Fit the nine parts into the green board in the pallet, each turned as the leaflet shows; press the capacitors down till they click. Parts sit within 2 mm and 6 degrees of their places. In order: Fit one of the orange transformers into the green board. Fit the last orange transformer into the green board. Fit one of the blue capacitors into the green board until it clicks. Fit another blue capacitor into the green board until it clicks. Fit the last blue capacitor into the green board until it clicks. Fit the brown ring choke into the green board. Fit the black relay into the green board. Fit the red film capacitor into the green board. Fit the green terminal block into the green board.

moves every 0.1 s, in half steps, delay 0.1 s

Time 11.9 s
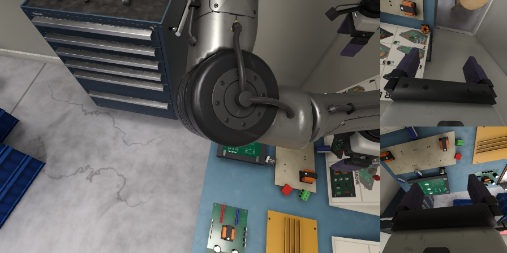C563 R587622297500600500480500402094e509554286 L624626390500600500520500598094e596578466

hold
B500500498
B500500494
B500500487
B500500480
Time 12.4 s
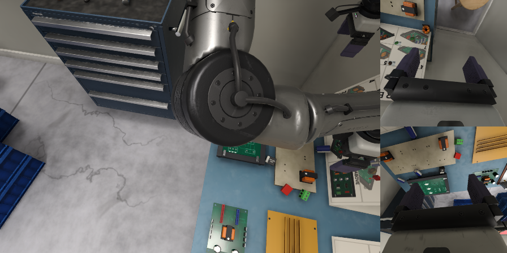C563 R585622296500600500478500402094e507554286 L624626388500600500522500598094e597578465

B500500473
B500500467
B500500461
B500500455
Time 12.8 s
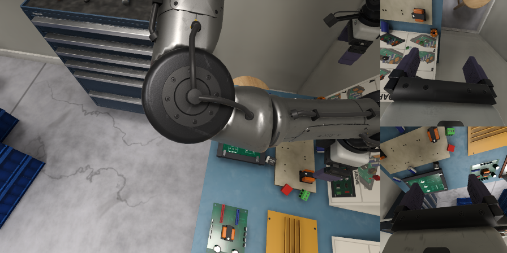C563 R572622290500600500469500405094e494554288 L619626378500600500531500595094e600578457

B500500449
B500500444
B500500439
B500500434
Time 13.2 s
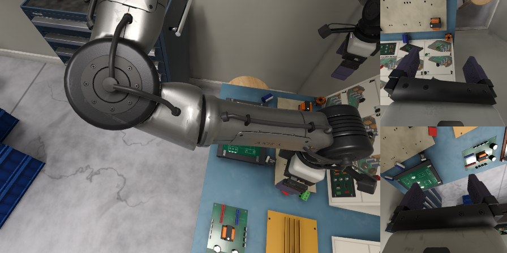C563 R550622283500600500454500411094e472553294 L610626362500600500546500589094e604578443

B500500430
B500500426
B500500423
B500500420
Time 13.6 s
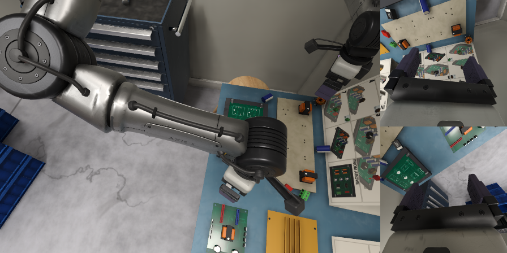C563 R518622279500600500436500423094e444553307 L594626343500600500564500577094e606578424

B500500417
B500500415
B500500414
B500500414
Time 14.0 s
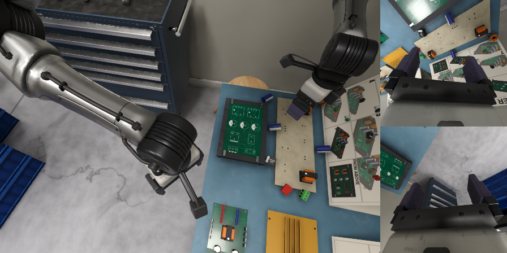C563 R477622285500600500417500444094e417553329 L568626325500600500583500556094e603578402

B500500413
B500500413
B500500414
B500500415
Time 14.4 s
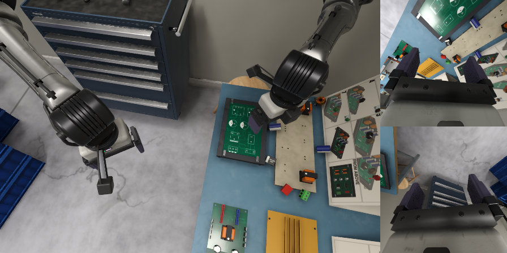C563 R447622298500600500407500464094e396553357 L545626316500600500593500536094e594578381

B500500417
B500500420
B500500423
B500500426
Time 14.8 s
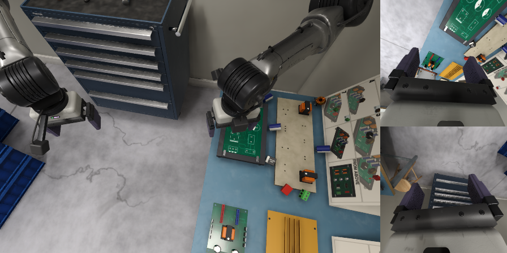C563 R415622321500600500400500490094e383553389 L515626313500600500600500510094e582578364

B500500430
B500500434
B500500439
B500500443
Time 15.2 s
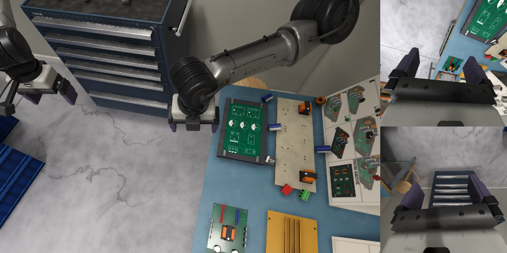C563 R399622340500600500400500507094e378553416 L496626315500600500600500492094e568578353

B500500448
B500500454
B500500461
B500500467
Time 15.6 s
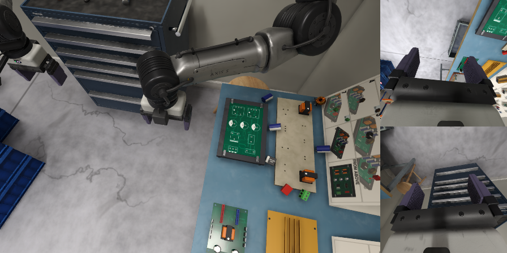C563 R388622357500600500402500521094e378553435 L480626319500600500598500479094e558578347

B500500473
B500500479
B500500486
B500500493
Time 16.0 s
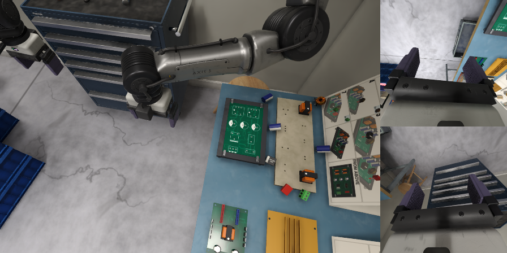C563 R384622366500600500404500528094e379553444 L474626322500600500596500472094e552578344

hold
hold
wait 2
R500504500 L500504500
R500516500e500516500 L500516500e500516500
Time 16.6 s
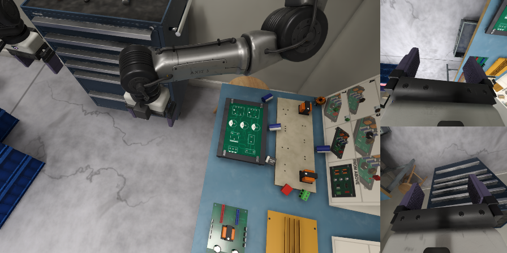C563 R384622366500600500404500528094e380554445 L473626322500600500596500472094e552578344

R500530500e500532500 L500530500e500532500
R502544501e500542500 L502544501e500542500
R500552500e503546499 L500552500e499544502
R500552500e503548499 L500552500e499544502
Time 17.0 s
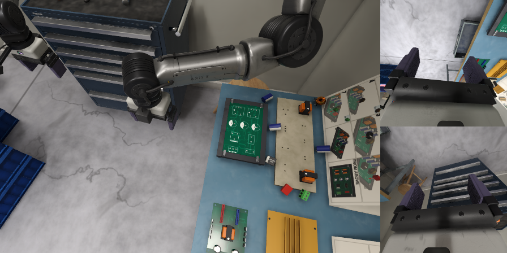C563 R384630366500600500404500528094e380562445 L473634322500600500596500472094e552586344

R500544500e502544501 L499544502e499544502
R500540500e500540500 L500540500e500542500
R500542500e500542500 L500542500e500542500
R500540500e500540500 L500540500e501542498
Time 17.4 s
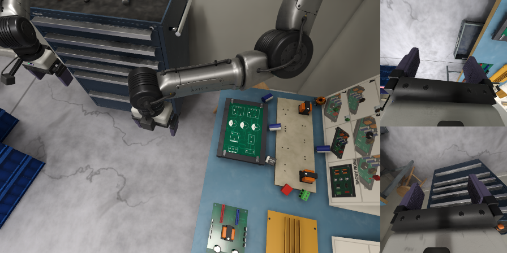C563 R384641366500600500404500528094e380571445 L473645322500600500596500472094e552595345

R500540500e500542500 L500540500e500542500
R500540500e500542500 L498540499e500542500
R500538500e499540502 L500538500e501542498
R500528500e495534502 L500528500e502538496
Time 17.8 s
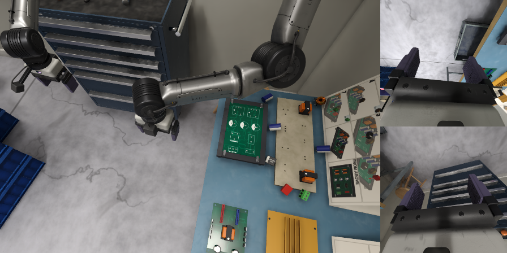C563 R384648366500600500404500528094e380580445 L473652322500600500596500472094e552604344

R500512500
hold
hold
hold
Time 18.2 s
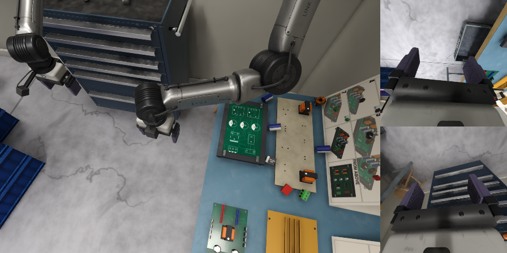C563 R384650366500600500404500528094e379582445 L473654322500600500596500472094e552607344

hold
L524498506503500499500
L548494510
L578490517505498498500
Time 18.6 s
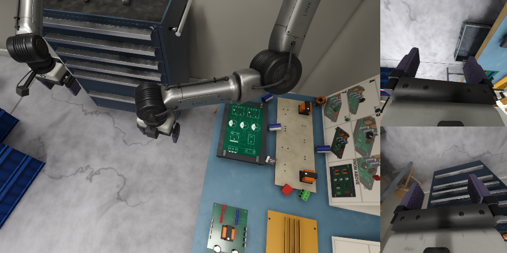C563 R384651366500600500404500528094e379582445 L476654323500600501596500472094e557608344

L597486523507496499500
L613484526510496498500
L620484530510496498500
L625482529510496498500
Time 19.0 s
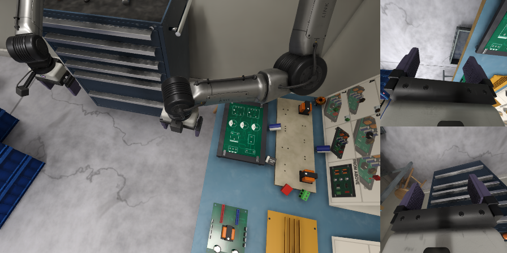C563 R384651366500600500404500528094e379582445 L497651328501600506597501474094e579611347

L627482530511498496500e622490517
L627482530511498496500e621480519
L625480529511496496500
L617482528510496498500
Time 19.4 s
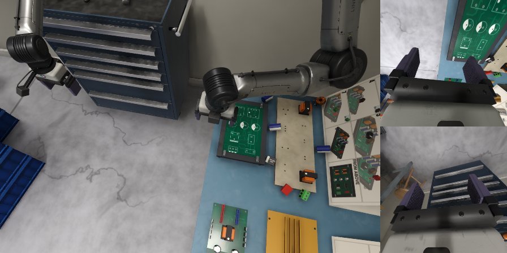C563 R384651366500600500404500528094e379582445 L524647334503599513597501476094e604607352

L605484525510498498500
L590488520508498497500
L573490517505498498500
L553492513505498498500
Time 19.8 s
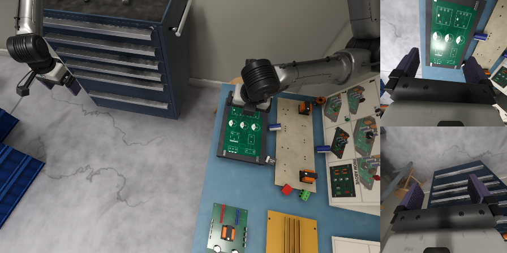C563 R384651366500600500404500528094e379582445 L545644339504598518598500478094e622600357

L535494509
L518498504
hold
hold
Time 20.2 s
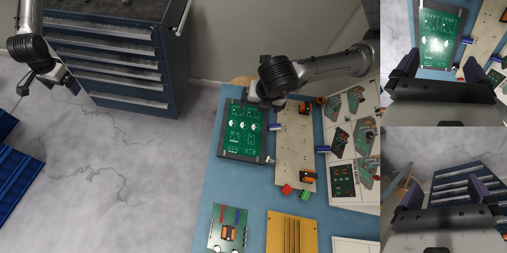C563 R384651366500600500404500528094e379582445 L552643341504598520598500479094e627597359

hold
L517498481502500501460
L536500459502500501460
L559506432503498499460
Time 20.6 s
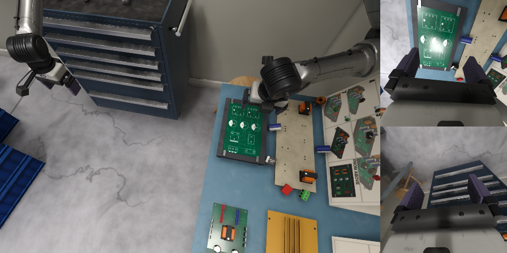C563 R384651366500600500404500528094e379582445 L555643337504598521598501479090e629595358

L571516420503498499462
L578526412503498499500
L582532409503500499500
L583536408503500499500
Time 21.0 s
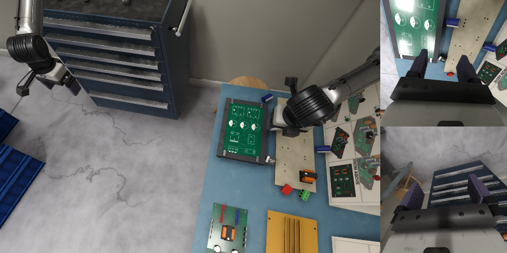C563 R384651366500600500404500528094e379582445 L571648319504597524598501480054e634588356

L579542411503498499500
L575548415503498499500
L570554422503500499500
L557556436
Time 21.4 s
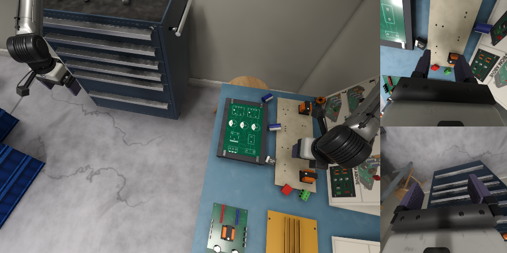C563 R384651366500600500404500528094e379582445 L588657301504596527598501481052e631588352

L542556451501500498500
L524550471
L510540487
L503524497
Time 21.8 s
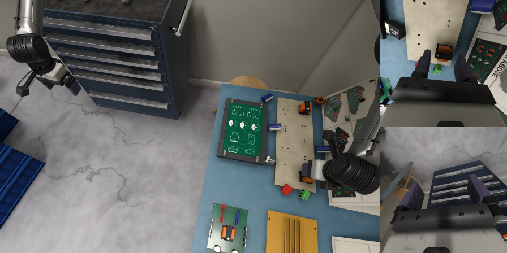C563 R384651366500600500404500528094e379582445 L594668294505596527598501481052e625591349

hold
hold
hold
L500512500
L500526500500502500500
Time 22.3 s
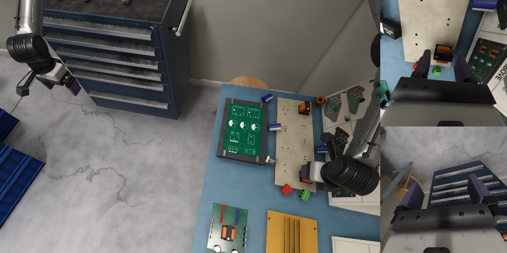C563 R384651366500600500404500528094e379582445 L594669294505596527598500481052e624592349

L499534502
L497536501
L500532500
L500524500
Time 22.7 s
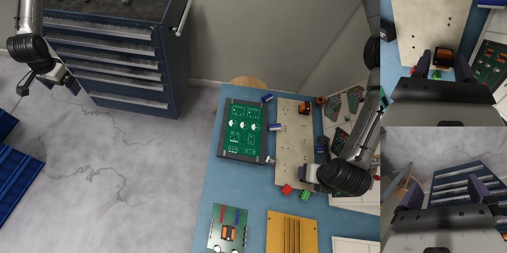C563 R384651366500600500404500528094e379582445 L594676294505596527598500480052e620595348

hold
hold
hold
L500500500500500500460
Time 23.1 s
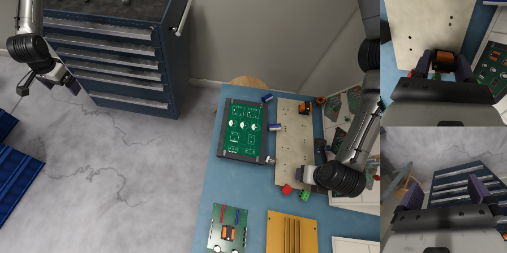C563 R384651366500600500404500528094e379582445 L594678294505596527598500480052e619595348

L500502500500500500460
L500500500500500500460
L500500500500500500460
L500500500500500500460
L500500500500500500490
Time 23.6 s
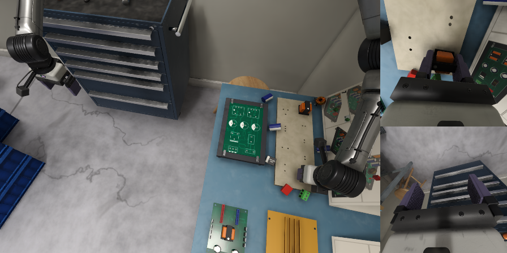C563 R384651366500600500404500528094e379582445 L594678294505596527598500480042e619596348

L500494500500500500490
L500486500500500500490
L501476498
L501470498
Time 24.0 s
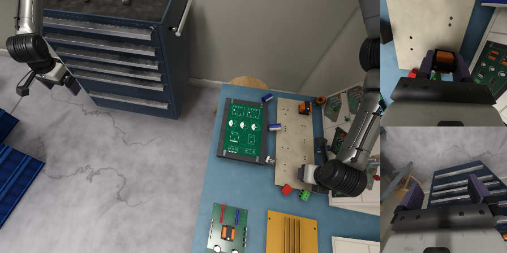C563 R384651366500600500404500528094e379582445 L594676294505596527598500480042e621594348

L501472498
hold
hold
hold
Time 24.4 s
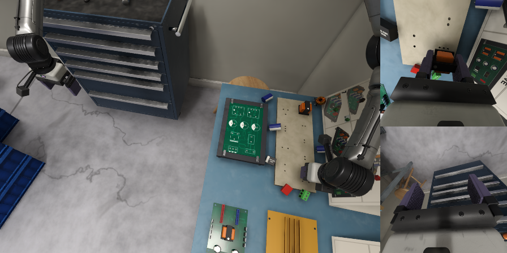C563 R384651366500600500404500528094e379582445 L594672294505596527598500480042e623593349

hold
hold
L490490517
L477482538
L463480563
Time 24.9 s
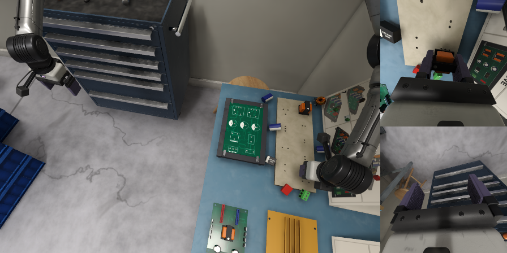C563 R384651366500600500404500528094e379582445 L591670299505596526598500480042e625593351

L453482580e533492530
L444486591
L442488597
L440492600
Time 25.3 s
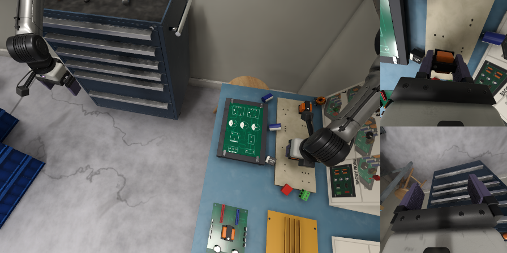C563 R384651366500600500404500528094e379582445 L581667315505596526598500480042e631592358

L440492600
L441494598
L439498598
L443502593
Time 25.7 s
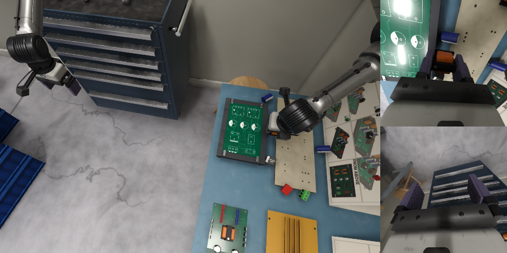C563 R384651366500600500404500528094e379582445 L568666337505596526598500480042e632596364

L447504586
L458508571
L466512557
L480518535
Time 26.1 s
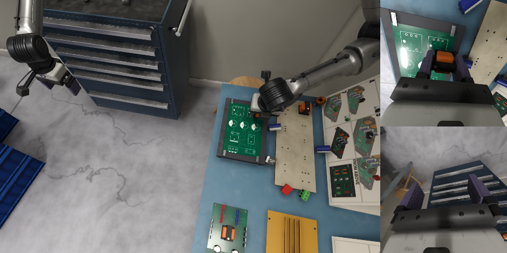C563 R384651366500600500404500528094e379582445 L559668352505596527598500480042e629601370

L491520516
L498512504
L500504500
hold
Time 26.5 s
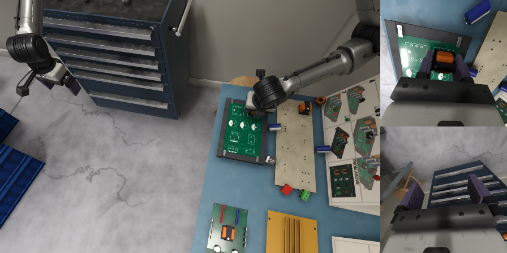C563 R384651366500600500404500528094e379582445 L557671354505596527598500480042e628603371

hold
L498502499498500504500
L498504499498500505500
L500504500498500504500
L500504500
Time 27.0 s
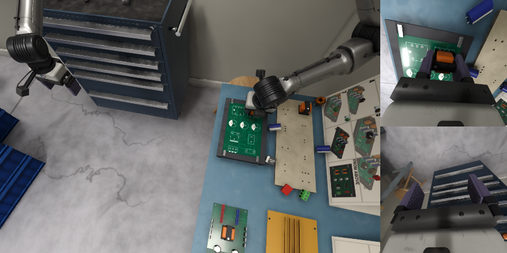C563 R384651366500600500404500528094e379582445 L557672354503597526598502480042e628602372

L500506500
L500506500
hold
hold
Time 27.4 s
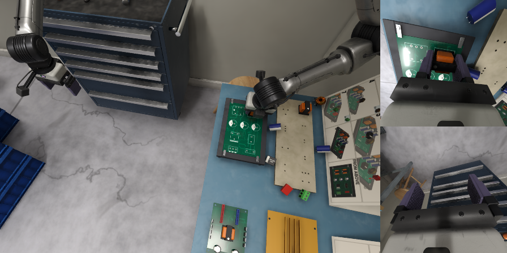C563 R384651366500600500404500528094e379582445 L557673354503597526598503480042e628603372

hold
L498502499501500498500
L498504499502500495514
L498502499500500496507
hold
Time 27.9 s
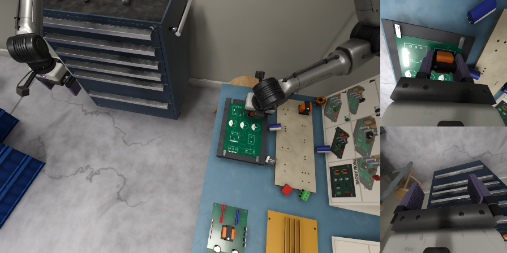C563 R384651366500600500404500528094e379582445 L557673354505596527598500480042e627604371

L500502500500500500500
L502498501
L500484500
L502468501
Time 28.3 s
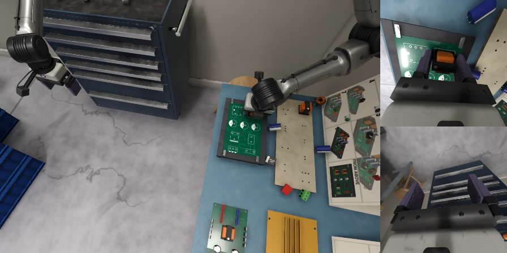C563 R384651366500600500404500528094e379582445 L557673354505596526598500480049e627603371

L509452500
L519444502
L555458505
L590480509
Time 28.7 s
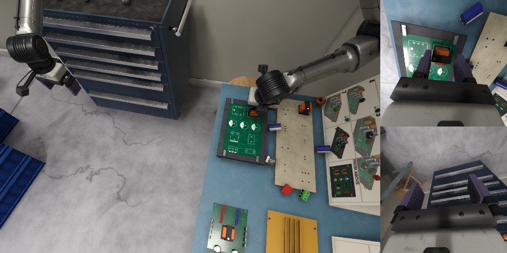C563 R384651366500600500404500528094e379582445 L560663354505596526598500480049e634597371

L612494513
L615500512500500500497
L607506510500500500507
L601510510
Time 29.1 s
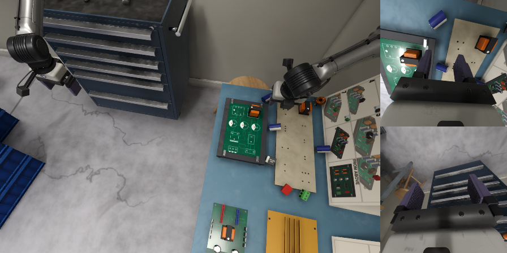C563 R384651366500600500404500528094e379582445 L583662357505596526598500480049e649579374

L593512508
L580514507
L563516506
L550518505501500498500
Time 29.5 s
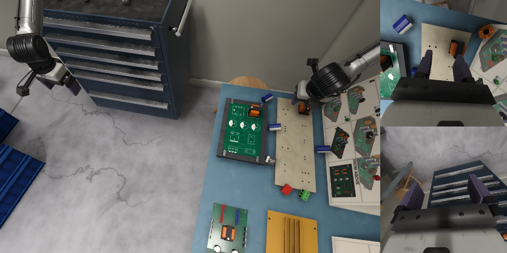C563 R384651366500600500404500528094e379582445 L601664359505596526598500480046e655567375

L536520503
L521520503
L508512501
L502504501
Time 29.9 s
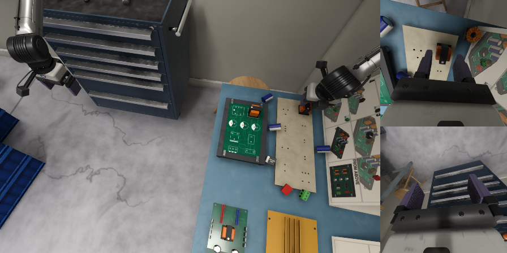C563 R384651366500600500404500528094e379582445 L608668360506596527598500480046e656566376

hold
L500500500
L500502500
L498514499
L498526499500498500500
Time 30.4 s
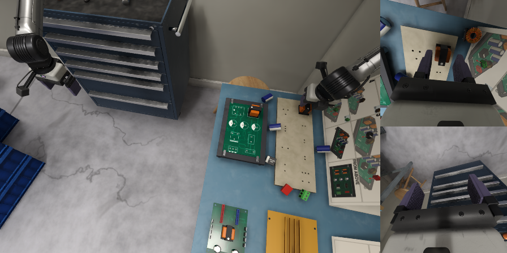C563 R384651366500600500404500528094e379582445 L608670359506596527598500480046e655567376

L497534501
L499538502
L500532500
L500522500
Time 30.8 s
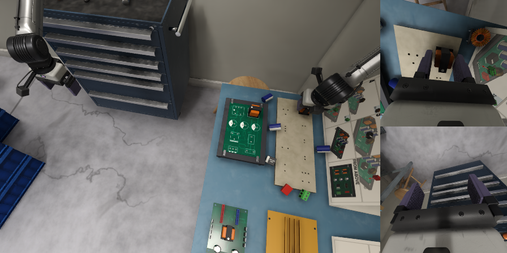C563 R384651366500600500404500528094e379582445 L608677360506596527598500481046e653573378

L500512500
hold
hold
L502498501500500500460
L502500501500500500460
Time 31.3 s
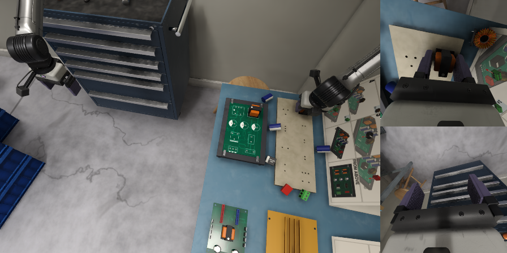C563 R384651366500600500404500528094e379582445 L608679360506596527598500481046e653575378

L500500500500500500460
hold
L500500500500500500460
L500500500
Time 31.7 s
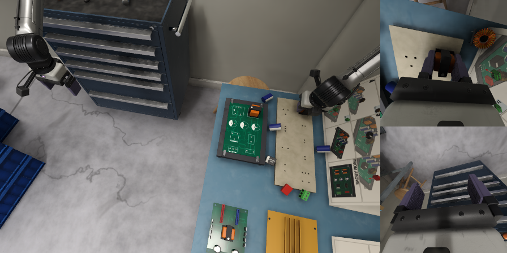C563 R384651366500600500404500528094e379582445 L608679360506596527598500481036e653575378

L500498500
L500490500
L500480500
L501472498
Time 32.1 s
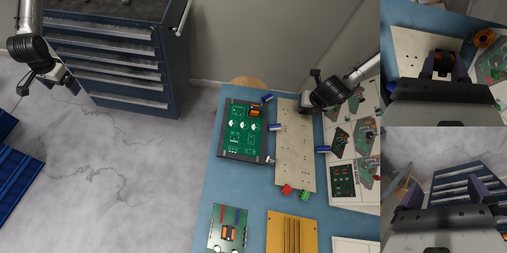C563 R384651366500600500404500528094e379582445 L608676360506596526598500481036e653573378

L500470500
L500480500
hold
hold
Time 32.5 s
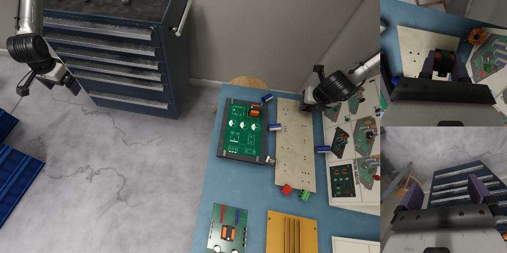C563 R384651366500600500404500528094e379582445 L608673360506596527598500481036e655570377

L486480498499510502500
L469458497497522503500
L441446495494542504500
L414446497493560506500
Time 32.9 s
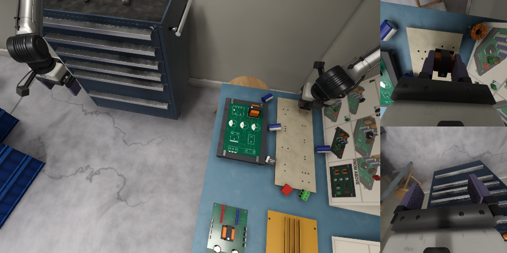C563 R384651366500600500404500528094e379582445 L601665359508597523594501465036e655569375

L394452497493572506500
L386458495494578504500
L382468494496582500500e437588470
L382476495496584498500e419594460
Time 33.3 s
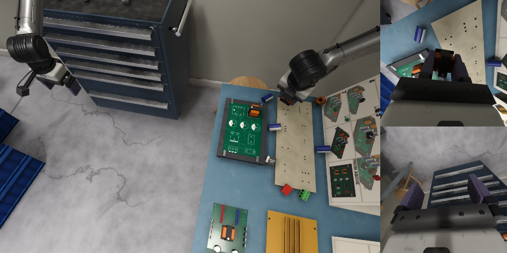C563 R384651366500600500404500528094e379582445 L575656358517598510553500415036e645583371

L380488495499582497500
L382500494501582494500
R500500500 L391520495501576492500
L403540496501566492500
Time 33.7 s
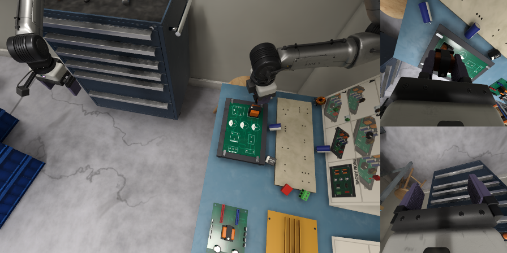C563 R384651366500600500404500528094e379582445 L551658357524597499498499400036e624602362

L433556499501548494500
L461560498502528496500
L485552500501512498500
L496536500
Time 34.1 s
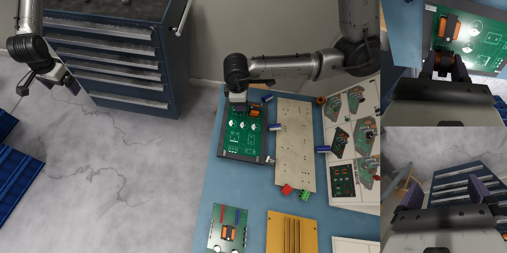C563 R384651366500600500404500528094e379582445 L543668356526596495480500402036e611608359

L500518500
L500506500
hold
hold
L502502501501500498500
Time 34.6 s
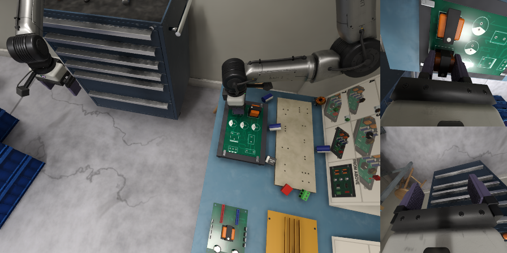C563 R384651366500600500404500528094e379582445 L543671356526596494480500402036e611609360

L502504501502500495500
L500504500
L498504499
L500506500
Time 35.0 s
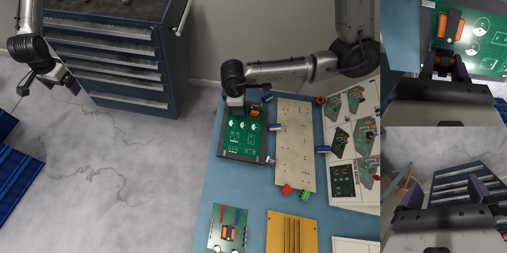C563 R384651366500600500404500528094e379582445 L543672356529596495480501402036e610609360

L502506501
hold
hold
hold
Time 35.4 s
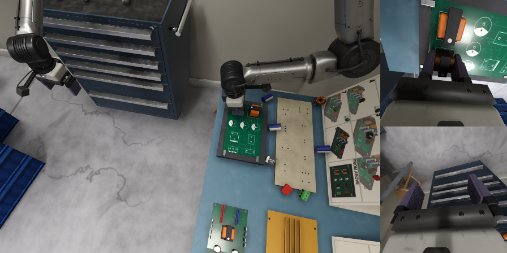C563 R384651366500600500404500528094e379582445 L543673357529596495480501402036e610610360

L500502500501500503500
L500504500500500504514
L500502500498500504507
L500500500
hold
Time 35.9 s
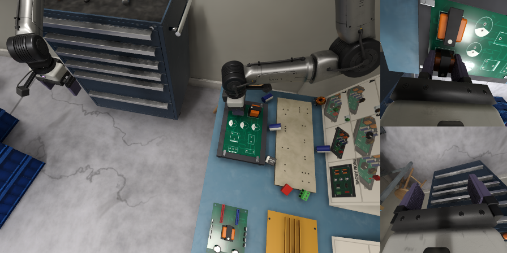C563 R384651366500600500404500528094e379582445 L543673357526596495480501402039e611609360

L500498500
L500482500
L500464500
L503452499497492503500
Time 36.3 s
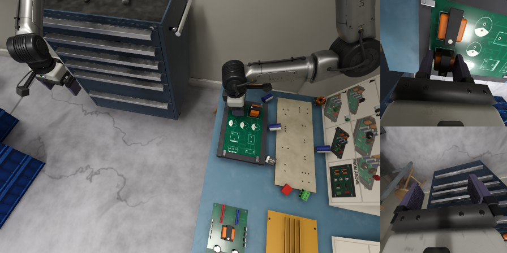C563 R384651366500600500404500528094e379582445 L543670357526596495480500402043e611609360

L507450503492480508500
L514466508486458518500
L517486510480440526500
L523498512478428530500
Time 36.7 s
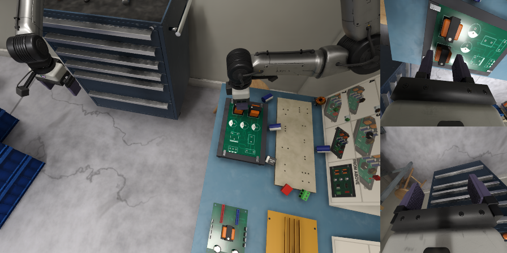C563 R384651366500600500404500528094e379582445 L546662358517598491508490401043e619607365

L522500514481426533492
L520500513485426535500e555480559
L521502512486426536500e553476559
L521502512490426537500
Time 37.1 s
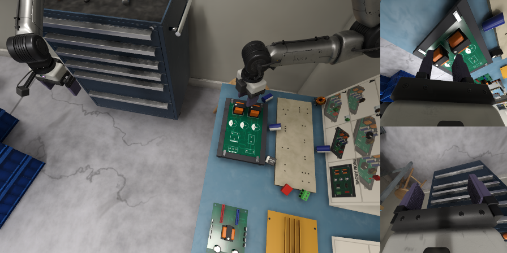C563 R384651366500600500404500528094e379582445 L550662360501599485556487418035e631603378

L521502512494426539500
L521502512497426540500
L523502512501426542500
L523502512505428544500
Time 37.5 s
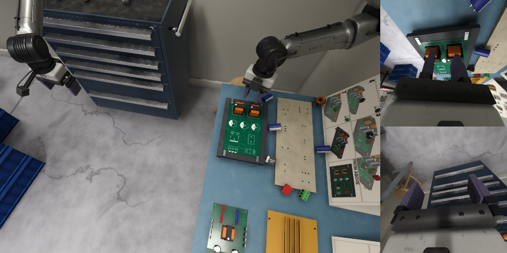C563 R384651366500600500404500528094e379582445 L554663363483596476592506460035e640597392

L523502512506430544500
L520504513510432546500
L520504513514432548500e520468568
L521504512517434549500e514470572
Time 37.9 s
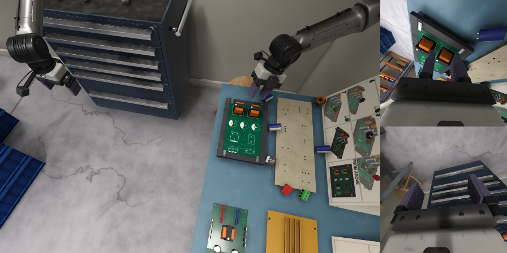C563 R384651366500600500404500528094e379582445 L559663365466589469592538511035e646590407

L523502512519436550500e505474577
L522504514523438552500
L522504514525440553500
L523506512529442552500
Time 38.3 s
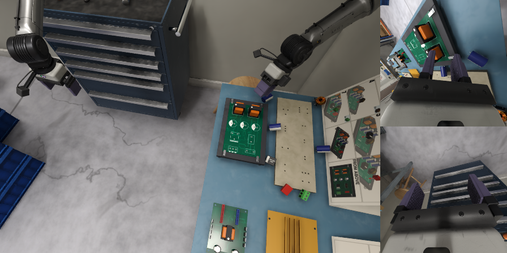C563 R384651366500600500404500528094e379582445 L564664368450578463556562555035e646584423

L523506512533444554500
L521506512535448555500
L523508512535450555500
L523508512537454556500
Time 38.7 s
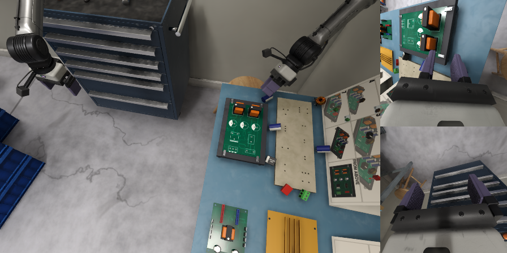C563 R384651366500600500404500528094e379582445 L569665371436563457496554584035e647581427

L521510512537460554500
L520510509535466549500
L518512508531470542500e511500455
L514514508528476536500
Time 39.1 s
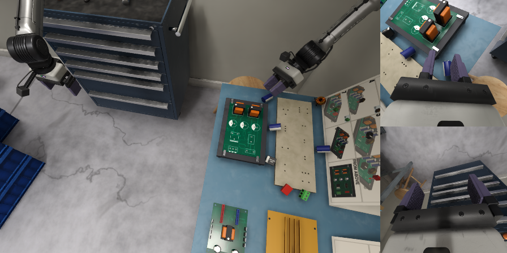C563 R384651366500600500404500528094e379582445 L573668373427550453458522588035e651579416

L510514507523484532500
L509516504518490523500e500510461
L507516503511492514500e496512474
L503512503506496507500e497508488
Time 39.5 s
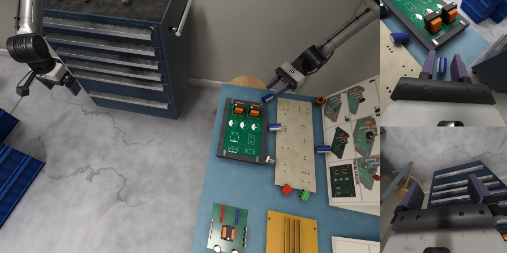C563 R384651366500600500404500528094e379582445 L575671374423543452448502585035e651581409

hold
hold
hold
L498514499
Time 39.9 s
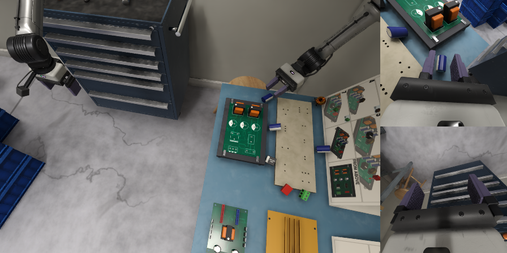C563 R384651366500600500404500528094e379582445 L576672375423542452447500585035e651582409

L498530499e488520482
L498534499
L499526497
L499516502
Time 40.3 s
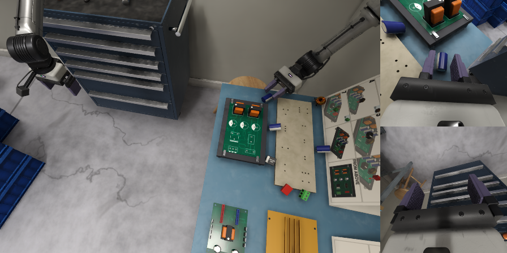C563 R384651366500600500404500528094e379582445 L575678374423542452447500585035e648586406

hold
hold
L501498498503500499465
hold
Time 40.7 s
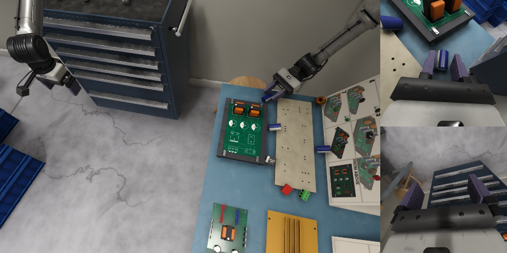C563 R384651366500600500404500528094e379582445 L575678375423542452447500585035e648586406

L500500500500500500500
hold
hold
hold
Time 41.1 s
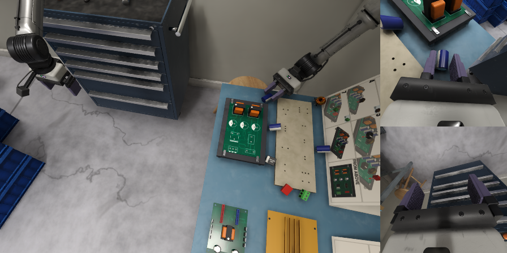C563 R384651366500600500404500528094e379582445 L575678375423543452447500585024e648586406

hold
hold
L500498500
L500490500
L500480500
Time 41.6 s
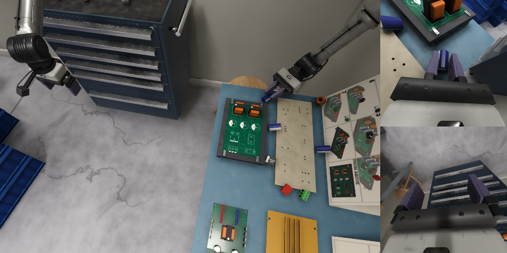C563 R384651366500600500404500528094e379582445 L575677375423543452447500585023e649586406

L502474501
L502472501
L501480498
hold
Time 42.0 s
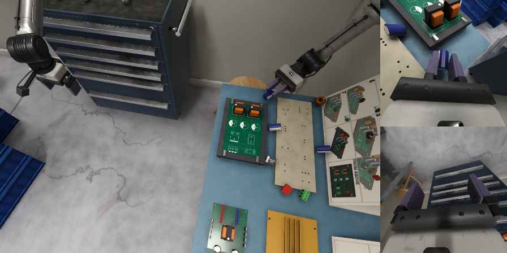C563 R384651366500600500404500528094e379582445 L575672375423543452447500585023e651582406

hold
hold
L495484491490506487500
L490468483480512471500
L483460475471518457500
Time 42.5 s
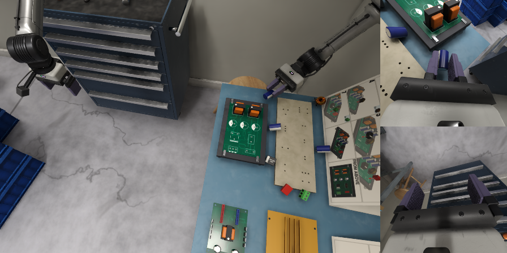C563 R384651366500600500404500528094e379582445 L574669373426547452451511587023e652580409

L477460468463526444500
L475460463460532436500
L478464462461536435500e437532623
L481470459464540434500e438540580
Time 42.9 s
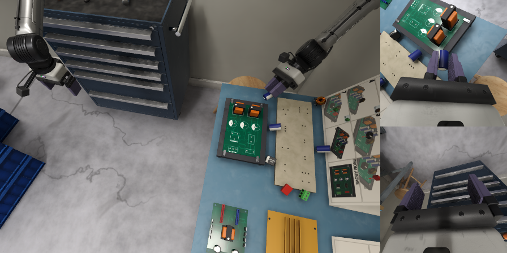C563 R384651366500600500404500528094e379582445 L570662366437562453479545587023e644582432

L483474455467542433500e449544536
L480476456471544432500e465546500
L479478460475546432500
L479482460479550434500
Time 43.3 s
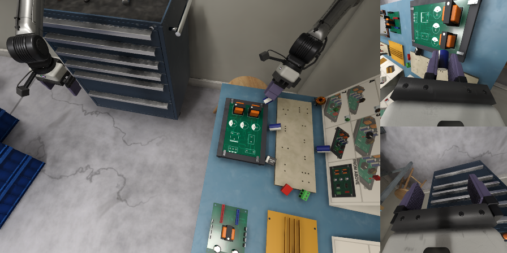C563 R384651366500600500404500528094e379582445 L566656357457577453533561572023e636591434

L479488458483552435500
L479494458487554435500
L479500460492554435500
L480514462495554437500
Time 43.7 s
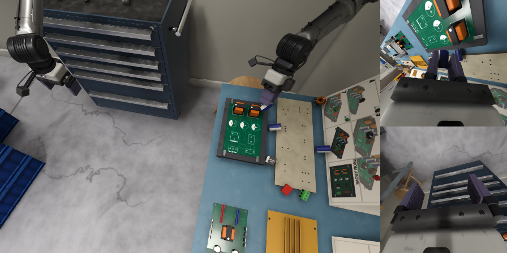C563 R384651366500600500404500528094e379582445 L561654349480587455582540542023e634601415

L481528465497552442500
L486544472501542454500
L489556480503528469500
L493554490503514484500e478516475
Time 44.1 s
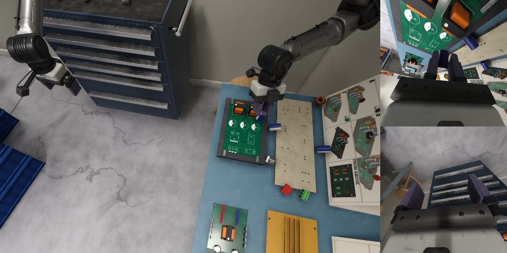C563 R384651366500600500404500528094e379582445 L557663341501591458600502508023e627609401

L496540498501506494500
L502520501
hold
hold
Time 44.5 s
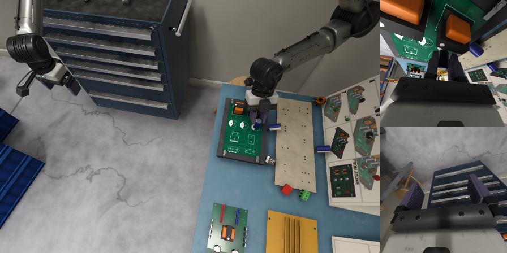C563 R384651366500600500404500528094e379582445 L557668341503591458600499505023e625610400

hold
L500502500
L500504500498500499500
L500506500
L498506499
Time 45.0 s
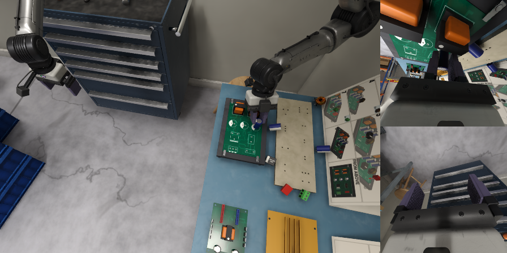C563 R384651366500600500404500528094e379582445 L557669341503590457600499505023e625610400

L500506500
L500506500
L500508500502500501500
L501508498
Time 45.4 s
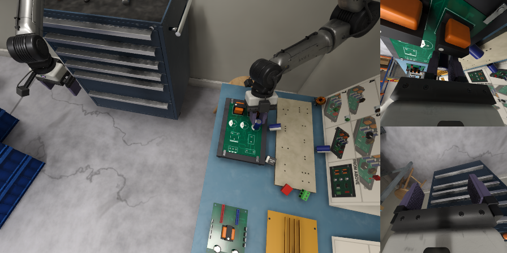C563 R384651366500600500404500528094e379582445 L557669341503590457600499506023e625610401

L501508498
L501506498502500501500
hold
hold
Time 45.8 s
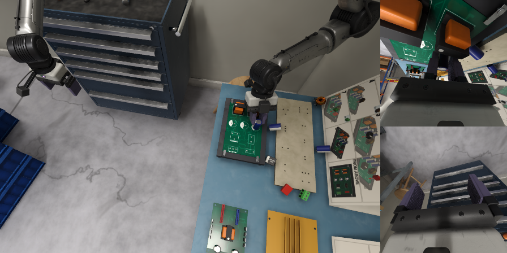C563 R384651366500600500404500528094e379582445 L557670341503591458600500506023e625610400

L500508500
L500510500
L500512500
L500512500
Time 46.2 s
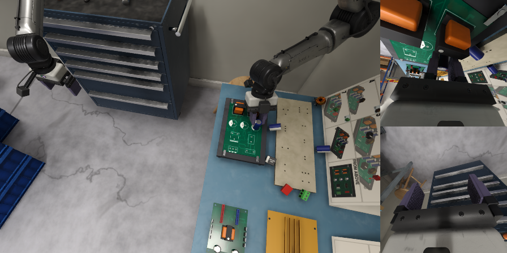C563 R384651366500600500404500528094e379582445 L557670341503591458600500506023e625610401

hold
hold
L500504500
L500502500502500501514
L500500500502500501509
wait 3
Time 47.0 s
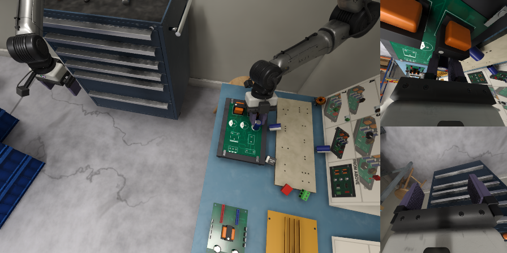C563 R384651366500600500404500528094e379582445 L557670341503591458600500506029e625610400

hold
L501498498
L500484500
L500468500500502500500
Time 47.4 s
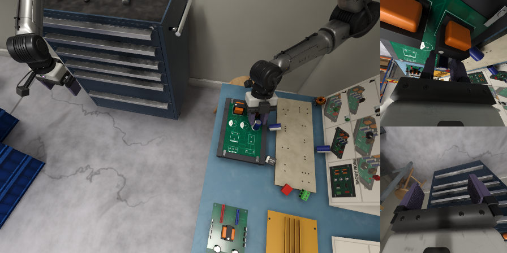C563 R384651366500600500404500528094e379582445 L557670341503591459600500506032e625610400

L503458499503510499500
L509456500507522499500
L517470497511542500500
L523488497514560502503
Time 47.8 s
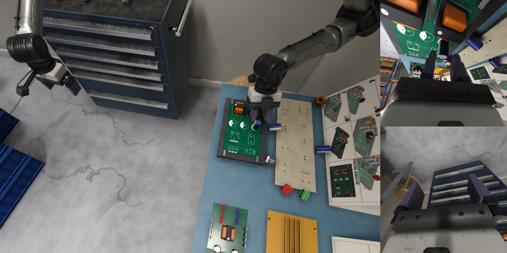C563 R384651366500600500404500528094e379582445 L558661341498592462600500494032e632604395

L528498497513572506500e571420429
L528500497509576509500e567412427
L529504498506578511500
L529504500504578515500
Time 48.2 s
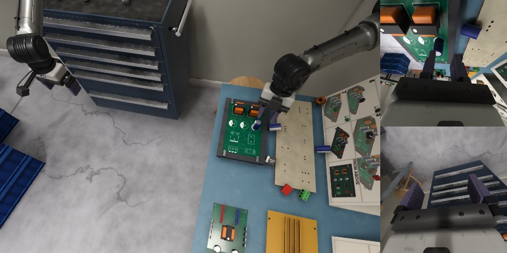C563 R384651366500600500404500528094e379582445 L564661340478594475583505445035e646587381

L529506498499574517500
L528508497496572520500
L524508500493564521500
L521508498491554520500
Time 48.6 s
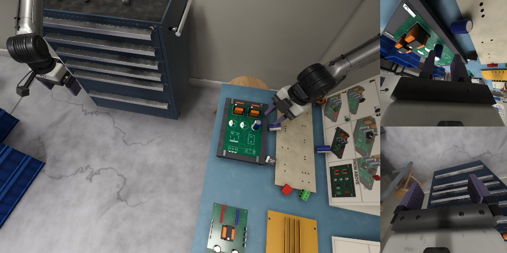C563 R384651366500600500404500528094e379582445 L570662340455589494537512408035e651573371

L519508497489548519500
L519510497489542519500
L516510498490538517500
L515514500488534517500
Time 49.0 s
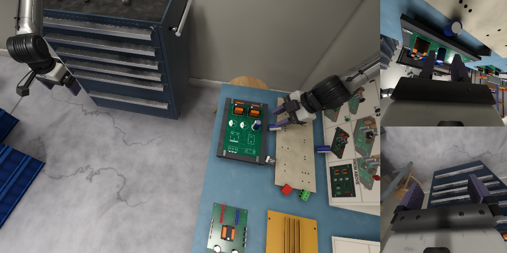C563 R384651366500600500404500528094e379582445 L573664340444583502509509401035e651569366

L513516501488530517500
L510520502492524514500
L504520500493516510500e492518503
L503514499496510505500
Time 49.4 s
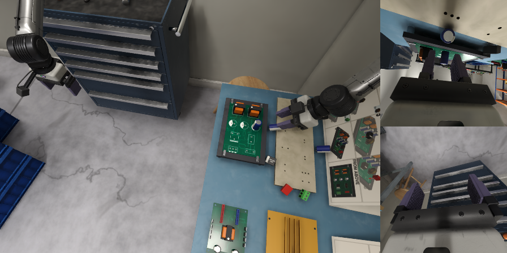C563 R384651366500600500404500528094e379582445 L576668340436577509488501401035e650572368

hold
hold
hold
L499506502
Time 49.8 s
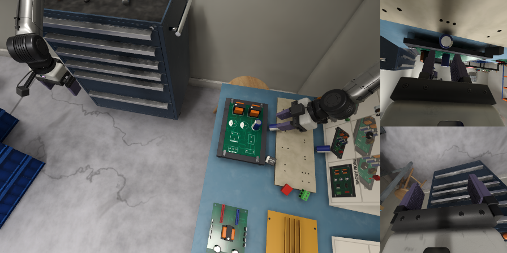C563 R384651366500600500404500528094e379582445 L576669340436576509486500401035e650573367

L498512504
L498524504
L499534502
L498534499
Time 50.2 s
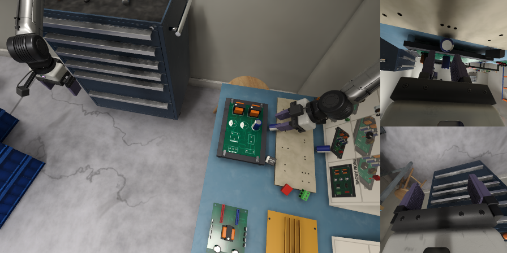C563 R384651366500600500404500528094e379582445 L576672340436576509485500401035e648577368

L498526499
L500516500
L502506501
hold
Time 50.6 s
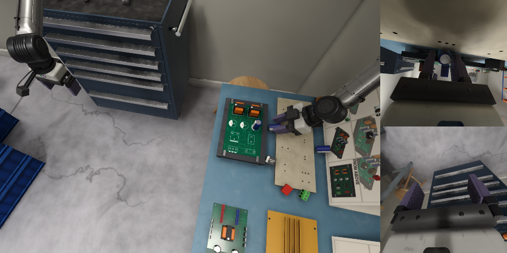C563 R384651366500600500404500528094e379582445 L576677340436576509486500401035e647580369

L500500500500500500465
L500500500
hold
hold
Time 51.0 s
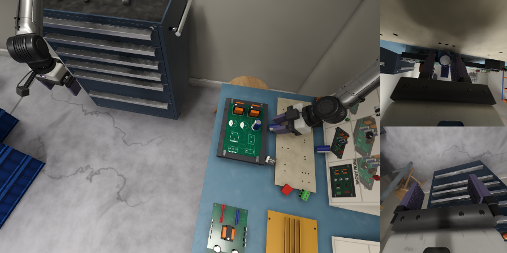C563 R384651366500600500404500528094e379582445 L576677340436576509486500401029e647580369

hold
hold
L500498500
L500488500
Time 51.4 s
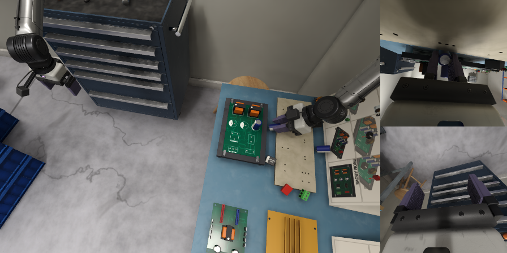C563 R384651366500600500404500528094e379582445 L576677340436576509486500401023e647580369

L500476500
L501468498
L500466500
L500476500
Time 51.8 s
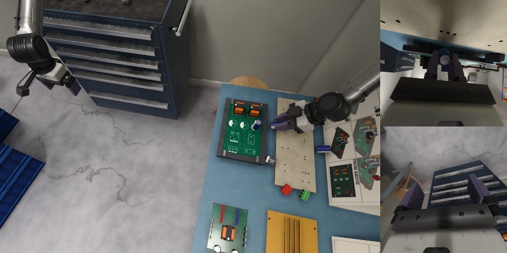C563 R384651366500600500404500528094e379582445 L576671340436576509486500401023e649575368

hold
hold
hold
L491482500489508495500
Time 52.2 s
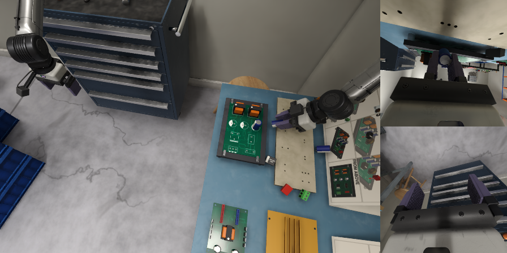C563 R384651366500600500404500528094e379582445 L576670340436576509486500401023e650574368

L481466503477518488500
L476462500472524485500e504466471
L473468501470526484500
L472470503470526484500e500498500
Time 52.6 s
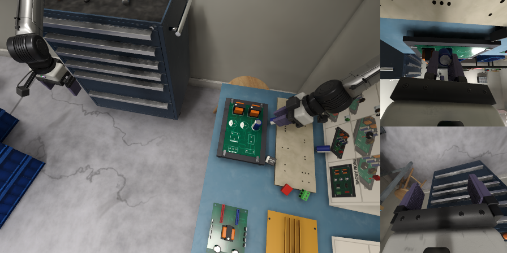C563 R384651366500600500404500528094e379582445 L571663340445583504469484406023e651568364

L467470505466532478500e499518517
L458468505457544470500e492532514
L452466500451552463500
L450468500453554459500
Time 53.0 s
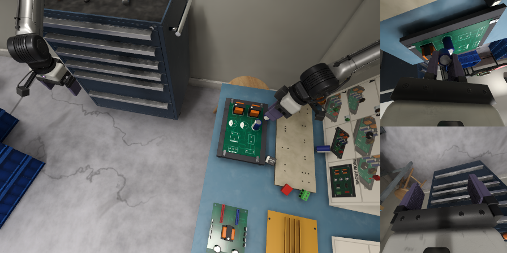C563 R384651366500600500404500528094e379582445 L562655341466593489434468432023e649574365

L450476500459556455500
L451486502462558452500
L451502502467558452500
L453526503472556450500
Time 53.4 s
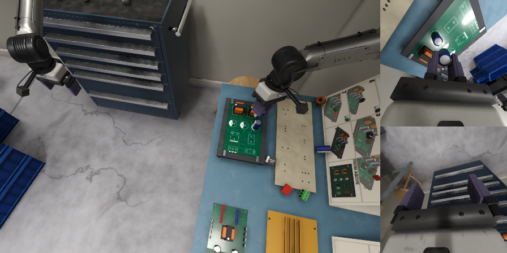C563 R384651366500600500404500528094e379582445 L551654342490596473405483474023e637588360

L462546503479544458500
L475560502488528473500
L490560502495514487500
L499548502
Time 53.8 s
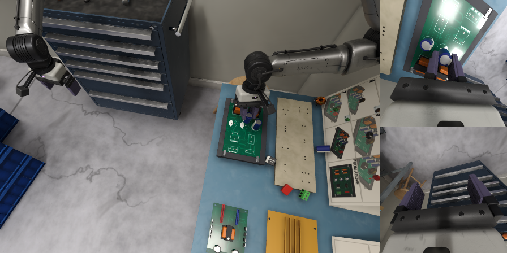C563 R384651366500600500404500528094e379582445 L547664342502594466400499493023e625599358

L501528503
L501512503500500500500
hold
L500500500
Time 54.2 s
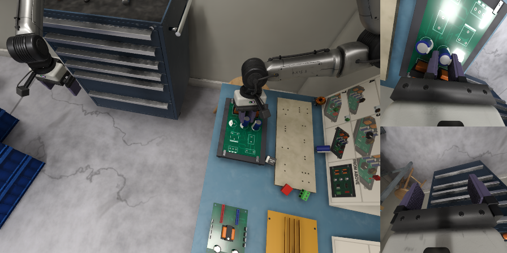C563 R384651366500600500404500528094e379582445 L547668342502594466400500493023e624600359

hold
L501500498498500499500
L501502498496500498500
L500506500496500498500
L500506500
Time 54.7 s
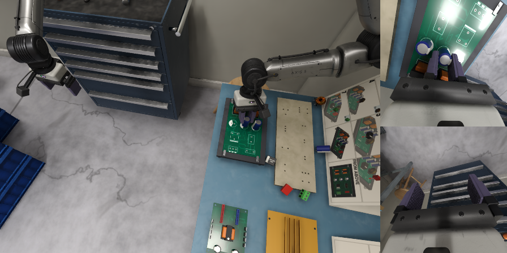C563 R384651366500600500404500528094e379582445 L547669342503593464400500493023e623600359

L500506500
L500506500
L500506500502500501500
L499506497504500502500
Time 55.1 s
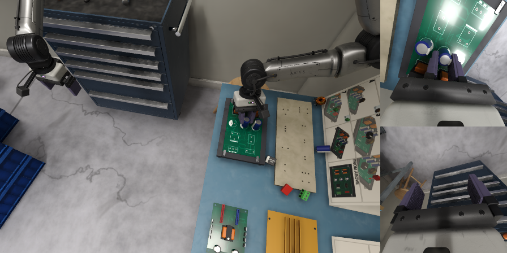C563 R384651366500600500404500528094e379582445 L547670342503593464400500493023e623601359

L499508497
L500506500502500501500
hold
hold
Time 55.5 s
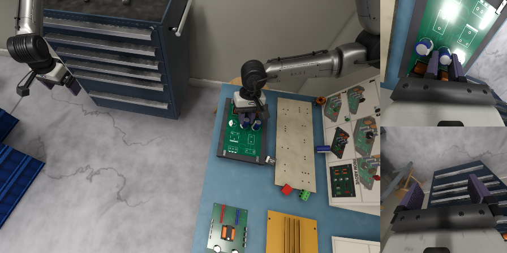C563 R384651366500600500404500528094e379582445 L547670342502594465400500493023e623600359

hold
L500506500
L500510500
L500512500
hold
L500508500
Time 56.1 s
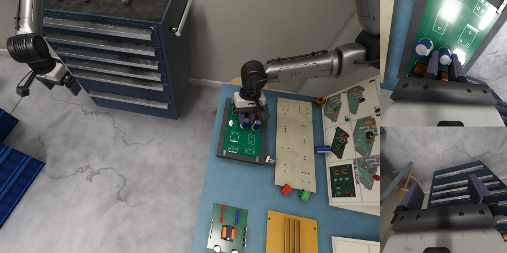C563 R384651366500600500404500528094e379582445 L547671342502594465400500493023e623601359

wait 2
L500504500
L501500498503500499515
L501500498502500501506
L500500500500500500500
hold
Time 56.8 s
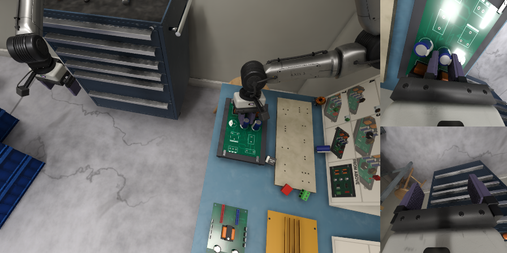C563 R384651366500600500404500528094e379582445 L547671342503594466400500493028e623601359

hold
hold
L500498500
L500484500
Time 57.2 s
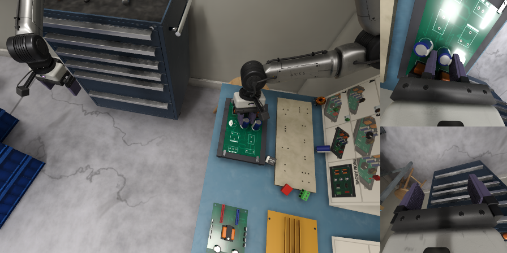C563 R384651366500600500404500528094e379582445 L547671342503594466400500493029e623601359

L503466499
L518456493501492498500
L540458485501478494500
L571472473501460487500
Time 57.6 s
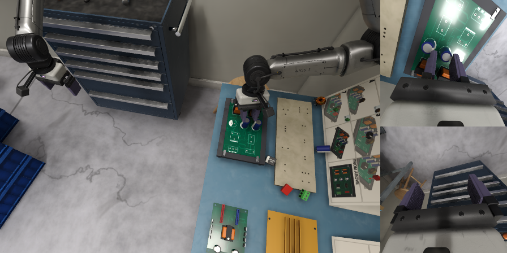C563 R384651366500600500404500528094e379582445 L551662341507594466401502486029e626597358

L598486463499444482506
L613496458494436480500
L617502458490434478500
L620504457484436477500
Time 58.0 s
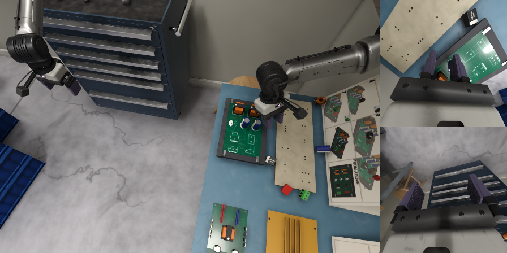C563 R384651366500600500404500528094e379582445 L576661331537589473422514439035e633592360

L618506456480438476500
L613508458476442474500
L607508462476446476500
L594510465475454478500
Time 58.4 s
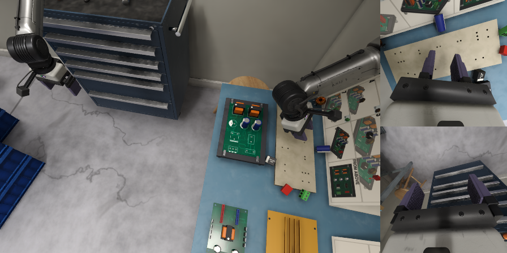C563 R384651366500600500404500528094e379582445 L600663323561576480456512411035e637589362

L582514469476462480500
L566516475479470484500
L552518482482478486500
L534520489487486490500
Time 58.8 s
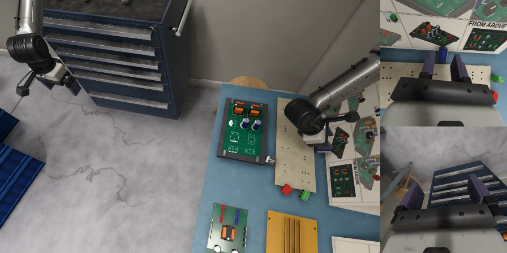C563 R384651366500600500404500528094e379582445 L613666318573567483475503403035e637590363

L518520493492492494500
L509512495
hold
L500500500500500500500
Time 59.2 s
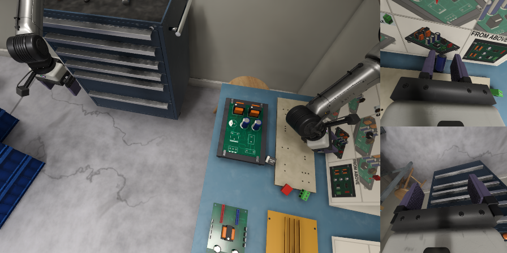C563 R384651366500600500404500528094e379582445 L615668317575564484479500402035e635591363

hold
L499502502
L499504502499502493500
L497510503499504487500
L497528503500504489500
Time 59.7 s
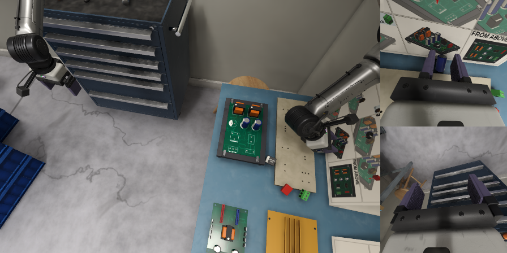C563 R384651366500600500404500528094e379582445 L615670317578560482477501403035e634593363

L499544502
L502546501
L499538502
L499522502
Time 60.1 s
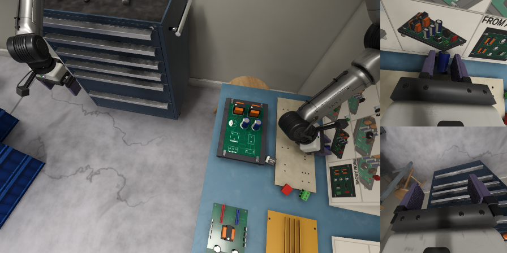C563 R384651366500600500404500528094e379582445 L615678318579559482477502403035e629598363

hold
hold
L501498498500500500465
hold
hold
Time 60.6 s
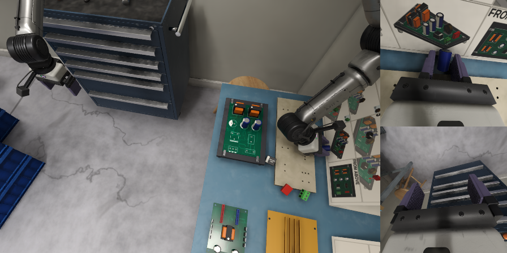C563 R384651366500600500404500528094e379582445 L615679318579559482477502403035e628598363

L500500500
hold
hold
L500498500
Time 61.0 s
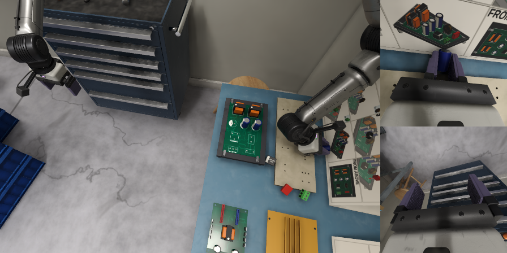C563 R384651366500600500404500528094e379582445 L615679318579559482477502403023e628598363

L500490500
L500482500
L500474500
L500472500
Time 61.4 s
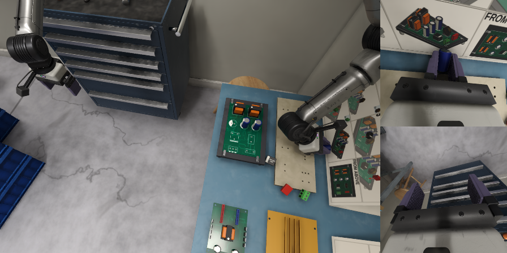C563 R384651366500600500404500528094e379582445 L615676318579559482477502403023e630597363

L500480500
hold
hold
L500500500
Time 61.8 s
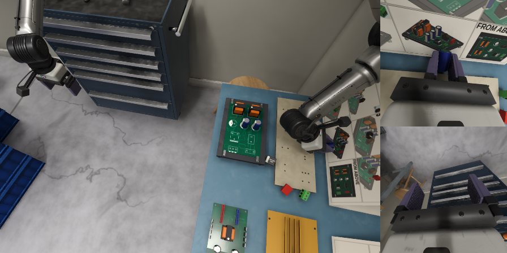C563 R384651366500600500404500528094e379582445 L615673318579559482477502403023e631596363

L498498499499498502500
L487494505495490511500
L471490511489478524500
L454492519484462537500
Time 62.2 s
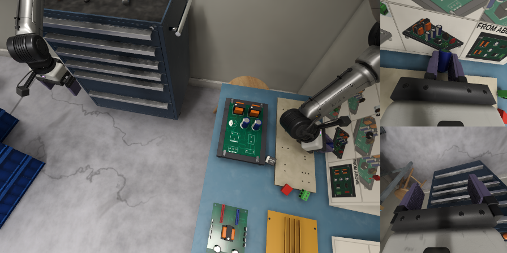C563 R384651366500600500404500528094e379582445 L613672318576563484482498402023e632595364

L441496524480448544500
L431502528483440547500
L428504529488434547500e495514522
L429508527492432542500
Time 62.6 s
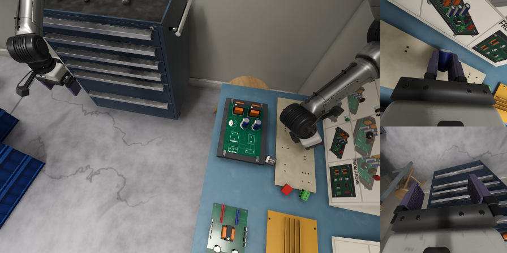C563 R384651366500600500404500528094e379582445 L600672324555583501523486404023e632598369

L434512525497432536500
L441518524502440529500
L452520518504452521500
L471524511503470512500
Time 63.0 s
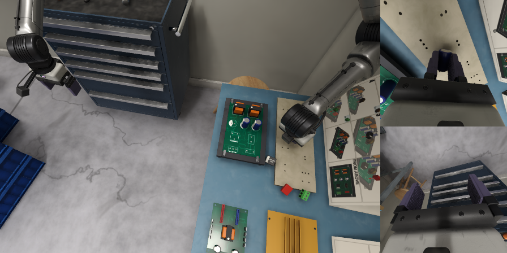C563 R384651366500600500404500528094e379582445 L587674329528594520567496426023e628603374

L487528505501486507500
L495518502501496503500
hold
L501500498500500500500
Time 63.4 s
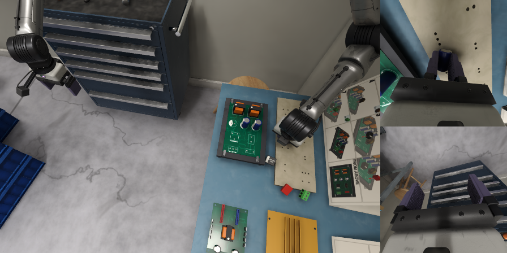C563 R384651366500600500404500528094e379582445 L584679330522595523574500433023e626605375

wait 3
L500500500500500500514
L500500500500500500504
L500500500500500500513
hold
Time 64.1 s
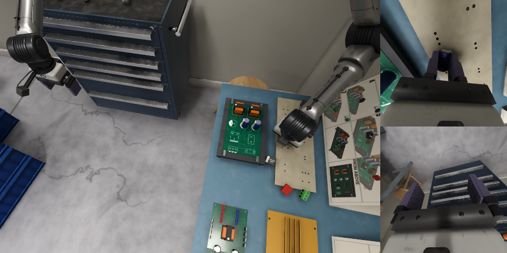C563 R384651366500600500404500528094e379582445 L584679330522595523574500433023e626605375

hold
hold
hold
hold
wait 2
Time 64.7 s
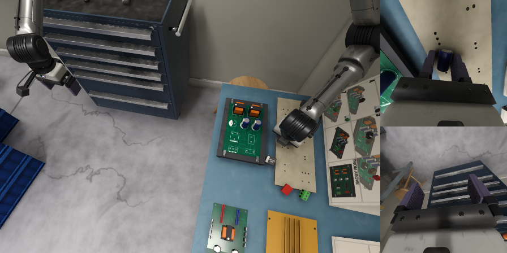C563 R384651366500600500404500528094e379582445 L584679330522595523574500433036e626605375

L500490500
L500472500
L500462500496492500500
L500464500488476501500
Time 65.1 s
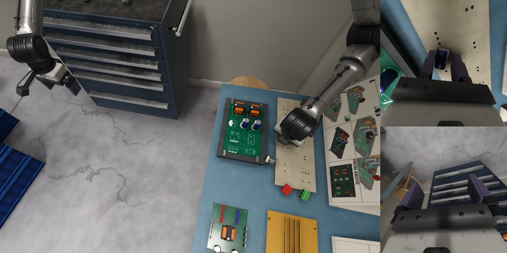C563 R384651366500600500404500528094e379582445 L584675330521595523575499433036e628604375

L499474502478456505500
L501484503472440509500
L502492501471430511500
L500494500469424515500
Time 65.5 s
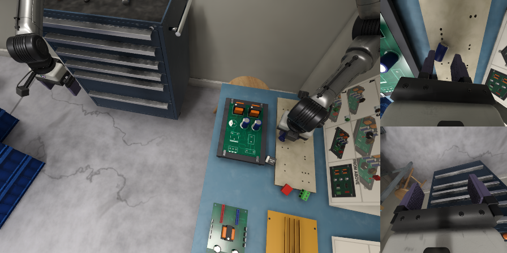C563 R384651366500600500404500528094e379582445 L584670330511599513593495464036e632603384

L498496499472422518503
L499496502475422522500
L500496500480422526500
L500496500483422529500
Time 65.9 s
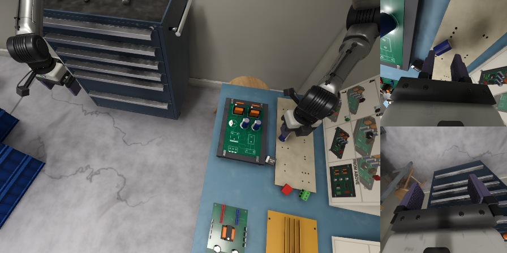C563 R384651366500600500404500528094e379582445 L584669330492599492596510528036e630606401

L500498500485424533503
L499498502488426536496
L499496502491426540500
L500496500495428541500
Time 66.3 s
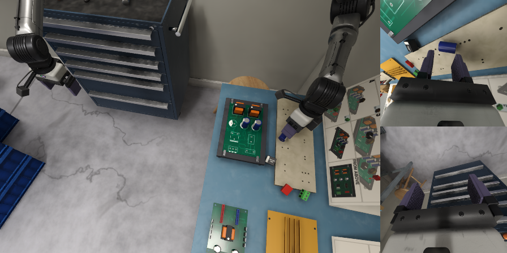C563 R384651366500600500404500528094e379582445 L584668330475593474560536571035e621611418

L498498499498430545500
L500498500500432548500
L500498500503434552500
L500498500506436555500
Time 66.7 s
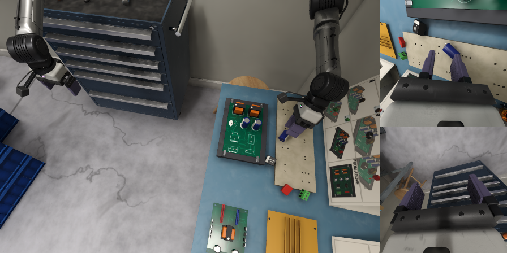C563 R384651366500600500404500528094e379582445 L584667330461582458503547588035e607614429

L499500502509440559500
L501500503511446560500
L502500501511452555500
L500502500512460551500
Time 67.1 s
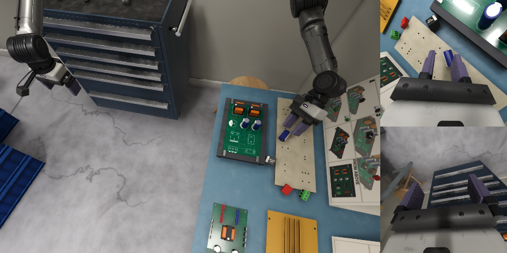C563 R384651366500600500404500528094e379582445 L584667330449566445450530582035e596617434

L500504500511468544500
L502504501509474539500
L502506501508480532500
L500510500507486523500
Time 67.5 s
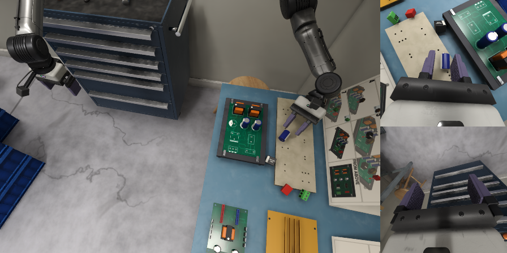C563 R384651366500600500404500528094e379582445 L584668330443555439431508571035e591618434

L500508500505490513500
L500504500502496505500
hold
hold
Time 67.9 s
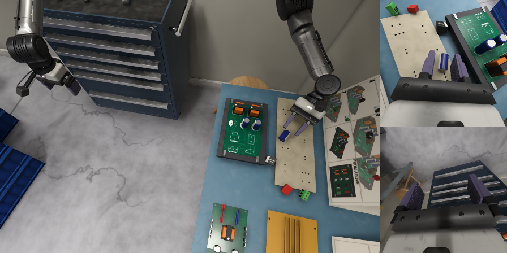C563 R384651366500600500404500528094e379582445 L584669330442552437426500567035e589619434

L497504503490500507500e483504499
L493508506483498514500
L494518504488498512500
L497526501
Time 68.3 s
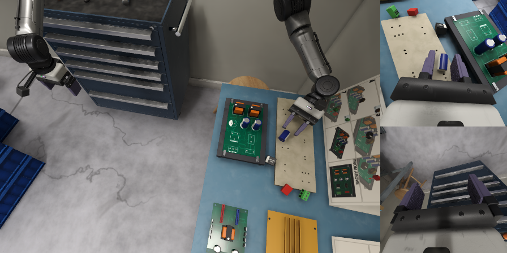C563 R384651366500600500404500528094e379582445 L583670331440543433426500567035e586620433

L501528498
L500524500
hold
L500504500
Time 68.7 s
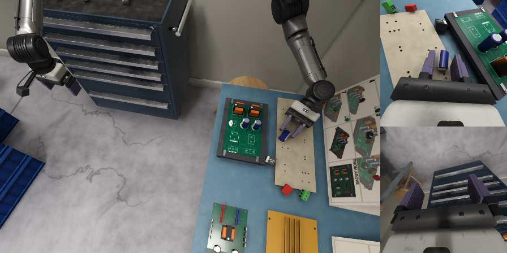C563 R384651366500600500404500528094e379582445 L583676331439542433426500567035e585620431

hold
L500500500500500500465
hold
hold
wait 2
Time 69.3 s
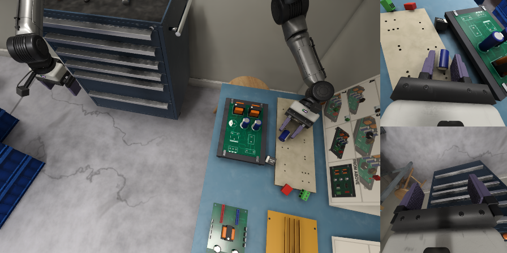C563 R384651366500600500404500528094e379582445 L583676331439542433426500567033e585620431

hold
hold
hold
L500496500
L500486500
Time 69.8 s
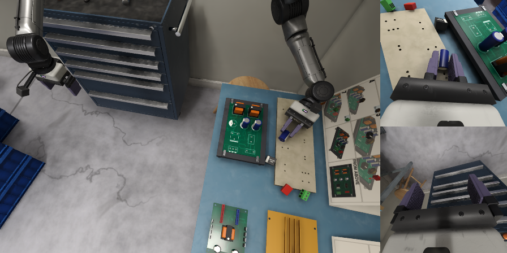C563 R384651366500600500404500528094e379582445 L583676331439542433426500567023e585620431

L500476500
L500470500
L500476500
L500488500
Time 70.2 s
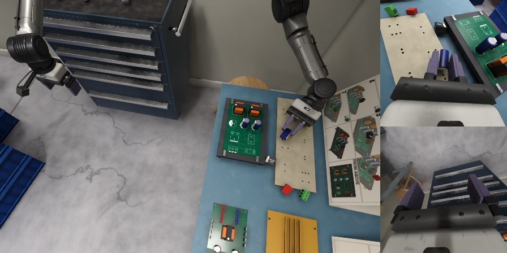C563 R384651366500600500404500528094e379582445 L583671331439542433426500567023e586619433

hold
hold
L490486502493506486500
L480472506487512470500
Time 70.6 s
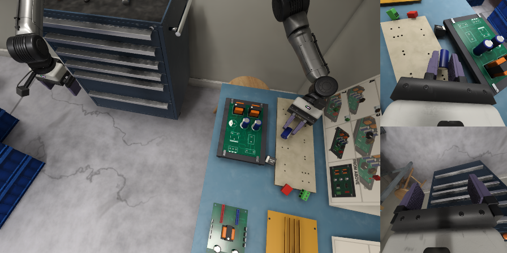C563 R384651366500600500404500528094e379582445 L583670331439543433426501567023e586619434

L465466511484520453500
L457466514478526442500
L450466513476532435500
L450470515477536433500
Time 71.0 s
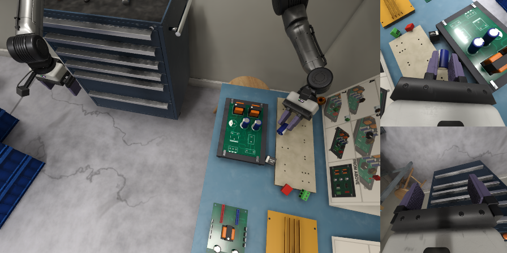C563 R384651366500600500404500528094e379582445 L574662334448557436449540576023e585616442

L450472515477538433500e483492523
L450476515480542432500
L448478514484544434500
L450480513487546435500
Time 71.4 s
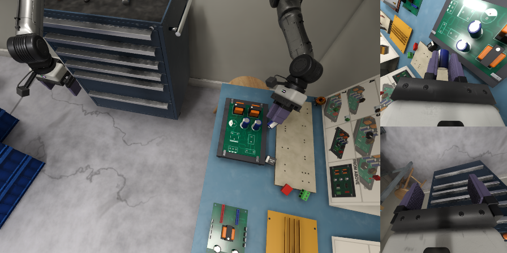C563 R384651366500600500404500528094e379582445 L564657336460569440493564577023e582614446

L450484515490548434500
L450486515492550435500
L450490515495552438500
L452494514496554439500
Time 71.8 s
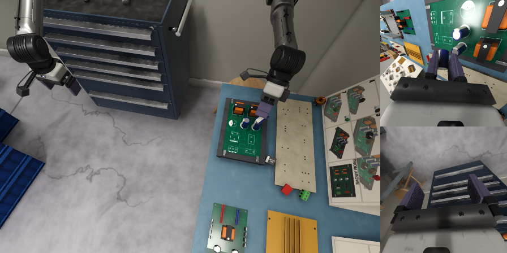C563 R384651366500600500404500528094e379582445 L553653340475580446550558564023e580615444

L452500514501554439500
L451506516503554440500
L451518516505554445500
L457532514509552451500
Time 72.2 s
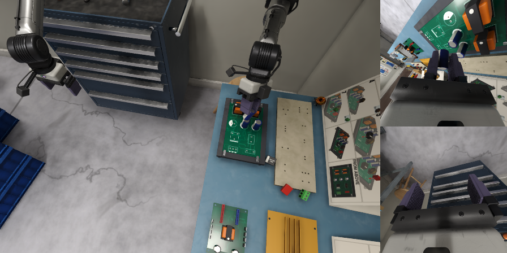C563 R384651366500600500404500528094e379582445 L543654343493588453590526535023e580619438

L467548510508540462500
L477556507507528475500
L489550506504516486500
L497536503
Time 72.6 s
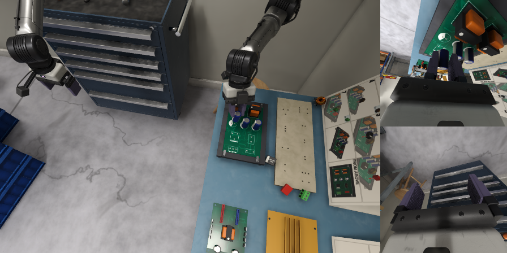C563 R384651366500600500404500528094e379582445 L537664345504591458600501510023e581621432

L500518500
hold
L500500500
hold
hold
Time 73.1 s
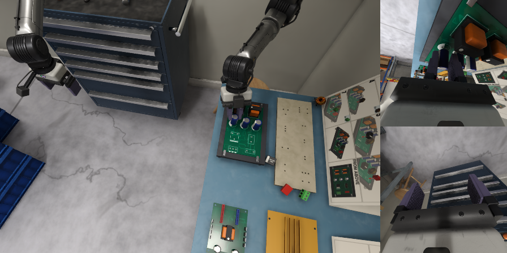C563 R384651366500600500404500528094e379582445 L537668345504591458600500509023e581621432

L500504500503500499500
L500506500
L500506500
L500506500
L500506500
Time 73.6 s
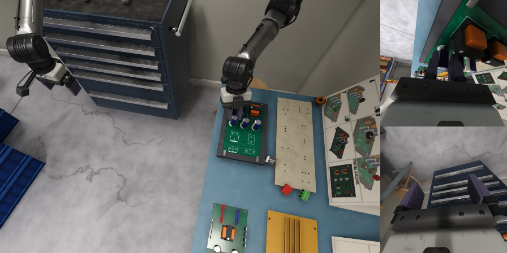C563 R384651366500600500404500528094e379582445 L537669345504591459600499509023e581621431

L500506500
L499508502
L499510502498500499500
hold
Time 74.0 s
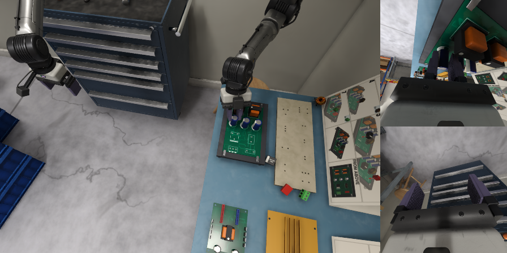C563 R384651366500600500404500528094e379582445 L536669345504591459600499509023e580621432

hold
hold
L500508500
L500510500
L500512500
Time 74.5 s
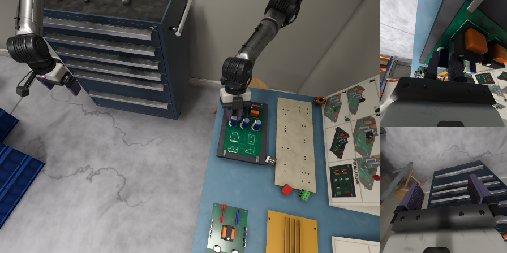C563 R384651366500600500404500528094e379582445 L536670345505590458600499509023e580621432

L500512500
L500510500
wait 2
L500506500
L500502500502500501514e505500494
L500502500500500500504e505500494
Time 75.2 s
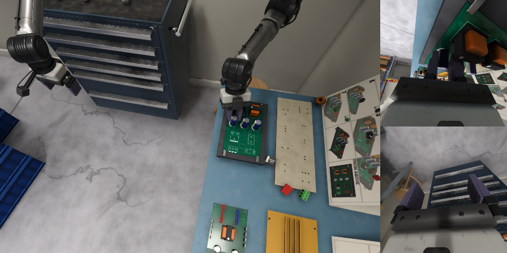C563 R384651366500600500404500528094e379582445 L536670345505591458600499509023e581621431

hold
hold
hold
hold
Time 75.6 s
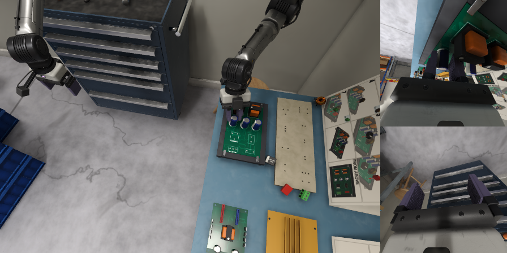C563 R384651366500600500404500528094e379582445 L536671345505590458600499509027e581621431

L500496500
L500480500
L504464502501502498500
L521458507503510493500
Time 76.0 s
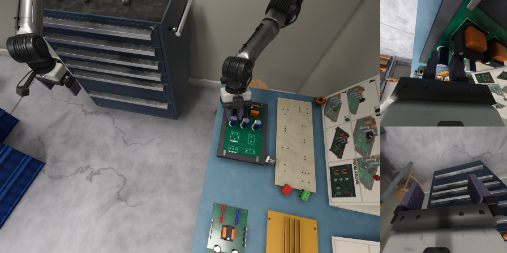C563 R384651366500600500404500528094e379582445 L537665345505591458600498508027e581621432

L545460511509522484500
L581474521514538473500
L610492529519552467517
L625502534523562462500e649458470
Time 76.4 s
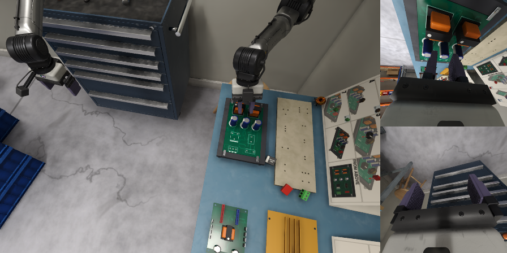C563 R384651366500600500404500528094e379582445 L552661349511593465597482482027e598618430

L628504533525564463500
L626506532528564467500
L625508534530564467500
L625510534532564468500
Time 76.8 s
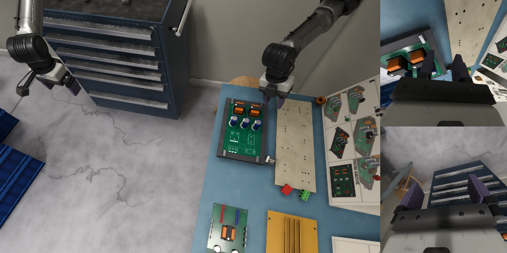C563 R384651366500600500404500528094e379582445 L582662358522595477565468431044e629604422

L625512534533564471500
L621512532533562475500
L617514532534558478500
L603516529532552482500
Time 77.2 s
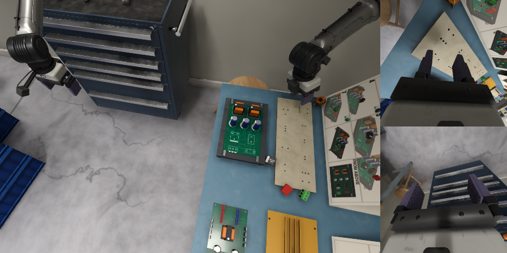C563 R384651366500600500404500528094e379582445 L605665364530594487527478406044e650582410

L590518525529546484500
L574520520525538489500
L560522518521530492500
L539522511514520493500
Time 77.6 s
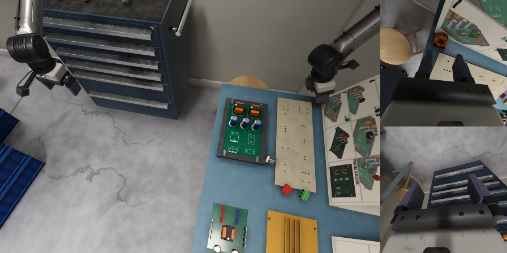C563 R384651366500600500404500528094e379582445 L621669368536593495497496400044e657571401

L524520506509512495500
L510514502
hold
hold
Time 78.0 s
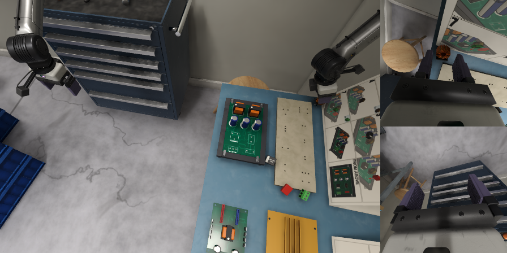C563 R384651366500600500404500528094e379582445 L625672369538592496492500400044e657571400

hold
L497520501
L497540501
L497544501503498499500
L498536499
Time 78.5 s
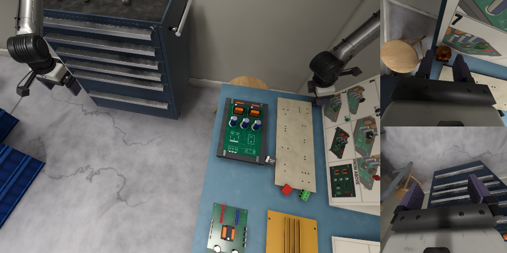C563 R384651366500600500404500528094e379582445 L624677369538592497492500400044e654577402

L501520498500500500500
L500508500
hold
L500500500500500500460
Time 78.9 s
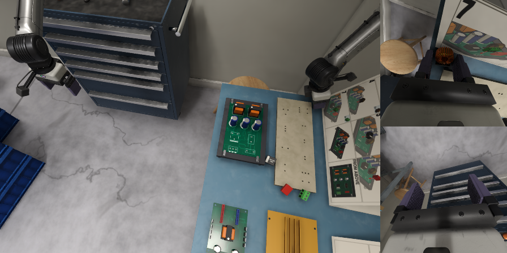C563 R384651366500600500404500528094e379582445 L624681369538592497492500400044e653579403

L500498500500500500460
L500498500500500500460
L500500500
L500500500500500500462
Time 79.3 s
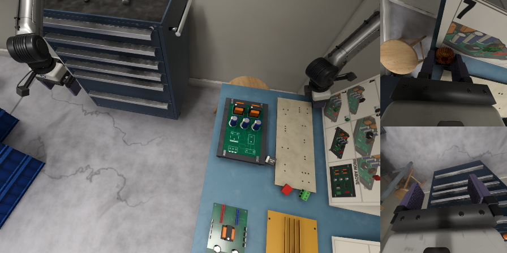C563 R384651366500600500404500528094e379582445 L624681369538592497492500400034e653579403

hold
hold
L500490500
L500476500
L500466500
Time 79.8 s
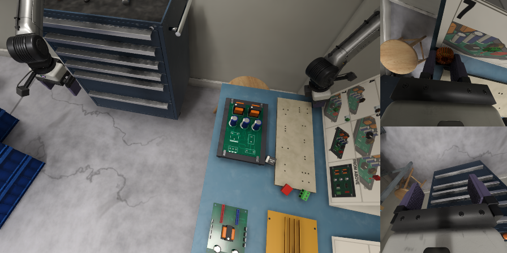C563 R384651366500600500404500528094e379582445 L624680369538592497492500400033e654577402

L501464498
L500478500
L500492500
hold
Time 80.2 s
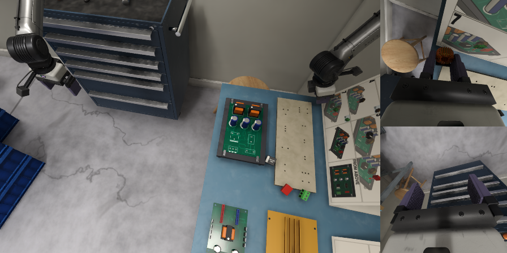C563 R384651366500600500404500528094e379582445 L624674369538592497492500400033e656573401

hold
L488494482496492505500
L471488463489482510500
L453488439484472517500
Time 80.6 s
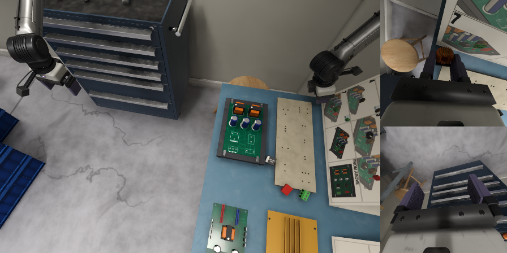C563 R384651366500600500404500528094e379582445 L623673367536593497496498400033e656574400

L439494427481464522500
L431496414482458527500
L427498408481456529500
L424500405483454529500
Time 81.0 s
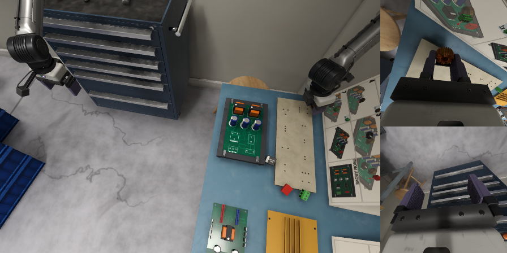C563 R384651366500600500404500528094e379582445 L608672348519598491529486405033e650585400

L425502408484454530500e443576496
L425504408486454531500
L426508410489454530500
L429510414491458529500
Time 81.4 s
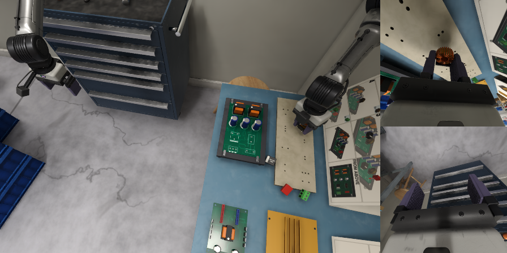C563 R384651366500600500404500528094e379582445 L594672331503599486559487420033e637600398

L436512421494462528500
L448516435496468524500
L461518450496474518500
L476522470500484511500
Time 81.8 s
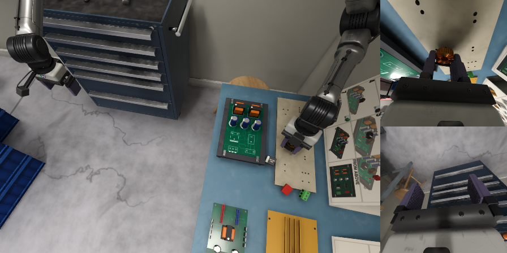C563 R384651366500600500404500528094e379582445 L581676315489598481579497439033e624610392

L490522489500494504500
L497514497499498502500
hold
hold
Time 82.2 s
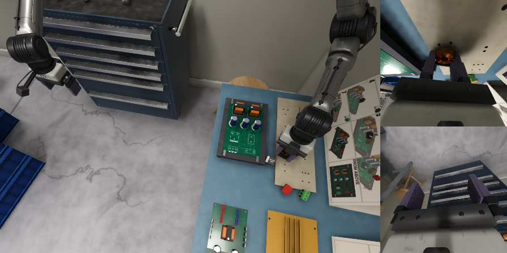C563 R384651366500600500404500528094e379582445 L579679312486597480582500443033e621612391

hold
L501502503500500500514
L501502503500500500513
hold
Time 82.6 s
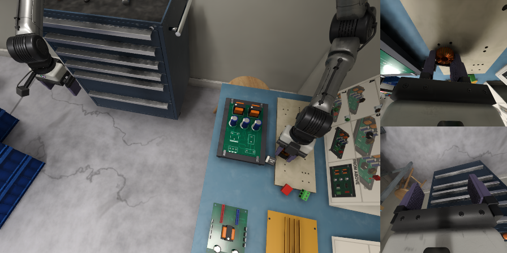C563 R384651366500600500404500528094e379582445 L579679312486597480582500443034e621612392

hold
hold
hold
L501496498
L501484498
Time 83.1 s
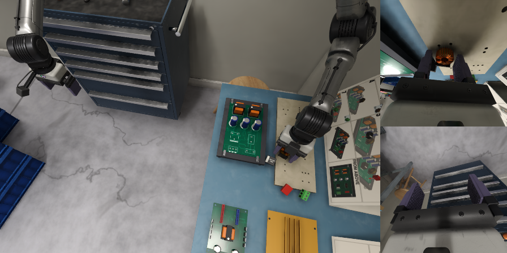C563 R384651366500600500404500528094e379582445 L579679313486597480582500443046e621612392

L500472500
L504464506495500502500
L508468512490500507500
L510486513490500509500
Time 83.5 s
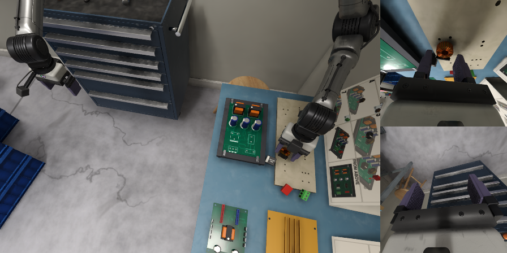C563 R384651366500600500404500528094e379582445 L579673313485596478582500443046e625610394

L509502510490500507500
L502506505
hold
hold
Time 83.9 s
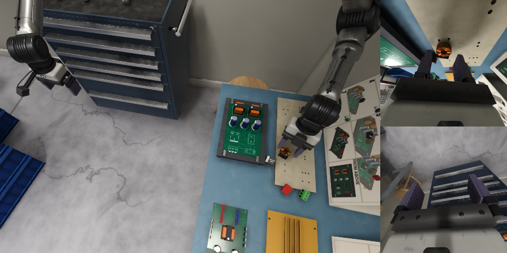C563 R384651366500600500404500528094e379582445 L581673315482594473582500443046e626609398

L500500500500500500503
hold
hold
hold
L500500500500500500503
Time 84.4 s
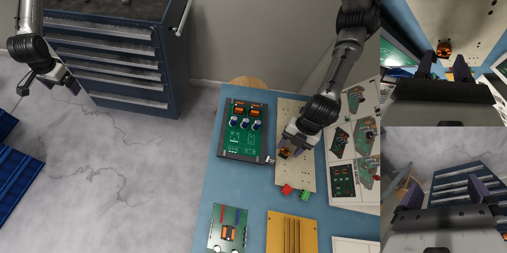C563 R384651366500600500404500528094e379582445 L581673315482594473582500443049e626609398

L500500500500500500495
hold
hold
hold
hold
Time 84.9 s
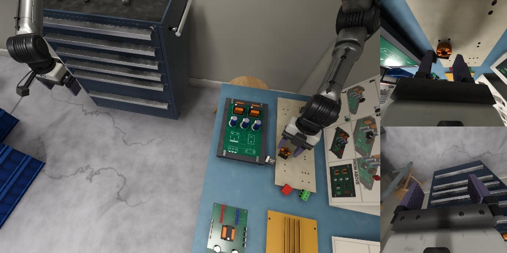C563 R384651366500600500404500528094e379582445 L581673315482594473582500443044e626609398

hold
L500514500
L500526500499500502500
L500530500
L500524500
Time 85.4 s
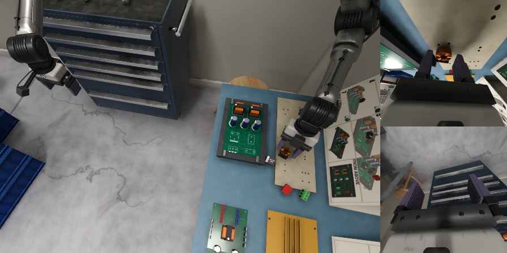C563 R384651366500600500404500528094e379582445 L581678315481594473582500443044e625610398

L500514500
hold
hold
L500500500500498500460
L500500500500498500460
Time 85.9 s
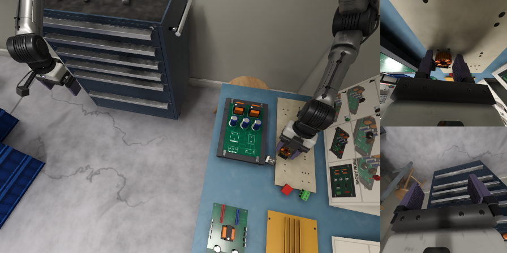C563 R384651366500600500404500528094e379582445 L581679315481594473582500443044e624611397

L500500500500500500460
L502500501500500500460
hold
hold
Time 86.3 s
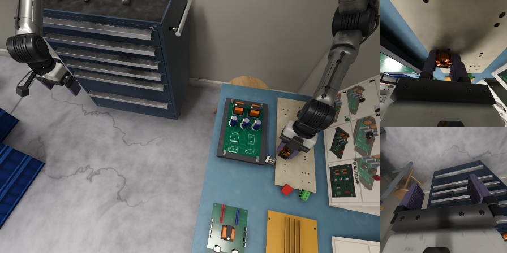C563 R384651366500600500404500528094e379582445 L581679315481594472583500444033e624611398

hold
L500492500
L500480500
L500472500
L500472500
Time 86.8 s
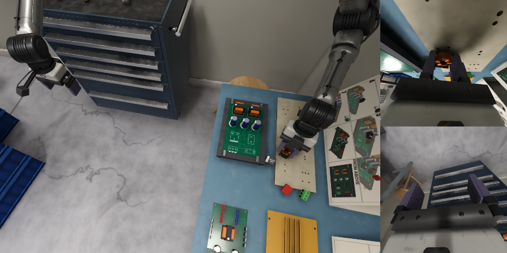C563 R384651366500600500404500528094e379582445 L581676315481594472583500444033e626610398

L500480500
hold
hold
hold
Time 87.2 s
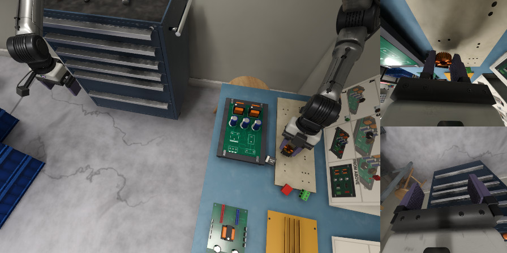C563 R384651366500600500404500528094e379582445 L581673315481594472583500444033e627609398

L491492500507490510500
L483484503514478522500
L474482508523464532500e477516512
L470486513532454541500e469522515
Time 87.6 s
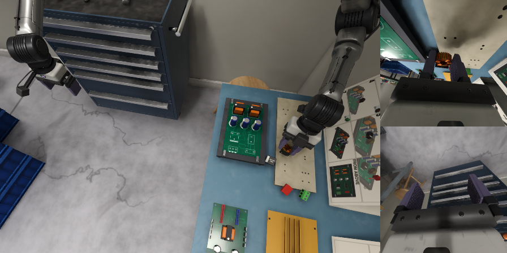C563 R384651366500600500404500528094e379582445 L578670316472593478589517458033e624611399

L466488513540450544500e465524511
L466488511544448544500
L464488512547450543500
L465490515552452541500
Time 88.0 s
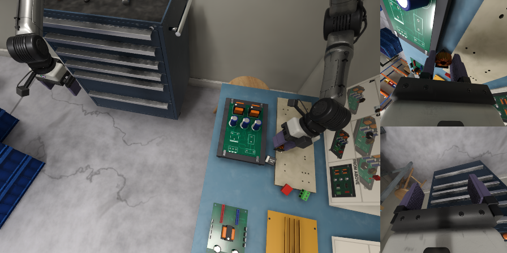C563 R384651366500600500404500528094e379582445 L569668319445583493583555510033e616616401

L466492513555454538500
L465492511558456537500
L466492513562458534500
L466492513565462531500
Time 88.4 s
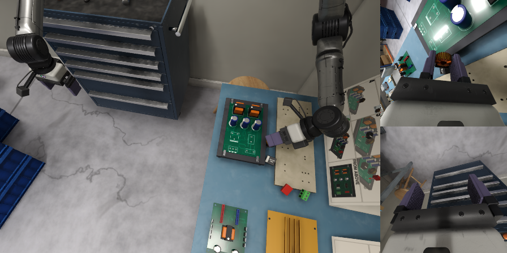C563 R384651366500600500404500528094e379582445 L563666322427569504560560554033e608620399

L466494511568466530500
L466494511568468528500
L468496512569474526500
L471500511566478523500
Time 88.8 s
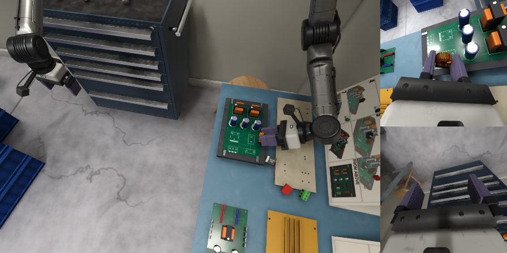C563 R384651366500600500404500528094e379582445 L555665325411543516530528591033e601622396

L476504509557484519500
L482506507545490516500
L487514505531494509500
L493520501515496505500
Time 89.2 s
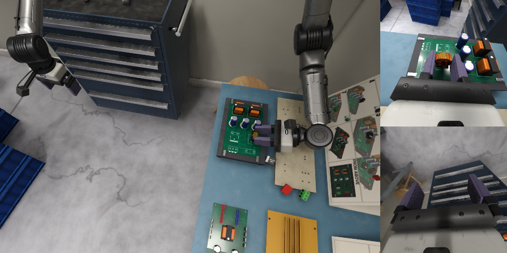C563 R384651366500600500404500528094e379582445 L551667326406529520521502598033e596624393

L497514501506498501500
hold
hold
hold
L502502501502500501500
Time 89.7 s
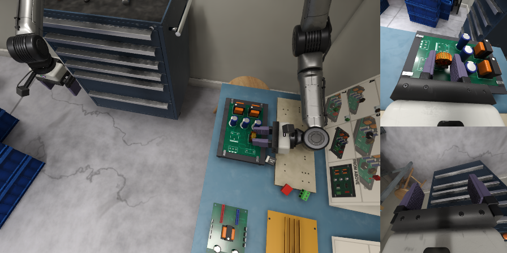C563 R384651366500600500404500528094e379582445 L551668326406529520521500598033e595624392

L501506503
L502506501
L500506500
L500506500
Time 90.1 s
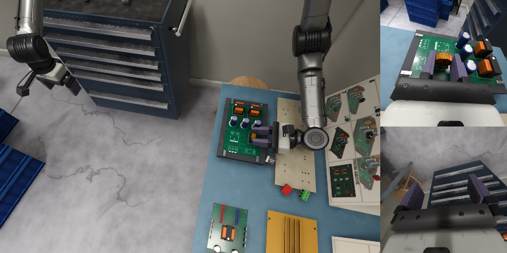C563 R384651366500600500404500528094e379582445 L552669326406528520521499598033e595624392

L500506500
L500504500
hold
hold
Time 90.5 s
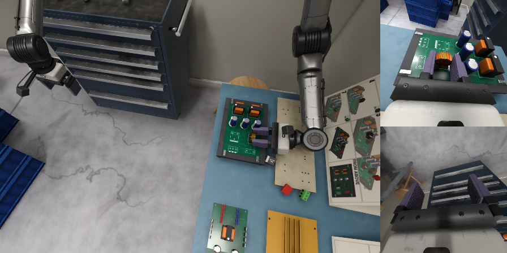C563 R384651366500600500404500528094e379582445 L552670326406528520521499598033e595624391

L500502500
L500504500500500500514
L500502500500500500508
L500502500
hold
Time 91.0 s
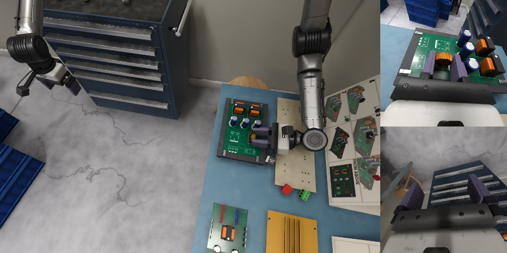C563 R384651366500600500404500528094e379582445 L552671326406528520521499598041e595624391

L500498500
L500482500
L500466500
L501452498494502499500
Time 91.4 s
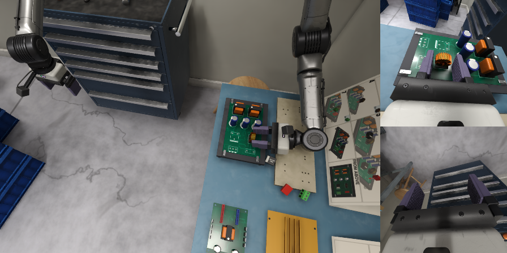C563 R384651366500600500404500528094e379582445 L551667326406528520521499598041e596624393

L503448497484506497500
L506464492463516490500
L509486489444524484500
L511498485436532482500
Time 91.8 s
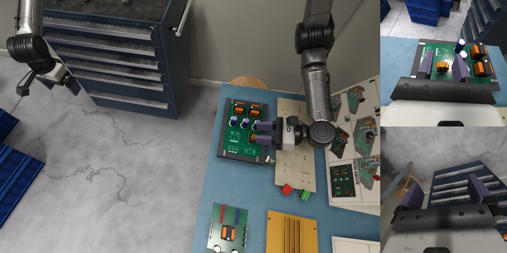C563 R384651366500600500404500528094e379582445 L552660325410537521529517594041e600623394

L511502485434538481496
L512504483434544481500
L512504483436546482500
L514504484440550482506e523488477
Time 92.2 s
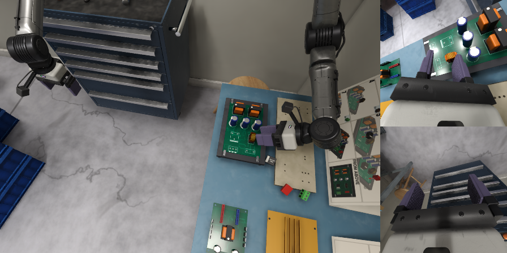C563 R384651366500600500404500528094e379582445 L555661321425562522561553559040e606620391

L514506484445554480500
L514506484450558480500
L514506484452562481500
L514504484455564482500
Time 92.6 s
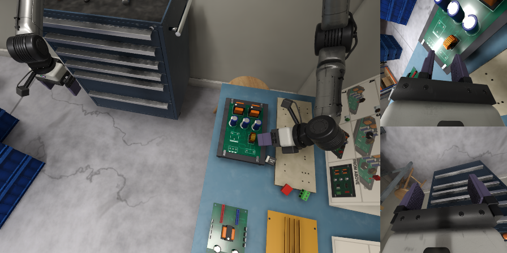C563 R384651366500600500404500528094e379582445 L558662318442578522581557512037e612616384

L514504484460566482500
L516506483465570480500
L516506483470572480500
L514506482474572480500
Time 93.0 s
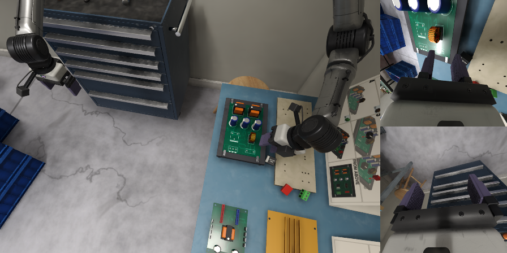C563 R384651366500600500404500528094e379582445 L561663315465591521580541456037e617611375

L514504484478574479500
L515506485485576480500
L515506485489576480500
L515506485494576480500
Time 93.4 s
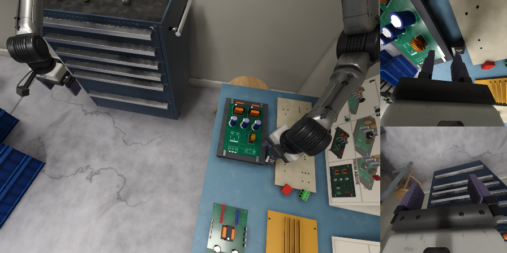C563 R384651366500600500404500528094e379582445 L564664311494598519542520411037e618607365

L514506484498576479500
L514508484503574479500
L514508484507570479500
L513510486511562481500
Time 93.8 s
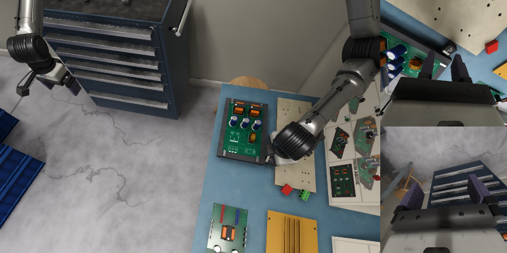C563 R384651366500600500404500528094e379582445 L567666308517597517498518402037e616603355

L509510489512552483500
L508510492513544486500
L508510492509536489500
L505512494508526492500
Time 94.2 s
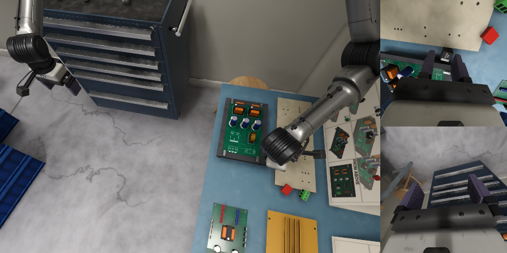C563 R384651366500600500404500528094e379582445 L569668306534593516464528411037e612601349

L504514495507518494500
L502510496503510497500
hold
hold
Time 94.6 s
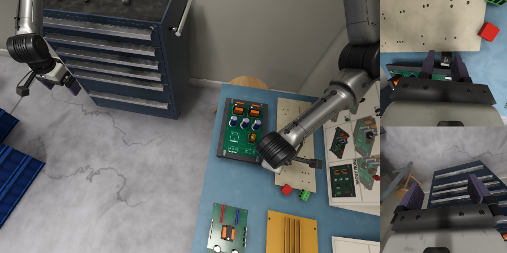C563 R384651366500600500404500528094e379582445 L570670305539591515455533417037e611601348

hold
L499520502
L498538504
L498542504
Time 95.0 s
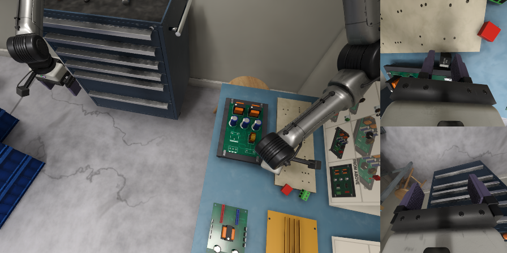C563 R384651366500600500404500528094e379582445 L570674305539591515456533417037e609603349

L502534501
L501520498
hold
hold
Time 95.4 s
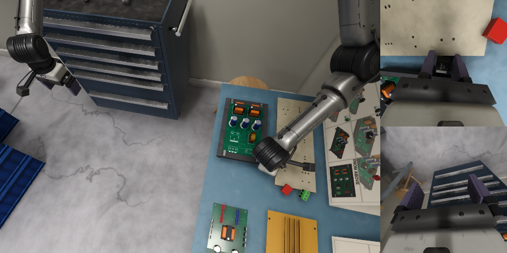C563 R384651366500600500404500528094e379582445 L570679305539591515456533417037e607604349

L500498500500500500463
hold
hold
hold
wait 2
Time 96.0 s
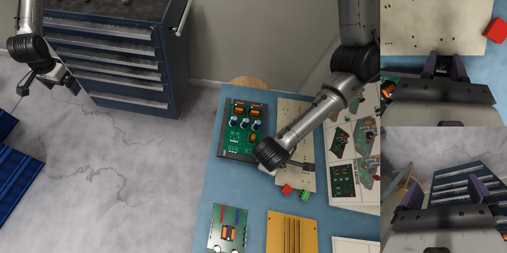C563 R384651366500600500404500528094e379582445 L570679305539591515456533417027e607604349

hold
L500490500
L500478500
L500462500
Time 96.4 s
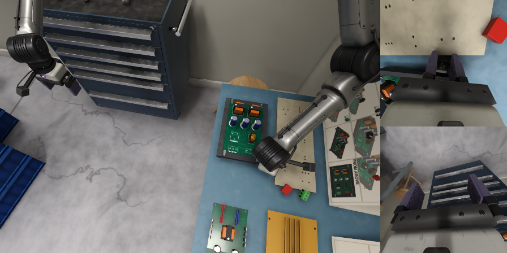C563 R384651366500600500404500528094e379582445 L570677305539591515456533417026e608603349

L500454500
L500454500
L500462500
L500478500
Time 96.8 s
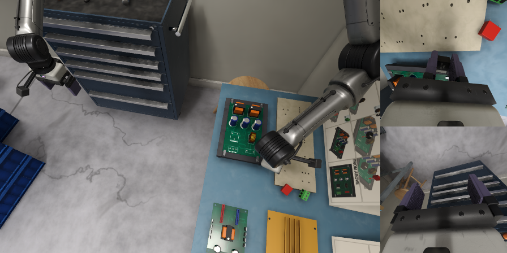C563 R384651366500600500404500528094e379582445 L570668306539591515456533417026e612601348

hold
hold
hold
L490492507495486502500
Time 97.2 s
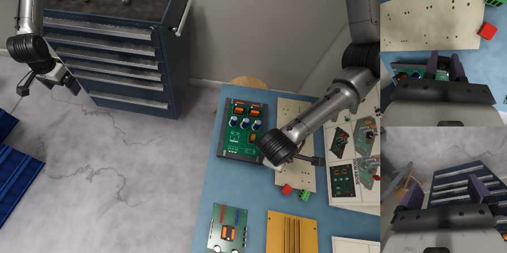C563 R384651366500600500404500528094e379582445 L570667306539591515456533417026e612600348

L482482516488470501500
L471478526481452503500
L461480533477440503500e495528535
L457484538477430503500
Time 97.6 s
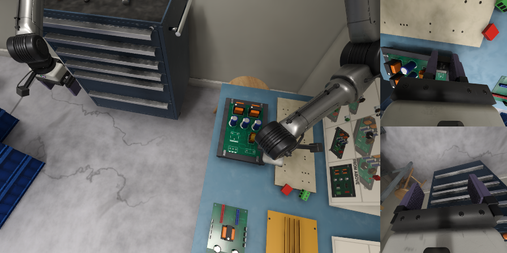C563 R384651366500600500404500528094e379582445 L564662310532594515485520403026e613604353

L453486541479426504500
L454488539479424504500
L453490541481424504500
L453494541483424503500
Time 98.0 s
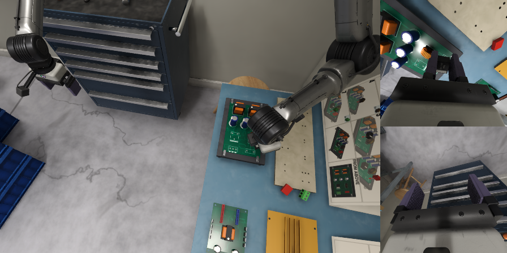C563 R384651366500600500404500528094e379582445 L553660320520597515544504411026e609611363

L454496539486422502500
L454498539488422503500
L454502539489422504500
L456510540491426505500
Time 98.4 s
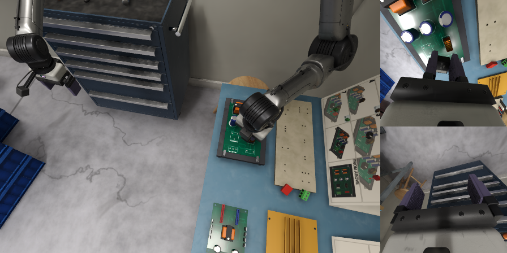C563 R384651366500600500404500528094e379582445 L543660328508599514586500449026e601619375

L460520535494432504500
L471534526497450503500
L482546516497468501500
L493544506
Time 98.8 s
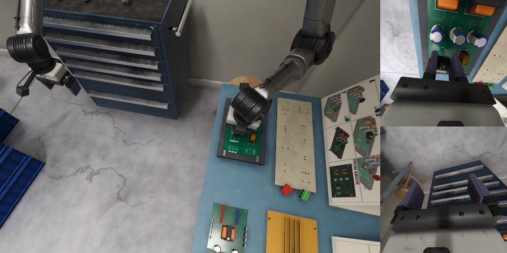C563 R384651366500600500404500528094e379582445 L538666333502599514598501478026e594623385

L497532501500496500500
L498516499
hold
L500500500
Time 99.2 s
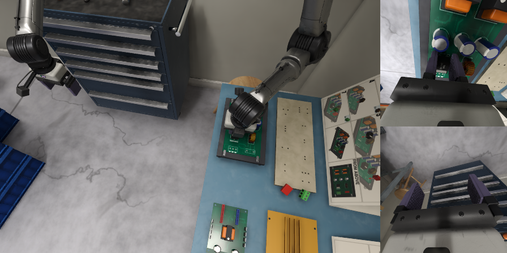C563 R384651366500600500404500528094e379582445 L538671333502599514598501480026e593624386

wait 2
L501502498498500499500
L501504498496500498500
L500506500
L500506500
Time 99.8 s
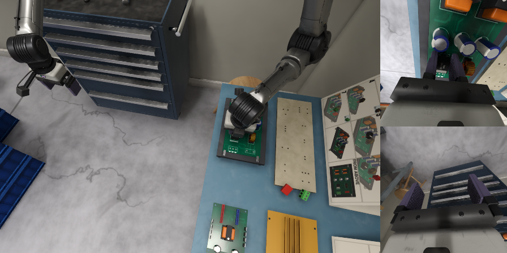C563 R384651366500600500404500528094e379582445 L538671333503599512598500480026e593624387

L500506500
L500506500
hold
hold
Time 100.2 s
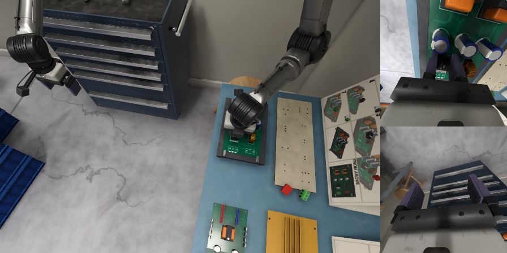C563 R384651366500600500404500528094e379582445 L538673333503599512598500480026e593624387

hold
L500502500
L501504498501500503515
L501502498503500503508
L501502498502500501500
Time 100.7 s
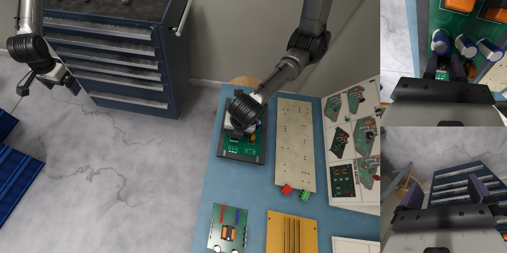C563 R384651366500600500404500528094e379582445 L538673333502599513598501480026e593624387

hold
L500500500
hold
L500498500
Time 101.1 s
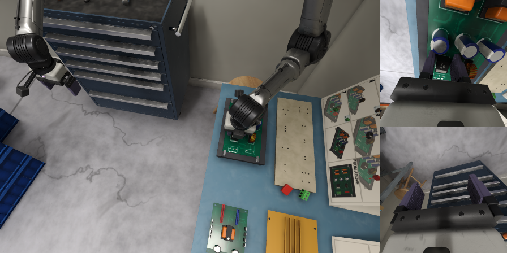C563 R384651366500600500404500528094e379582445 L538673333502599513598501480034e593624386

L500484500
L501468498498502499500
L509460489495514496500
L518464475492530492500
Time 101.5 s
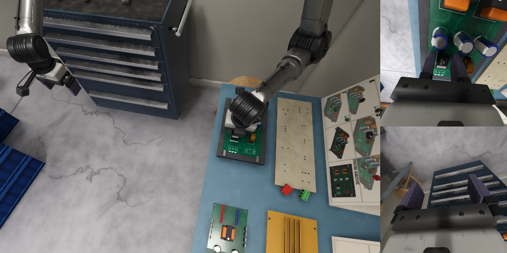C563 R384651366500600500404500528094e379582445 L538668332504599512597499476034e594623385

L529474460489550484500
L537484451487564479503
L542490444490572474500
L543492443493574471500
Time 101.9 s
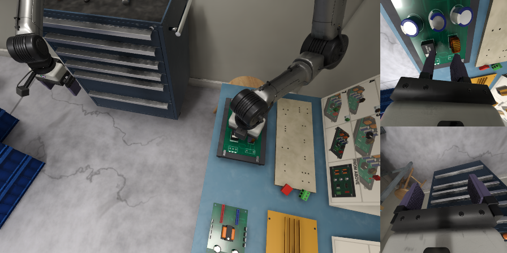C563 R384651366500600500404500528094e379582445 L546663322520598498577483438034e602618372

L543492443497572468500
L543492443500570465500
L543494443504570460500
L541496442508568458500
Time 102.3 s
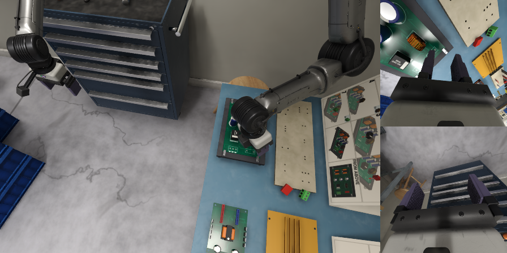C563 R384651366500600500404500528094e379582445 L555662310540590482529469409037e607610358

L540498444511566455500
L540498444512562453500
L540498444516560450500
L540500444519556447500
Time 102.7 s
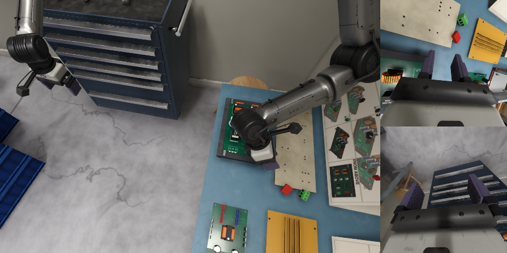C563 R384651366500600500404500528094e379582445 L564662298557575467474478406037e607603348

L539504447521550448500
L535508450523546449500
L531510455523538453500
L527512459520532456500
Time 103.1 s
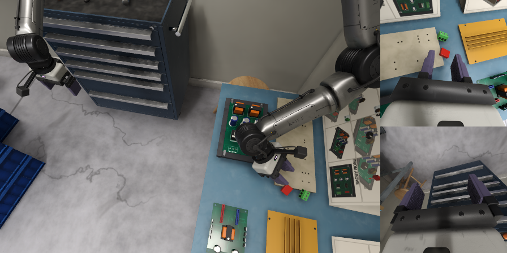C563 R384651366500600500404500528094e379582445 L572663287569557456442510419037e604598340

L523516469517524462500
L520520476516518470500
L512524483511512481500
L507524490506508487500
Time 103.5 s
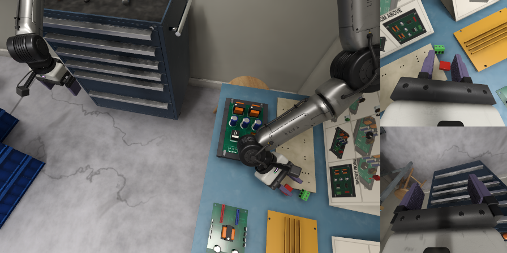C563 R384651366500600500404500528094e379582445 L576667281575546452436532431037e599598337

L502516496
hold
hold
L500516500
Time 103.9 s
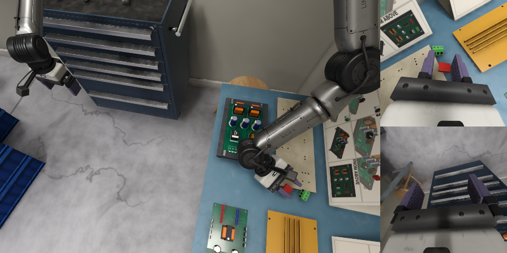C563 R384651366500600500404500528094e379582445 L576669280575544451435535432037e597599338

L499534502
L497538501
L500532500
L500518500
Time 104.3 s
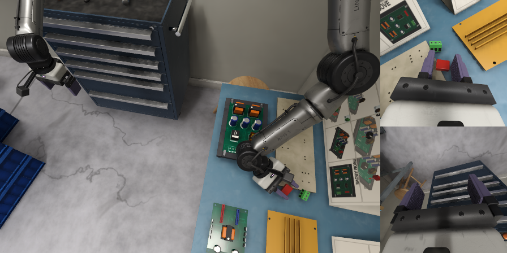C563 R384651366500600500404500528094e379582445 L576676280575544451435534432037e592602339

hold
hold
L500500500500502500463
hold
L502500501500500500500
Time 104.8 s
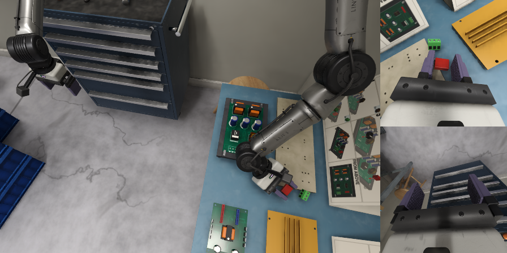C563 R384651366500600500404500528094e379582445 L576677281575544450435534433037e592603339

hold
hold
hold
L500498500
L500490500
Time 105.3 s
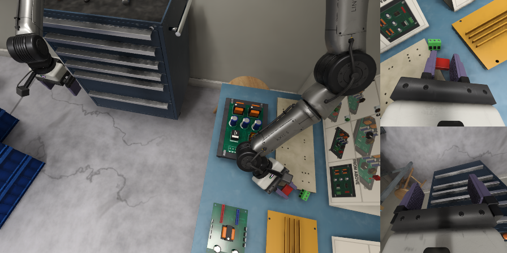C563 R384651366500600500404500528094e379582445 L576677281575544451435534432030e592602339

L500480500
L500472500
L500472500
L500482500
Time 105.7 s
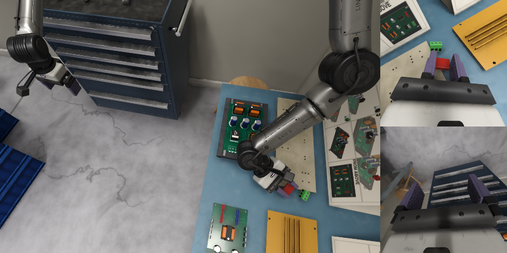C563 R384651366500600500404500528094e379582445 L576672281575544450435534432030e596600338

hold
L498498499
hold
hold
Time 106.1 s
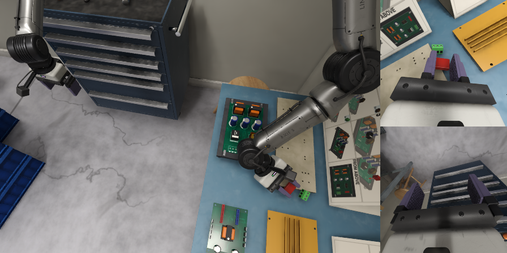C563 R384651366500600500404500528094e379582445 L576671281575544451435534432030e596600338

hold
L491492509515502507500
L479484522532506512500
L469482534550512520500
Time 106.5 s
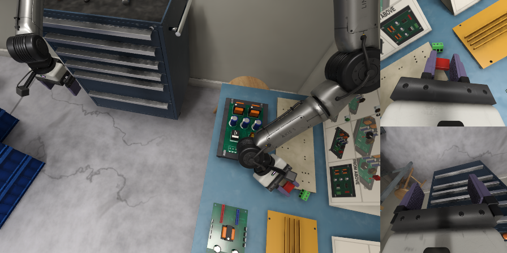C563 R384651366500600500404500528094e379582445 L574669283572553454432539438030e599598338

L460488546563516526500
L453492551569522531500
L450494554572526534500
L449496556571528538500
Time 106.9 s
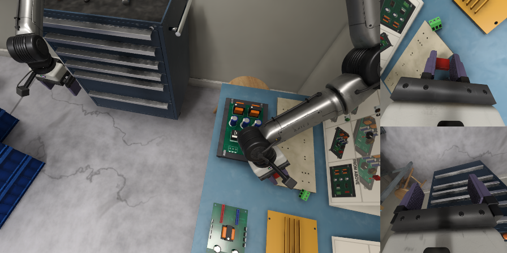C563 R384651366500600500404500528094e379582445 L564667293552583478416545470030e607594337

L446498557566530543500
L447502555561532545500
L450504552557532545500
L457508547547526543500
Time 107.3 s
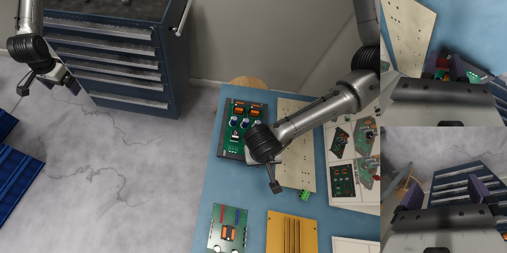C563 R384651366500600500404500528094e379582445 L554667305522597511403521508030e610592337

L466512537537520536500
L479518523523514523500
L488522512510508513500
L495516506504502506500
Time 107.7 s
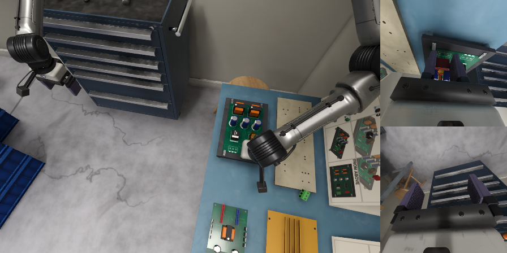C563 R384651366500600500404500528094e379582445 L548670310506596527402500520030e609594338

hold
hold
L501500498
hold
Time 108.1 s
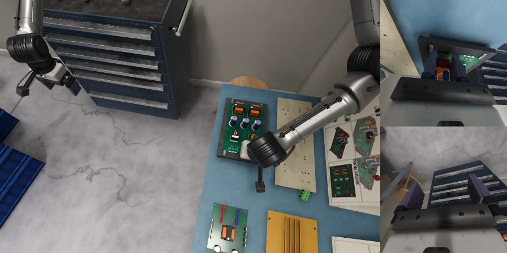C563 R384651366500600500404500528094e379582445 L548671310505596527402499520030e609594339

L500504500503500499500
L500506500
L500506500503502499500
L502506501
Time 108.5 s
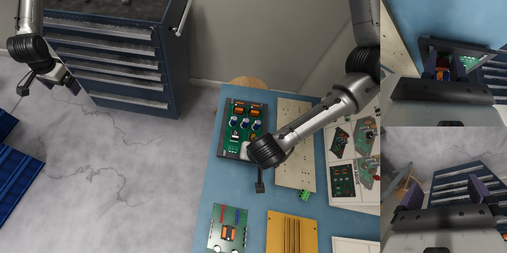C563 R384651366500600500404500528094e379582445 L548672310506596529402500521030e608595339

L500506500
L500506500
hold
hold
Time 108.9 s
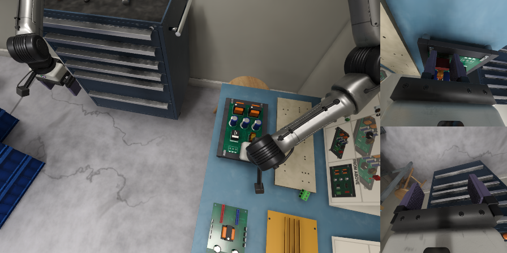C563 R384651366500600500404500528094e379582445 L548672310506595530402500521030e607595338

L499502502
L499498502
L499496502497498501500
L499494502496500500500
hold
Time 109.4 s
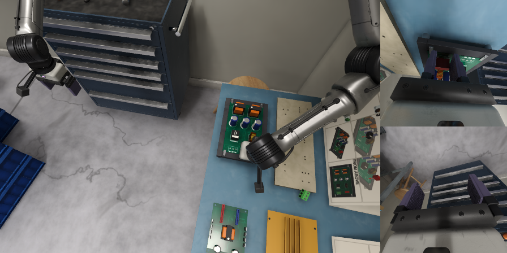C563 R384651366500600500404500528094e379582445 L548672311505596528402500521030e608595339

L500500500
L500504500
L500506500
L500506500
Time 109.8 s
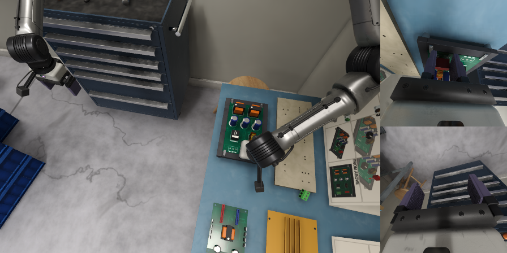C563 R384651366500600500404500528094e379582445 L548672311506596527402500521030e608595339

L500506500
hold
hold
hold
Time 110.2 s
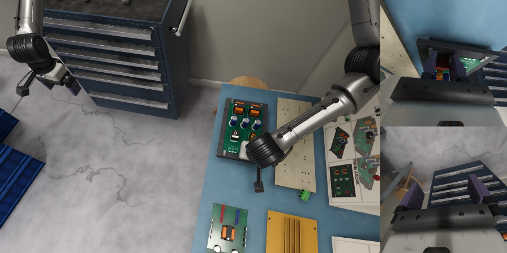C563 R384651366500600500404500528094e379582445 L548673311506596527402500521030e608595339

L500502500
L500504500500500500514
L500504500500500500508
hold
hold
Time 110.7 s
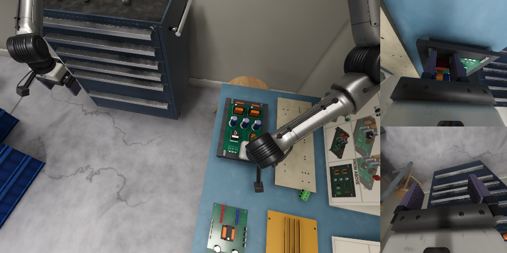C563 R384651366500600500404500528094e379582445 L548674311506596527402500521040e608595339

L500498500
L500484500
L503468499501498498500
L514460489500486496500
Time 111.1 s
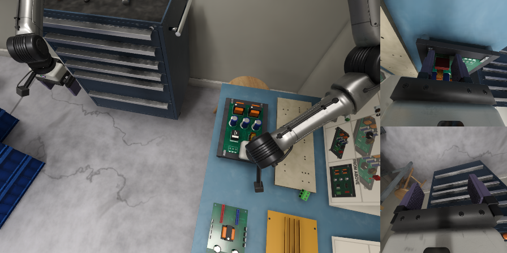C563 R384651366500600500404500528094e379582445 L548672311506596527402500521038e609594339

L528462475501472492500
L551472459504454486500
L568484445504440482505
L576494438503430479500
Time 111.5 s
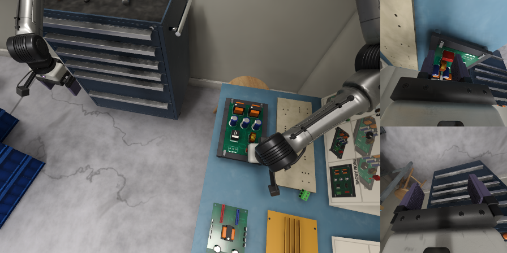C563 R384651366500600500404500528094e379582445 L556665304506595530400508496038e613590338

L579498436503428477500
L575502439504432476500
L570504441503436477505
L562508449503442479497
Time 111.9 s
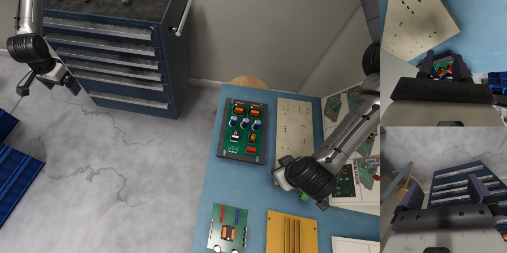C563 R384651366500600500404500528094e379582445 L572664291505593536418524448043e613589336

L557510455504450480500
L546514461503460484500
L536516468502468486500
L524518480500478489500
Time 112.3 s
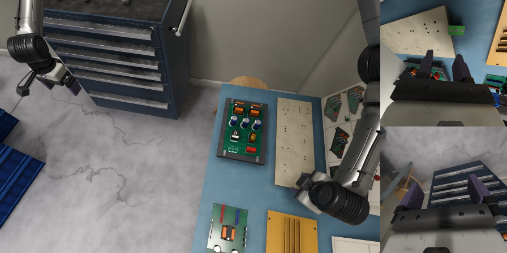C563 R384651366500600500404500528094e379582445 L584667282503592540445535424040e607588332

L515518487501486494500
L507512494499494497500
hold
hold
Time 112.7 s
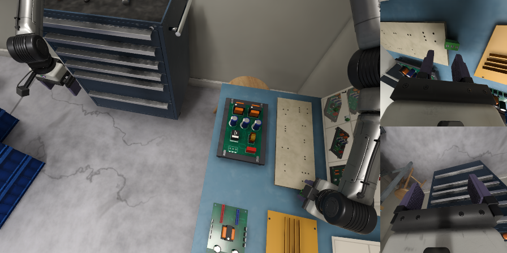C563 R384651366500600500404500528094e379582445 L587670280503591540453537420040e604589331

hold
L499506497504496502500
L499512497505494502500
L496524498505496504500
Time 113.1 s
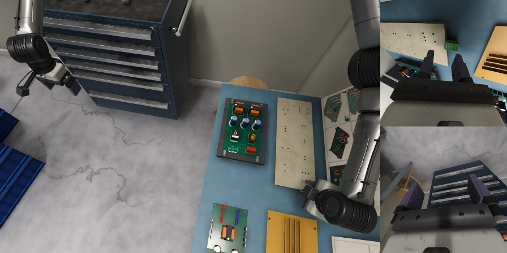C563 R384651366500600500404500528094e379582445 L587671280502591542454538420040e601589330

L500538500
L499540502500500500500
L498532499
L501518498
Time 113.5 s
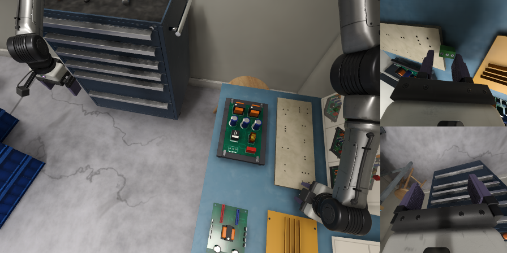C563 R384651366500600500404500528094e379582445 L586678280500590543455538420040e589591327

hold
hold
L502500501500500500460
hold
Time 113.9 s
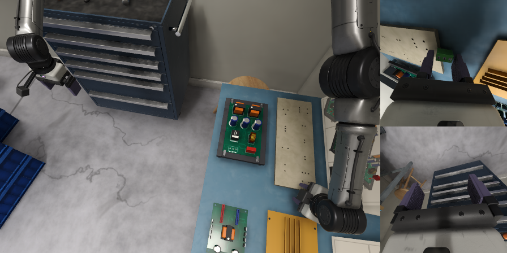C563 R384651366500600500404500528094e379582445 L587679280500590543455538420040e587591327

hold
hold
hold
hold
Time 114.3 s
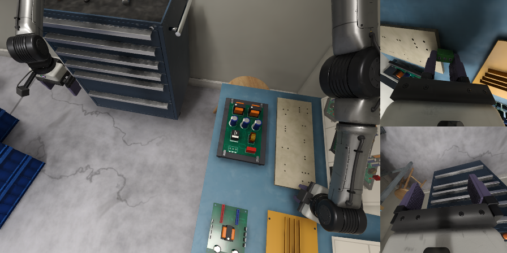C563 R384651366500600500404500528094e379582445 L587679280500590543455538420029e587591327

L498498499
L498490499
L500480500
L502472501
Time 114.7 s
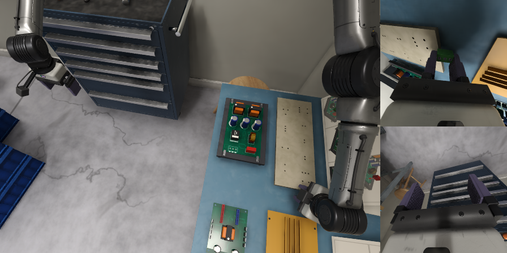C563 R384651366500600500404500528094e379582445 L586677279500590543455538420029e592591328

L502470501500500500500
L500482500
L500494500
hold
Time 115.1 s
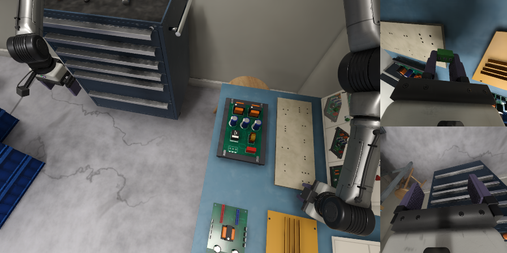C563 R384651366500600500404500528094e379582445 L587673280500590543455538420029e598590329

hold
L487482510498488495500e535492509
L470464519495474487500
L451460535490454478500
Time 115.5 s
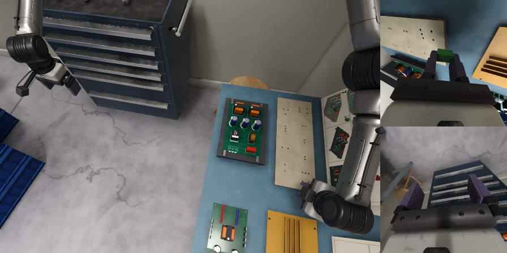C563 R384651366500600500404500528094e379582445 L584669281501591541464539415029e604589331

L431466548488436473500
L418474557487424470500
L416480557486420472500
L416486557485420474500
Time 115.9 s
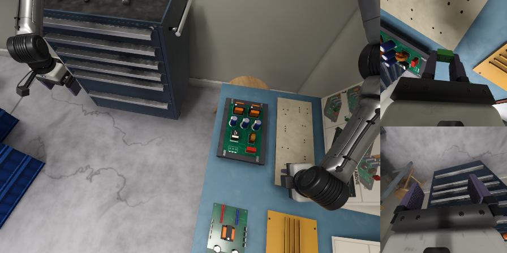C563 R384651366500600500404500528094e379582445 L568663292501595532519531407029e613591338

L416492557485420474500
L413498558486418476500
L414502556485418480500
L419508554484420482500
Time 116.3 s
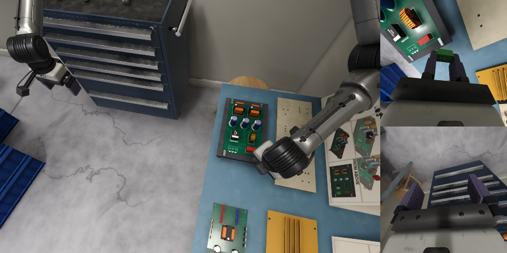C563 R384651366500600500404500528094e379582445 L550662304502597522572514432029e610598344

L424514552485424485500
L432522544488434488500
L447530535491448491500
L469534521494468495500
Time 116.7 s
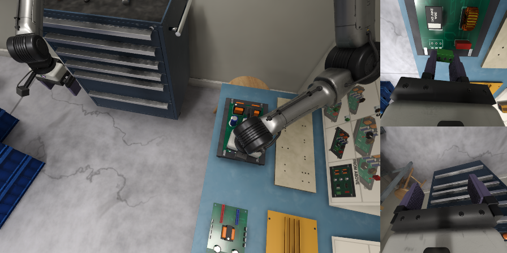C563 R384651366500600500404500528094e379582445 L535667313503599514596501473029e602607350

L487530510496486498500
L497518503498496499500
hold
hold
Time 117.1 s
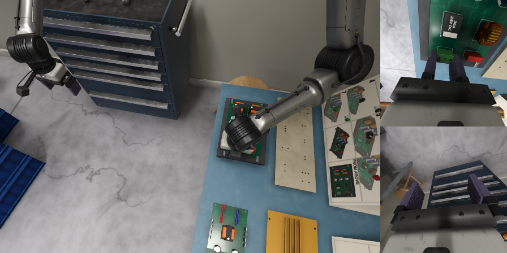C563 R384651366500600500404500528094e379582445 L533671315503599512598500479029e600609352

hold
L503502499497500497500
L503504499496500494500
L501504498498500495500
L501506498e497498492
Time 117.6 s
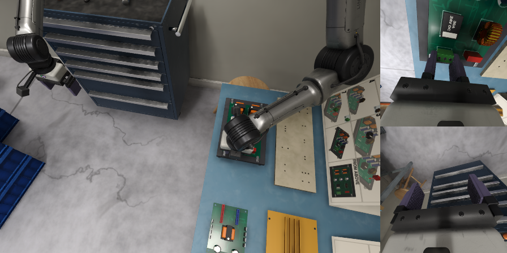C563 R384651366500600500404500528094e379582445 L534672315505599511598497479029e599609352

L500506500
L500506500
hold
hold
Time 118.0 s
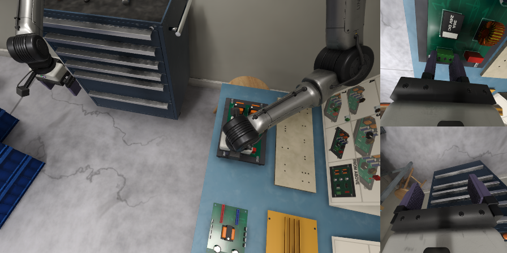C563 R384651366500600500404500528094e379582445 L534673314506599511598496479029e599609351

hold
L502502501503500503500
L502504501504500506514
L503504499503500503508
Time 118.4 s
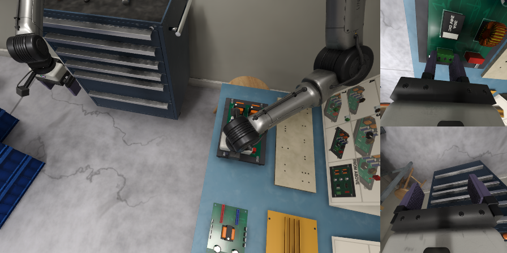C563 R384651366500600500404500528094e379582445 L534673314503599513598499479029e599609351

hold
L500500500500500500500
L500500500
hold
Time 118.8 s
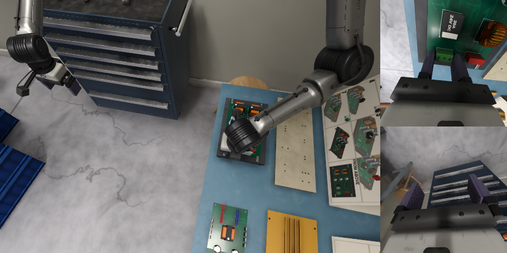C563 R384651366500600500404500528094e379582445 L534674314503599513598499479037e600609351

L500498500
L500484500
L500468500
L501450498
L501438498497500501500
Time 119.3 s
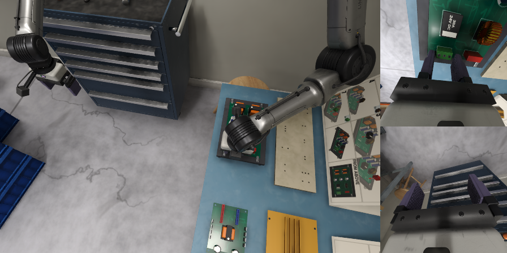C563 R384651366500600500404500528094e379582445 L534669315503599513598499479037e601608351

L498432499
L500432500496500500523
L499440497495500502500
L499450497495500502500
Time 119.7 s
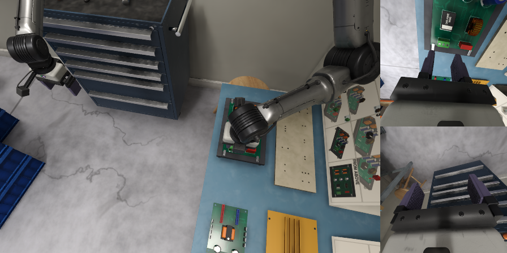C563 R384651366500600500404500528094e379582445 L534655314502600509598500479037e605605349

L501462498496500500500
L500472500
L499484502
hold
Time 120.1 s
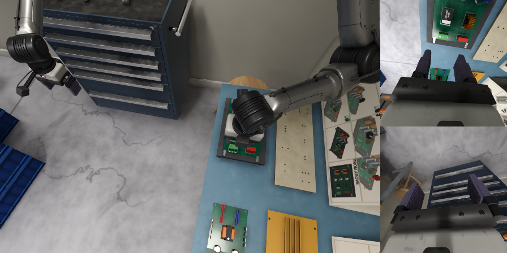C563 R384651366500600500404500528094e379582445 L534647314502600507598500479059e606604348

L500500500
hold
hold
hold
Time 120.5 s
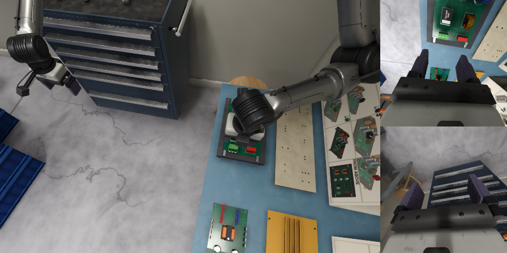C563 R384651366500600500404500528094e379582445 L534647314502600507598499479060e606604348

hold
hold
hold
hold
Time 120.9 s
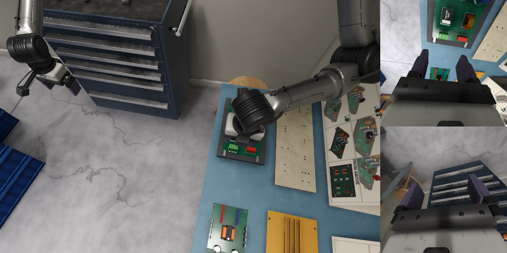C563 R384651366500600500404500528094e379582445 L534647314502600507598500479060e606604348

done
